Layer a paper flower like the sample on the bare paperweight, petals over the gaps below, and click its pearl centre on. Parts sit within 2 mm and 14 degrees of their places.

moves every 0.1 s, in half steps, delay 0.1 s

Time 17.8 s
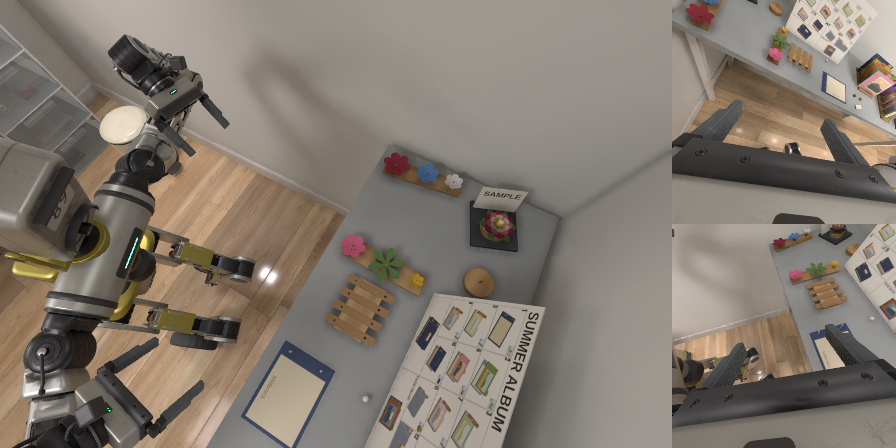C568 R427652250548563561581495442110e370672182 L423650369560563451458472413110e383674438

hold
R500496500 L500496500
R500482500e500482500 L500482500e500482500
R500466500e497464500 L500466500e501466499
R500454500e503456500 L500454500e499454501
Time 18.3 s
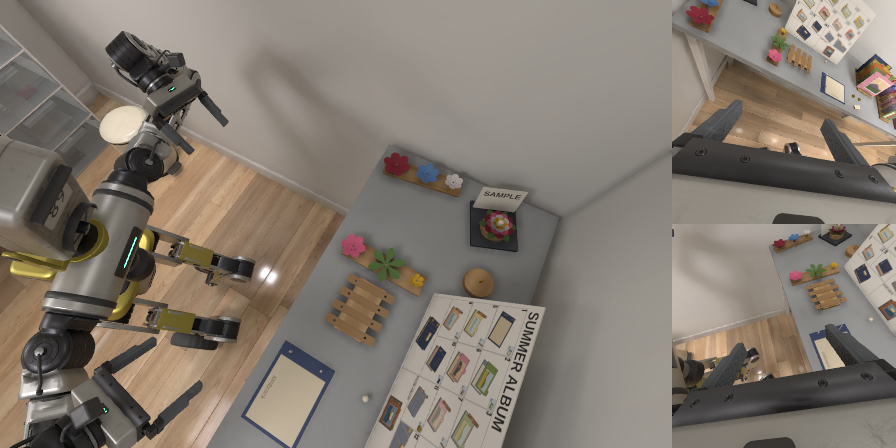C568 R427649250548563561581495442110e370670182 L423647369560563451458472414110e383672438

R500448500e511454503 L500448500e493446501
R500450500e507454501 L500450500e496450501
R500456500e500456500 L500456500e500456500
R500458500e500456500 L500458500e500458500
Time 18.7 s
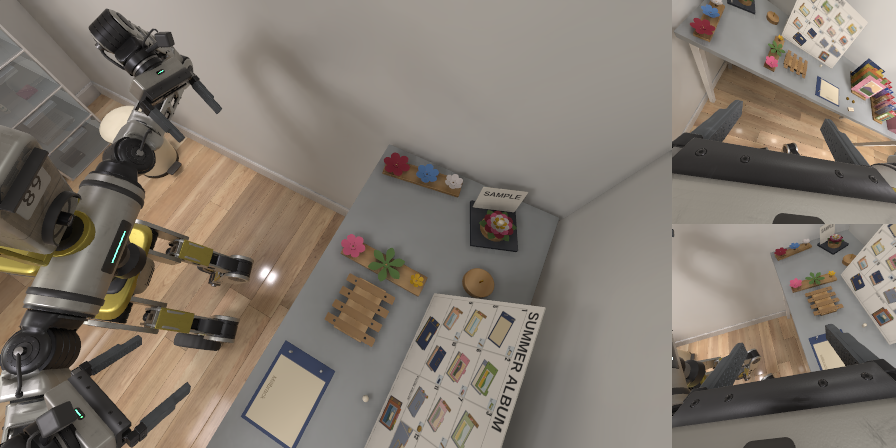C568 R427638250548563561581495442110e371660182 L423636369560563451458472414110e382661438

R500458500e499458499 L500460500e500460500
R500468500e490462499 L500468500e507470499
R500484500e486474497 L500484500e511486497
hold
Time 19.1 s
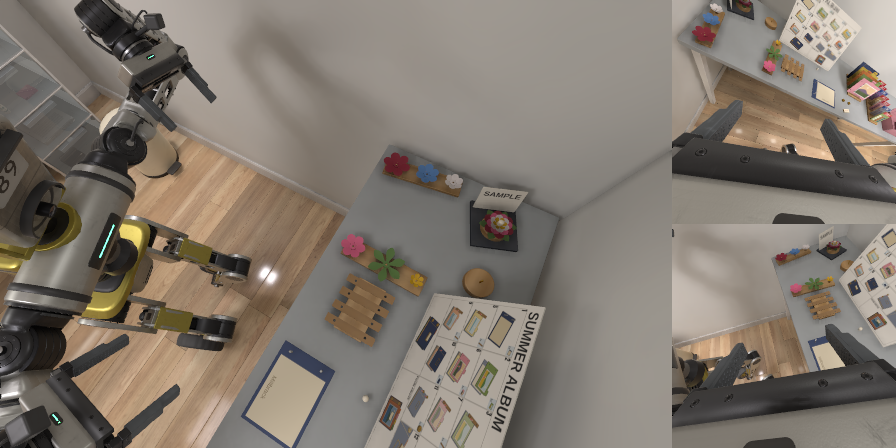C568 R427630250548563561581495442110e371651182 L423628369560563451458472413110e383652438

hold
hold
L500498500
hold
B505500506
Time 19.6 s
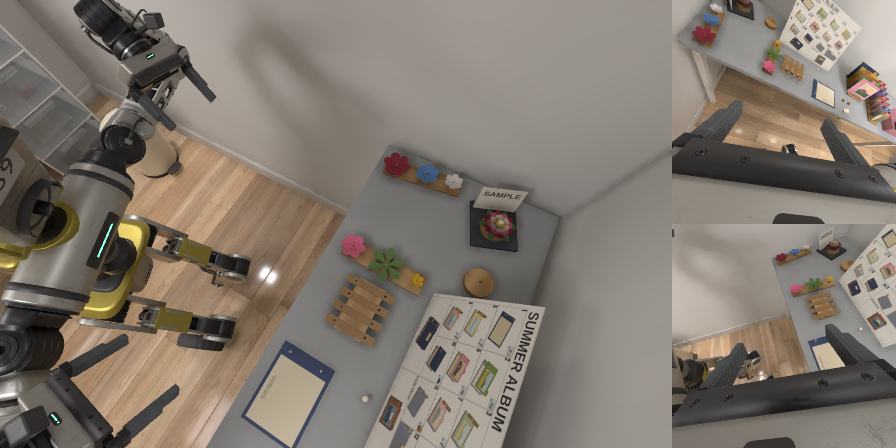C568 R427630250548563561581495442110e369650182 L423628369560563451458472413110e383652438

B516500521
B529501538
R506502503 L504502501 B540502552
B546503560
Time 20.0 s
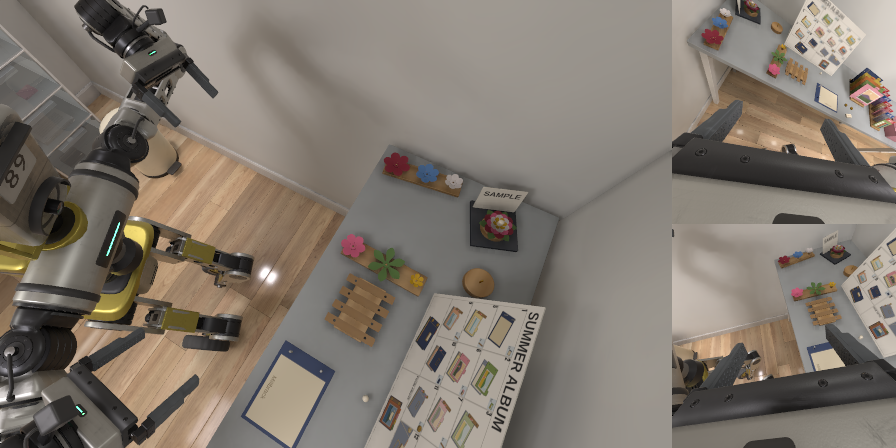C568 R437630255544563564585495447110e384650183 L426628373563563455464472411110e382652439

B547503562
B544502557
B536501546
B524501531
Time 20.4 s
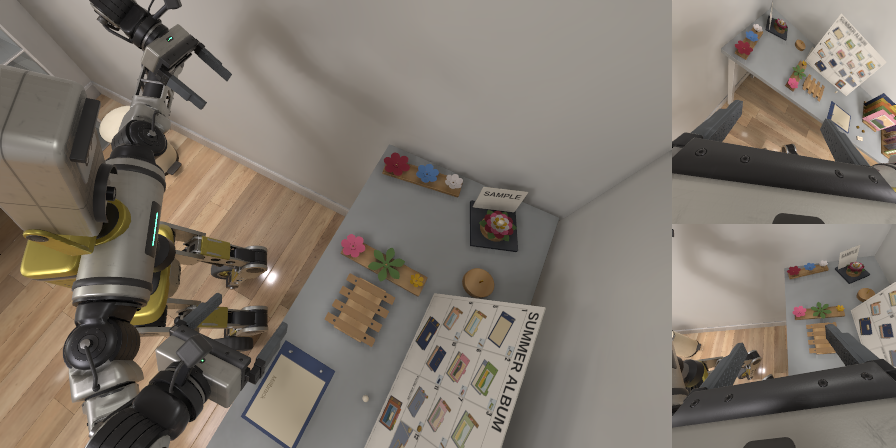C568 R466630271531563571593495464110e428650191 L434628386570563467481472406110e379652442

B510501513
R494498497 B504500495
L497498497 B509499478
B518499463
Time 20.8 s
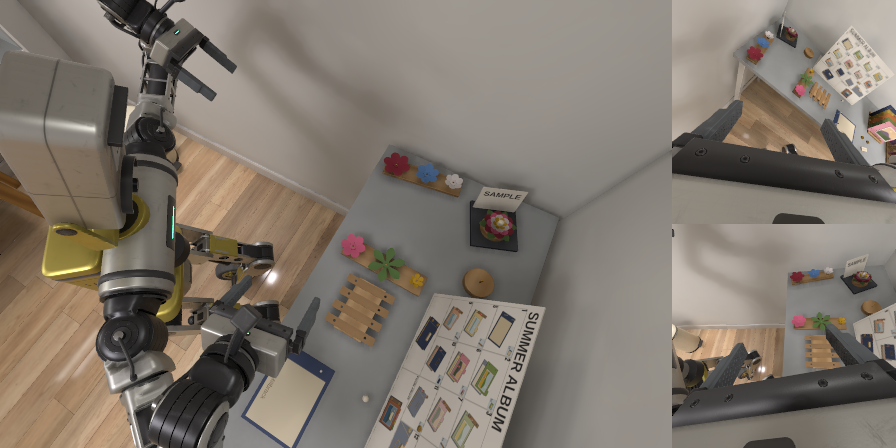C568 R474629276528563572594495468110e439650193 L437628389572563470484472405110e383652444

L507502499 B526499450
R501500499 B532499440
L501500499 B536498434
B537498432
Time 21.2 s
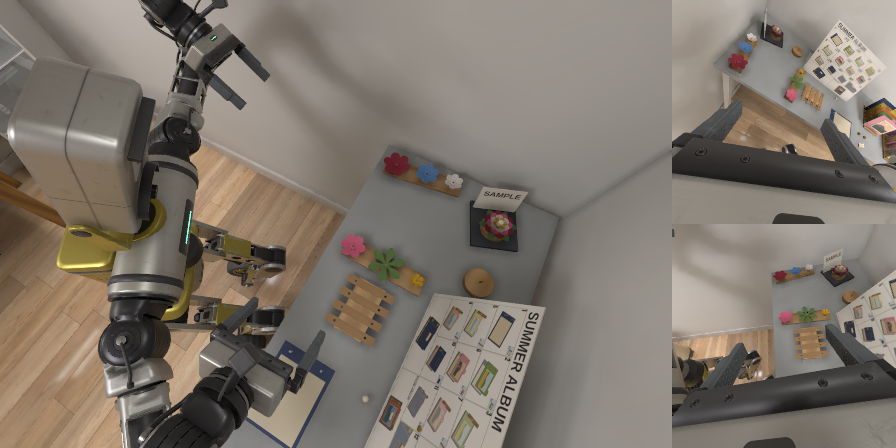C568 R479630265538563568589495455110e433650188 L458628382567563460472472408110e408652444

B536498433
B533498438
B528498447
R500500500 B521499459
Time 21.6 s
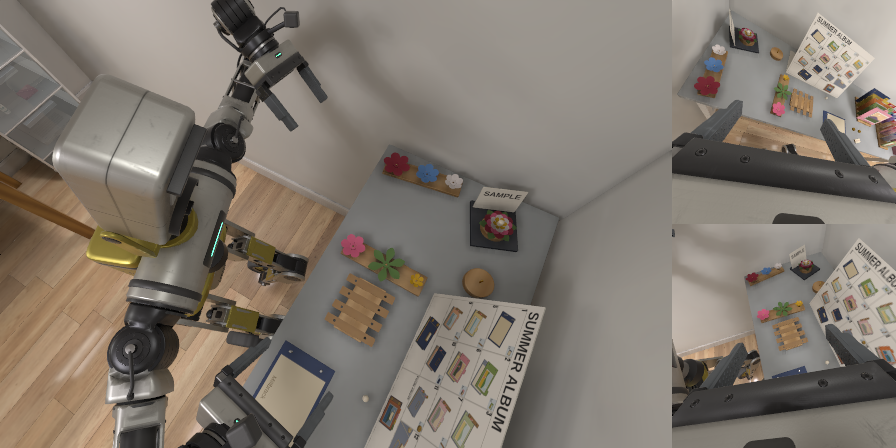C568 R483630247551563559578495438110e422650182 L487628366557563448453472416110e450652437

B514500473
B506500488
R500500503 L497500503
L497498503
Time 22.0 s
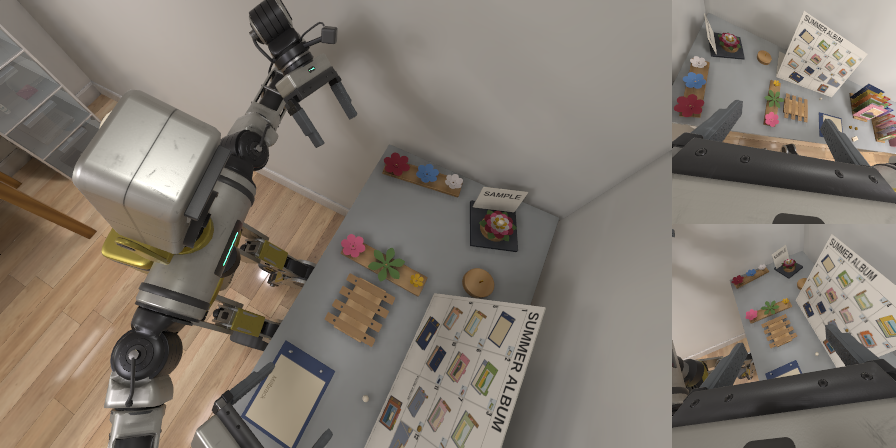C568 R484630239556563554572495431110e417650179 L498628357552563443446472421110e468652431

hold
hold
hold
hold
L510514493500502500500
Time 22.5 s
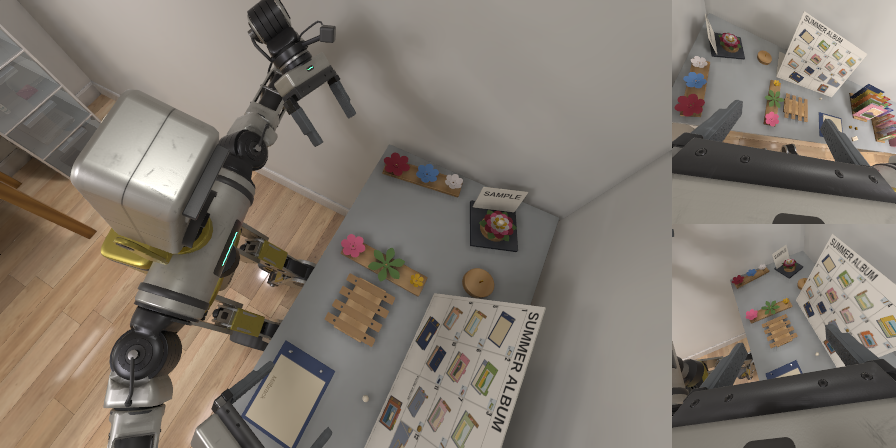C568 R484630239556563554572495431110e417650179 L497628357552563443446472420110e467652431

L521530484501506499500
L537552474501512496500
L548568466503518494500
L551574460504522493500
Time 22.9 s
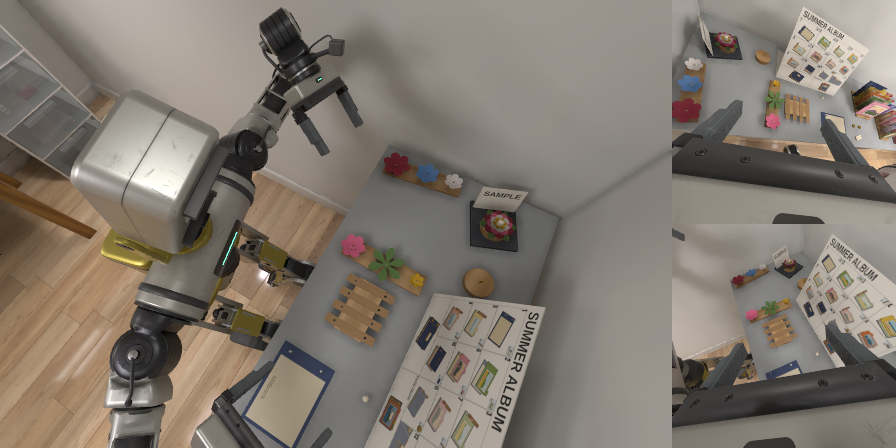C568 R484630239556563554572495431110e417650179 L502635354550563441442474423110e471658429

L549576458504524493500
L546578459504528490500
L541578456504530490500
L532578450504530490500
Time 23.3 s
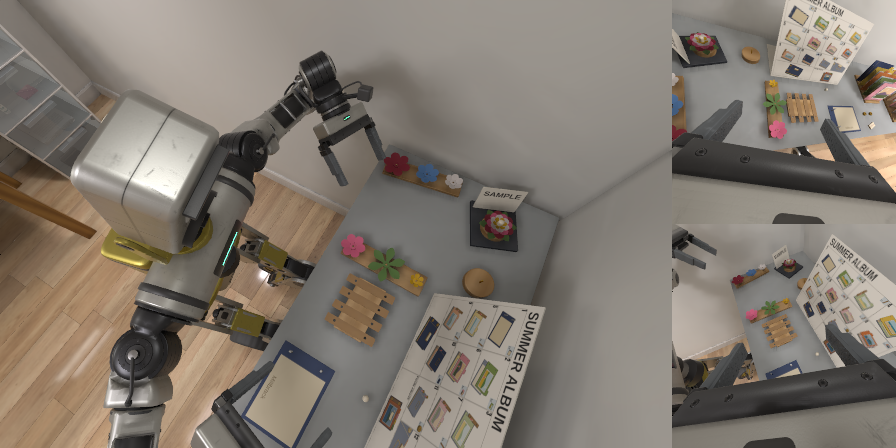C568 R484630239556563554572495431110e417650179 L513652345542562434427480435110e476674423

L528578446504530490500
L525578446504530490500
L525580446507530490500
L525580446507530490500
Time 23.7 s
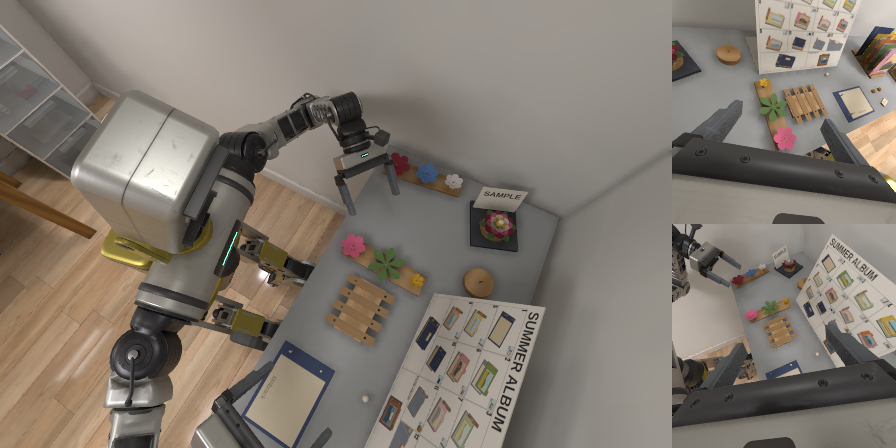C568 R484630239556563554572495431110e417650179 L520672332528562427411488456110e477687416

L525580446504528490500
L525580446503526491500
L524580447504524493500
L522580449504520493500
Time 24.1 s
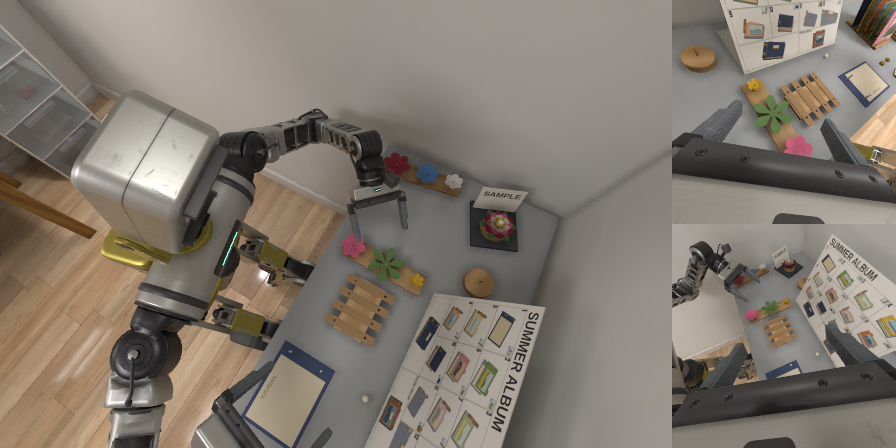C568 R484630239556563554572495431110e417650179 L525687321518563424404495473110e479693410

L521574453503516494500
L515556467501510496500
L510536482501506499500
L506522491
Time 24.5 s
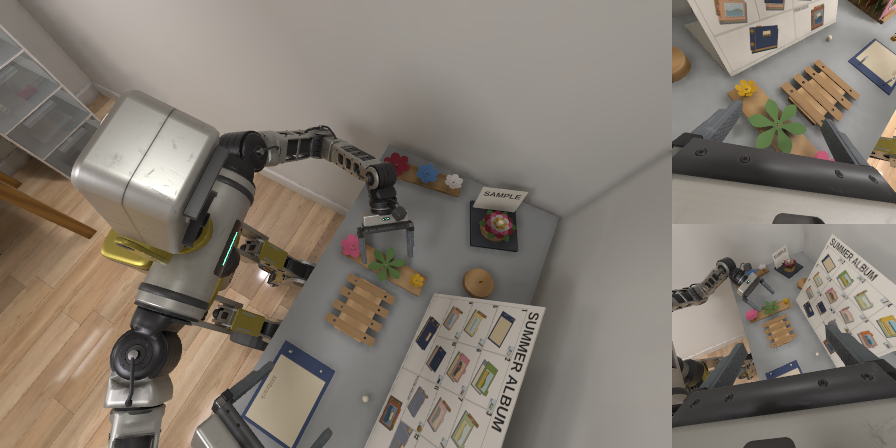C568 R484630239556563554572495431110e417650179 L529703311511564424401500486110e481699402

L504512496
hold
hold
hold
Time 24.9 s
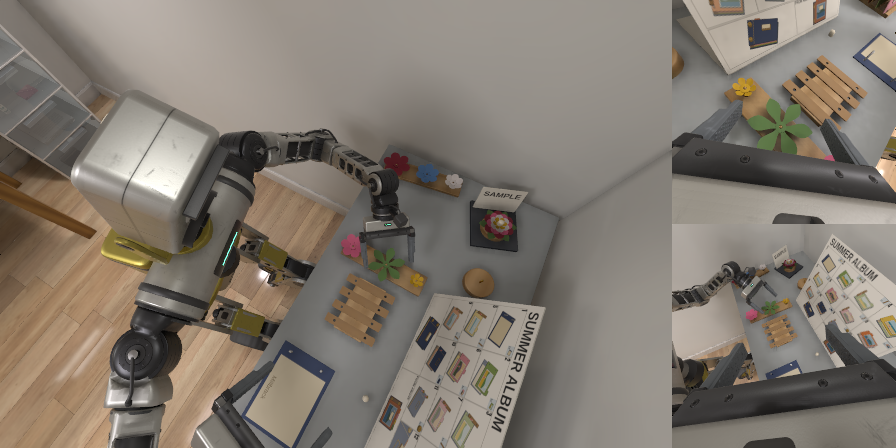C568 R484630239556563554572495431110e417650179 L530706310510564424401500487110e481700401

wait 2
L497508500
L496518501
L496526501
L499526501500500500497
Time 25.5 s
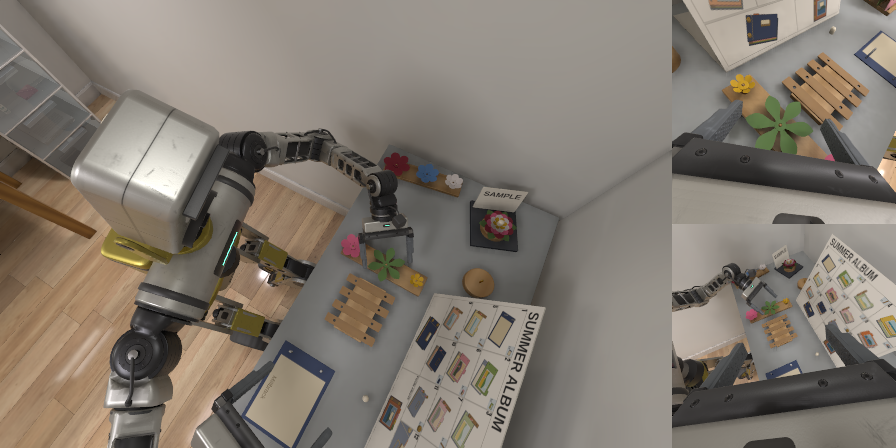C568 R484630239556563554572495431110e417650179 L529709310510564424401500487110e480701402

L500520500
L500512500500500500497
L500506500
Le496506496
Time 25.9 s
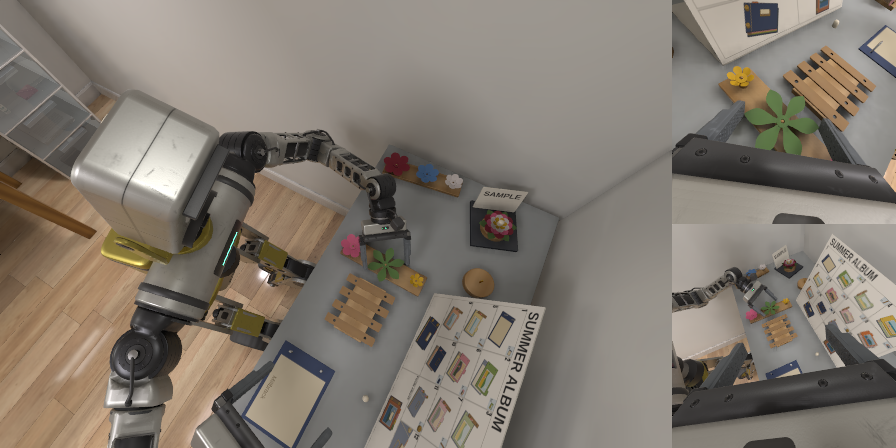C568 R484630239556563554572495431110e417650179 L529712310510564424401500487104e478702402

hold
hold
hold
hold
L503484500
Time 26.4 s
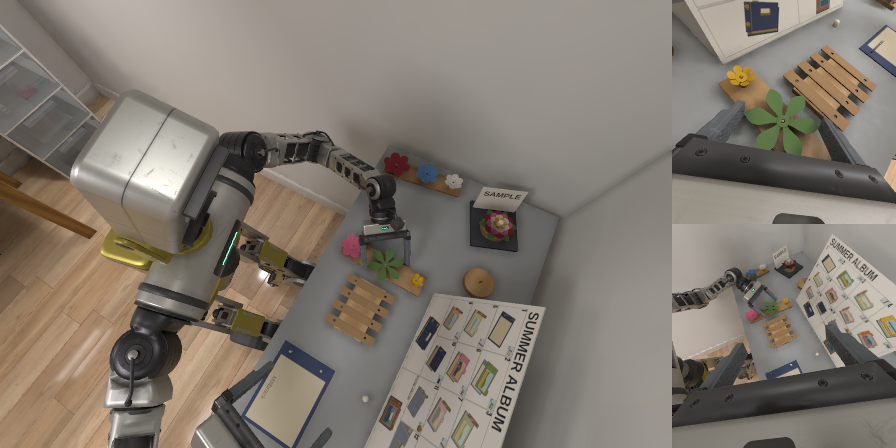C568 R484630239556563554572495431110e417650179 L529713310510564424401500487104e478703401

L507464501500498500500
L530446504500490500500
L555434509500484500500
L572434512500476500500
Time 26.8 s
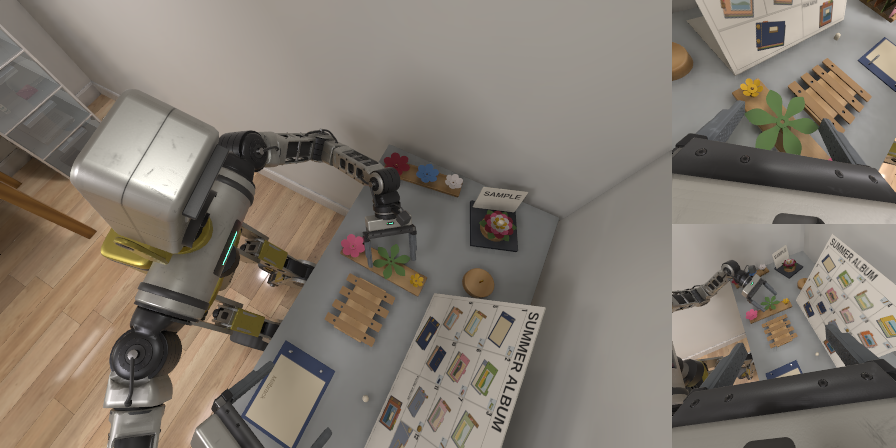C568 R484630239556563554572495431110e417650179 L536702311515564425402500481104e484699400

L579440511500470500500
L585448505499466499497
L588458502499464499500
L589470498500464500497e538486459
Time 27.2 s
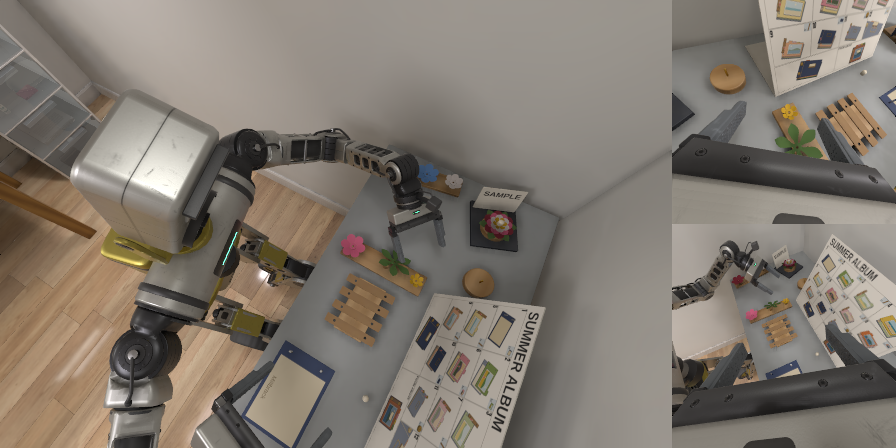C568 R484630239556563554572495431110e417650179 L552691313531564429408500460100e491695396

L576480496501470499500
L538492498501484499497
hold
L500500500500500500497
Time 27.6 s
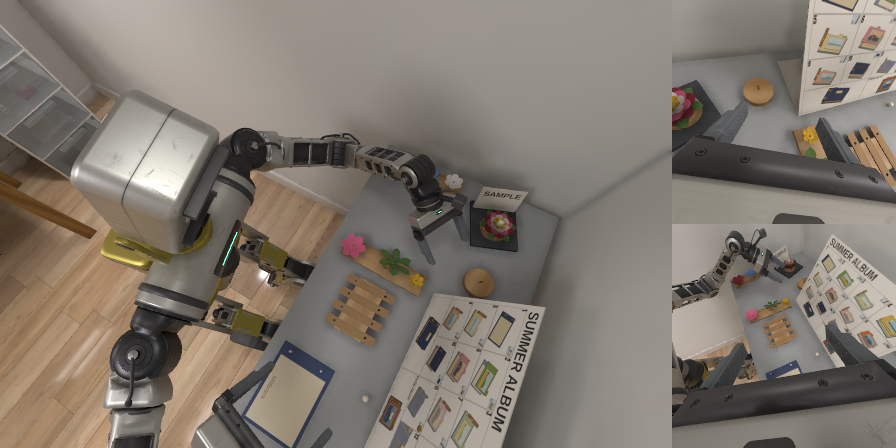C568 R484630239556563554572495431110e417650179 L564687312542564436417500445094e498692389

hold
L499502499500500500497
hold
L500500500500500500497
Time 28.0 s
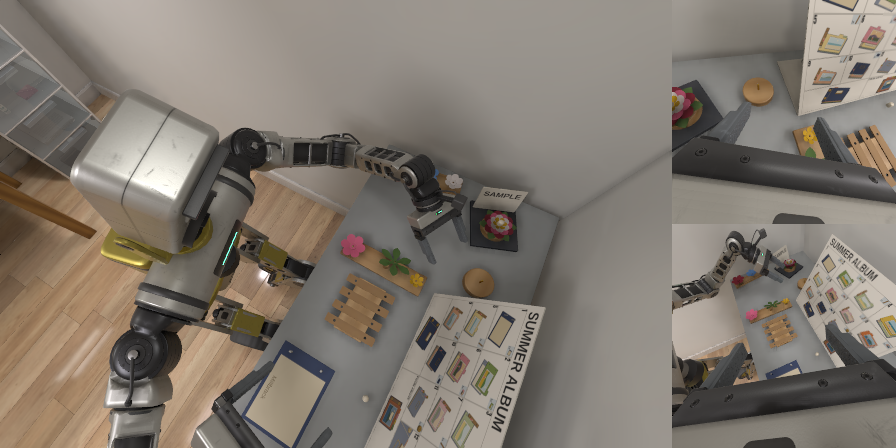C568 R484630239556563554572495431110e417650179 L564688312542564436417500445088e498692389

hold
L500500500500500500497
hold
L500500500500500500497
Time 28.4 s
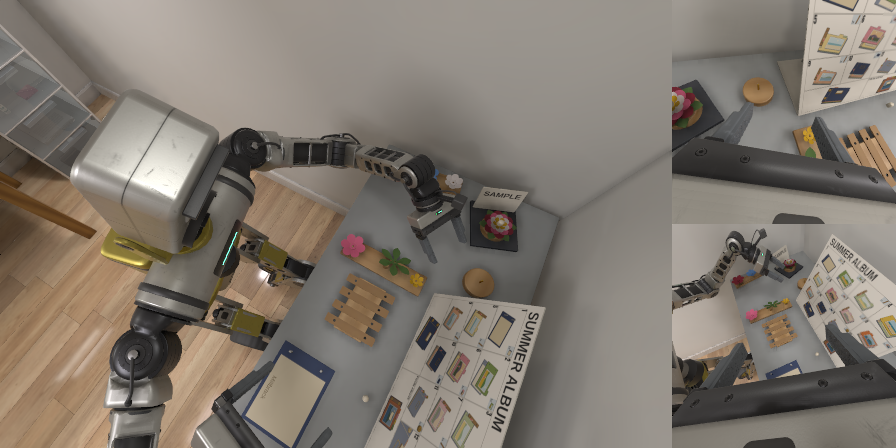C568 R484630239556563554572495431110e417650179 L564688312542564436417500445082e498692389

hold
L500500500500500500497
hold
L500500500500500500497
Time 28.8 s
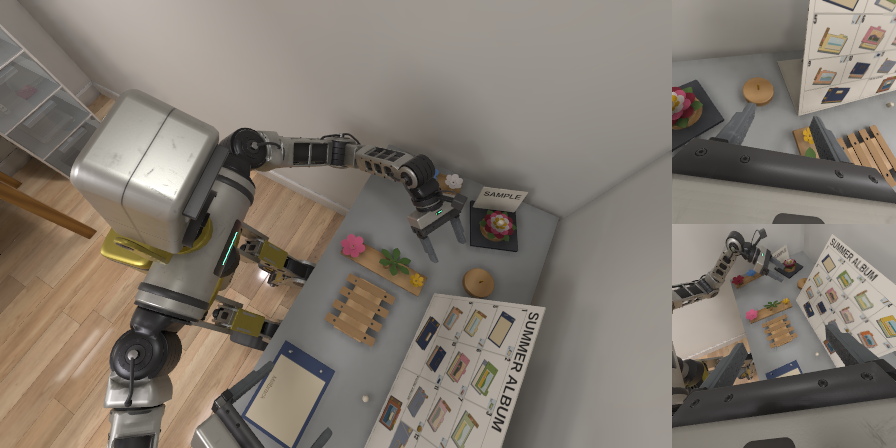C568 R484630239556563554572495431110e417650179 L564688312542564436417500445076e498692389

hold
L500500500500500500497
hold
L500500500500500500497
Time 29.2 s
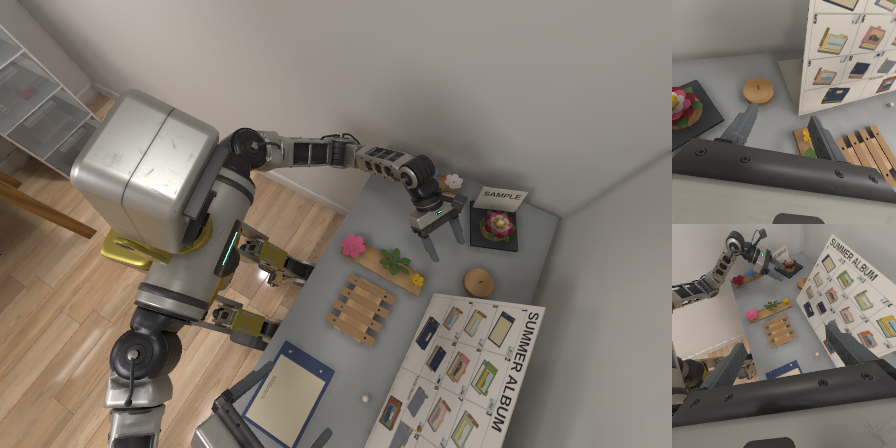C568 R484630239556563554572495431110e417650179 L564688312542565436417500445070e498692389

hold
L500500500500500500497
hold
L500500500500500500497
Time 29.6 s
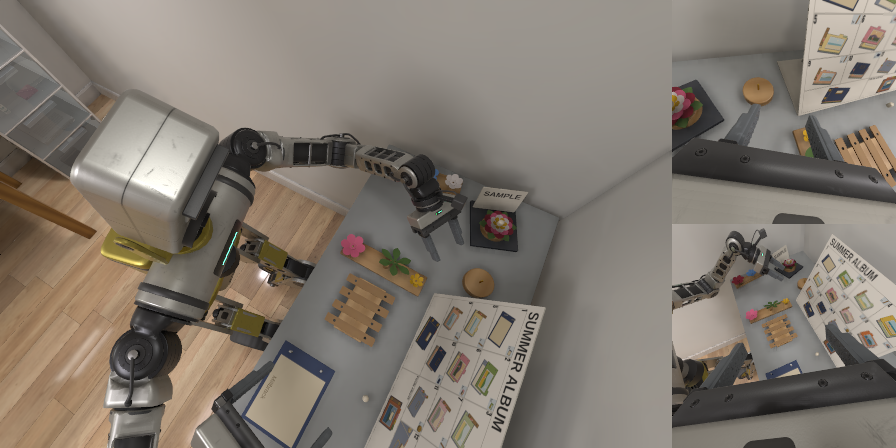C568 R484630239556563554572495431110e417650179 L564688312542565436417500445064e498692389

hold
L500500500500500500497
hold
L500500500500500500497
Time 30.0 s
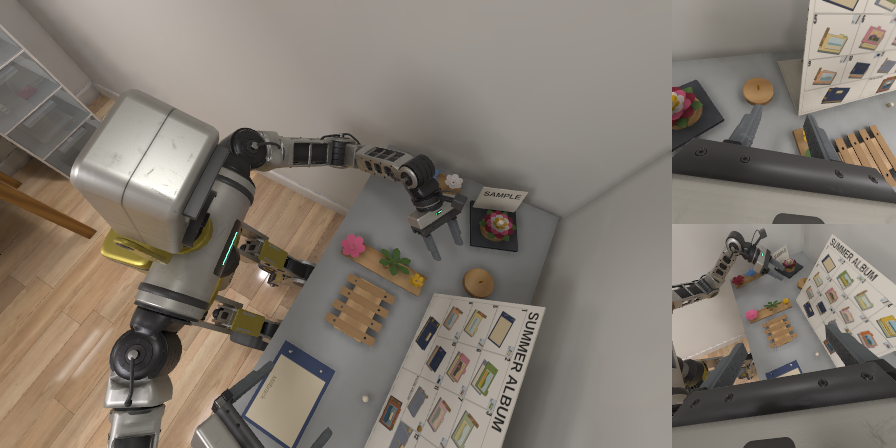C568 R484630239556563554572495431110e417650179 L564688312542565436417500445058e498692389

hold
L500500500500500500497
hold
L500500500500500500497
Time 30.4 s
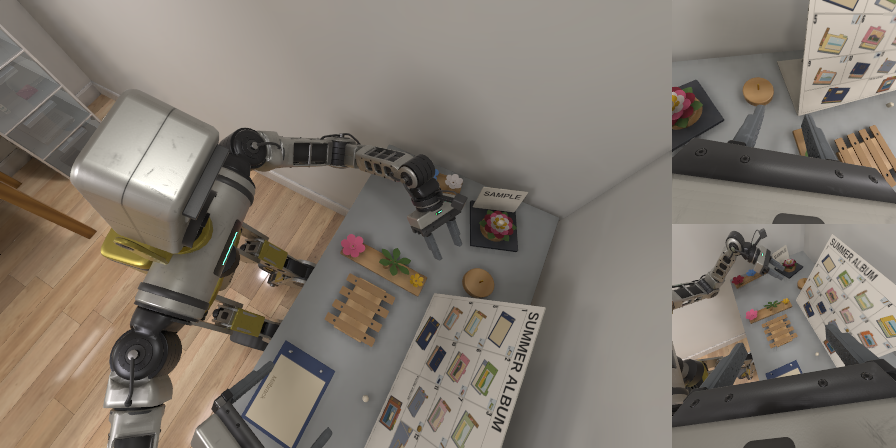C568 R484630239556563554572495431110e417650179 L564688312542565436417500445052e498692389

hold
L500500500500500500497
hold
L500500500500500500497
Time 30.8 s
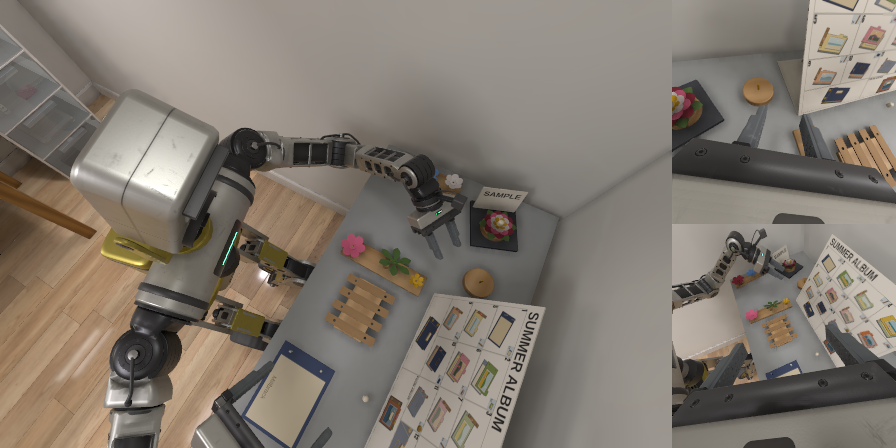C568 R484630239556563554572495431110e417650179 L564688312542565436417500445046e498692389

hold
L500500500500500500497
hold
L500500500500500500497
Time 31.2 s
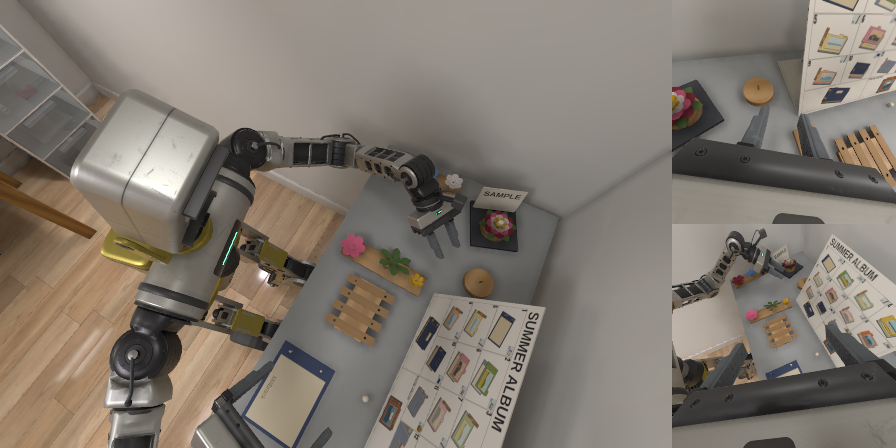C568 R484630239556563554572495431110e417650179 L564688312542565436417500445040e498692389

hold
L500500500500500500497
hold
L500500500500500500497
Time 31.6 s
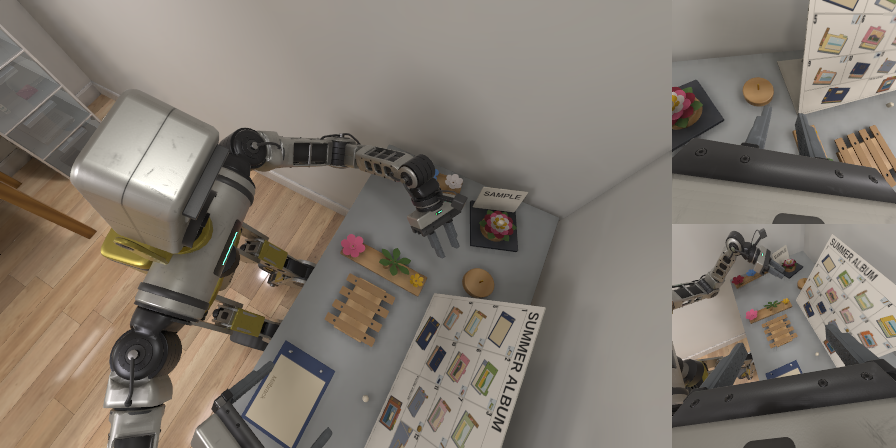C568 R484630239556563554572495431110e417650179 L564688312542565436417500445034e498692389

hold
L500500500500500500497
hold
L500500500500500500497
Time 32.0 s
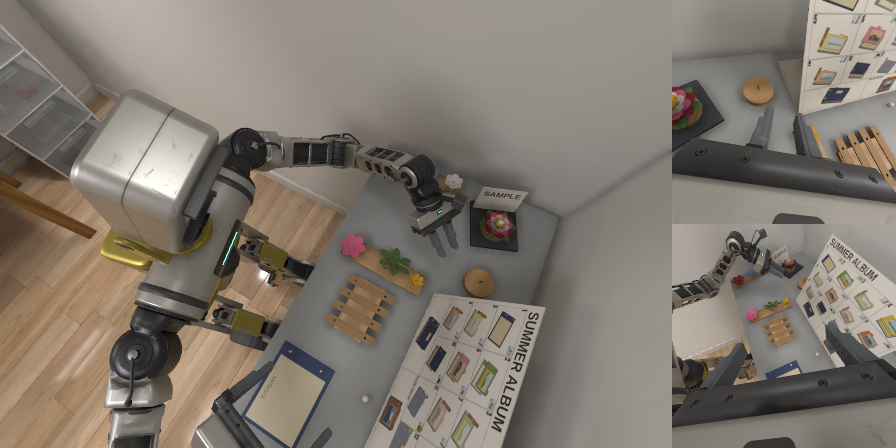C568 R484630239556563554572495431110e417650179 L564688312542565436417500445028e498692389

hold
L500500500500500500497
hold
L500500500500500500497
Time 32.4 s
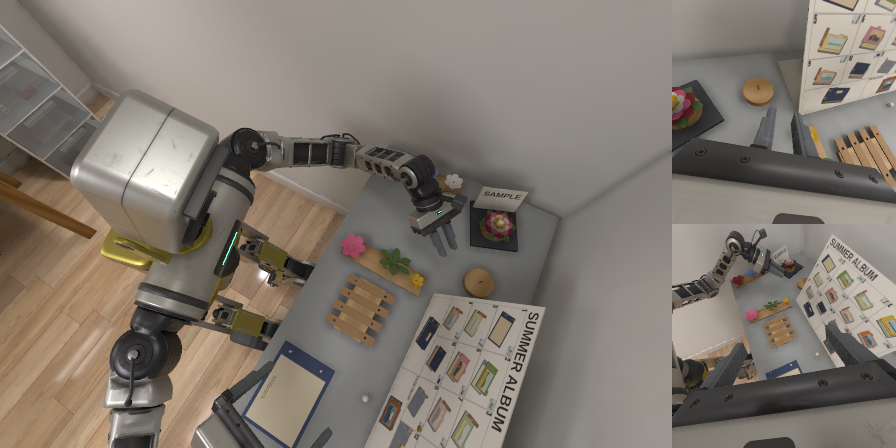C568 R484630239556563554572495431110e417650179 L564688312542565436417500445022e498692389

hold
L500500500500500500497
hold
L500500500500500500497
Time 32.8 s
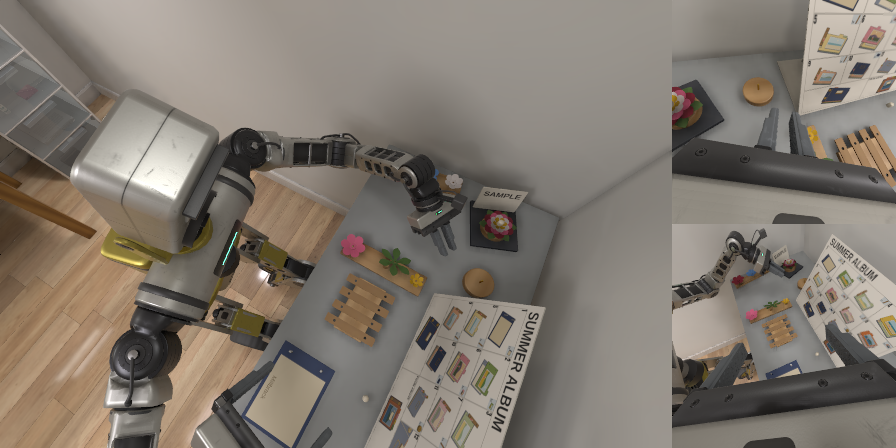C568 R484630239556563554572495431110e417650179 L564688312542565436417500445016e498692389

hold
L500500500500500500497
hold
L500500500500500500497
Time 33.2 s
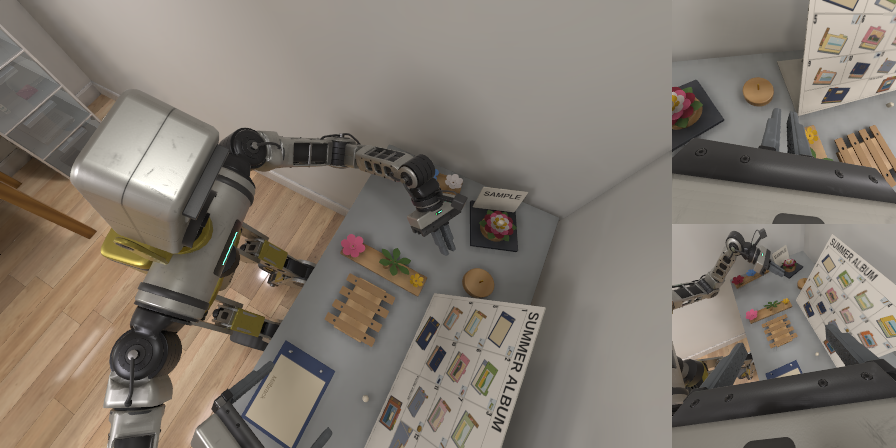C568 R484630239556563554572495431110e417650179 L564688312542565436417500445010e498692389

hold
L496500499500498500500
L484496499500488503500
L473492499500476508520
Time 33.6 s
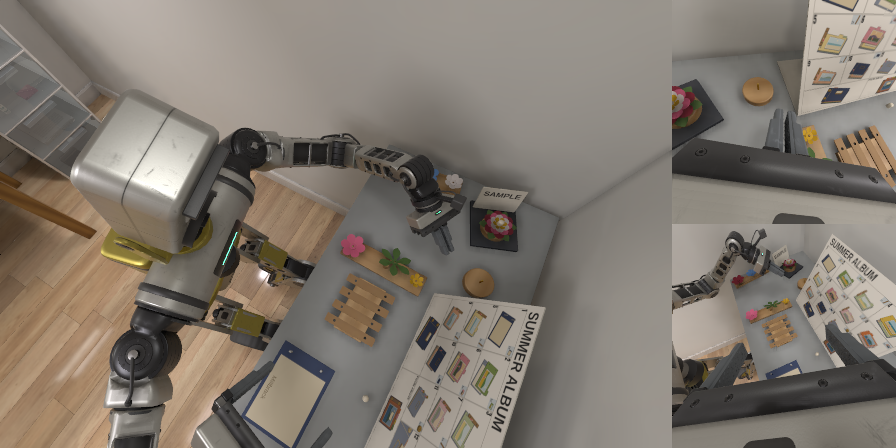C568 R484630239556563554572495431110e417650179 L563687312543565437418500443004e498692389

L467488499500468511500
L469490497500466511528
L470490499502464510500
L473492499502464510514
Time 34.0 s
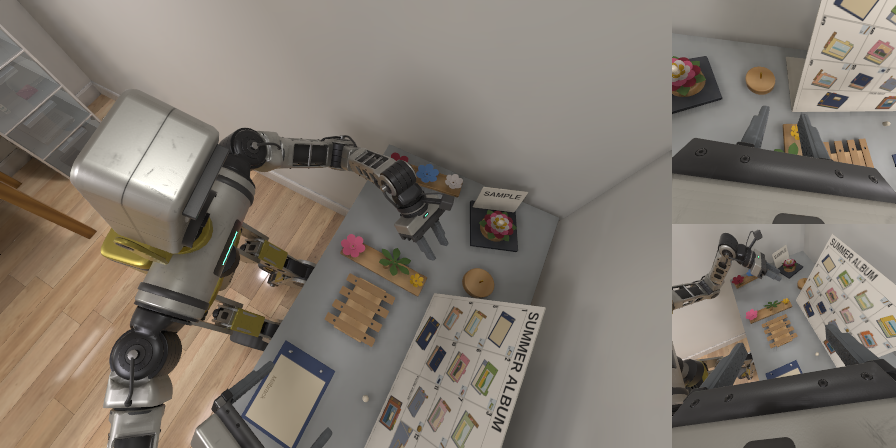C568 R484630239556563554572495431110e417650179 L557685312552568449434494425041e498693388

L473496499500464511500
L476500499502464513511e515494476
L476506499502464513500e520478491
L477512500500464511505e520470500
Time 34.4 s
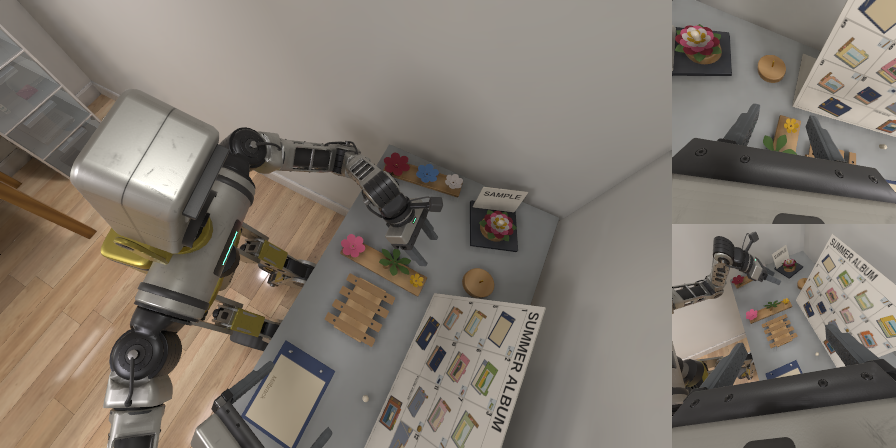C568 R484630239556563554572495431110e417650179 L551685312558573465458490410065e501692383

L480514503500464511500e520470497
L480514500500466511500e521468493
L480516500500464511500e521468490
L482516502499464513500e520468486
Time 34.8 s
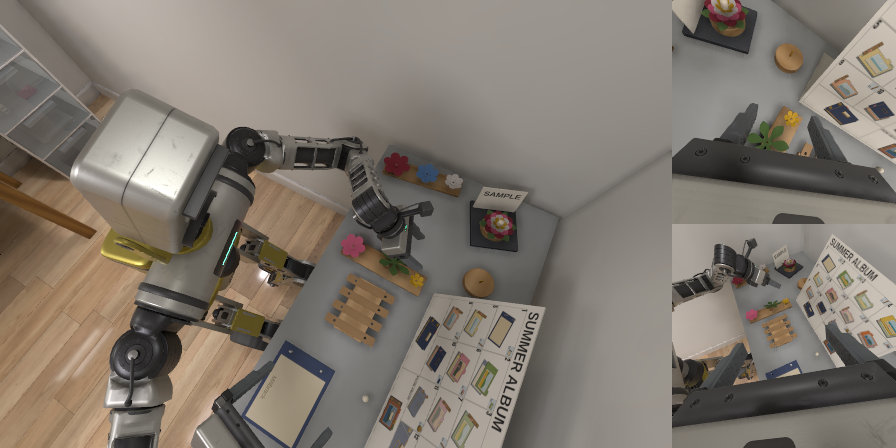C568 R484630239556563554572495431110e417650179 L546688312559579483489488401070e506684382

L482516502500464514500e520470483
L480518500502464513500e520470480
L480518500500464511500e517472480
L482518502500464511500e515472481
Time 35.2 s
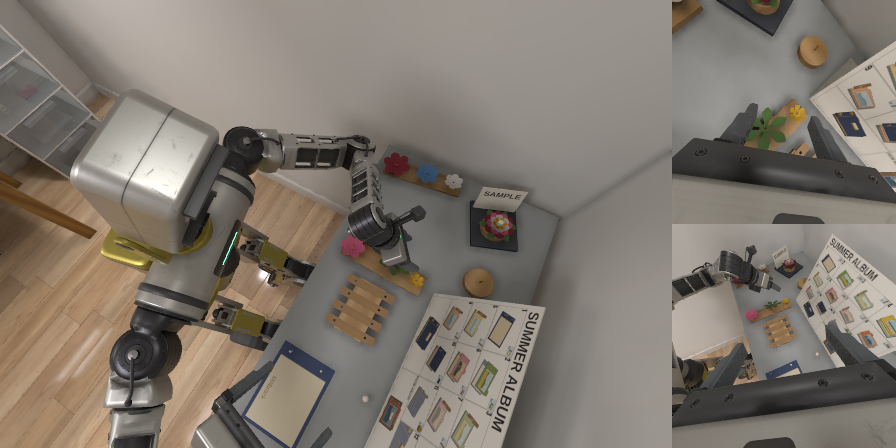C568 R484630239556563554572495431110e417650179 L542692312555584498514488402070e509679378

L482520502500466511500e515464484
L482522502500464511500e515460490
L480524503500464511500e514460486
L480526503500464511500e511468486
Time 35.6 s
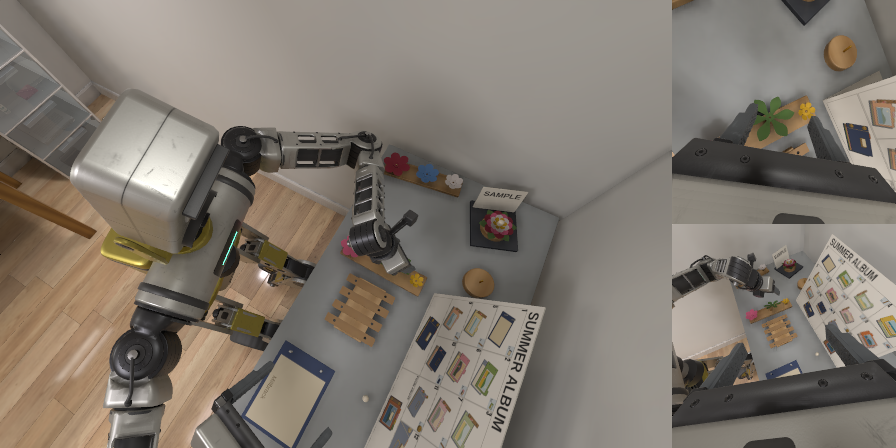C568 R484630239556563554572495431110e417650179 L537697313545588513544491411070e514669374

L482530502500464511500e507482482
L483534500500466511500e504492484
L487536502500474508500e503494489
L492532500500484506500e503490497
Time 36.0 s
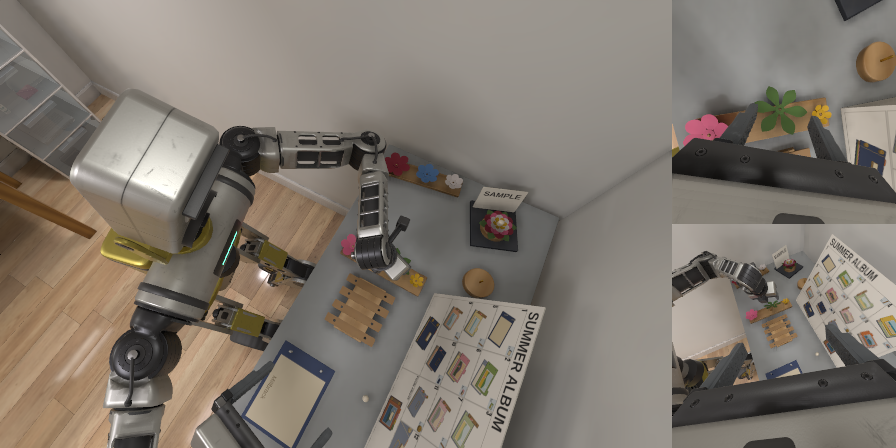C568 R484630239556563554572495431110e417650179 L534703313535591523564495423070e515666372

L496522499499492504500e501492501
L499512499e501492501
L500506500
hold
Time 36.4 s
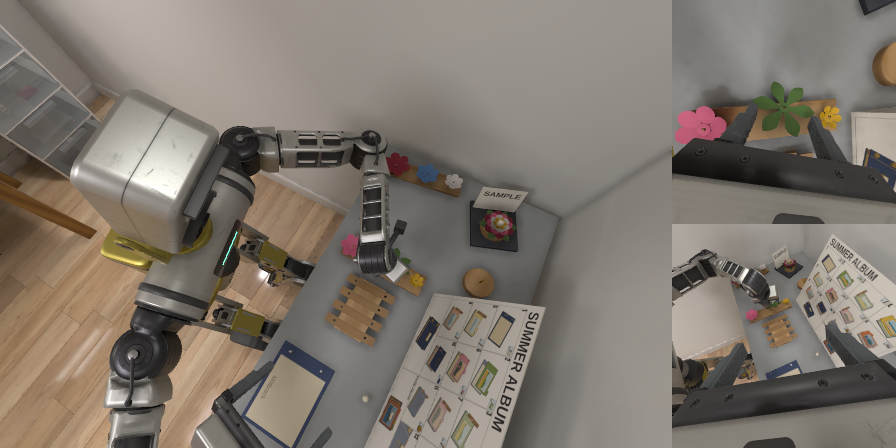C568 R484630239556563554572495431110e417650179 L533708313531592524568496427070e515664371

hold
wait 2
L499508499501502499500
L497516494e501496493
L494520492e503490491
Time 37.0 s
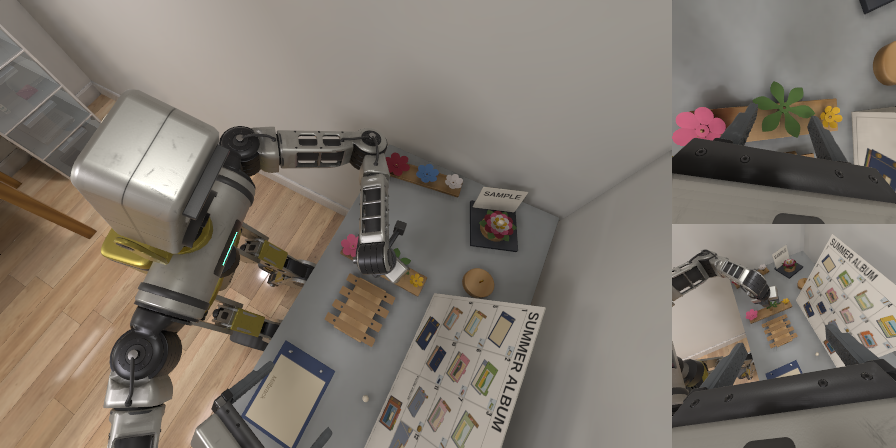C568 R484630239556563554572495431110e417650179 L533709313532592524567496426070e515665371

L494518492e503490491
L496514496e501494493
L497510497e501492496
L499504499500500500500
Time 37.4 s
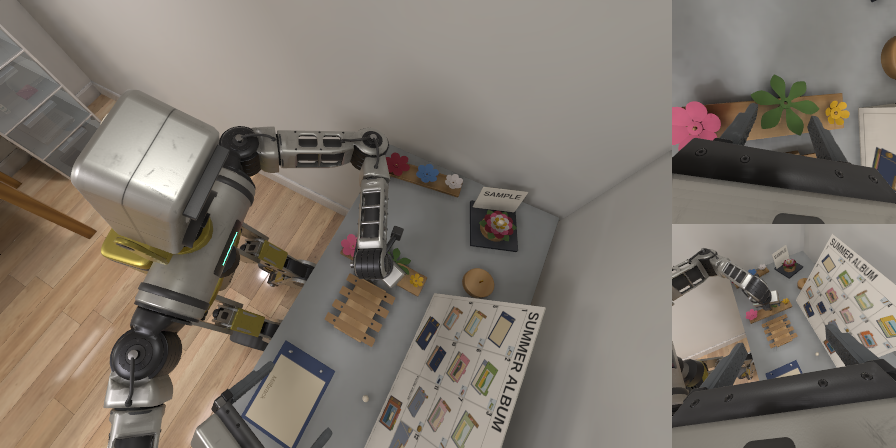C568 R484630239556563554572495431110e417650179 L532712311532591525567496426070e516663370

hold
L500500500
L500500500500500500497
L500500500500500500496
hold
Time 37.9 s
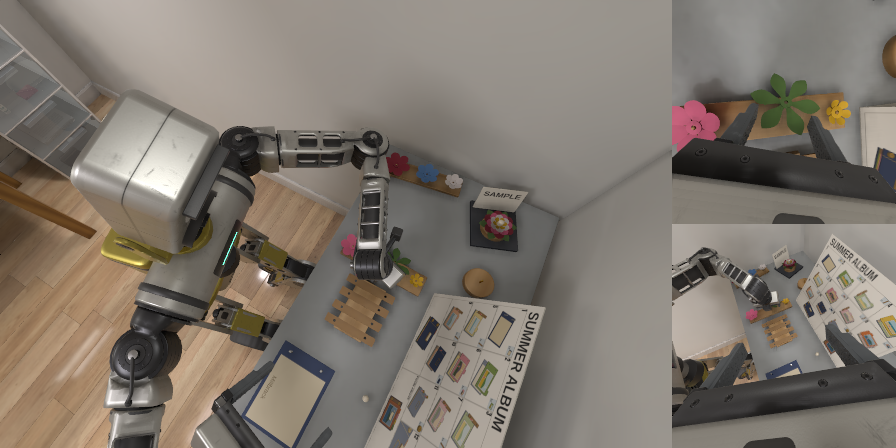C568 R484630239556563554572495431110e417650179 L532713311532591525567496426067e516662370

L500500500500500500497
hold
L500500500500500500497
hold
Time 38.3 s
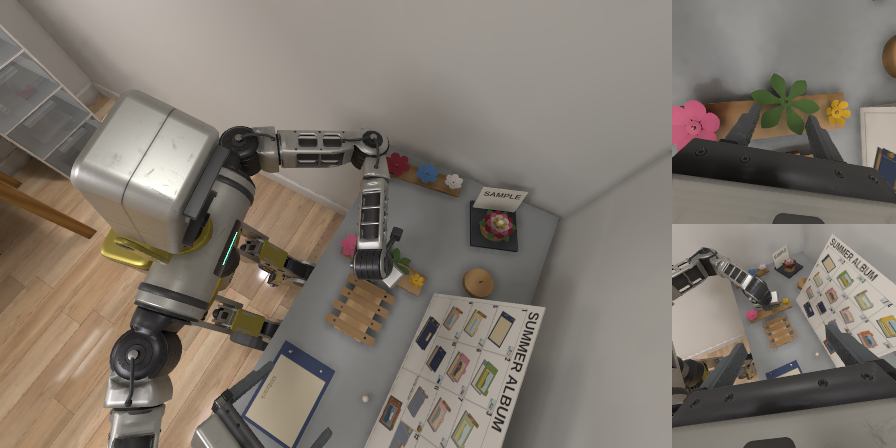C568 R484630239556563554572495431110e417650179 L532713311532591525567496426063e516662370

L500500500500500500497
hold
hold
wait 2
L500496500501502499500
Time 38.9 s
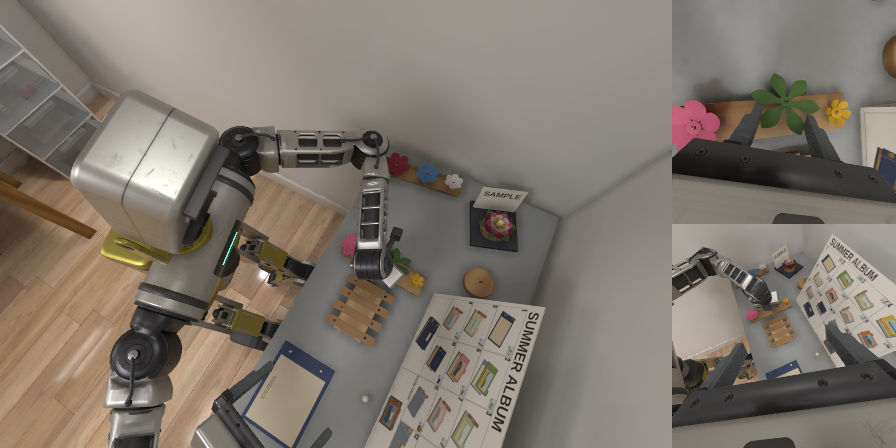C568 R484630239556563554572495431110e417650179 L532713311532591525567496426058e516662370

L500490500503504497500e503482497
L500482500506510494500e504464493
L500478500510516493500e506452491
L500478497513522490500e506448489
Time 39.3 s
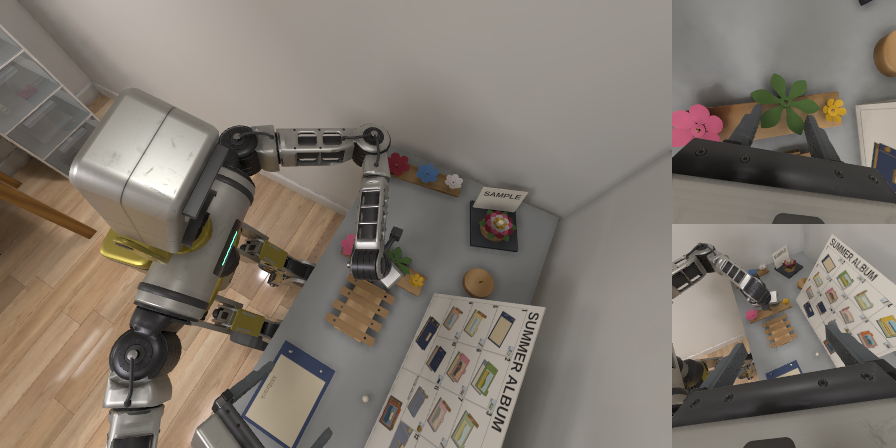C568 R484630239556563554572495431110e417650179 L532710311536589526563497422058e516658369

L500480497513524490500e503454489
L501484499511518491500e501464493
Re499500501 L500492500506510494500e500476494
L500498500503506497500
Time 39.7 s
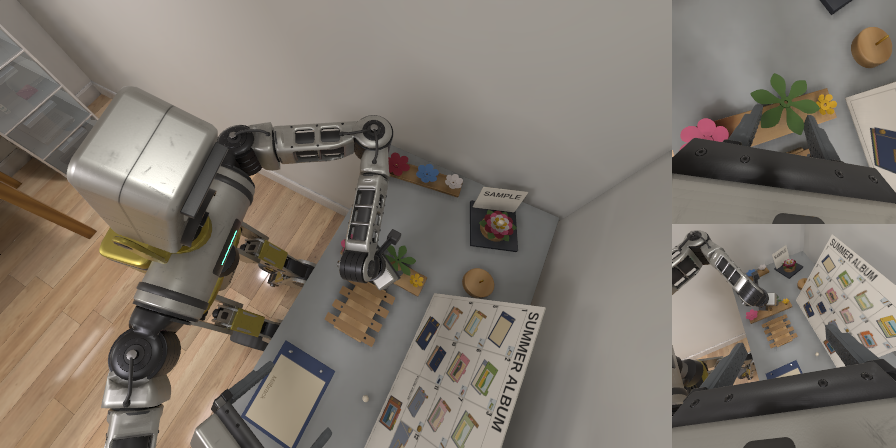C568 R484630239556563554572495431110e416649179 L532706311546584527551500414058e517648366

hold
hold
hold
hold
L510488498500504500500
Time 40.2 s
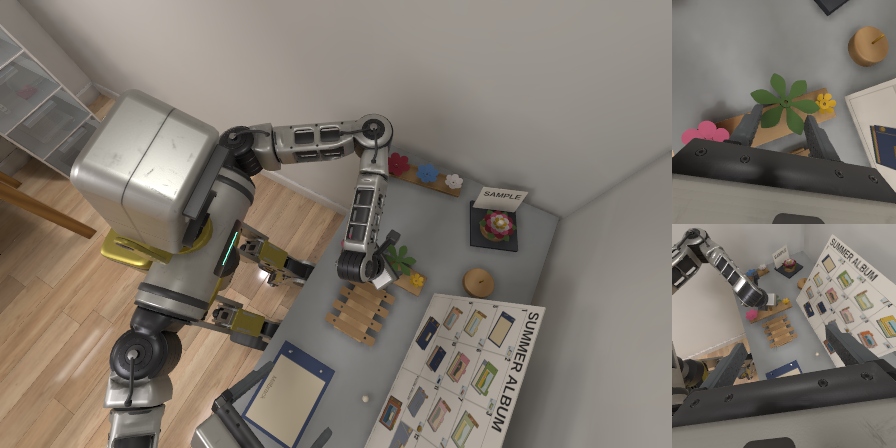C568 R484630239556563554572495431110e417650179 L532706311548584527549500413058e517647366

L523472500500510497500
L540456502499520493500
L554448502500530492500
L559454502500534492500
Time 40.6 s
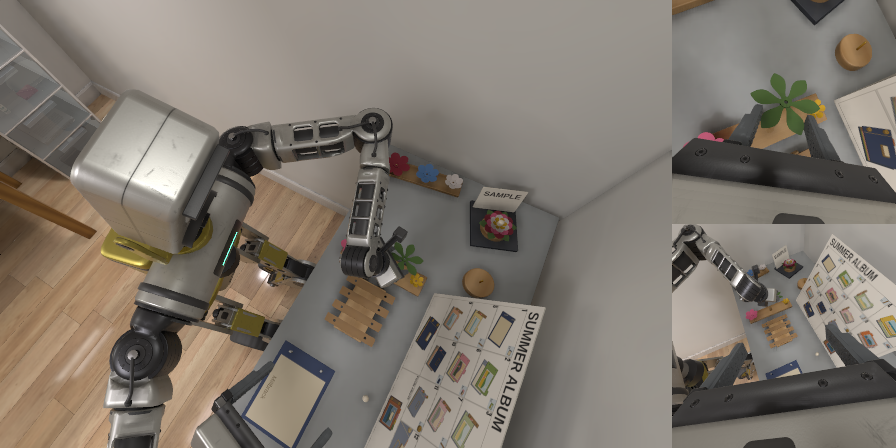C568 R484630239556563554572495431110e417650179 L537700311552583522541499409058e516644369

L561464501498534490500
L559474502498534490500
L558480501500534489500
L557484499500534489500
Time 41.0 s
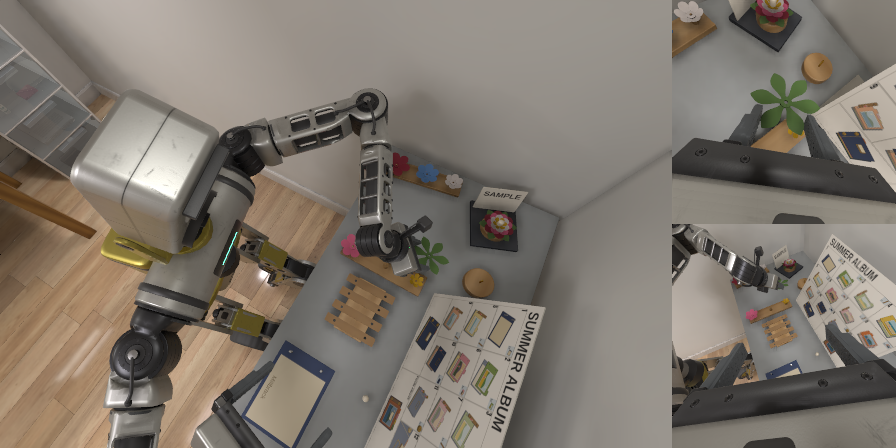C568 R484630239556563554572495431110e417650179 L550692311561579507516497401058e514640379

L557488499498534490500e488496538
L557492499498534490500
L557498497498534490500
L554512491500534492500
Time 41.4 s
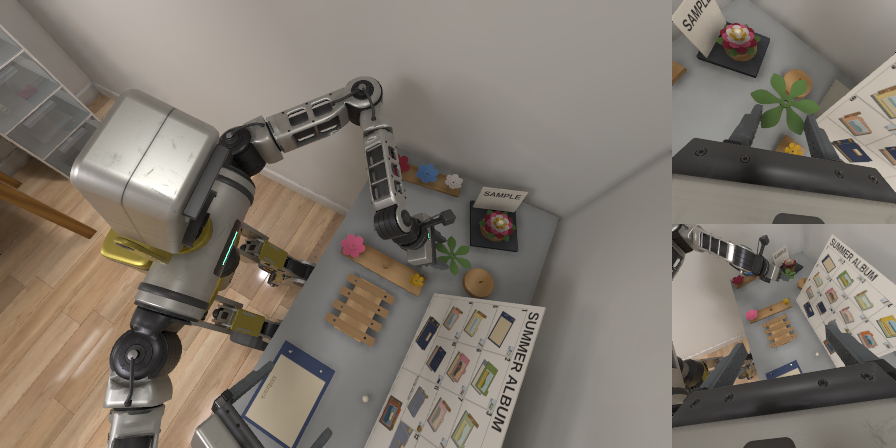C568 R484630239556563554572495431110e417650179 L563689311567573490490496401058e512640387

L551524485500534489500
L549536481500534489500
L549544478498534490500
L549550475500532492500
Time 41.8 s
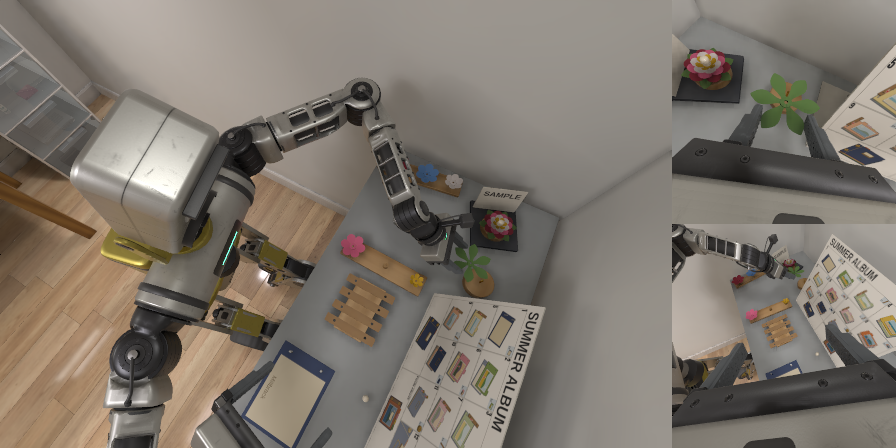C568 R484630239556563554572495431110e417650179 L575694308567568472464498407058e511645390

L548552477500530492500
L535542481499520496500e507514479
L521530487499508499500
L511516491
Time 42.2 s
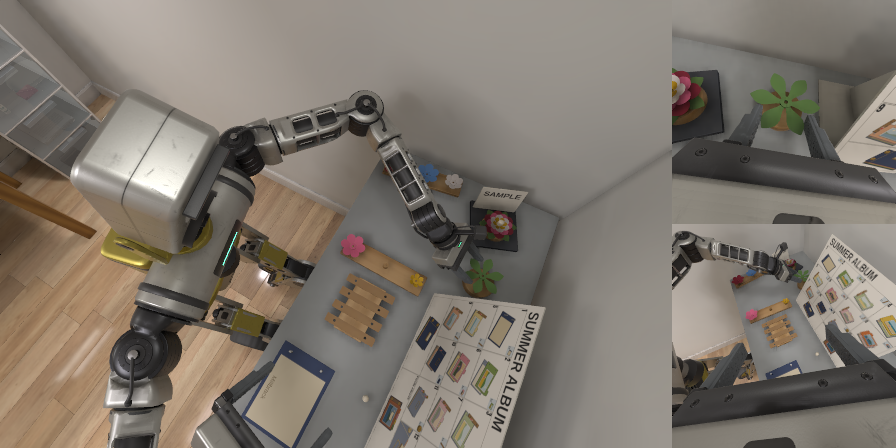C568 R484630239556563554572495431110e417650179 L585704304564565458445500416058e513650386

L503512497
hold
L500502500
hold
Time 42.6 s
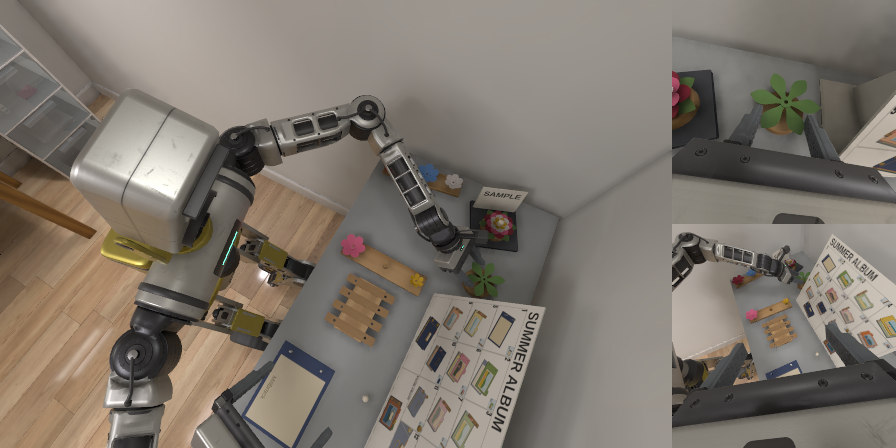C568 R484630239556563554572495431110e417650179 L586707303564564458445500417058e513651384

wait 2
L500502500
L503506500
L503510500
L500512500
L500514500
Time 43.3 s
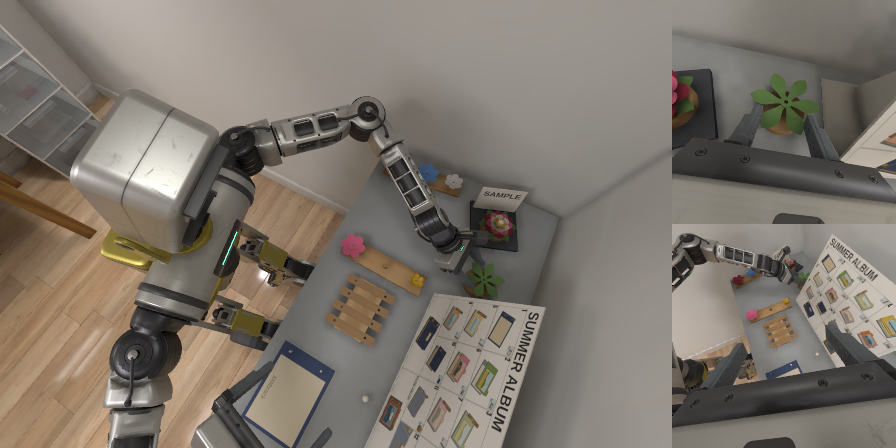C568 R484630239556563554572495431110e417650179 L587708303564565458445500417058e513652384

L500516500
L500518500
L500520500
L500516500
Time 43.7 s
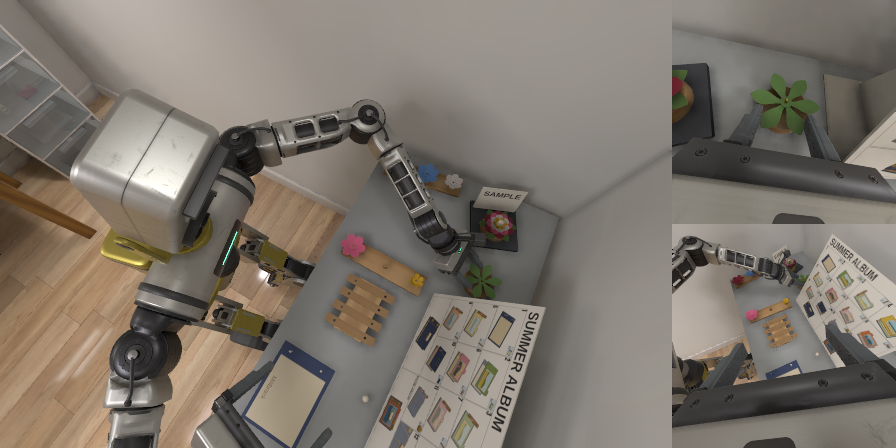C568 R484630239556563554572495431110e417650179 L587712303564565458445500417058e514655383

L500510500
hold
L500502500
hold
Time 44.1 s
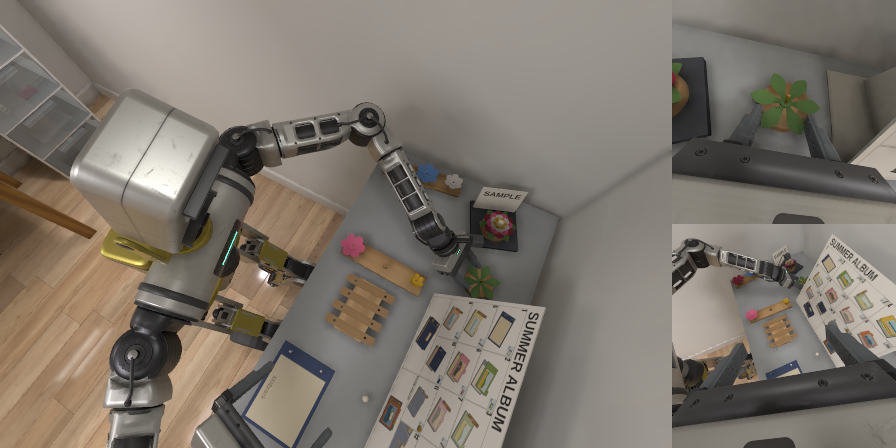C568 R484630239556563554572495431110e417650179 L587714303564565458445500417058e513656383

hold
L500500500500502500511
hold
hold
hold
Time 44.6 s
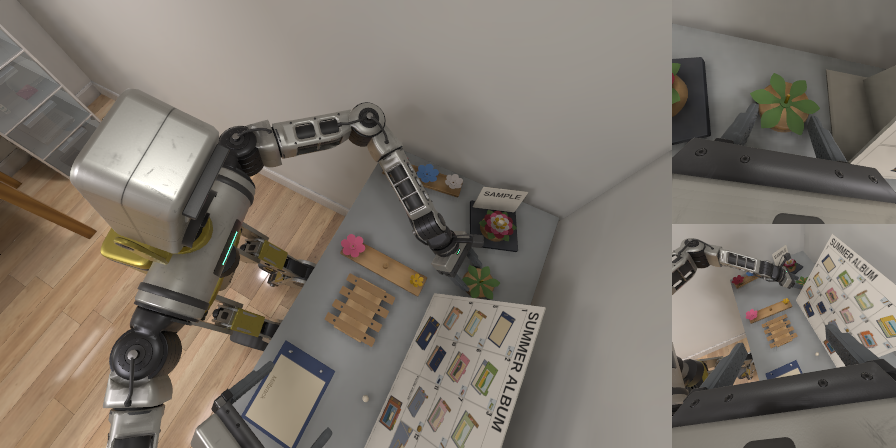C568 R484630239556563554572495431110e417650179 L587714303563565457444500417069e513656383

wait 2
L499482501
L496462507500498500506
L486442526500494500500
L475430548500490500506e479460553
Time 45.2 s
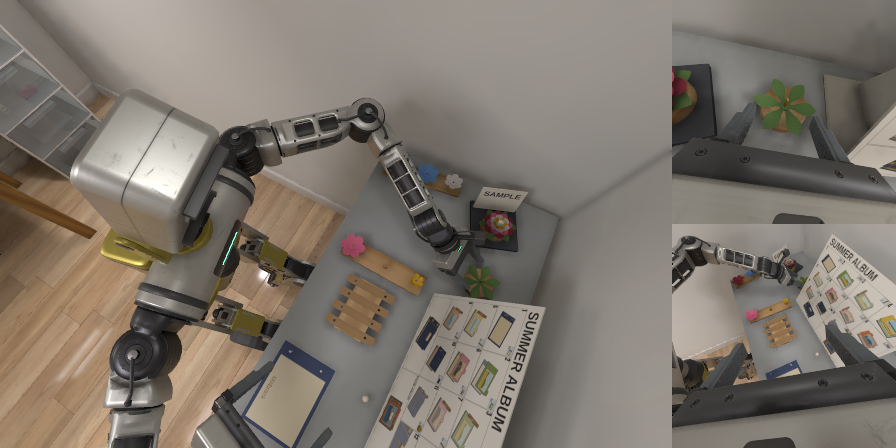C568 R484630239556563554572495431110e417650179 L586709304564565458445500416075e513654385

L465438567500486500500e470464568
L458454580500484500506e463480573
L458472588500482500500e457490573
L457482592500480500506e450498574
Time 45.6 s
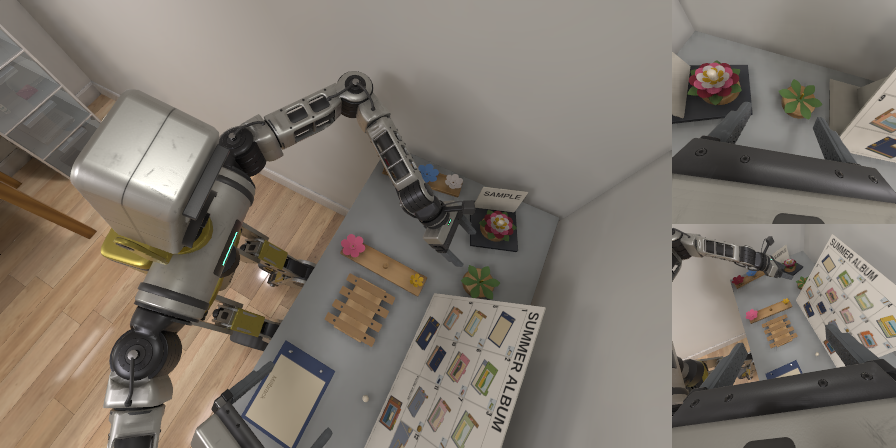C568 R484630239556563554572495431110e417650179 L578696320568564465455500411087e507647399

L456492594500478500500e447502568
L457498595500478500503
L459502594501478501500
L457504592501478501500
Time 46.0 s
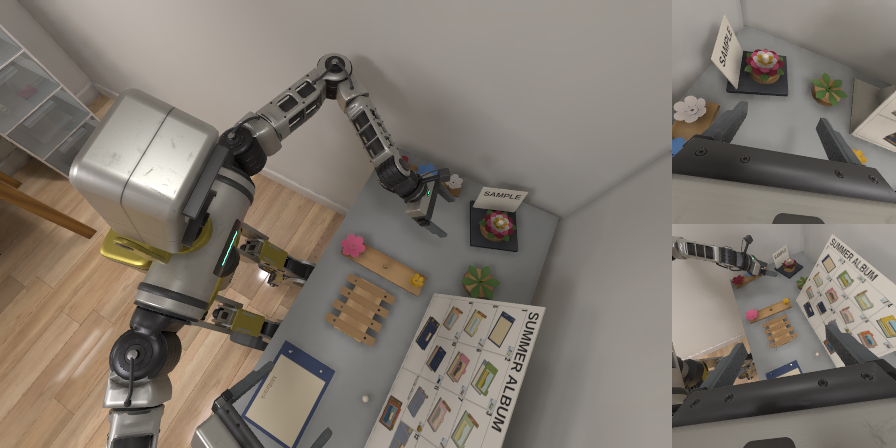C568 R484630239556563554572495431110e417650179 L568695341573564477470500405096e495647414

L456506594500478500500
L456508594500476500500
L457512592500478500500
L457514592500480500500
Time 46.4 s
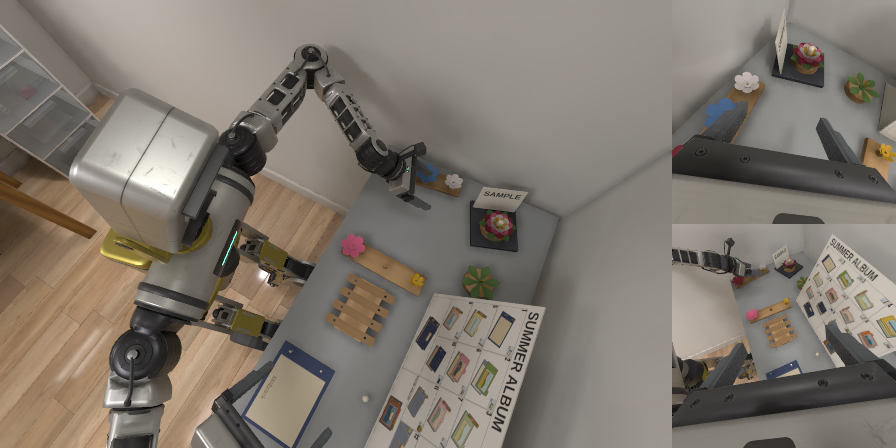C568 R484630239556563554572495431110e417650179 L558696361576564490487500401096e479650426

L459516594501480501500
L459520594501482501500
L461526588500484500500e413512521
L464530577500488500500e421512515
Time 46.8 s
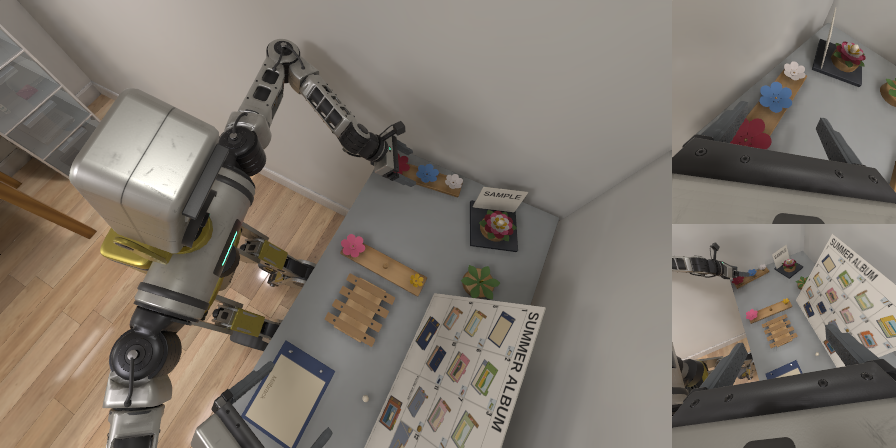C568 R484630239556563554572495431110e417650179 L549700382577564501501500400096e461652433

L475528554500492500500e446510506
L486524531e472502503
L494518514
L497512506
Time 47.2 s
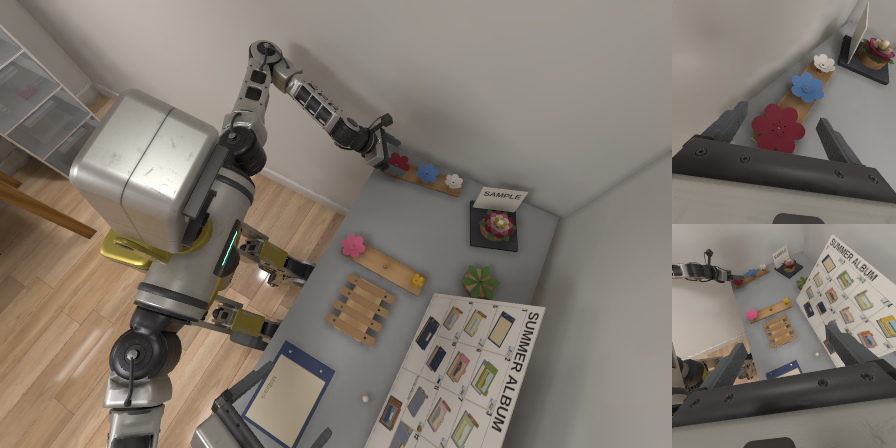C568 R484630239556563554572495431110e417650179 L544706392577564505506500400096e448654435

hold
L500502500
hold
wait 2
L501506499
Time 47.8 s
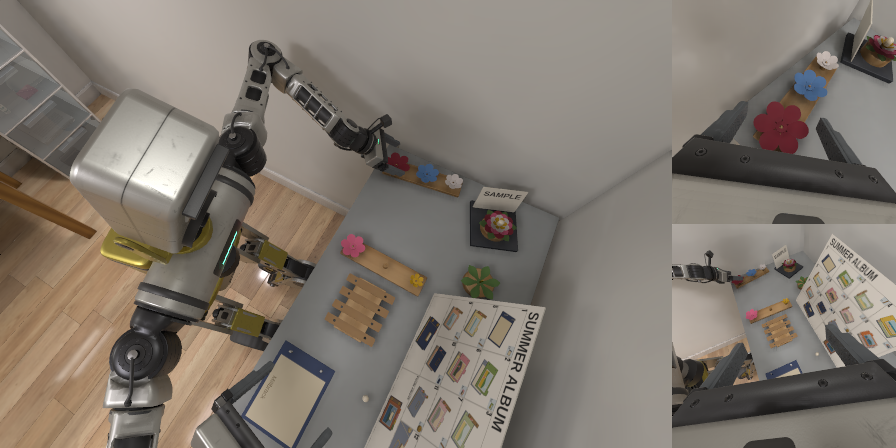C568 R484630239556563554572495431110e417650179 L543707393577564505506500400096e448654435

L500514497
L500520497
L501520499500500500497
L500516500
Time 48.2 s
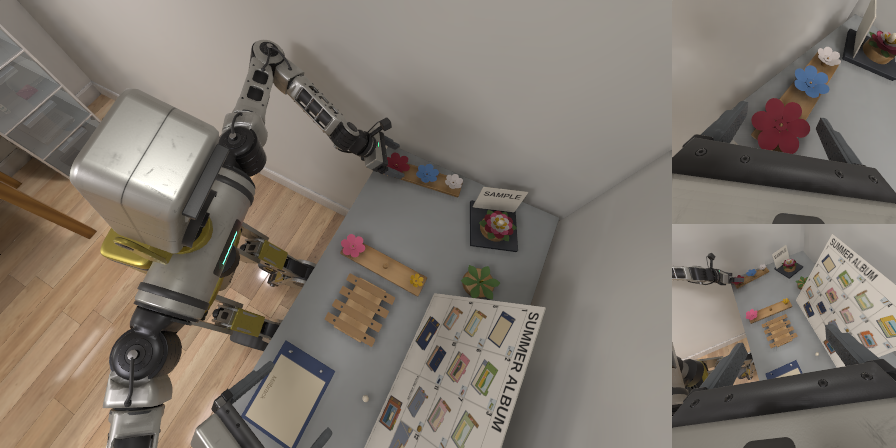C568 R484630239556563554572495431110e417650179 L544710392577564505506500400096e450653435

L500510500
L500504500500500500497
hold
L500500500500500500497
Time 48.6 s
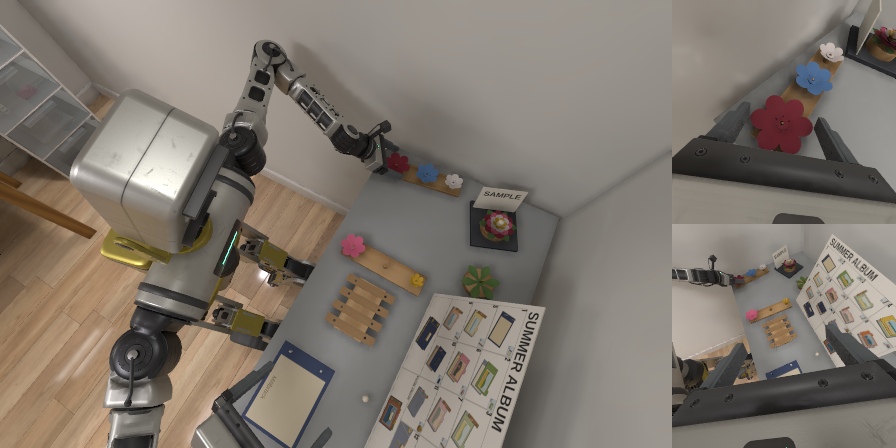C568 R484630239556563554572495431110e417650179 L544712392577564505506500400090e450653435

hold
L500500500500500500497
hold
hold
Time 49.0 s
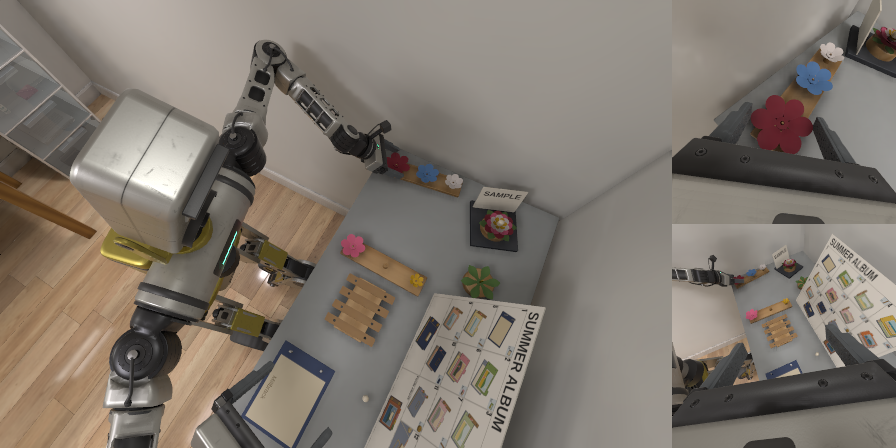C568 R484630239556563554572495431110e417650179 L544712392577564505506500400085e450653435

L500482500
L503462494500502500500
L512446476500508500496
L525438454500514500509
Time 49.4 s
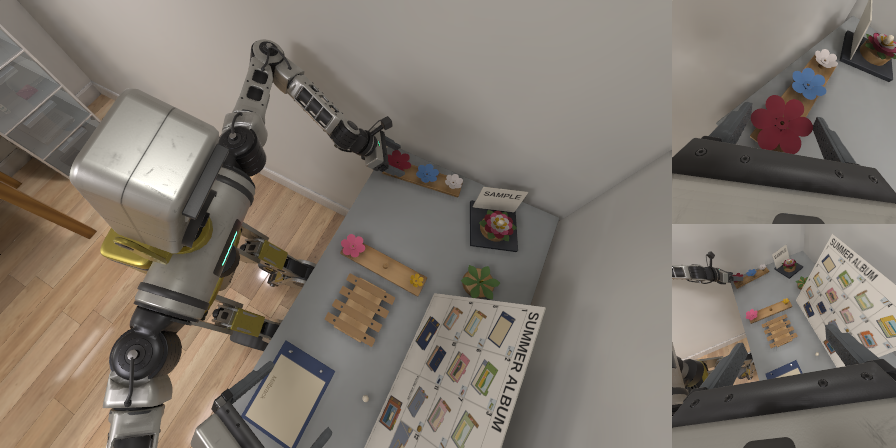C568 R484630239556563554572495431110e417650179 L544706391577564504505500400085e449653435

L533444435500520500500
L540456422500526500500
L543470416500530500500
L543480413500532500500
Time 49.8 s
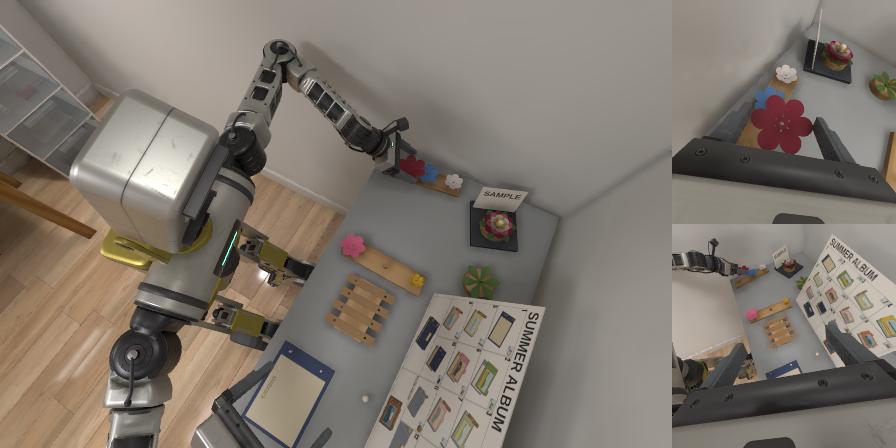C568 R484630239556563554572495431110e417650179 L553694374576564488485500401085e463652433

L544486412500534500500
L546490413500534500500
L544494415499536499500
L542498415499536499500
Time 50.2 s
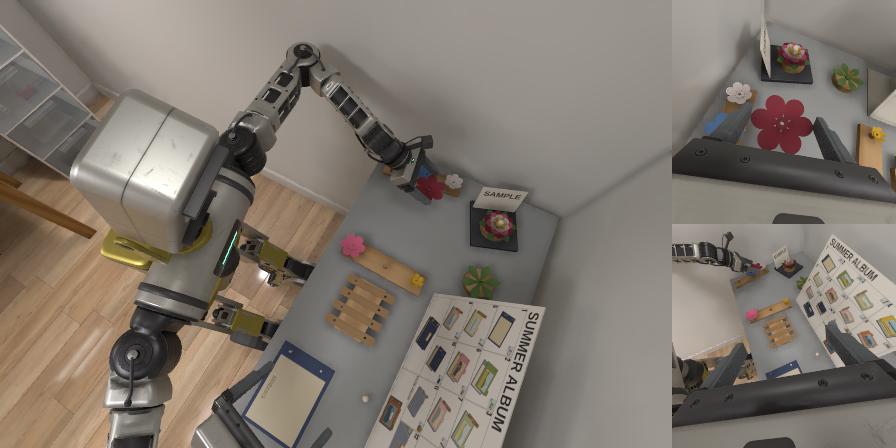C568 R484630239556563554572495431110e417650179 L562692357571565471462500407085e475650428

Re500502500 L540498416500536500500e563486458
L543500416500536500500e562484454
L543502416500536500500e562490448
L543506416500536500500e563492439
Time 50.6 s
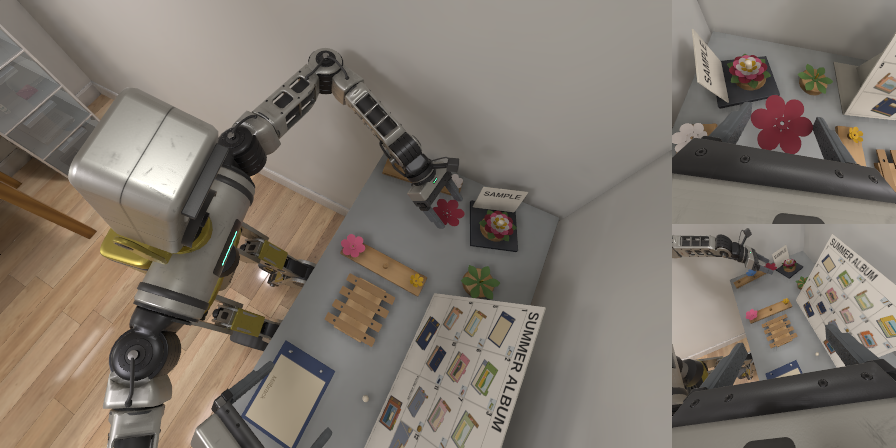C568 R484630239556563554572495431110e417650179 L572692338560565453438500421085e489648419

L543512416499534499500e560504436
L543518416500532497500
L542526415500532500500
L542530415500530500500
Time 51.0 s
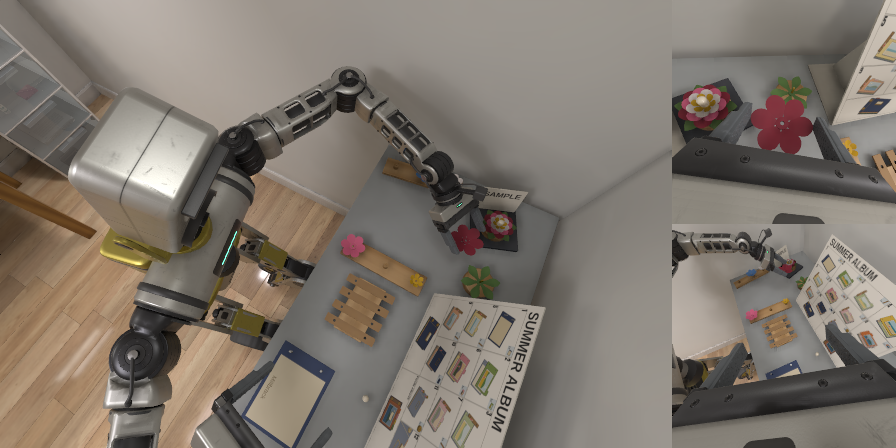C568 R484630239556563554572495431110e417650179 L583696316544564437418500442085e506651399

L539536420500524500500
L535536430501520499500
L526528450501512499500
L515522470500504500500
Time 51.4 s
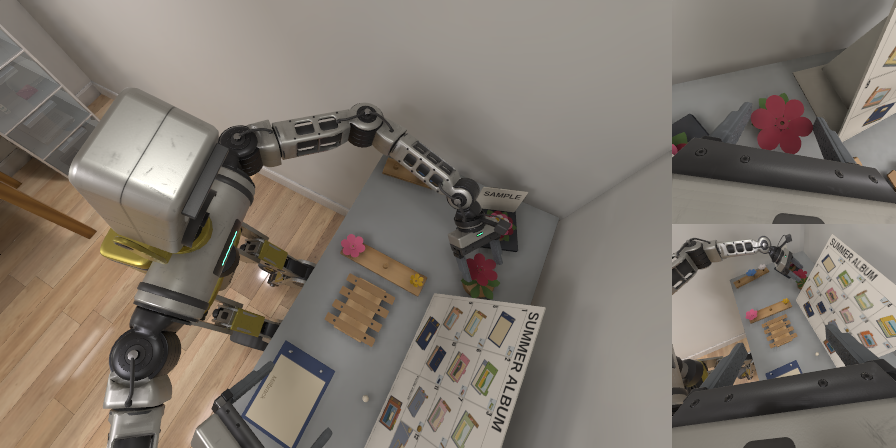C568 R484630239556563554572495431110e417650179 L590703301534565432410500455085e514659381

L508514486500502500500
L504510496
L501504499
hold
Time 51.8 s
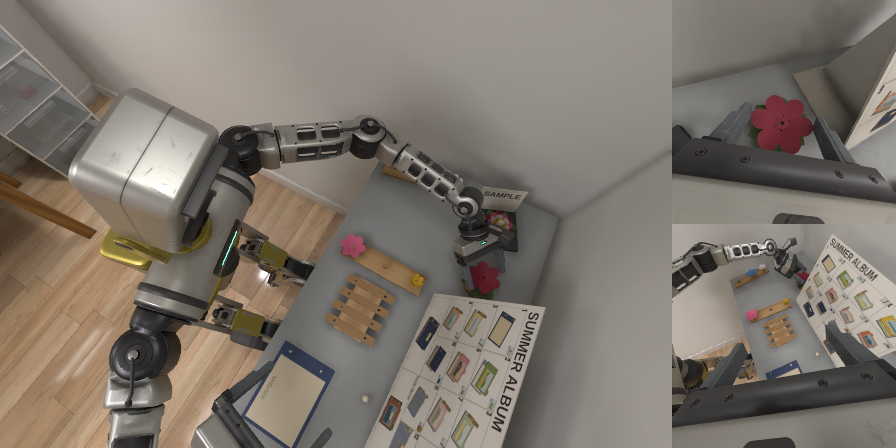C568 R484630239556563554572495431110e417650179 L592706299533565431410500456085e514660378

hold
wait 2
L503502497
L504504496
L503506494
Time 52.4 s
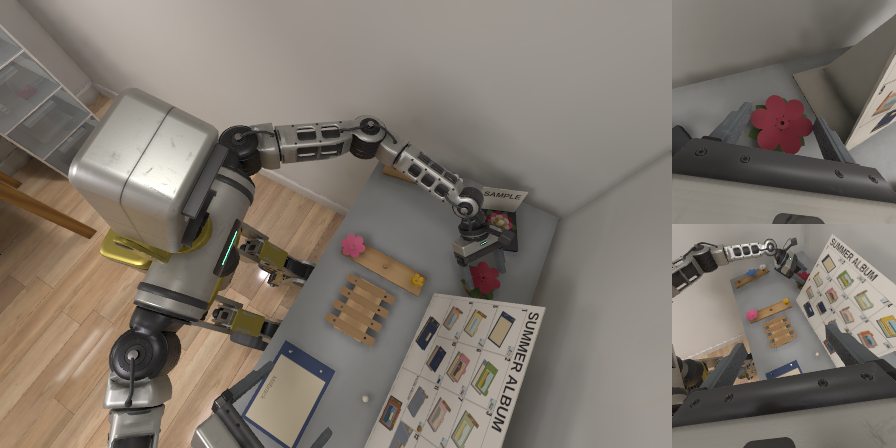C568 R484630239556563554572495431110e417650179 L592706299533564431410500456085e515661377

L503506497
L501508499
L501510499
L500512500
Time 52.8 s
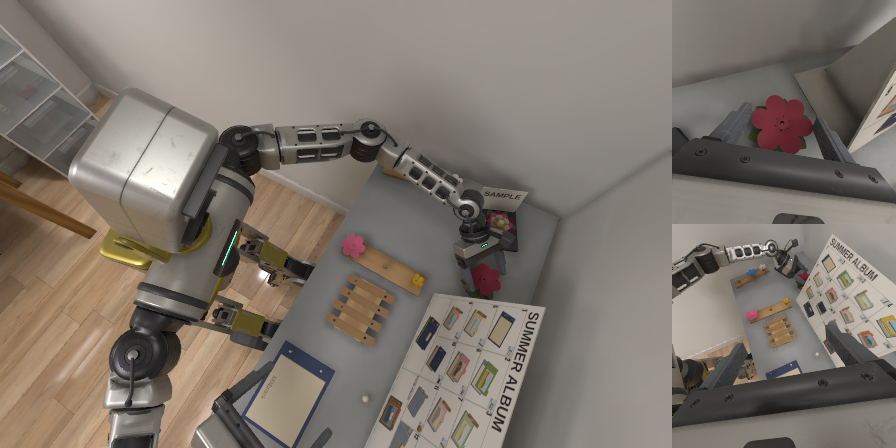C568 R484630239556563554572495431110e417650179 L592707298533565431410500456085e515662375

L500514500
L500516500500500500509
L500516500
L500514500
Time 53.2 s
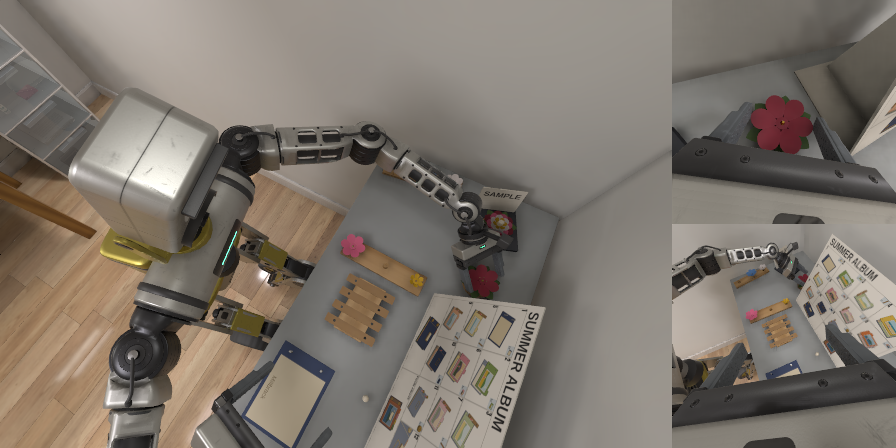C568 R484630239556563554572495431110e417650179 L592710298533565431410500456085e515663375

L500510500
hold
hold
hold
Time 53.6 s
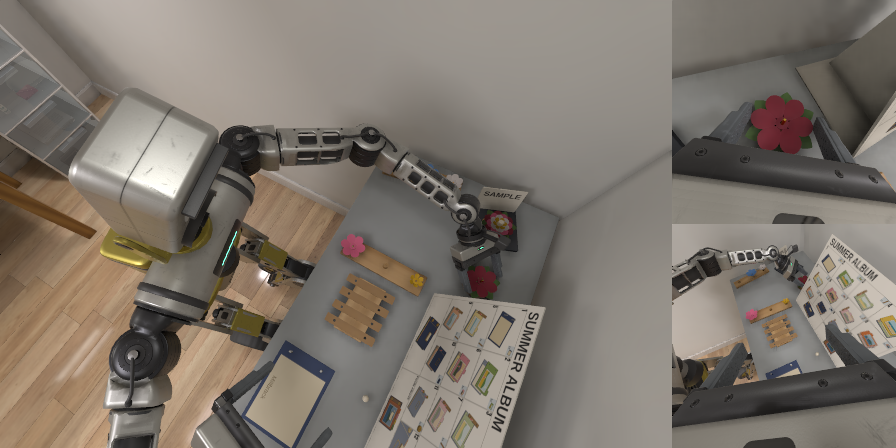C568 R484630239556563554572495431110e417650179 L592712298533564431410500456085e514664374

L500500500500500500510
hold
hold
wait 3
L497482503
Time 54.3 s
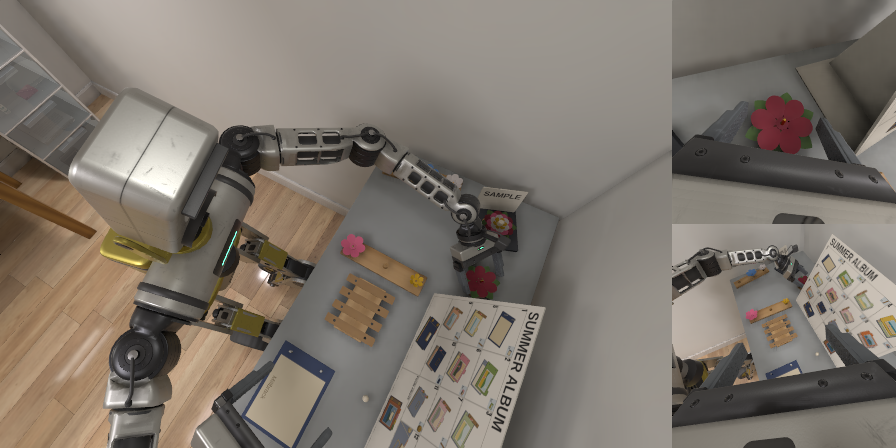C568 R484630239556563554572495431110e417650179 L592712298533564431410500456095e514664374

L490462504500500500495
L469444517500506500500
L445436527503514500497
L424444535503520500500
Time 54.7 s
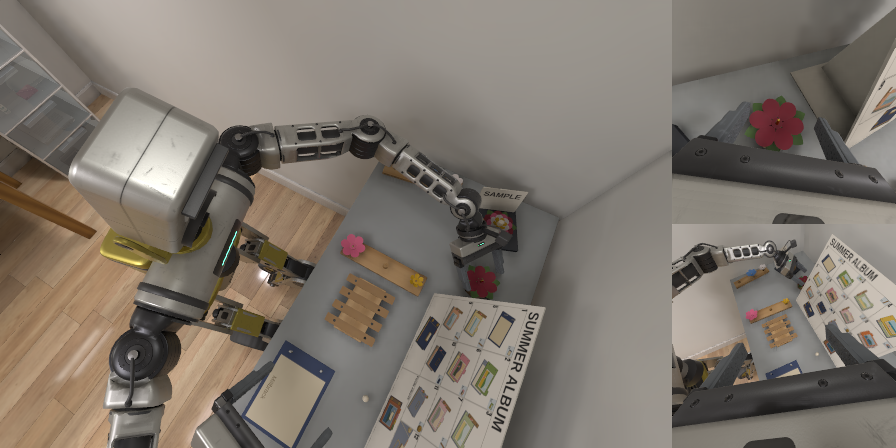C568 R484630239556563554572495431110e417650179 L588703301531565430409500459087e513658384

L413460535503524500496
L406476533504526501500
L401486532504528501497e468486561
L398494529506530500500e465486558
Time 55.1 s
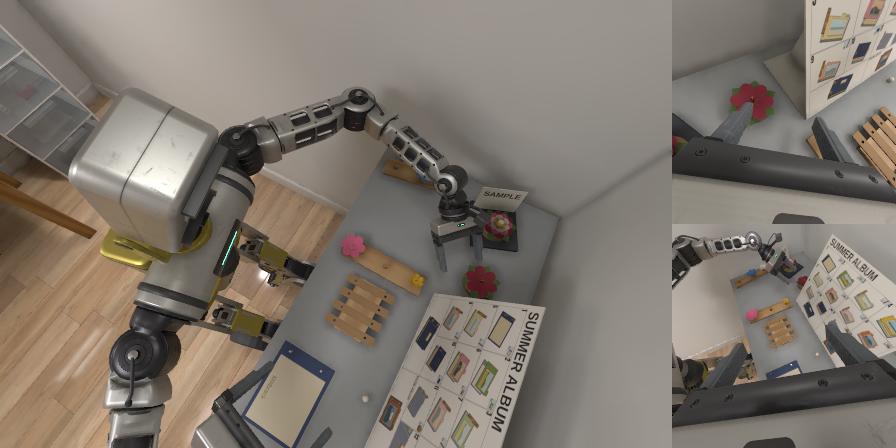C568 R484630239556563554572495431110e417650179 L571695307521566428404501473083e508655397

L398500529506532500500
L398504526504532501500
L398506526504532501500
L398510526506532503500
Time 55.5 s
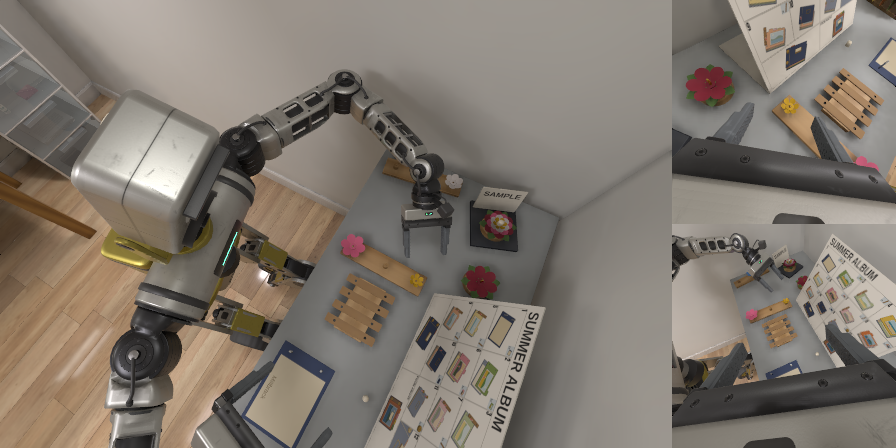C568 R484630239556563554572495431110e418650179 L549695313505569428400502495080e500653408

L398512526504530501500
L400518525504528501500
L400524525504526501500
L405530522504522501500
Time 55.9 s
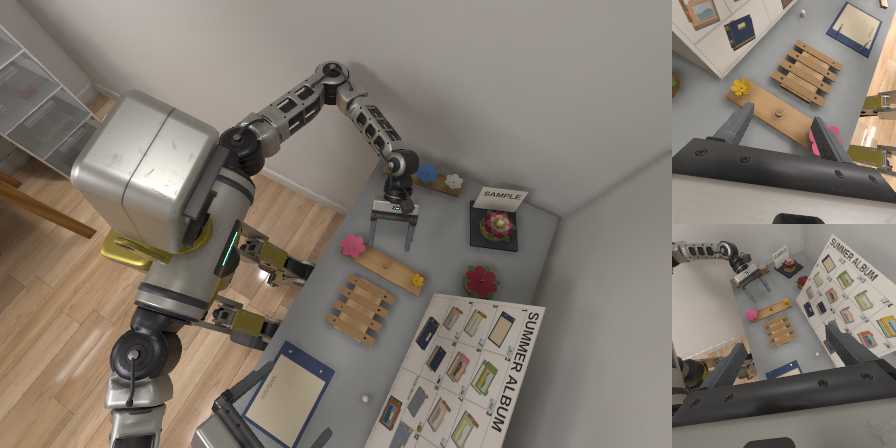C568 R484630239556563554572495431110e418650179 L524698320487572432402501520080e490654418

L415534521504518501500
L438530515501512501500
L462524507500506500500
L482516504
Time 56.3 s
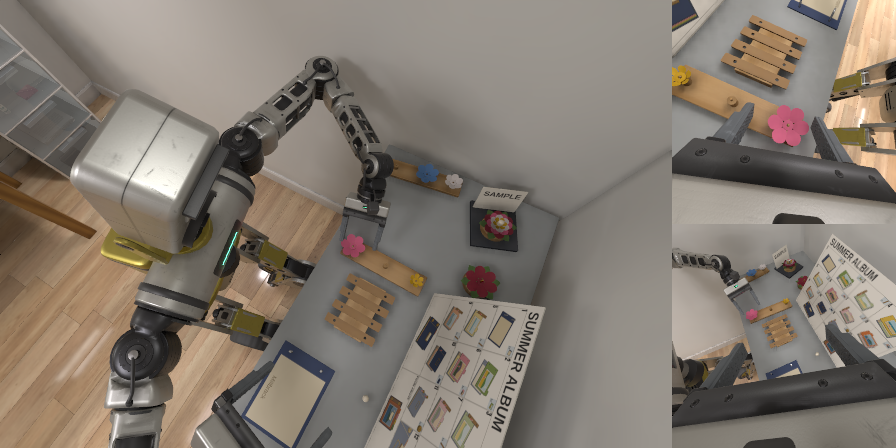C568 R484630239556563554572495431110e418650179 L507705323479573435405500531080e485656422

L494510503
L499506501
hold
L500500500
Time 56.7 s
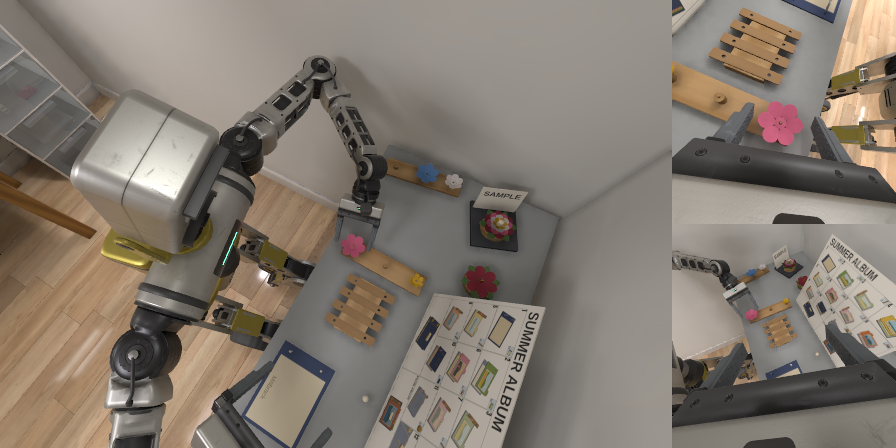C568 R484630239556563554572495431110e418650179 L506707324479573435405501531080e484656423

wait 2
L499506499
L497512497499502501500e504496499
L497518500
L500518500500500500497
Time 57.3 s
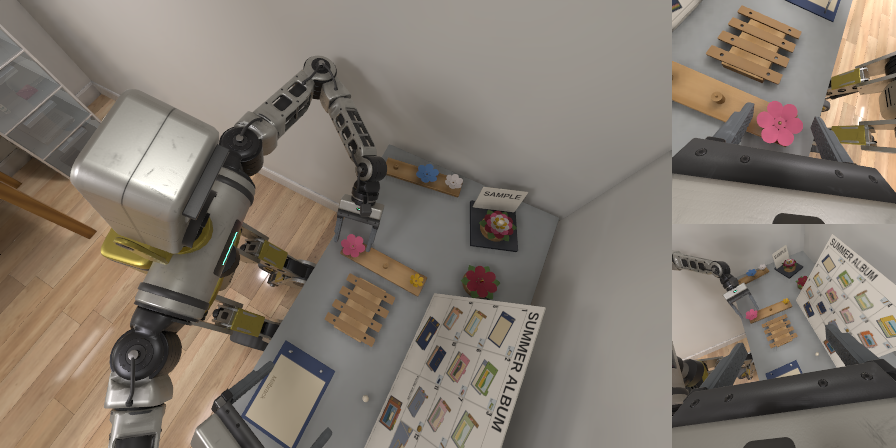C568 R484630239556563554572495431110e418650179 L505709324478573435405500532080e485656422

L500514500501500499496
L500508500
L500504500500500500497
hold
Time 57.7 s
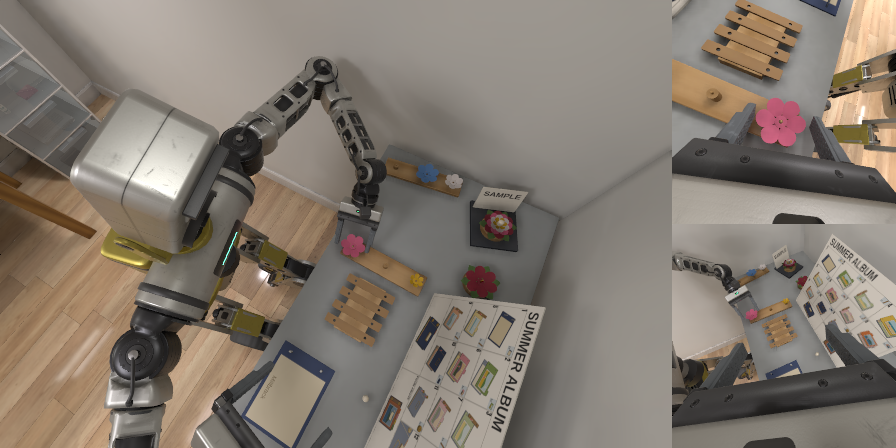C568 R484630239556563554572495431110e418650179 L505711324478573435405500532076e485656422

L500500500500500500497
hold
L500500500500500500497
hold
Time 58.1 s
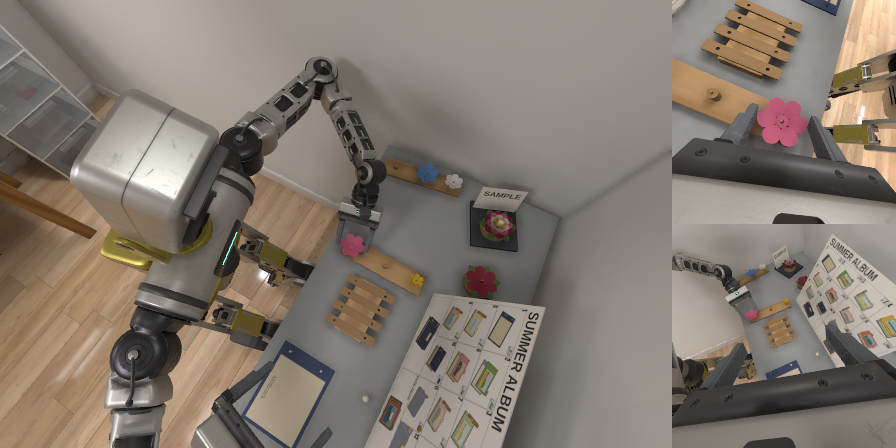C568 R484630239556563554572495431110e418650179 L505711324478573435405500532069e485656422

hold
hold
L501484499
L507464499500498500500
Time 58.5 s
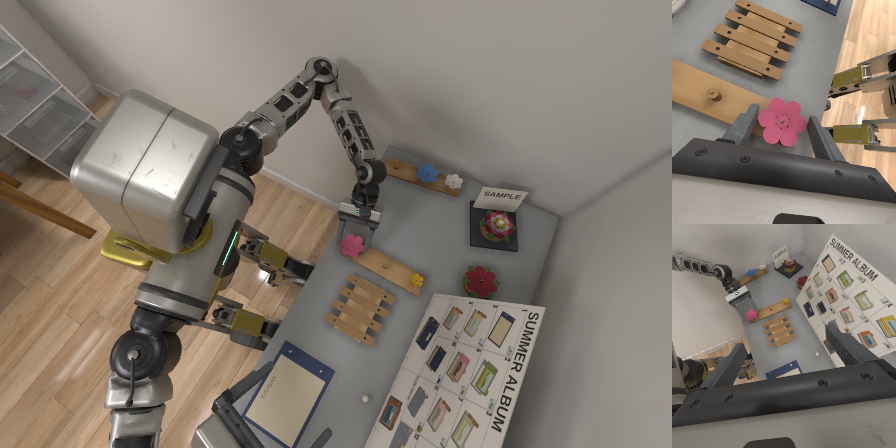C568 R484630239556563554572495431110e418650179 L505711324478573435405500532067e485656422

L528446491500490500500
L551438485500482500500
L571444479500474500500
L580456478500468500500
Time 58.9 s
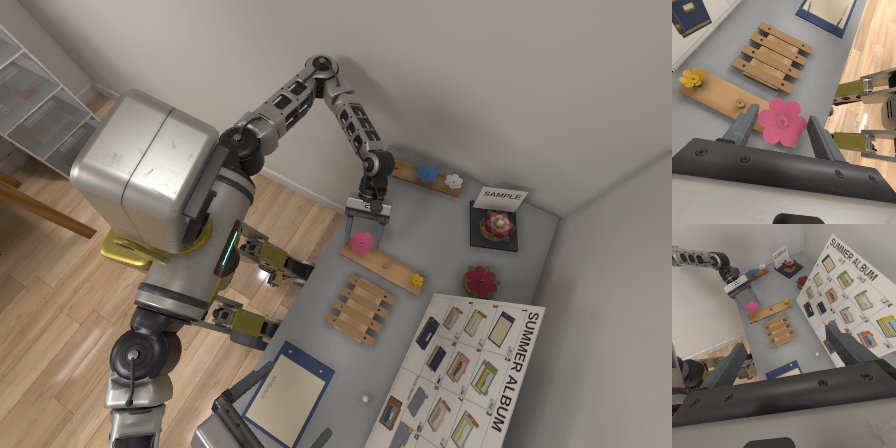C568 R484630239556563554572495431110e418650179 L514699321485573433403500522067e486654421

L583470478500464500500
L582482479500464500500
L579490482500464500500e525488480
L575496484500464500500
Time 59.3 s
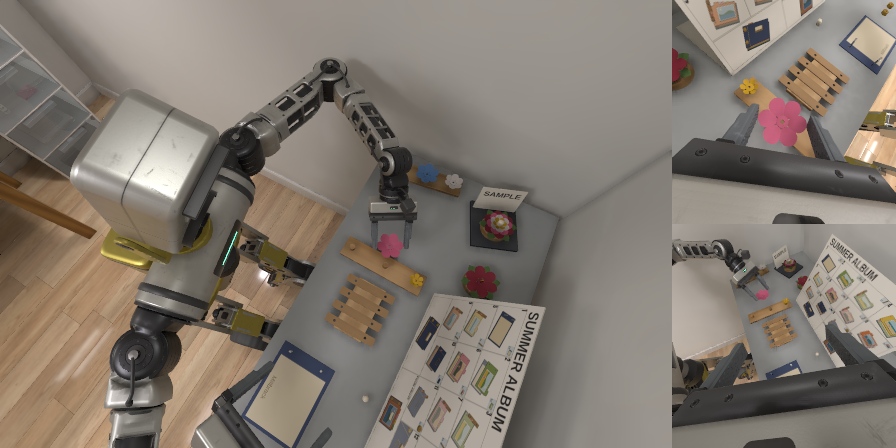C568 R484630239556563554572495431110e418650179 L532693317503573432400500496067e492652416

L572496484499464499500
L572498484499464499500
L573500485500462500500
L572502487500462500500
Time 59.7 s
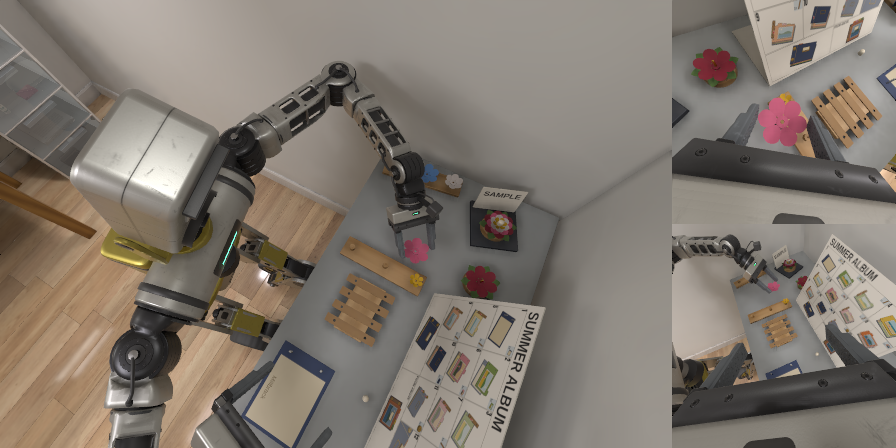C568 R484630239556563554572495431110e418650179 L548693313521573435405500468067e498651411

L572504484500464500500
L572506481500464500500e529486459
L573512479501464499500e531490454
L575516478501464499500e533498443
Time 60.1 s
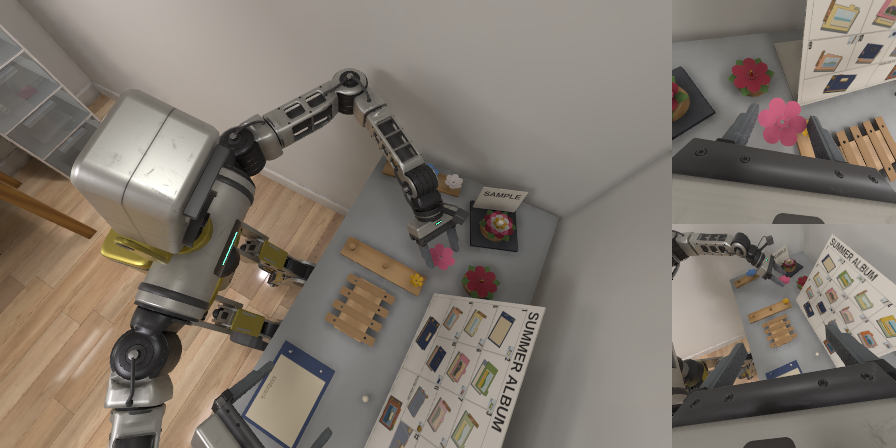C568 R484630239556563554572495431110e418650179 L564694309538573443417500444067e504649403

Re496500499 L579522474500464500500
L582526471500464500500
L579530468500468500500
L572534472500474500500
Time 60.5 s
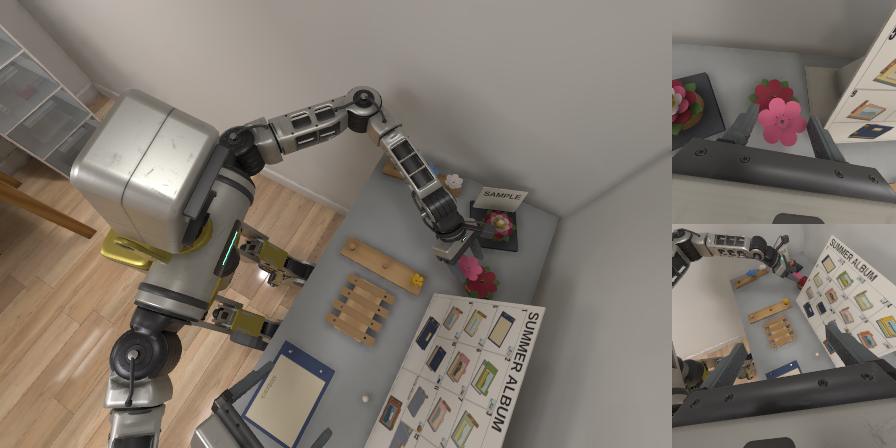C568 R484630239556563554572495431110e417650179 L582699303552573456435500424067e512649389

L554528480500482500500
L532520487
L515514493
L506510497
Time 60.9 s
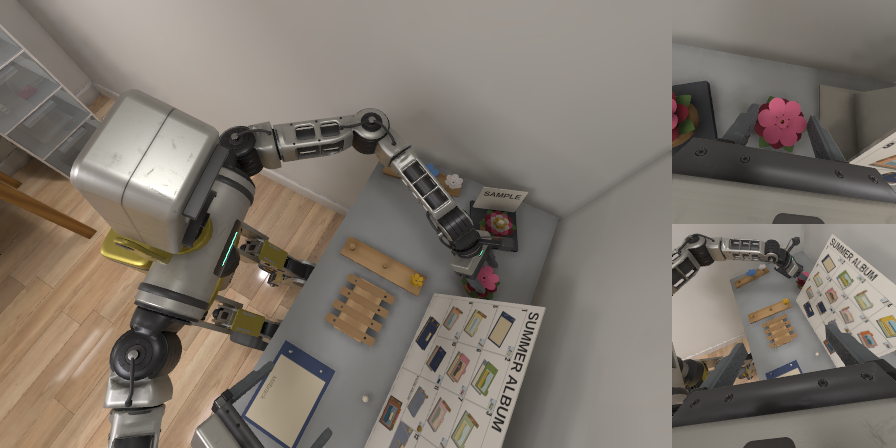C568 R484630239556563554572495431110e417650179 L592704299556573462444500417067e516653375

L501506499
L501502501500498500500
hold
L500500500
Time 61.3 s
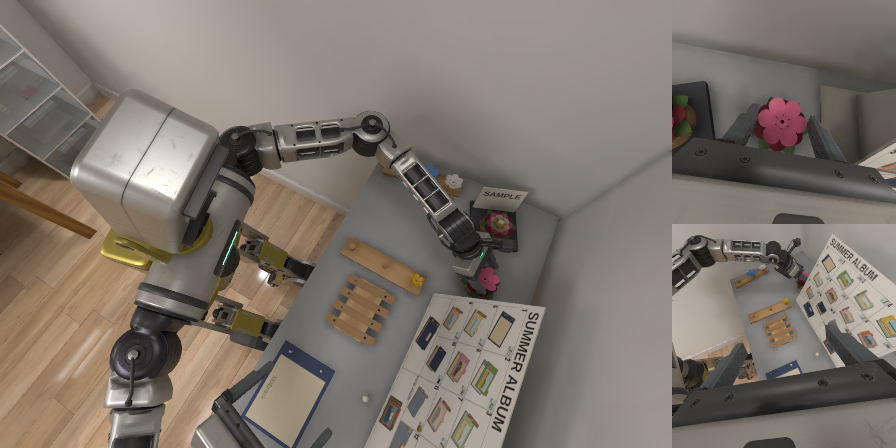C568 R484630239556563554572495431110e417650179 L593705299556573462444500417067e516653374

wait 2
L500502500
L500506500
L500510500
L500514500
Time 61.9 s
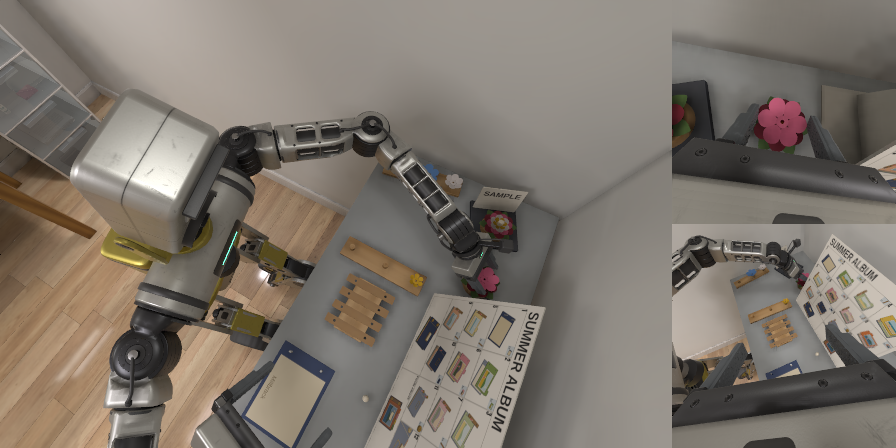C568 R484630239556563554572495431110e417650179 L593706299556573462444499417067e516654374

L499518499
L499520499
L500518500
L500512500
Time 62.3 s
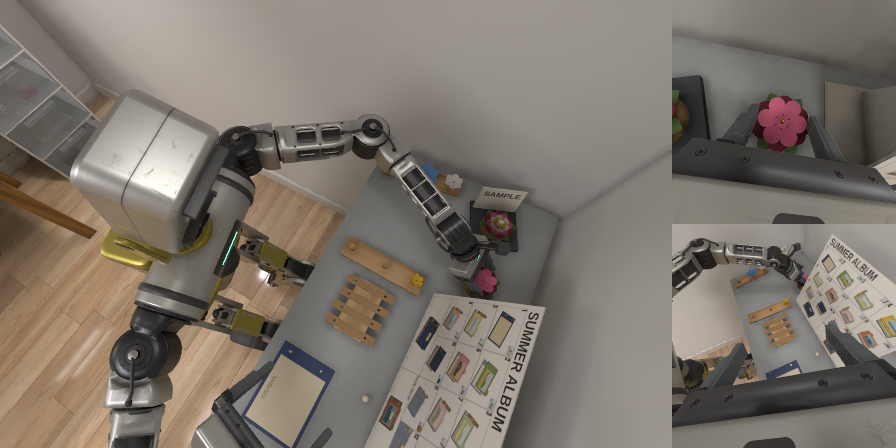C568 R484630239556563554572495431110e417650179 L593710299556573462444499417067e516656374

L500506500
hold
hold
L500500500501500499511
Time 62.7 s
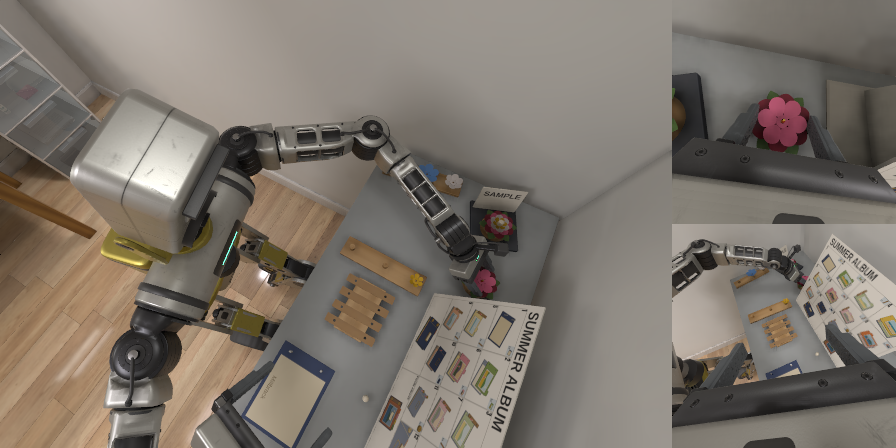C568 R484630239556563554572495431110e417650179 L593711299556573462444499417067e516656373

hold
hold
hold
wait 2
L500482503
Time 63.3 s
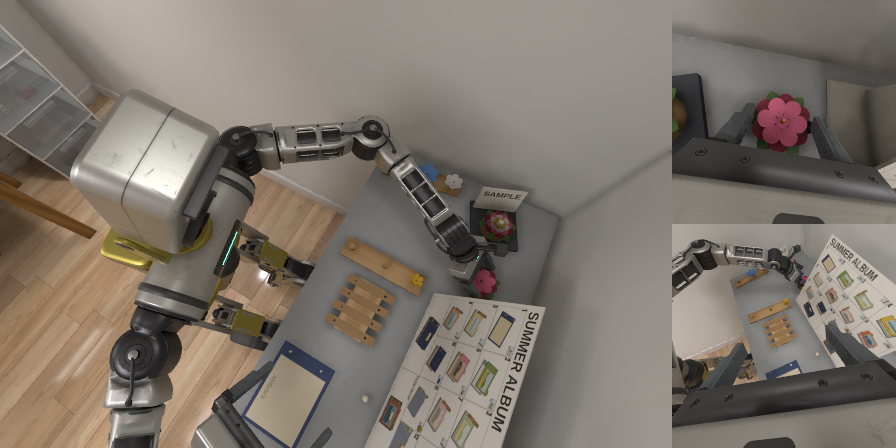C568 R484630239556563554572495431110e417650179 L593711299557573462444500417078e516656373

L497462511500498500496
L489446537499488499500
L481442562500476497496
L478448577500470497500
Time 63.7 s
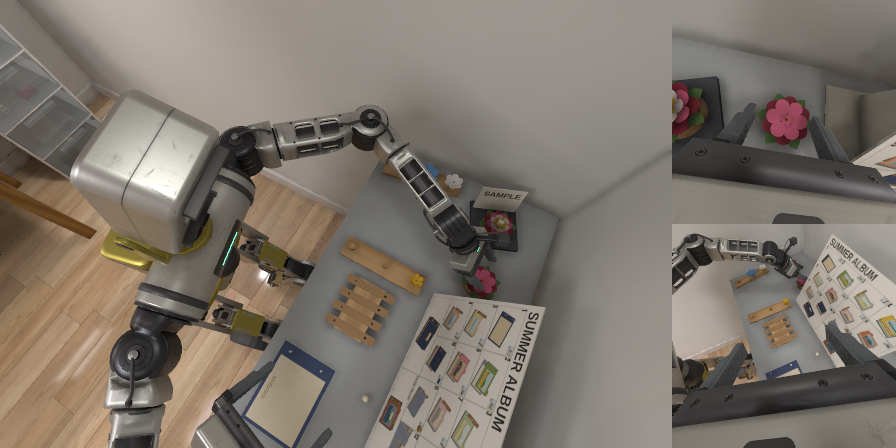C568 R484630239556563554572495431110e417650179 L591702304560573466450500413070e515653378

L477462581500466497497
L480476581500462494500
L481484579500462494497
L484490577500462497500e483490534
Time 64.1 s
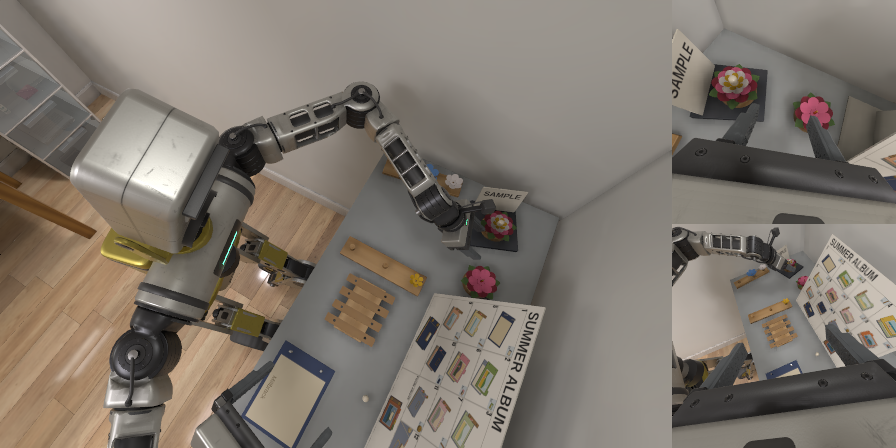C568 R484630239556563554572495431110e417650179 L586694322569570483475502403064e511648391

L484494574500462497500e486488526
L485498572501462496500
L485498572501464496500
L485500572501464496500
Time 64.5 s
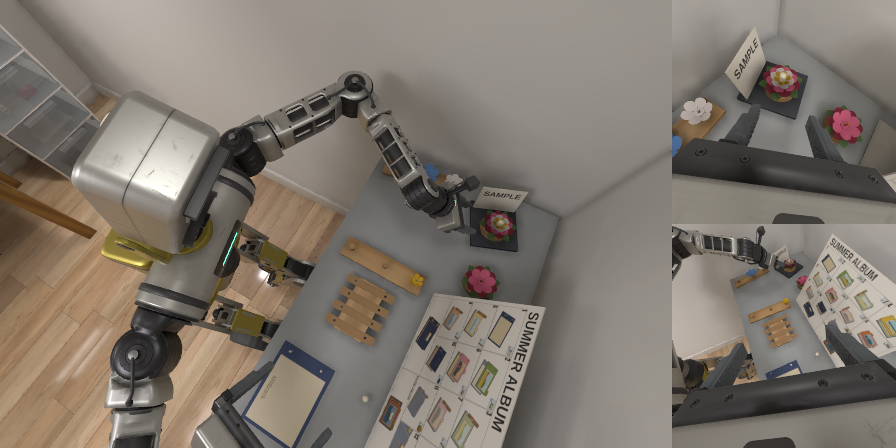C568 R484630239556563554572495431110e417650179 L582693338573568504503502400064e507646398

L487500574500462497500
L488502575500462497500
L489504576501464496500
L495512582501464496500
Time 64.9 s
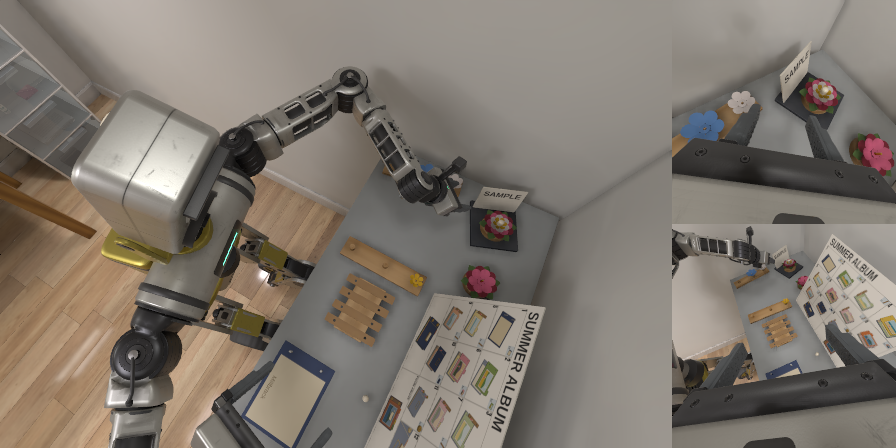C568 R484630239556563554572495431110e417650179 L579693355571566524531501405064e504647403

L504522585501464496500e493504510
L519538578501466496500
L528548563499470496500
L526546539500480497500
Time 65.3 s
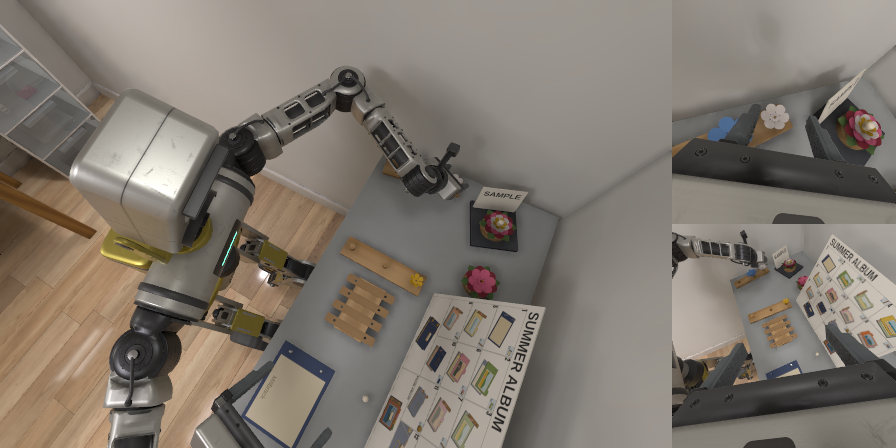C568 R484630239556563554572495431110e417650179 L581700373564563543555501417064e503649405

L519532521501490499500
L510520507
L504512501
hold
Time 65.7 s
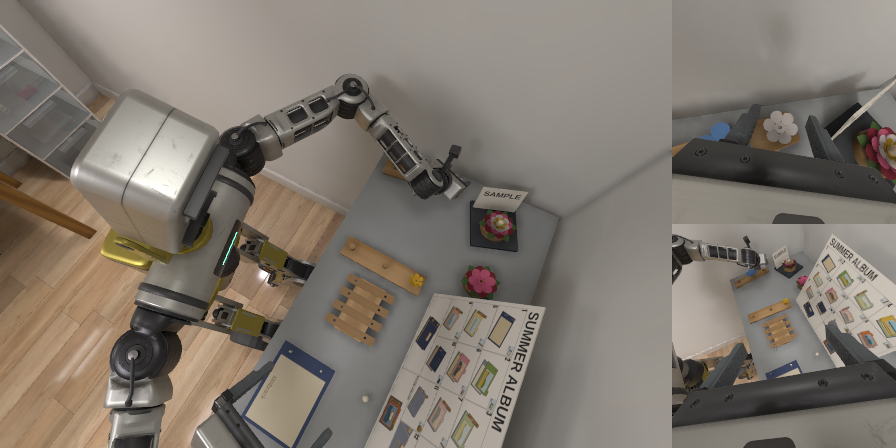C568 R484630239556563554572495431110e417650179 L585706377562563548561500421064e504653403

L500502500
hold
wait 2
L500506500
L500512500
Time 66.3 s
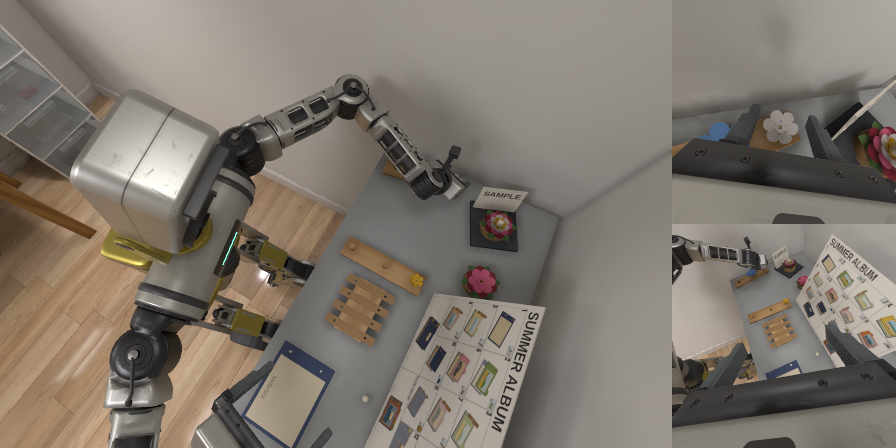C568 R484630239556563554572495431110e417650179 L585707377562562548561500421064e504653402

L500518500
L500518500500502500497
L500514500
L500510500500500500497
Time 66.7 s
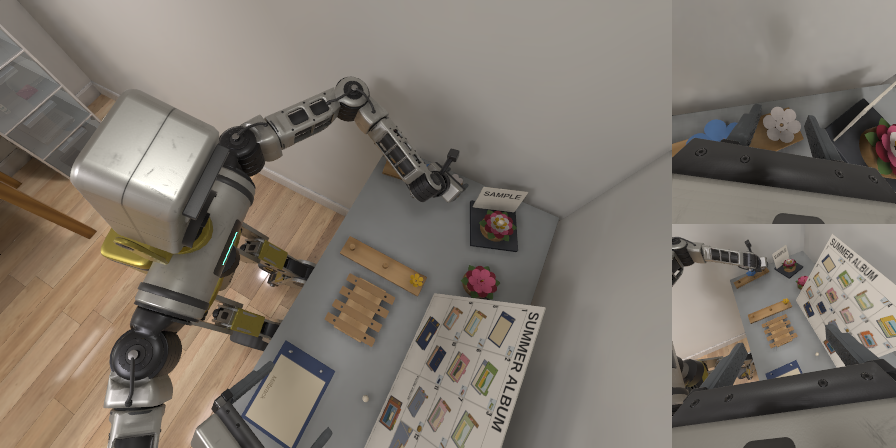C568 R484630239556563554572495431110e417650179 L585710377562562547560500420061e504655402

hold
L500500500500500500497
hold
L500500500500500500497
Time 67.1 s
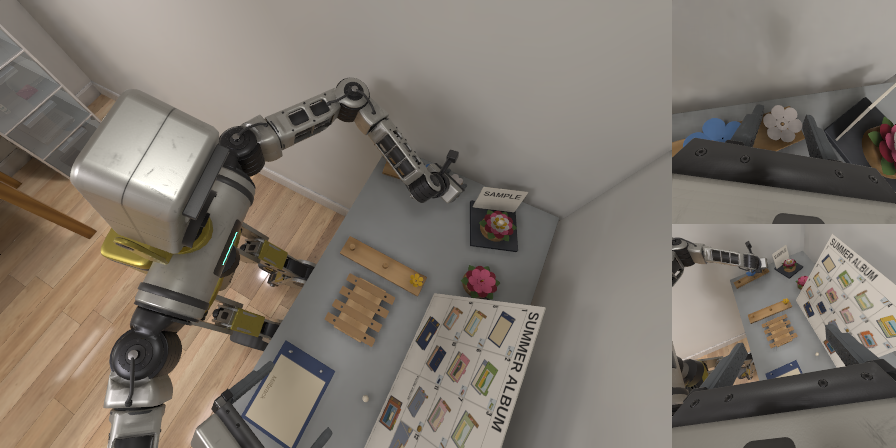C568 R484630239556563554572495431110e417650179 L585711377562562547561500420055e505655402

hold
L500498500
L500482500
L500462497500502500500
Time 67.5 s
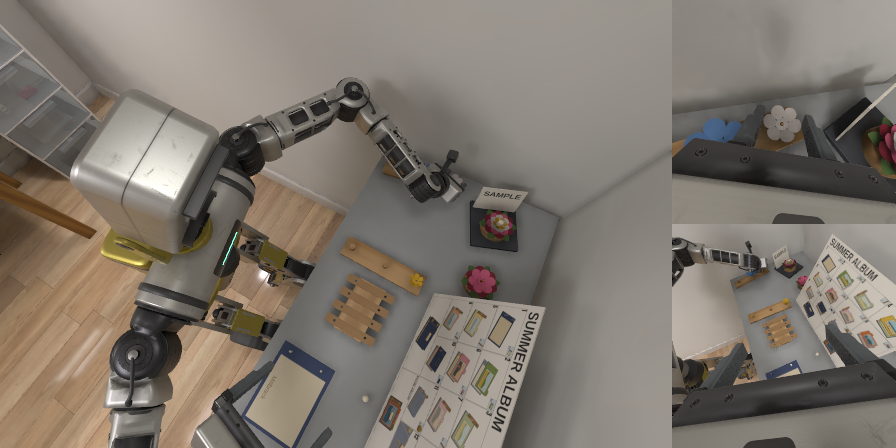C568 R484630239556563554572495431110e417650179 L585711377562563547561500420052e505655402

L497438492499512501500
L496420487499524501500
L494420480500532500500
L494430472500534500500e476470527
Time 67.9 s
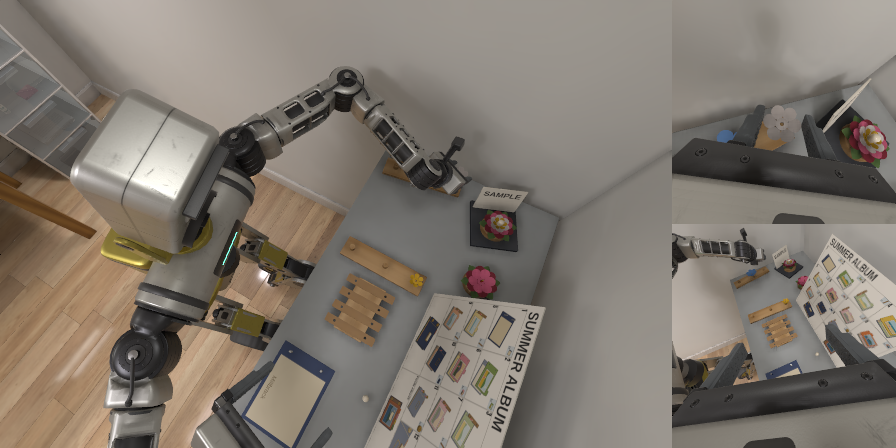C568 R484630239556563554572495431110e417650179 L584696375567563539550500413052e502650406

L497442460500536500500
L498454453500536500500
L501472448500536500500
L504484442499536499500
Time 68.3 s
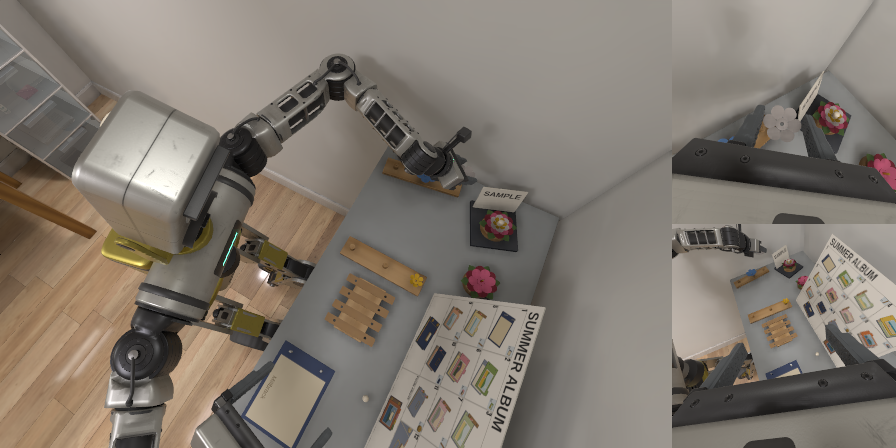C568 R484630239556563554572495431110e418650179 L584684366575563519525500403052e497646411

L505494443499536499500
L505502443500536500500
L507508445500534500500
L507512445500534500500
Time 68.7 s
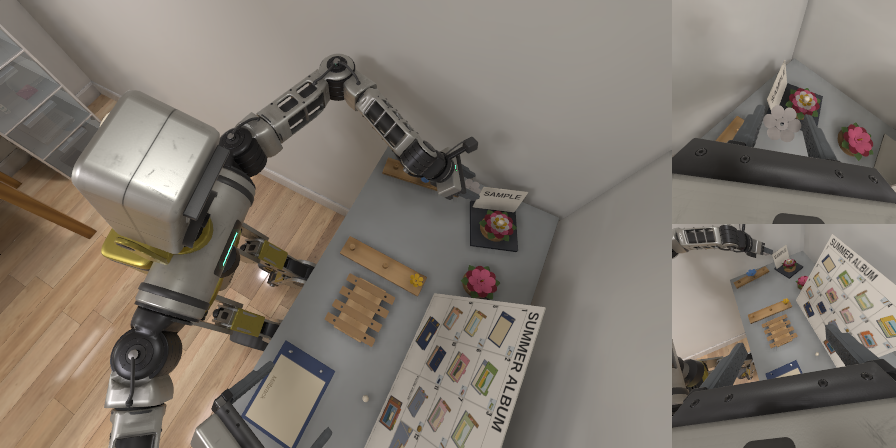C568 R484630239556563554572495431110e418650179 L585683353578563498497500400052e497646411

L507512448500536500500
L507514448500536500500e506500494
L508518449500536500500e510494487
Re499500499 L507518448500536500500e513498484
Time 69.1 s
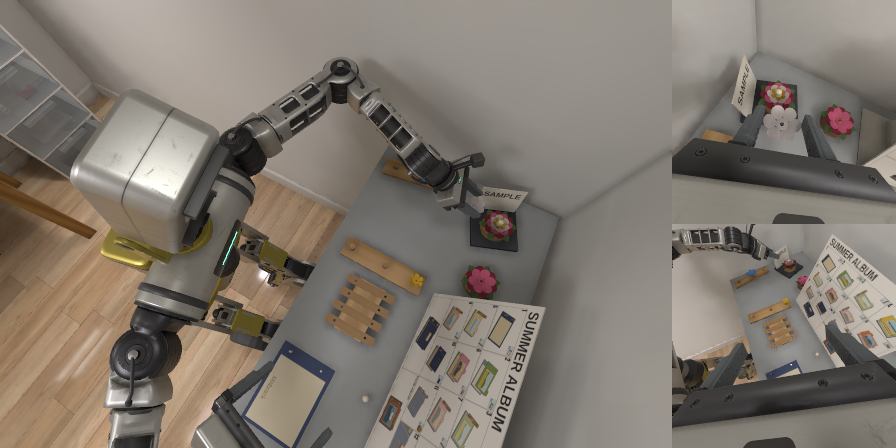C568 R484630239556563554572495431110e417650179 L586686341574563477470500405052e499646409

L505516449500536500500
L505518449500536500500
L505522446500536500500
L507520445500536500500
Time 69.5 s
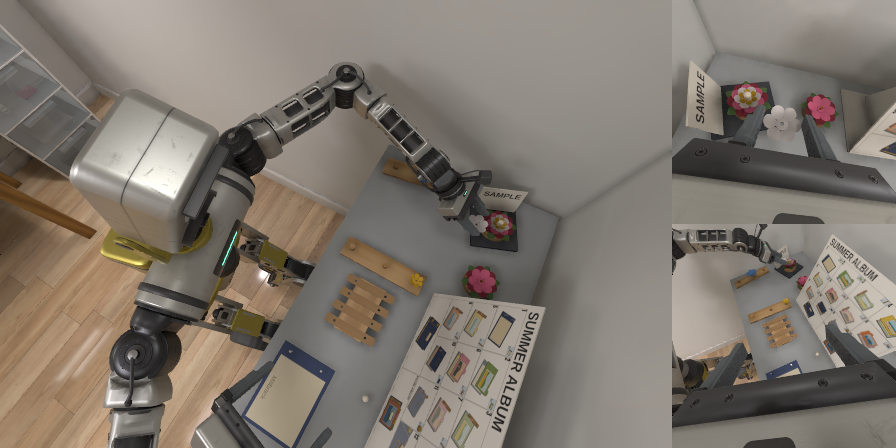C568 R484630239556563554572495431110e417650179 L588690330565563457445500416052e502647405

L507520445500536500500
L506522442499536499500
L508526438500536500500
L509528433500536500500
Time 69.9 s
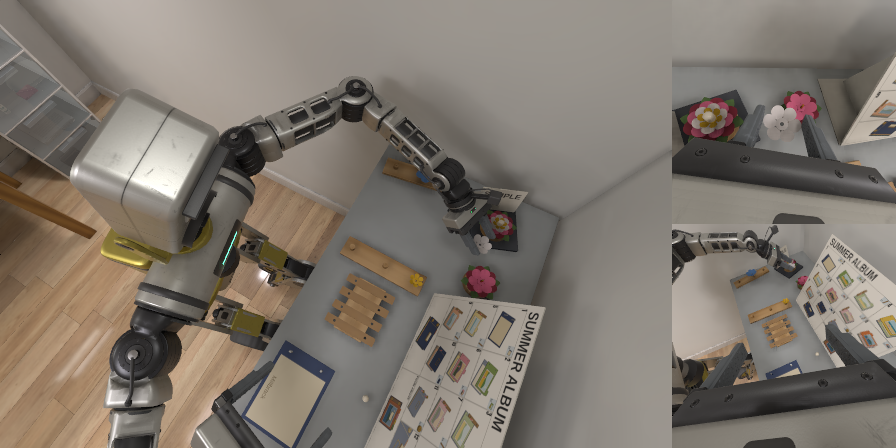C568 R484630239556563554572495431110e417650179 L590695317551563441425500434052e507650398

L508530429501534499500
L506532431501530499500
L505528446500520500500
L504522467500510500500
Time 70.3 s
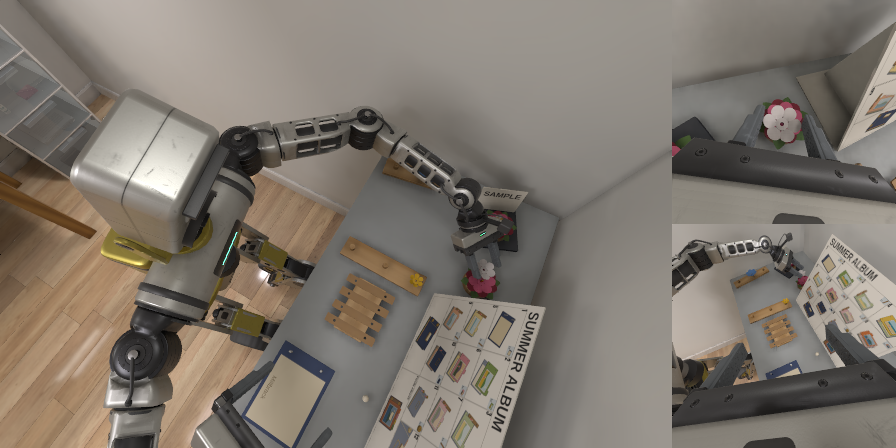C568 R484630239556563554572495431110e417650179 L591702302536563431411500454052e513659383

L504512484
L501508493
L500504497499500499500
hold
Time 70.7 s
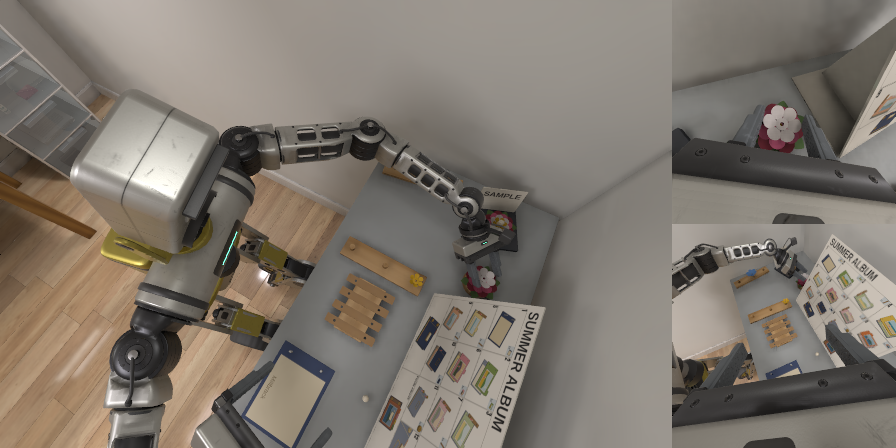C568 R484630239556563554572495431110e417650179 L592705298534563430410500456052e514662378

L501500501500500500500
L500500500
hold
hold
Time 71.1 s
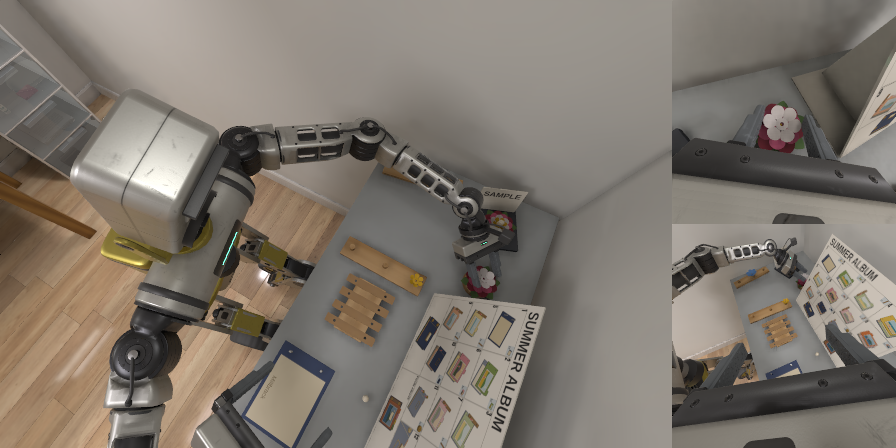C568 R484630239556563554572495431110e417650179 L592705298534563430410500456052e514662377

hold
L501502499
L503506497
L503510497
L500512500
L500514500
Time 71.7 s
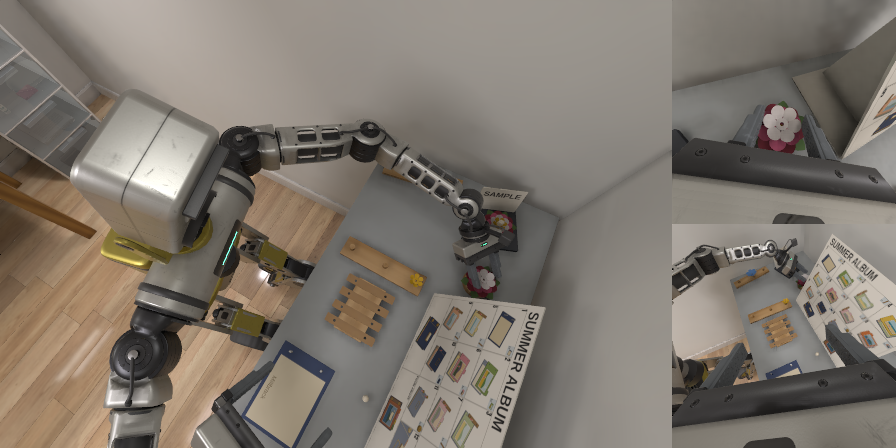C568 R484630239556563554572495431110e417650179 L592706298534563430410500456052e514663376

L500516500
L500514500
L500510500
L500506500
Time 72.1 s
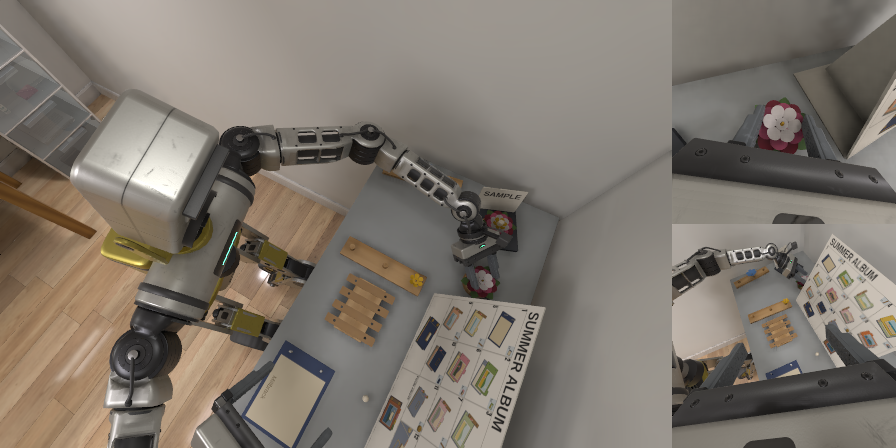C568 R484630239556563554572495431110e417650179 L592709298534563430410500456052e514665376

hold
hold
hold
L500500500500500500510
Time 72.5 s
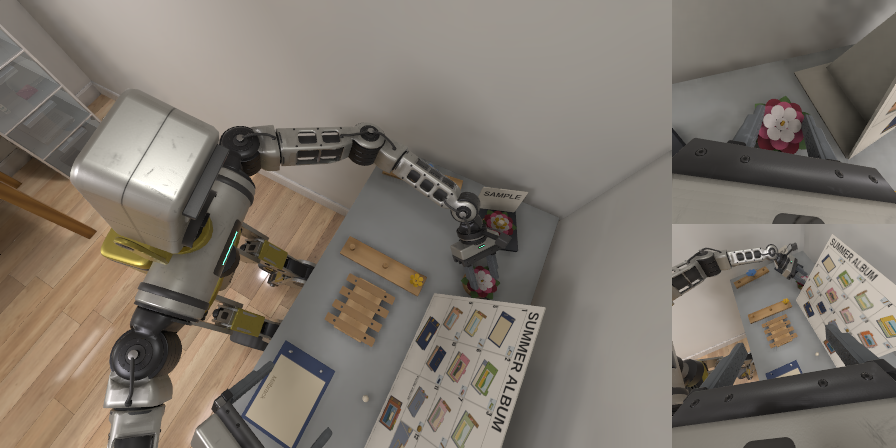C568 R484630239556563554572495431110e417650179 L592710298534563430410500456052e514665376

hold
hold
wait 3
L497482500
L492462503500498500494
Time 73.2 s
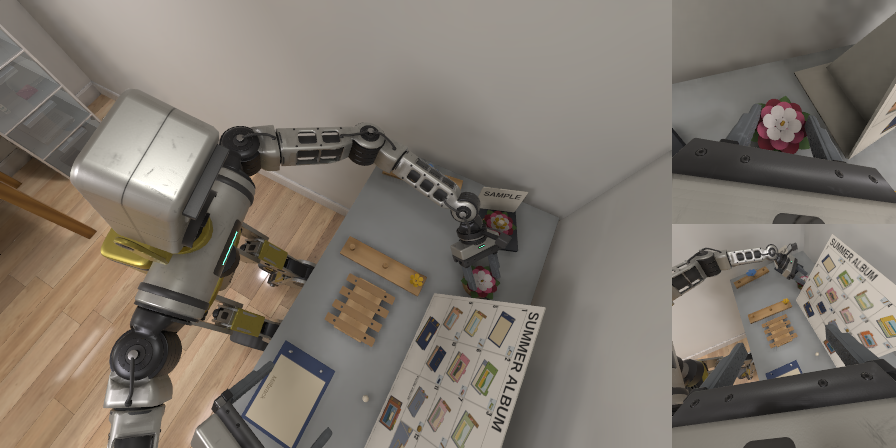C568 R484630239556563554572495431110e417650179 L592710298534563430410500456062e514665376

L476448510500486500500
L459442519501474501494
L451448522501470501500
L452460520501468501500
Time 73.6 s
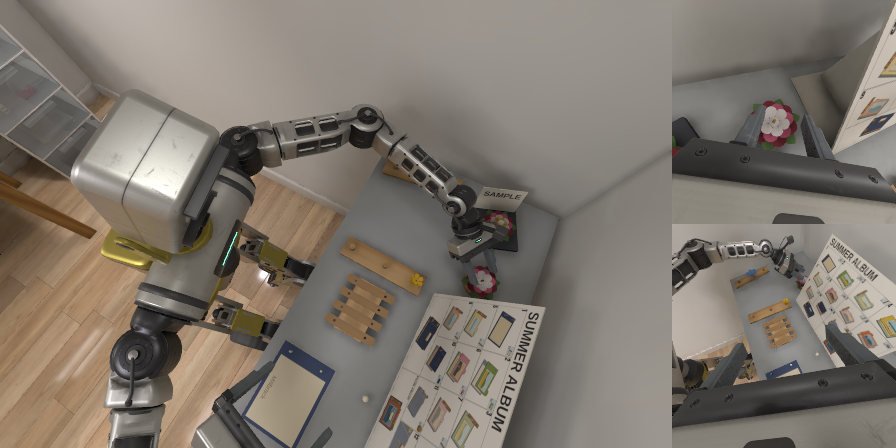C568 R484630239556563554572495431110e417650179 L587700300541563434415500447050e513655386

L449476515500468503500e485456533
L448488508500466503500e488482524
L446502503499464501500e493504516
L448512496500462500497
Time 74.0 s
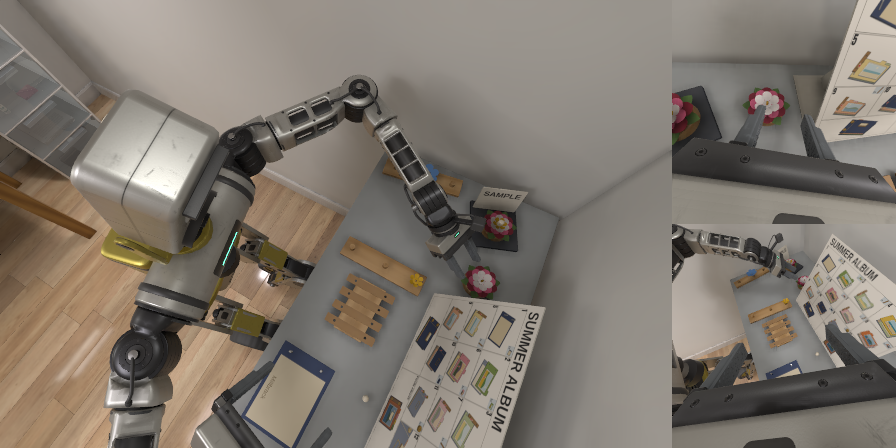C568 R484630239556563554572495431110e417650179 L576694304555564447430500428050e509645394

L446522492500462500500
L443524489500462500500
L439528491499462501500
L435534492499464501500e518520450
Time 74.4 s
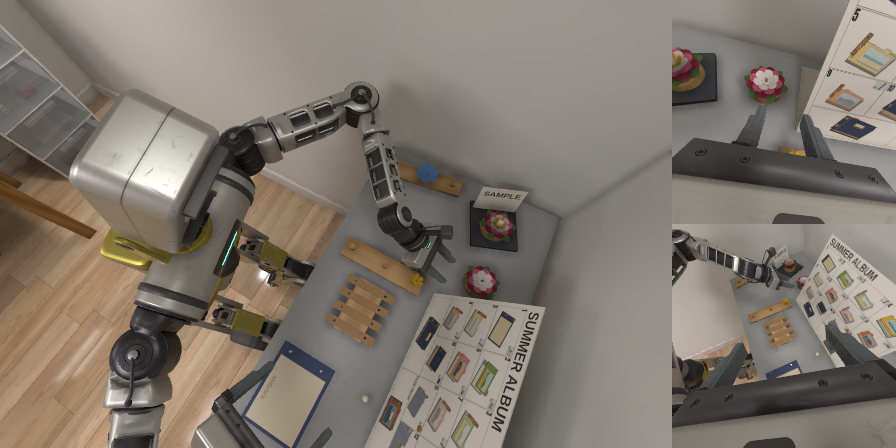C568 R484630239556563554572495431110e417650179 L563698302568564464453500412047e511650391

L441536492501470501500
L458530495501482501500
L477524497500492500500
L490518499
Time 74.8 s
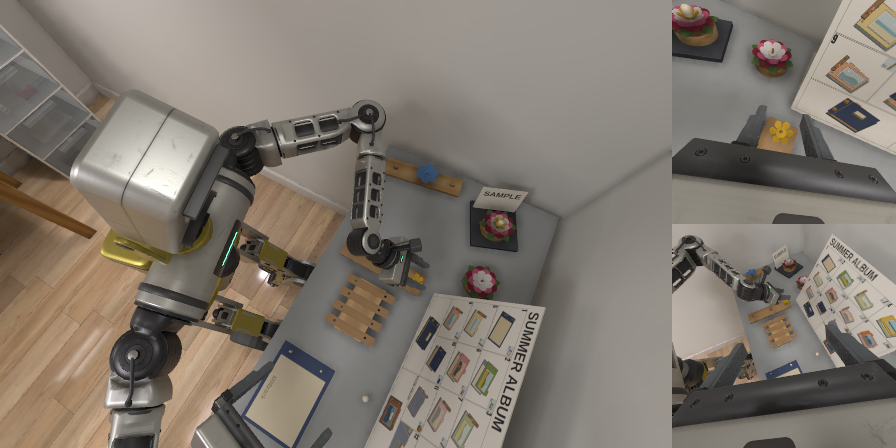C568 R484630239556563554572495431110e417650179 L551705300574564480474500404047e514655382

L497510500
L499506501
hold
L500500500
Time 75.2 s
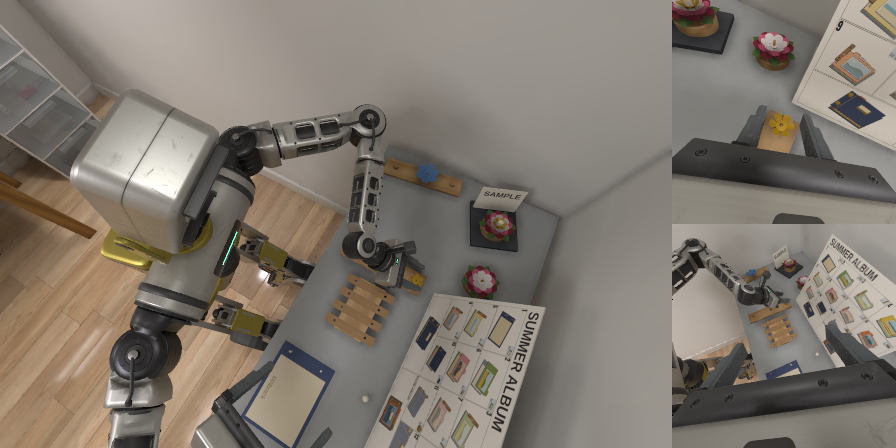C568 R484630239556563554572495431110e417650179 L550707300574564480474500403047e514656381

hold
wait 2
L501506499
L503512497500498500500
L503516497
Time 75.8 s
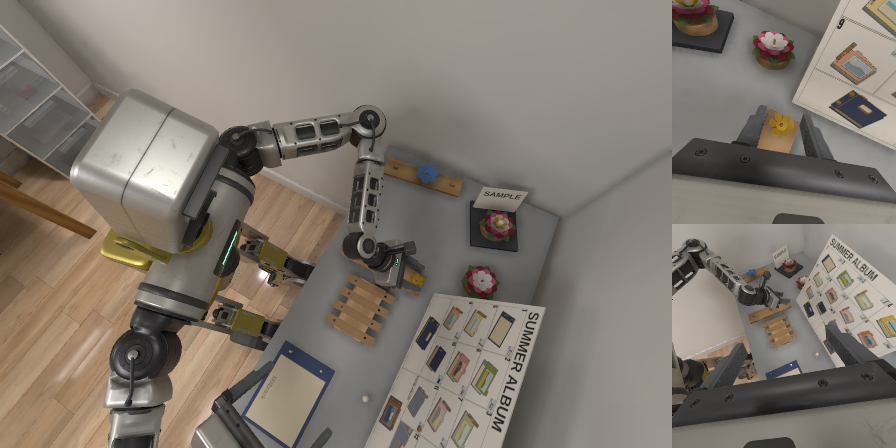C568 R484630239556563554572495431110e417650179 L550708300574564480474500403047e514656381

L501516499500500500497
L500512500500500500496
L500508500
L500504500500500500497
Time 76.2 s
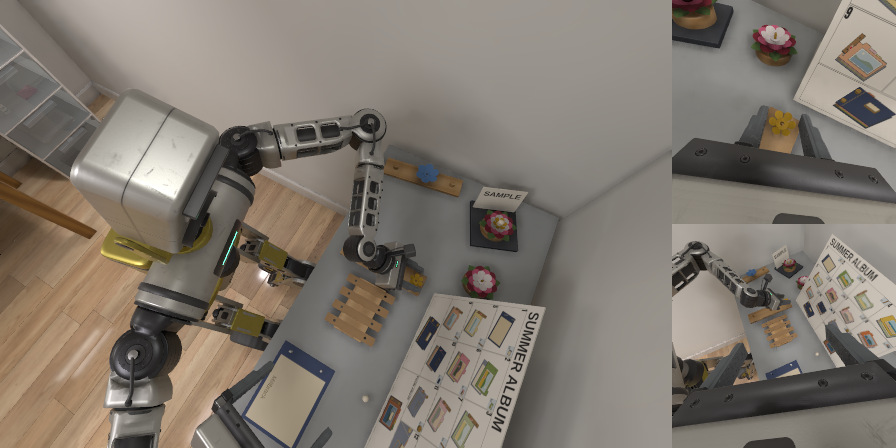C568 R484630239556563554572495431110e417650179 L550711300574564481475500403043e514658380

hold
L500500500500500500497
hold
hold
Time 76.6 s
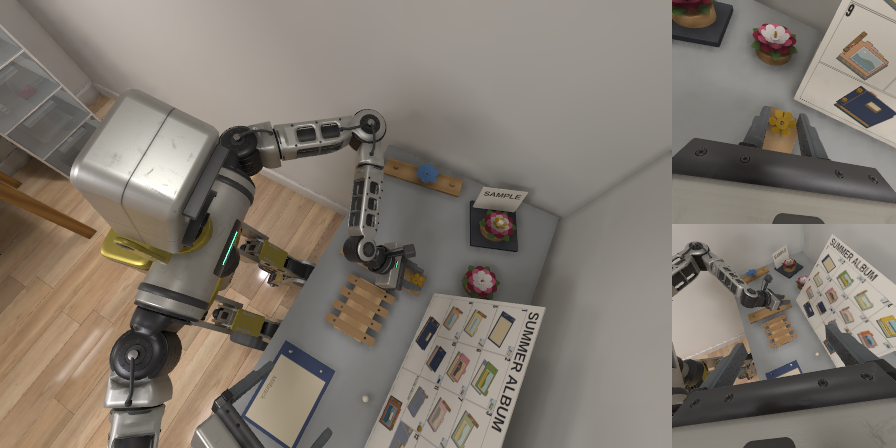C568 R484630239556563554572495431110e417650179 L550711300574564481475500403038e514658380

hold
L500482500
L507464501500502500500
L533450510500506500500
L558448518500512500500e490462538
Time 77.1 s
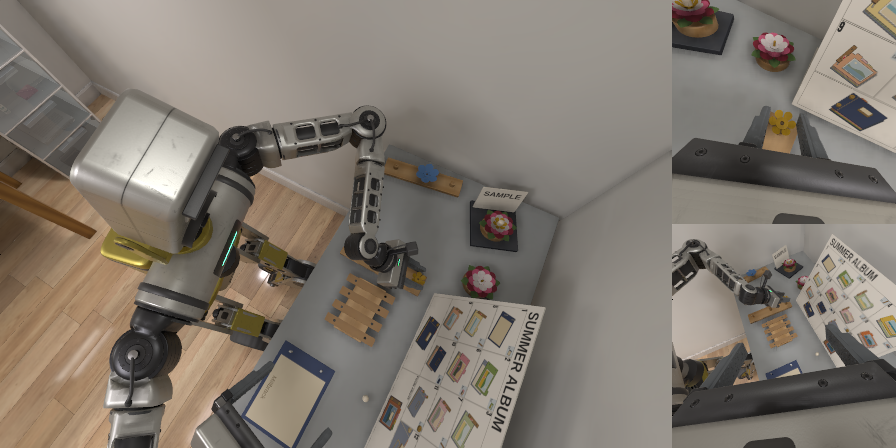C568 R484630239556563554572495431110e417650179 L552706300574564480474500404038e514656381

L581456518500518500500e489466540
L592470515500524500500e489476528
L598488503500526500500
L598506492500526500500
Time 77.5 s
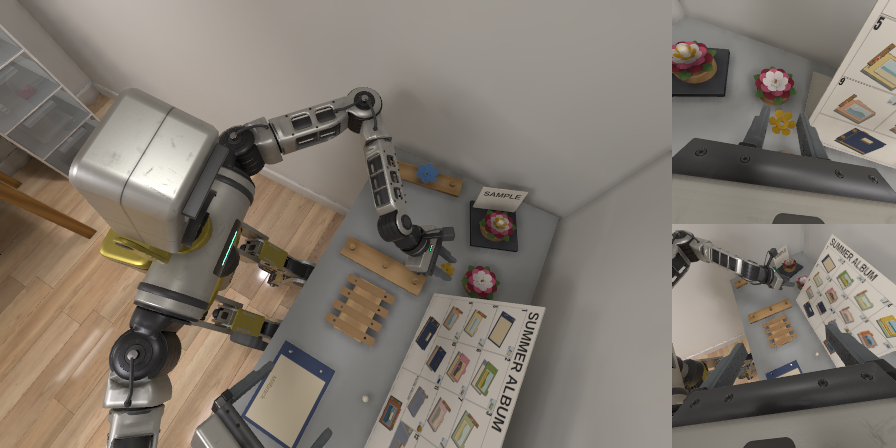C568 R484630239556563554572495431110e417650179 L570698304570564469460500408037e512650388

L592522481500524500500
L583528478500520500500
L559526480500512500500
L535524487500506500500
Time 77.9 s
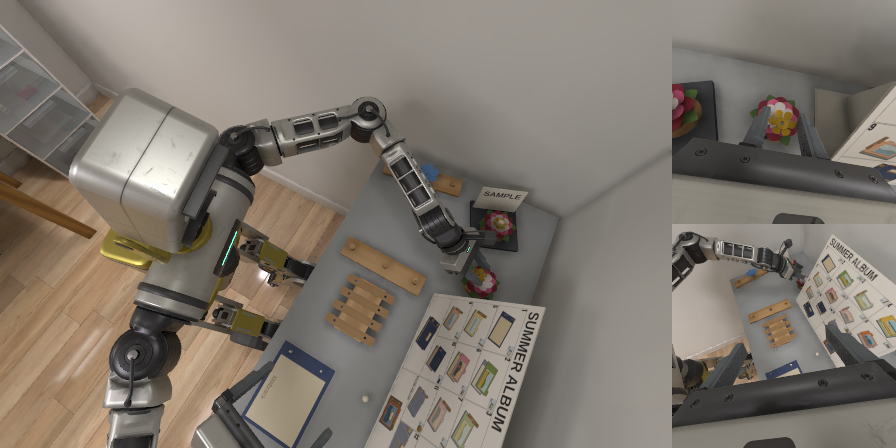C568 R484630239556563554572495431110e417650179 L590702300564564458446500416037e514651382

L515520493e505504480
L506512497
L501504499
hold
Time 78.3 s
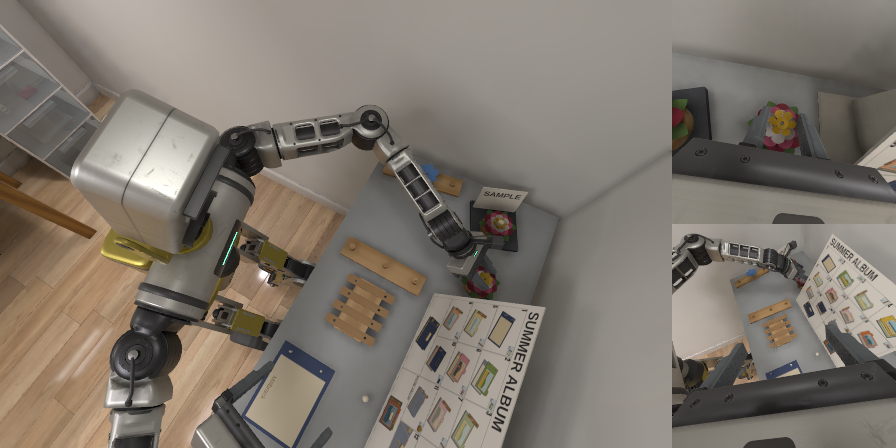C568 R484630239556563554572495431110e417650179 L593705299563564457444500417037e515652378

L500502500
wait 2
L500504500
L500508500
L500512500
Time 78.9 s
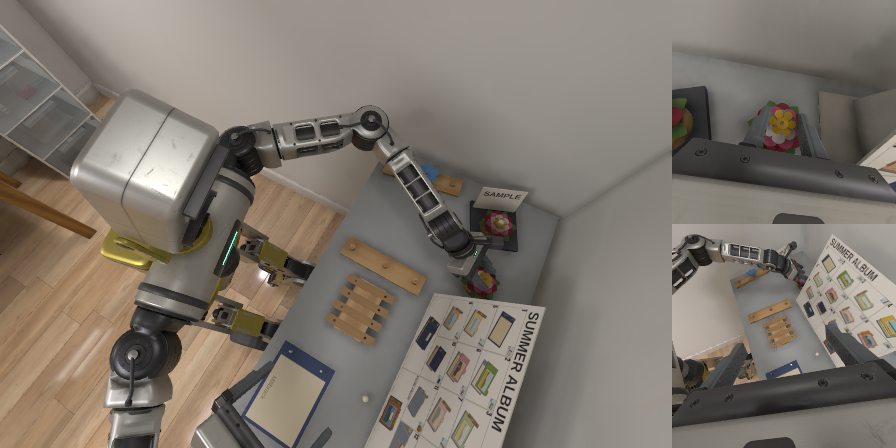C568 R484630239556563554572495431110e417650179 L593706299563564457444500417038e515652377

L500512500
L500512500
L500512500
L500510500
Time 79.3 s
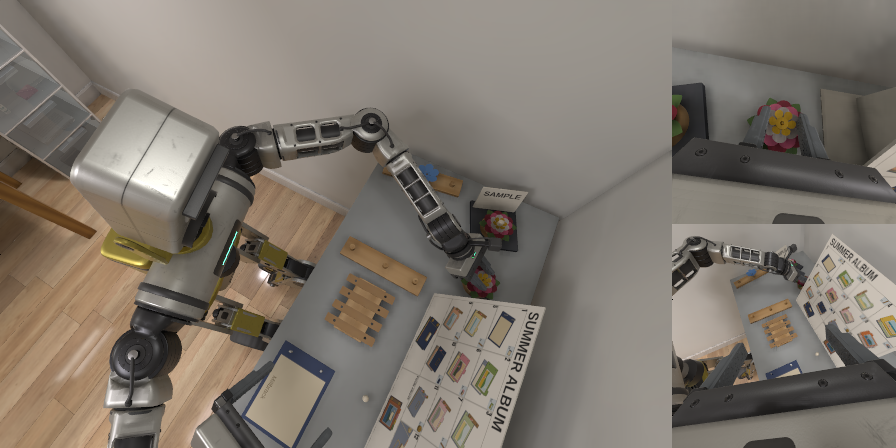C568 R484630239556563554572495431110e417650179 L593708299563565457444500417038e515654377

L500506500
L500504500
hold
hold
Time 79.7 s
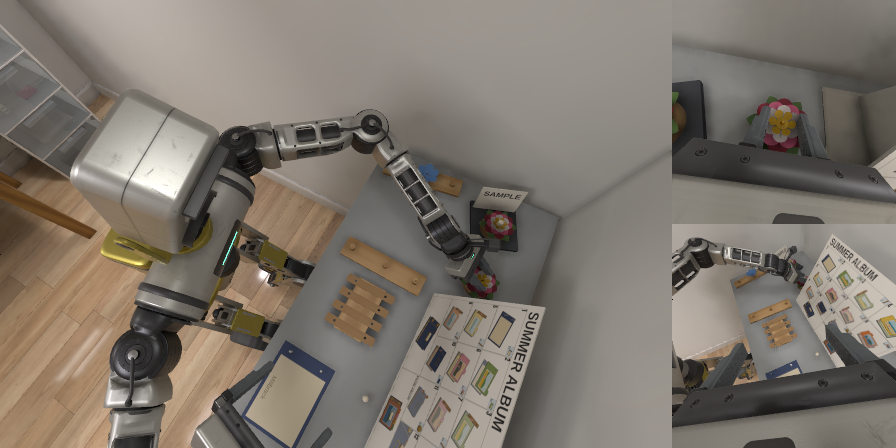C568 R484630239556563554572495431110e417650179 L593710299563564457444500417037e515655377

hold
L500500500500500500509
hold
hold
hold
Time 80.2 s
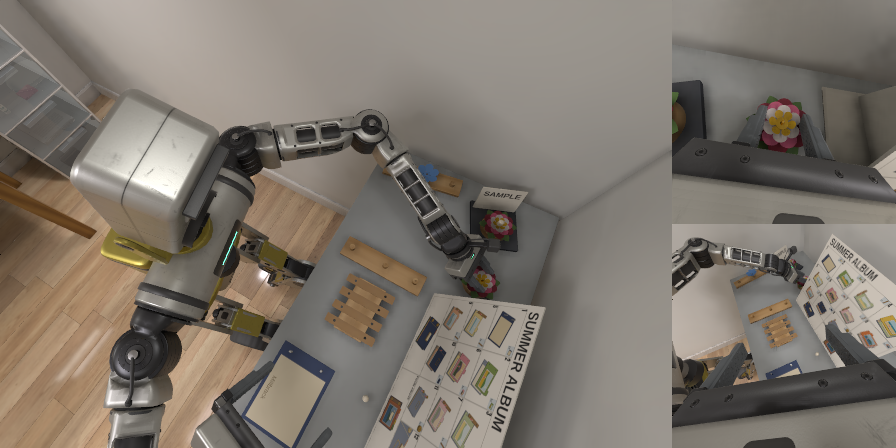C568 R484630239556563554572495431110e417650179 L593710299563564457444500417046e515655377

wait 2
L500482500
L496460501500500500497
L479436504500504500500
L460424509500508500496
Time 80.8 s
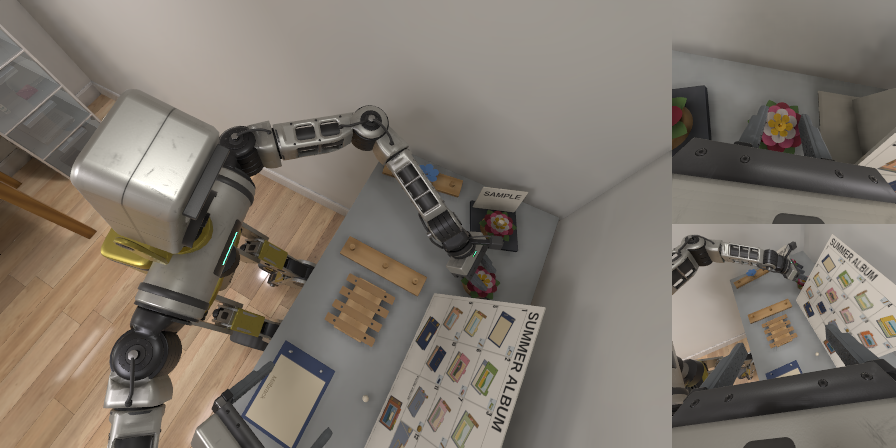C568 R484630239556563554572495431110e417650179 L592704299563565457444500417043e515653378

L441426506499510499500e485456547
L425440499500514500497
L415458481500516500500
L413474463500516500497
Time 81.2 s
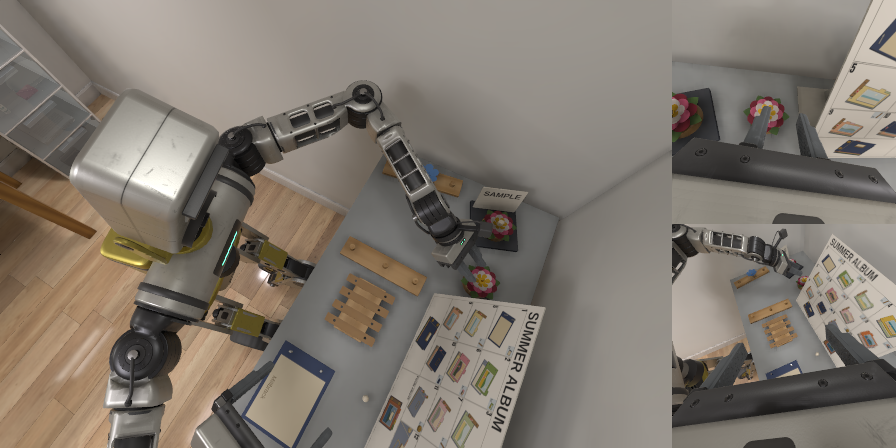C568 R484630239556563554572495431110e417650179 L575688298559564450435500424037e511643390

L416490446500516500500
L420500436499518501497
L427510429499518501500e512502467
L431516427500518500500e514500460
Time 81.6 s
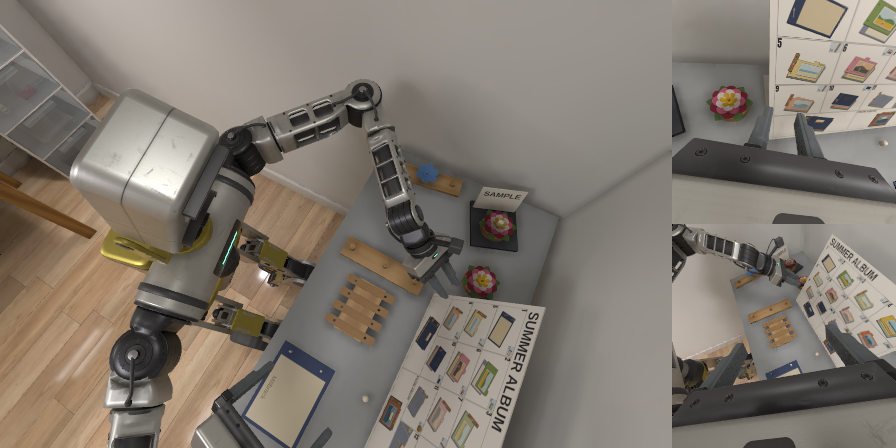C568 R484630239556563554572495431110e417650179 L560687287553563444427500431031e512643388

L433518426500520500500e515506450
L434520424500520500500e514510452
L436520423499520499500e514514443
L437520421499520499500e511512440
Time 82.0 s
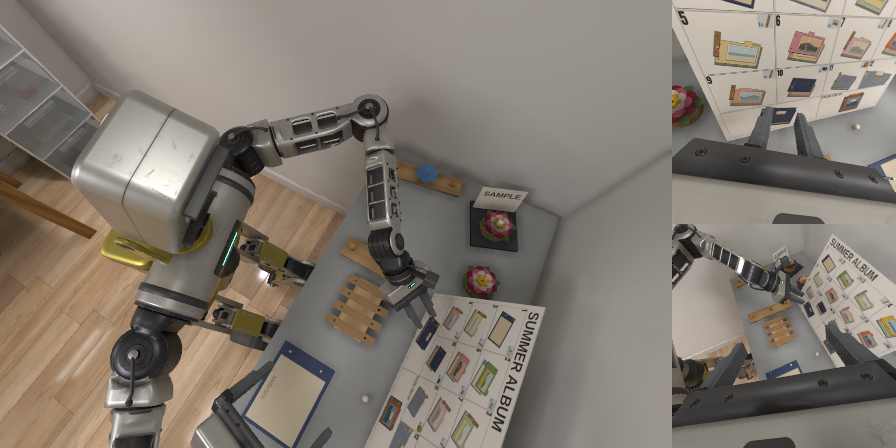C568 R484630239556563554572495431110e417650179 L545691270544563437418500443031e515644378

Re497498500 L438520423497518500500
L438524423500518500500
L440522421500518500500
L440526421500518500500
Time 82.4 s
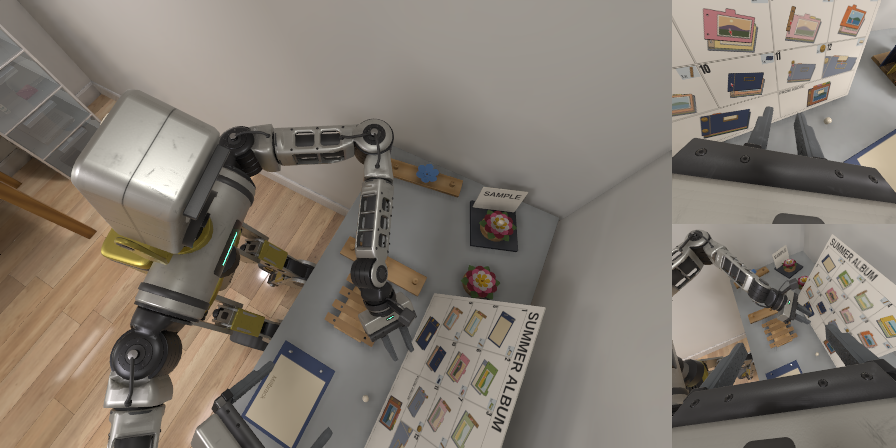C568 R484630239556563554572495431110e417650179 L531696252535563431411500455031e517648363

L441530423499516499500e494524429
L443532424499514499500e489524428
L446540430499512501500e485532432
L453542440499510501500e484532442
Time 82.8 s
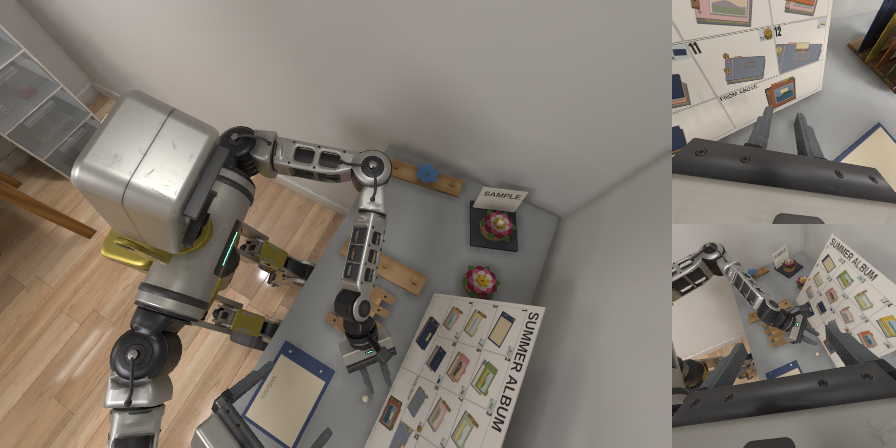C568 R484630239556563554572495431110e417650179 L518703235527562427406500466031e516653347

L468538461
L486530480
L494520494
L499512499500502500500
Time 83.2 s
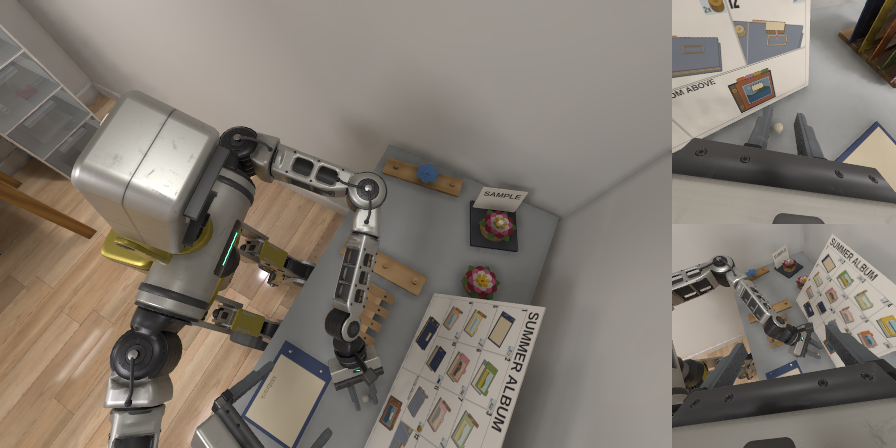C568 R484630239556563554572495431110e417650179 L512711227524562425405500469031e513660337

L500506500
hold
hold
L500500500
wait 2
L500508503
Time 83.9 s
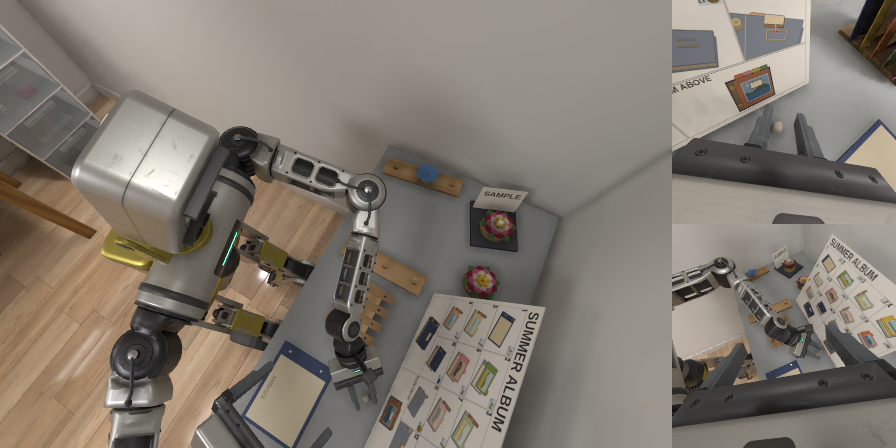C568 R484630239556563554572495431110e417650179 L512712227523562425405500470031e513661337

L501516504
L501520504
L501520501
L500516500
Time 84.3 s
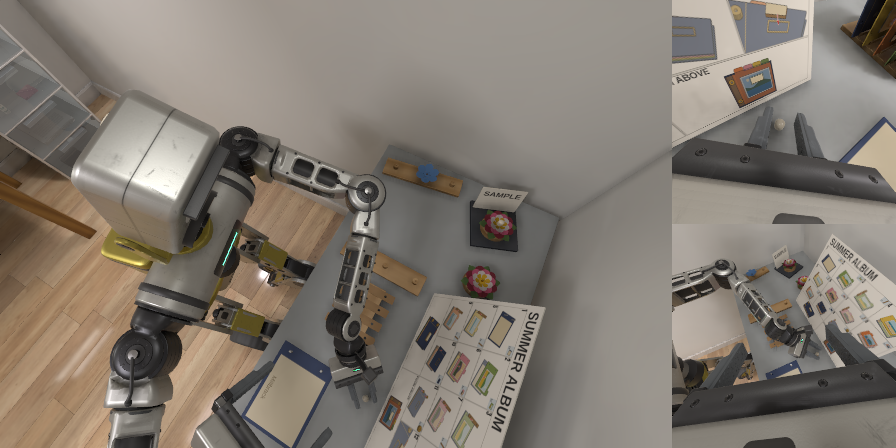C568 R484630239556563554572495431110e417650179 L513715228523562425405500470031e512663338

L500510500
hold
hold
L500500500500498500469
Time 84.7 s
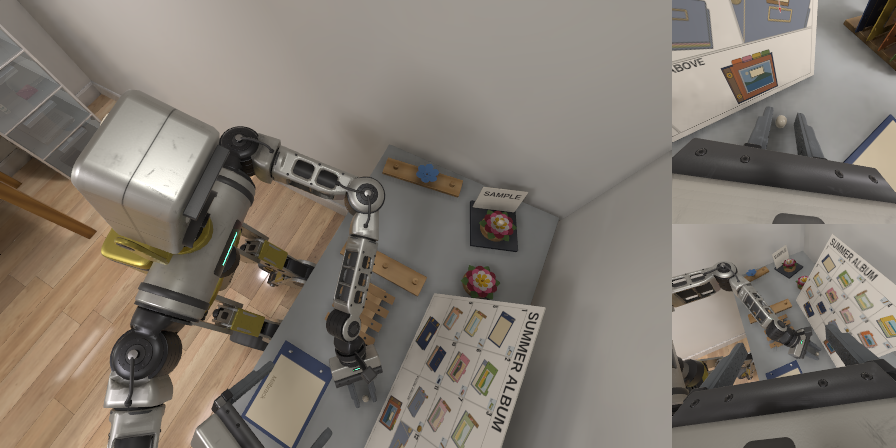C568 R484630239556563554572495431110e417650179 L513717228523562425405500470031e512665338

hold
hold
hold
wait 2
L501484501
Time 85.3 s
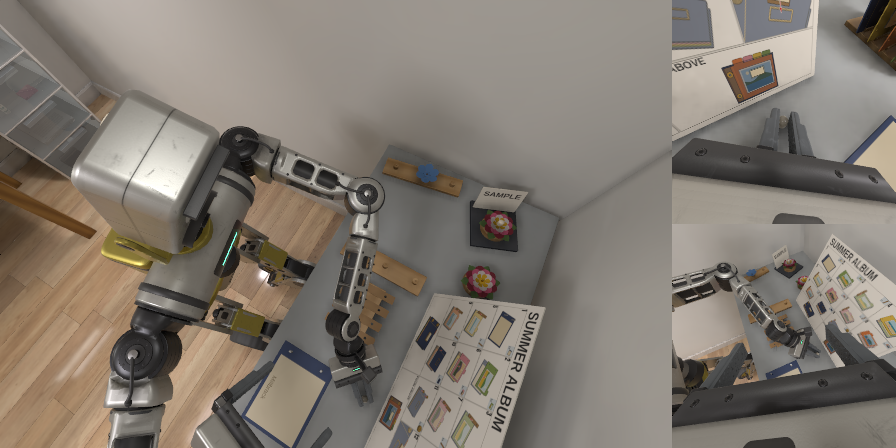C568 R484630239556563554572495431110e417650179 L513717228524562425405500469013e512665338

L504464504e507466504
L514442520500498500500
L524430538500494500500
L537432553500490500500
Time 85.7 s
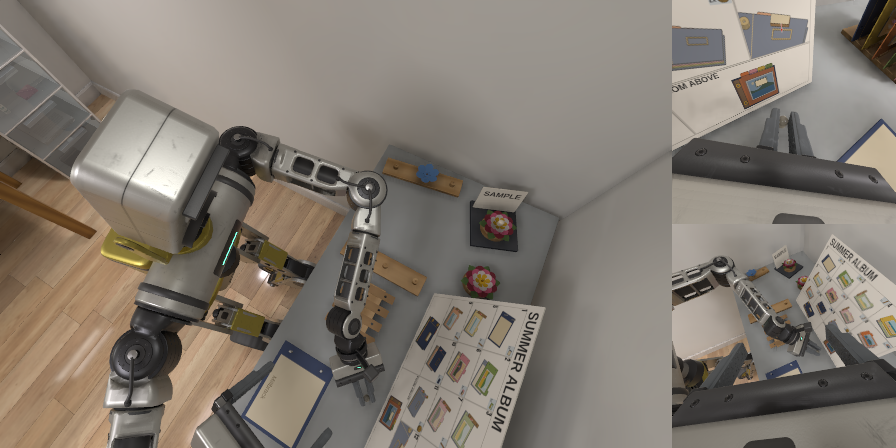C568 R484630239556563554572495431110e417650179 L514710230525562426405500468013e514659340

L546440562500488500500
L553454569500486500500e511462569
L557464573500486500500e506466568
L562472574501486499500e502476566
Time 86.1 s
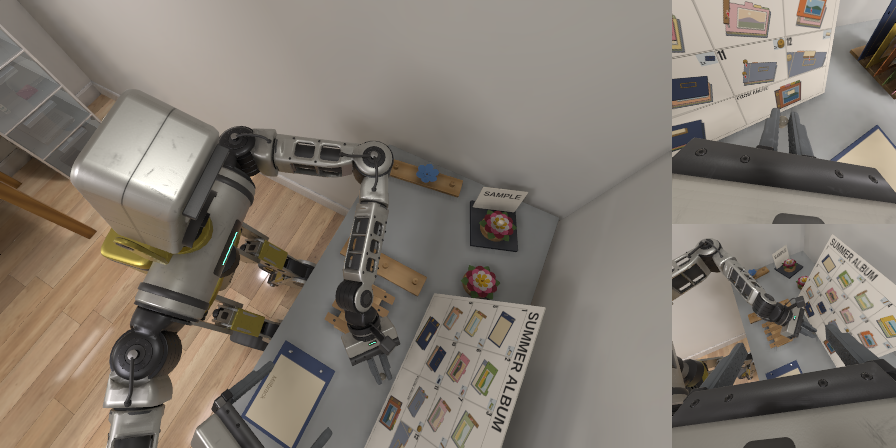C568 R484630239556563554572495431110e417650179 L524696244531562428408500460013e517650354

L562478574501484499500e499484566
L562484574500482500500e496490564
Re501498499 L563486576500482500500e492488565
L563492576500482500500e489492565
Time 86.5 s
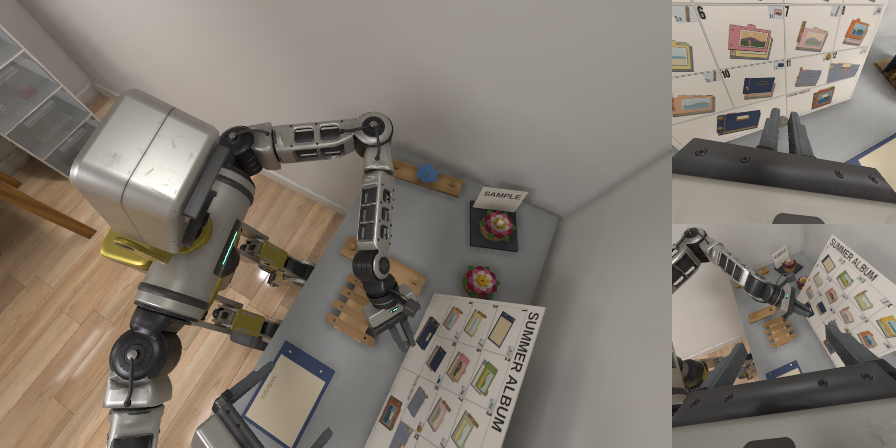C568 R484630239556563554572495431110e416649179 L537691260540562433414500449013e517646369

L564492577500482500500e488494555
L563492576500482500500e486494554
L563494576500482500500
L566498576500484500500
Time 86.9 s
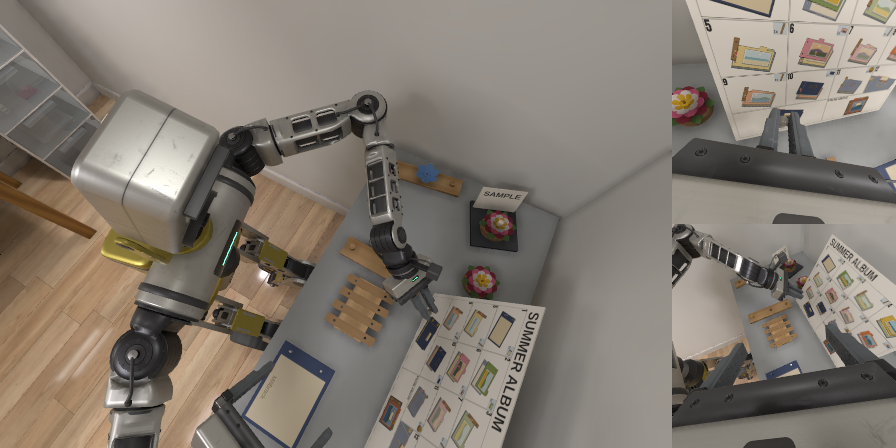C568 R484630239556563554572495431110e417650179 L553689280550562439423500436013e513644385

L569498573500484500500
L573506566500484500500e490502524
L578518554500484500500e496502510
L585530536500486500500
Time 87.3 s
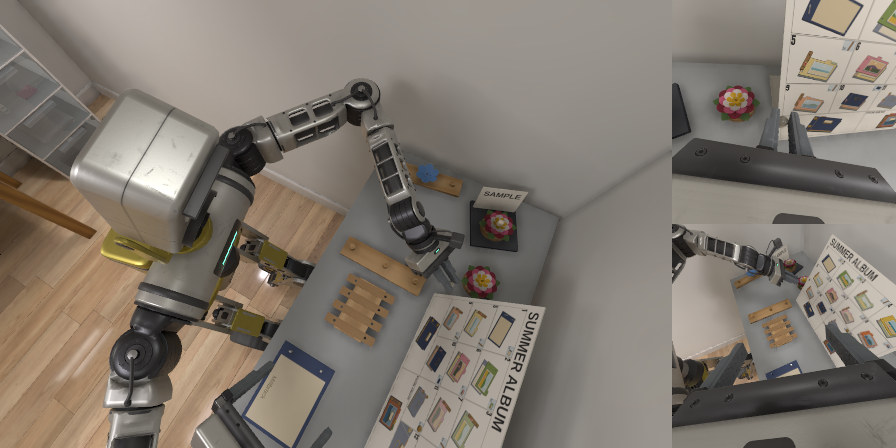C568 R484630239556563554572495431110e417650179 L566689294556562445430500429013e511645391

L586538520500488500500
L581544509501488499500
L569546501501490499500
L548538497
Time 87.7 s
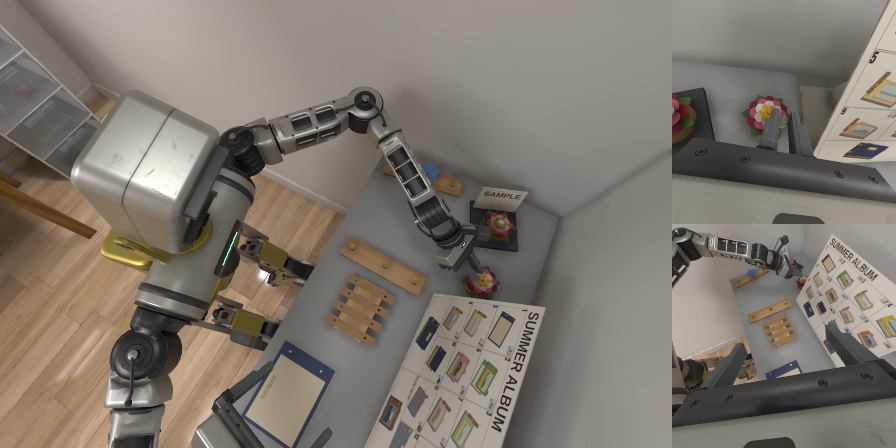C568 R484630239556563554572495431110e417650179 L585697299561562451437500422013e513649386

L527528495500498500500
L511518497
L504510499
L501504499
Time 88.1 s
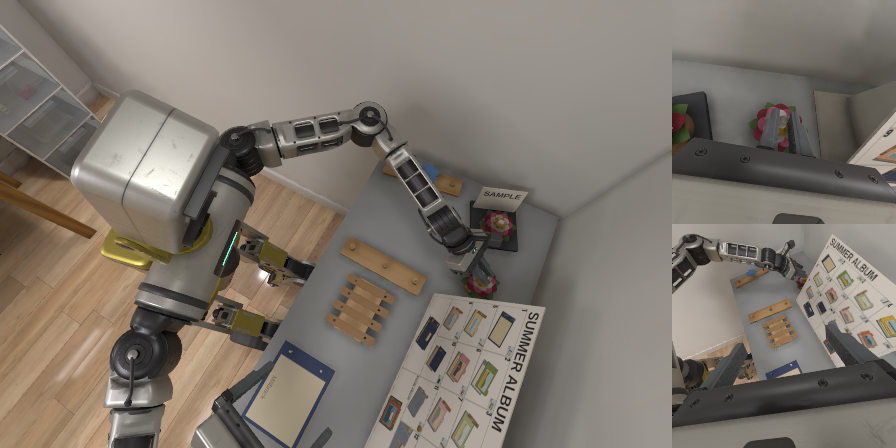C568 R484630239556563554572495431110e417650179 L592704299562562453439500420013e515653380

hold
hold
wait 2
L500502500
L501506499
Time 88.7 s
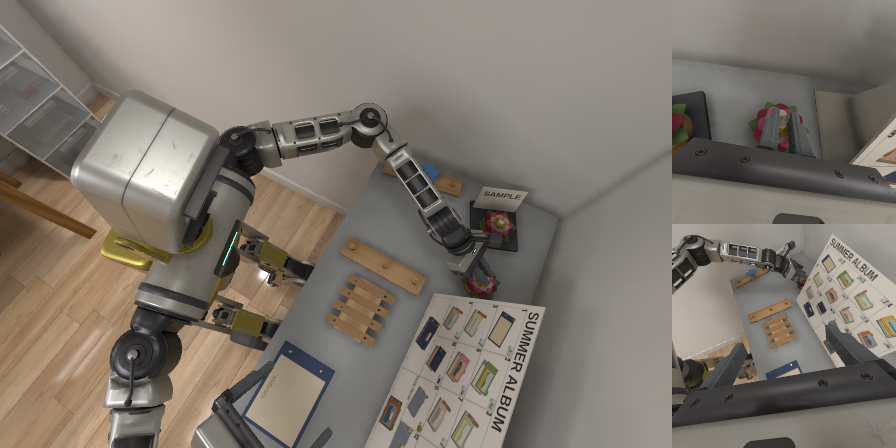C568 R484630239556563554572495431110e417650179 L592704299562562453439500420013e515653380

L501510499
L500512500
L500512500
L500510500
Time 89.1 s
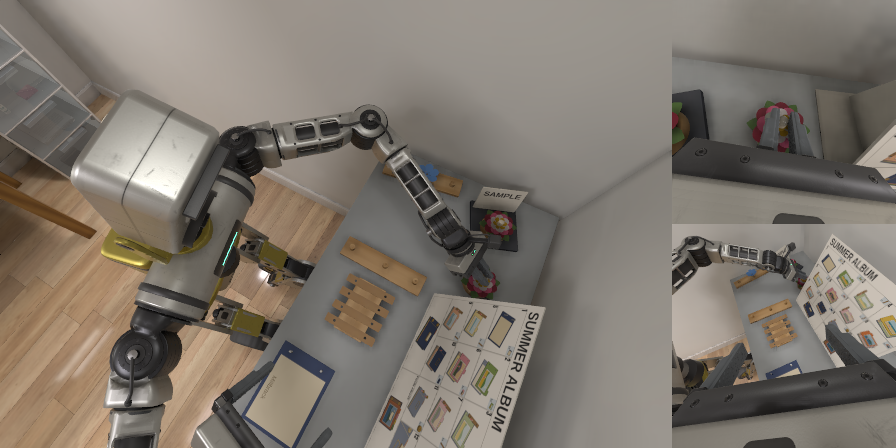C568 R484630239556563554572495431110e417650179 L593706299562562453439500421013e515654379

L500508500
L500506500e501494496
Re501498499 Le500496500
hold
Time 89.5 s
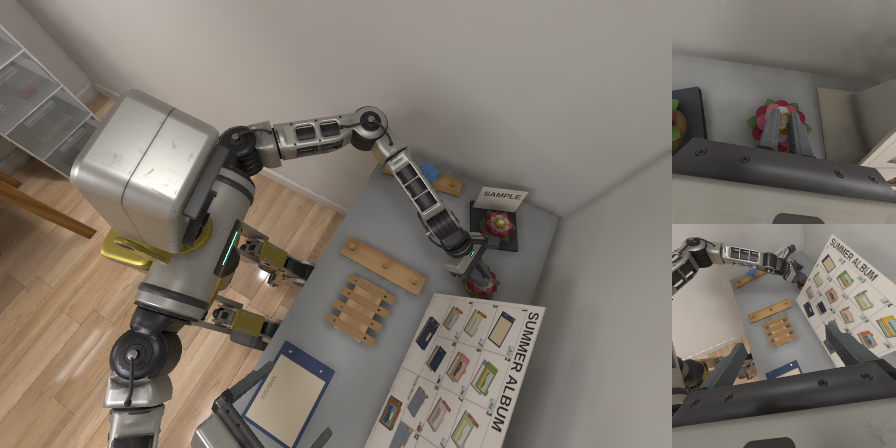C568 R484630239556563554572495431110e416649179 L593708299563562453439500420013e515654379

hold
hold
L500508500
L500512500
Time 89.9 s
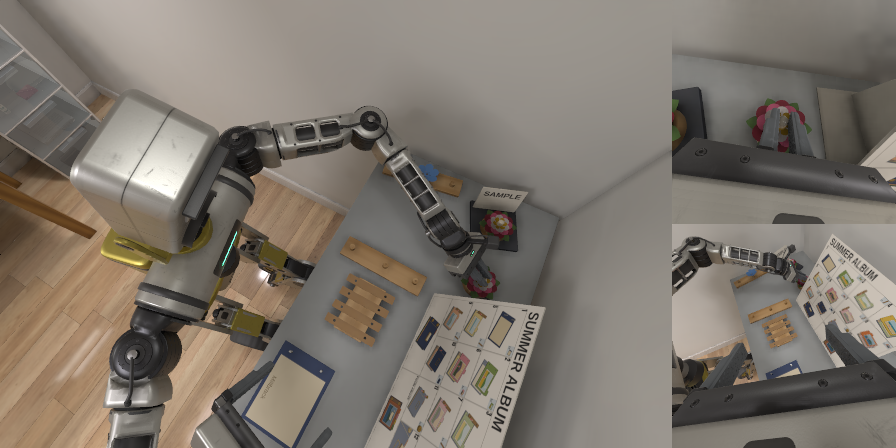C568 R484630239556563554572495431110e417650179 L593708299563562453439500420013e515654379

L500516500
L500518500
L500520500
hold
hold
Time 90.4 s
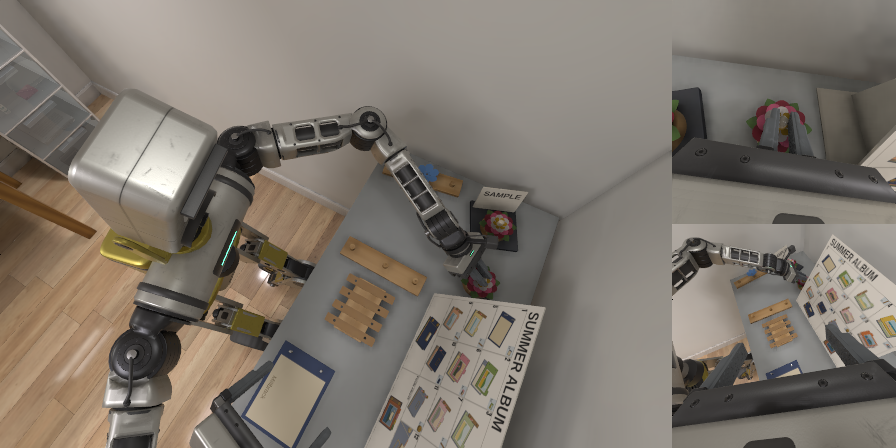C568 R483630239556563554572495431110e417650179 L593708299563561452439500420013e515655379

L500524500
L500528500
hold
hold
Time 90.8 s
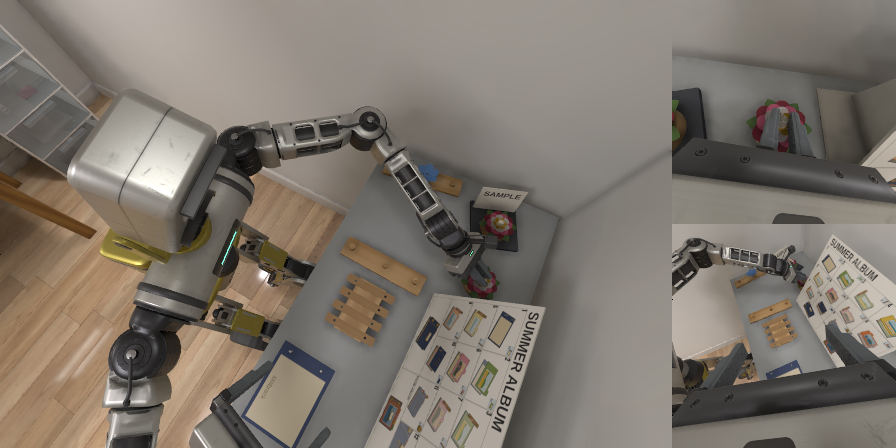C568 R483630239556563554572495431110e417650179 L593708299564560452439500420013e515655379

L500532500
L500534500
hold
hold
L499536501
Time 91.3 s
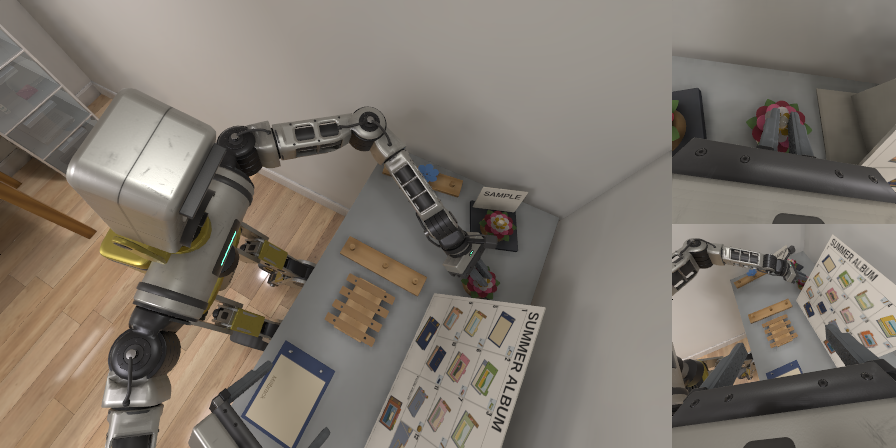C568 R483630239556563554572495431110e417650179 L593708299564560452439500420013e515656379

L499538501
hold
hold
hold
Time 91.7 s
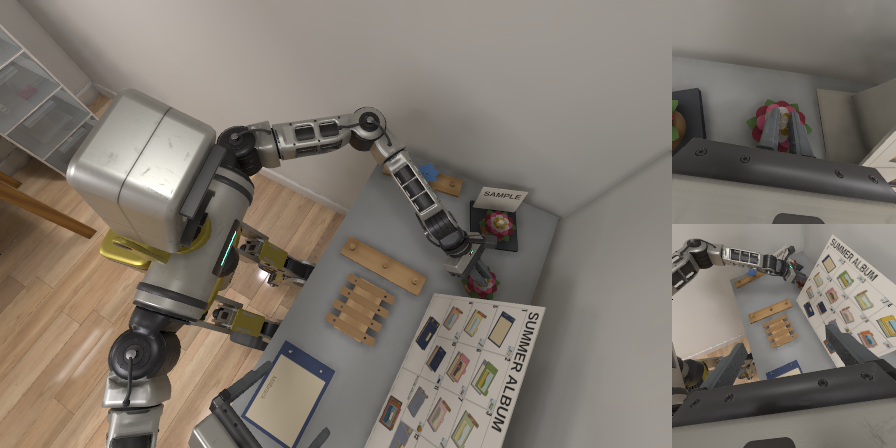C568 R483630239556563554572495431110e417650179 L593708299564559451439500421013e515656379

L500538500
L500540500
hold
L499540501
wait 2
L499530501
L497518500
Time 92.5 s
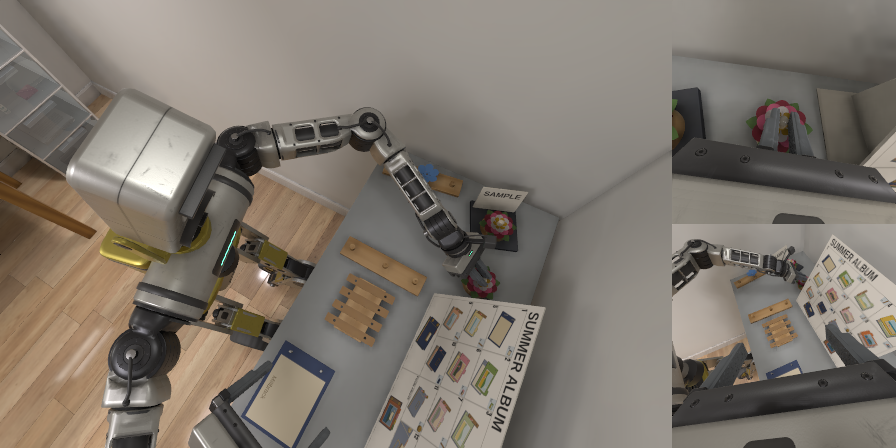C568 R483630239556563554572495431110e417650179 L593708299564559451439500421013e515656379

L497508500
L497498500
L497494500
L499490499
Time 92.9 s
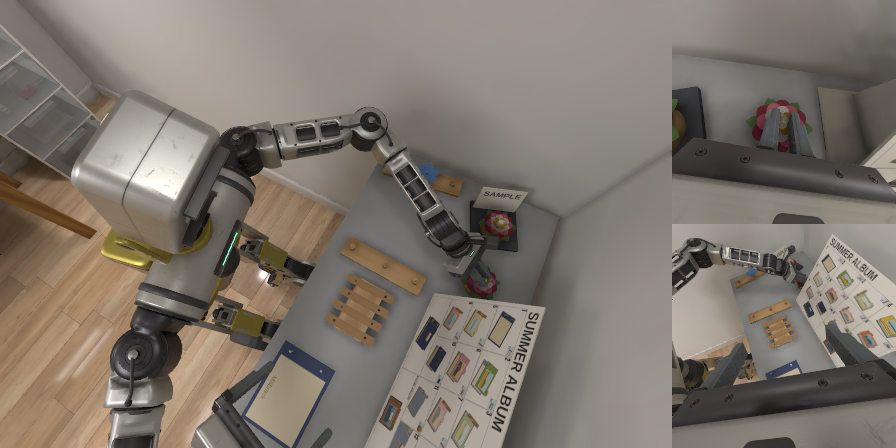C568 R484630239556563554572495431110e417650179 L593708299563562453439500420013e515655379

hold
hold
hold
L501496501
hold
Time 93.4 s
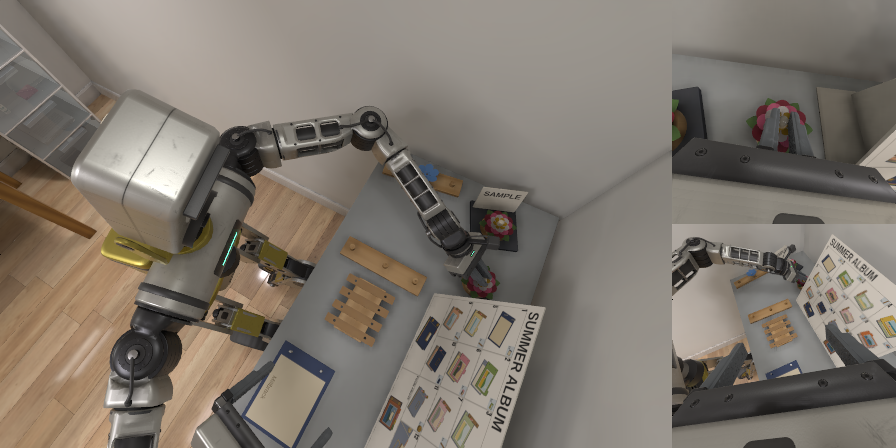C568 R484630239556563554572495431110e417650179 L592708299562562453439500420013e515655379

hold
hold
L500502500
L500506500
hold
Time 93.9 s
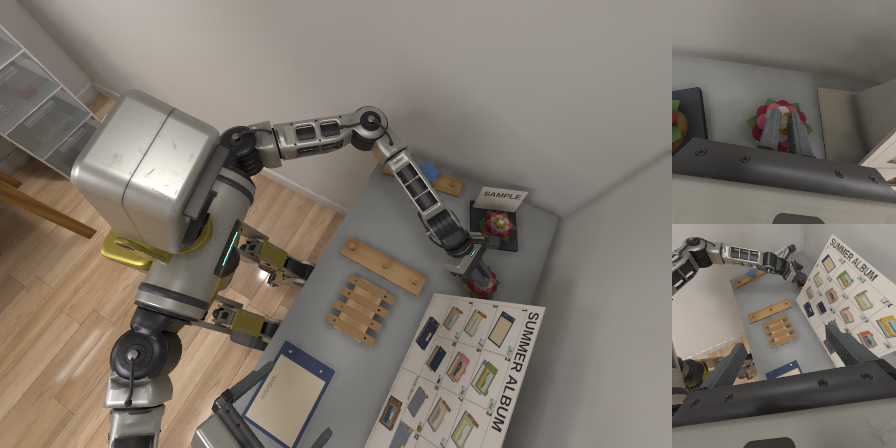C568 R484630239556563554572495431110e417650179 L593708299562562453439500420013e515655379

L497502500
Le501496499
L500502500500500500517
L500500500
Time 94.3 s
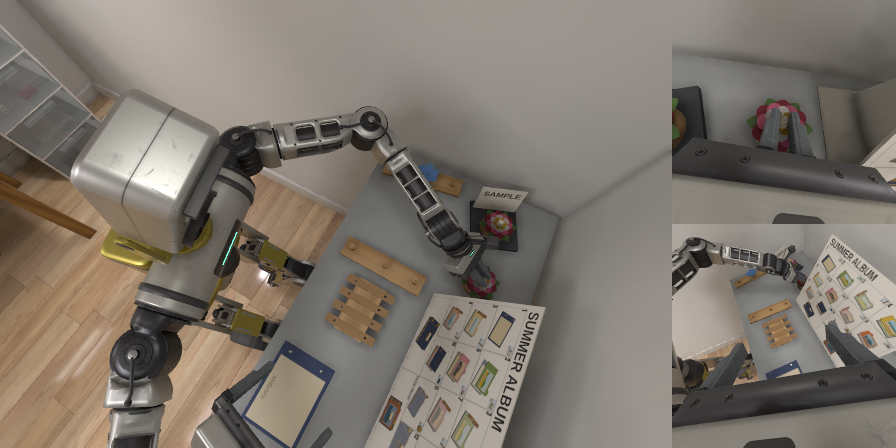C568 R484630239556563554572495431110e417650179 L592708299563562453439500420013e515655379

hold
hold
L500500500
L500492500
L499482501500500500505
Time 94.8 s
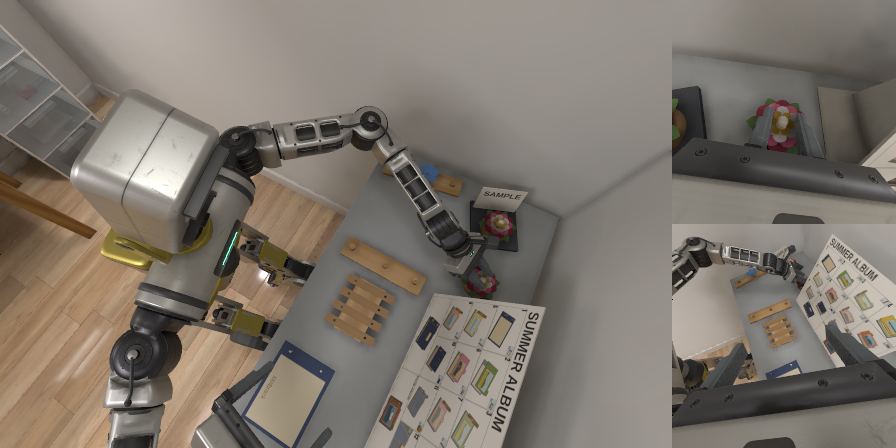C568 R484630239556563554572495431110e417650179 L593708299563562453440500420030e515654379

L494468506
L487456510500500500522
L475446517
L463446526500500500530e485466544
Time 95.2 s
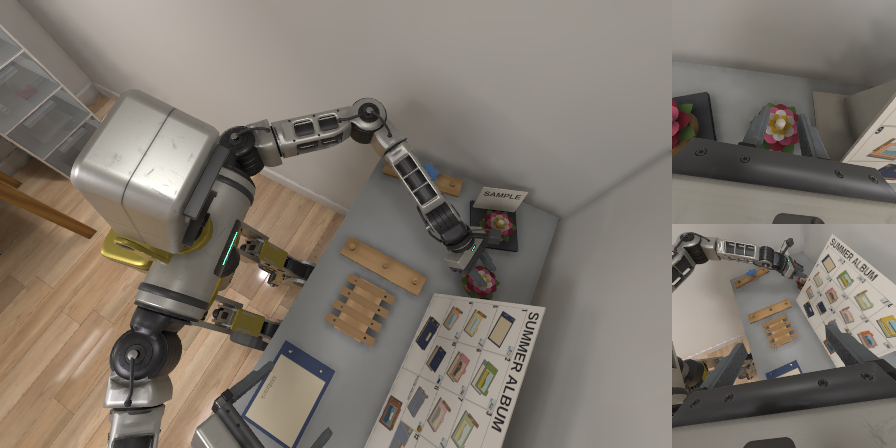C568 R484630239556563554572495431110e417650179 L590700300563562453440500420052e514651382

L462454530
L464468529500500500506
L471480522
L482488513
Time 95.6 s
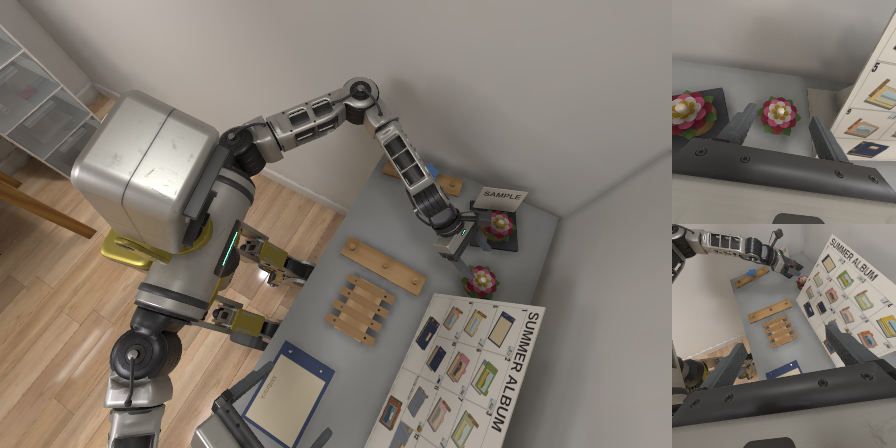C568 R484630239556563554572495431110e417650179 L582691307563562453440500420074e510646392

L492494506
hold
hold
hold
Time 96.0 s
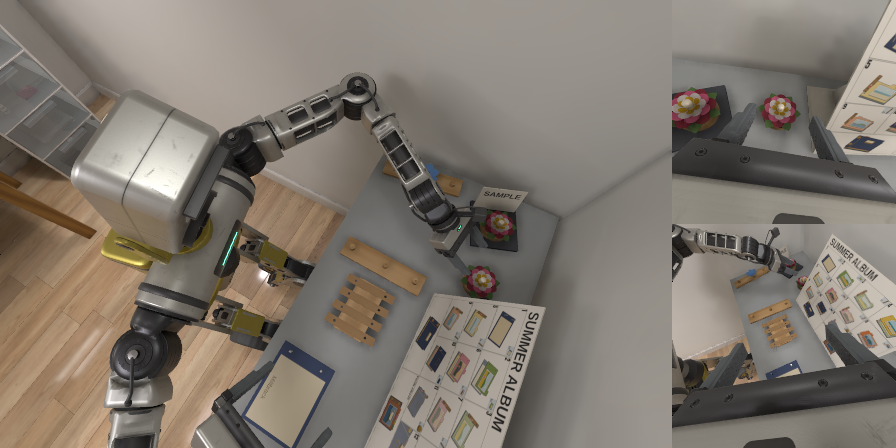C568 R484630239556563554572495431110e417650179 L580690308563562453440500420074e509645395

hold
hold
hold
hold
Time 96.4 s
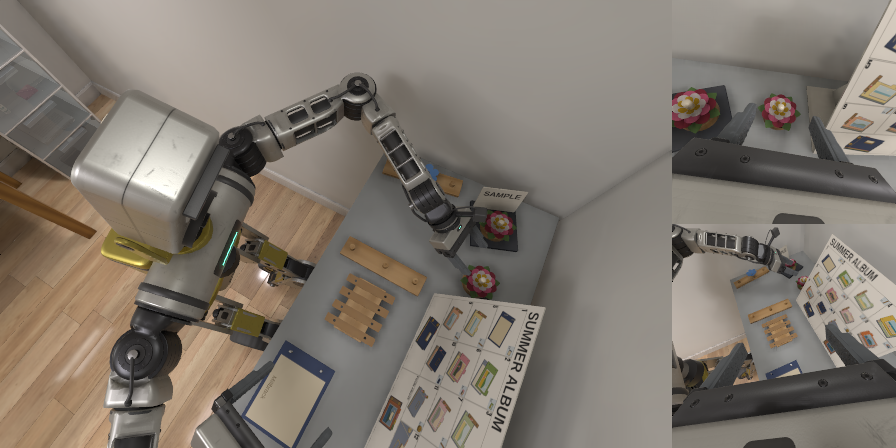C568 R484630239556563554572495431110e417650179 L580690308563562453440500420074e509645395

hold
hold
hold
hold
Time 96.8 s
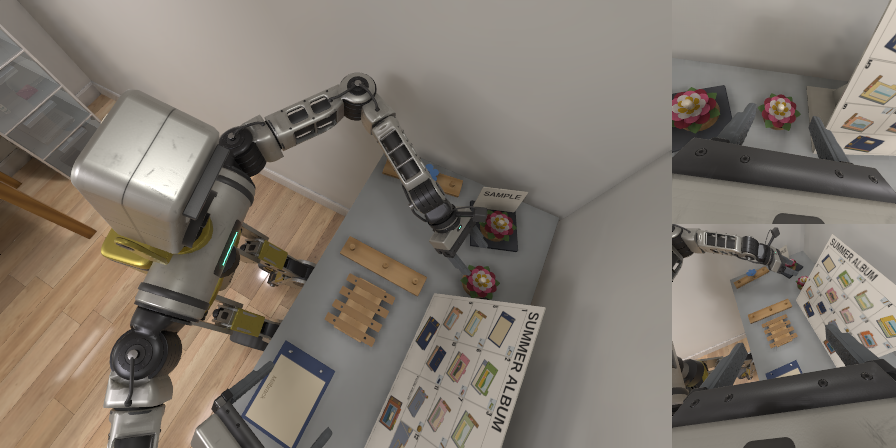C568 R484630239556563554572495431110e417650179 L580690308563562453440500420074e509645395

done
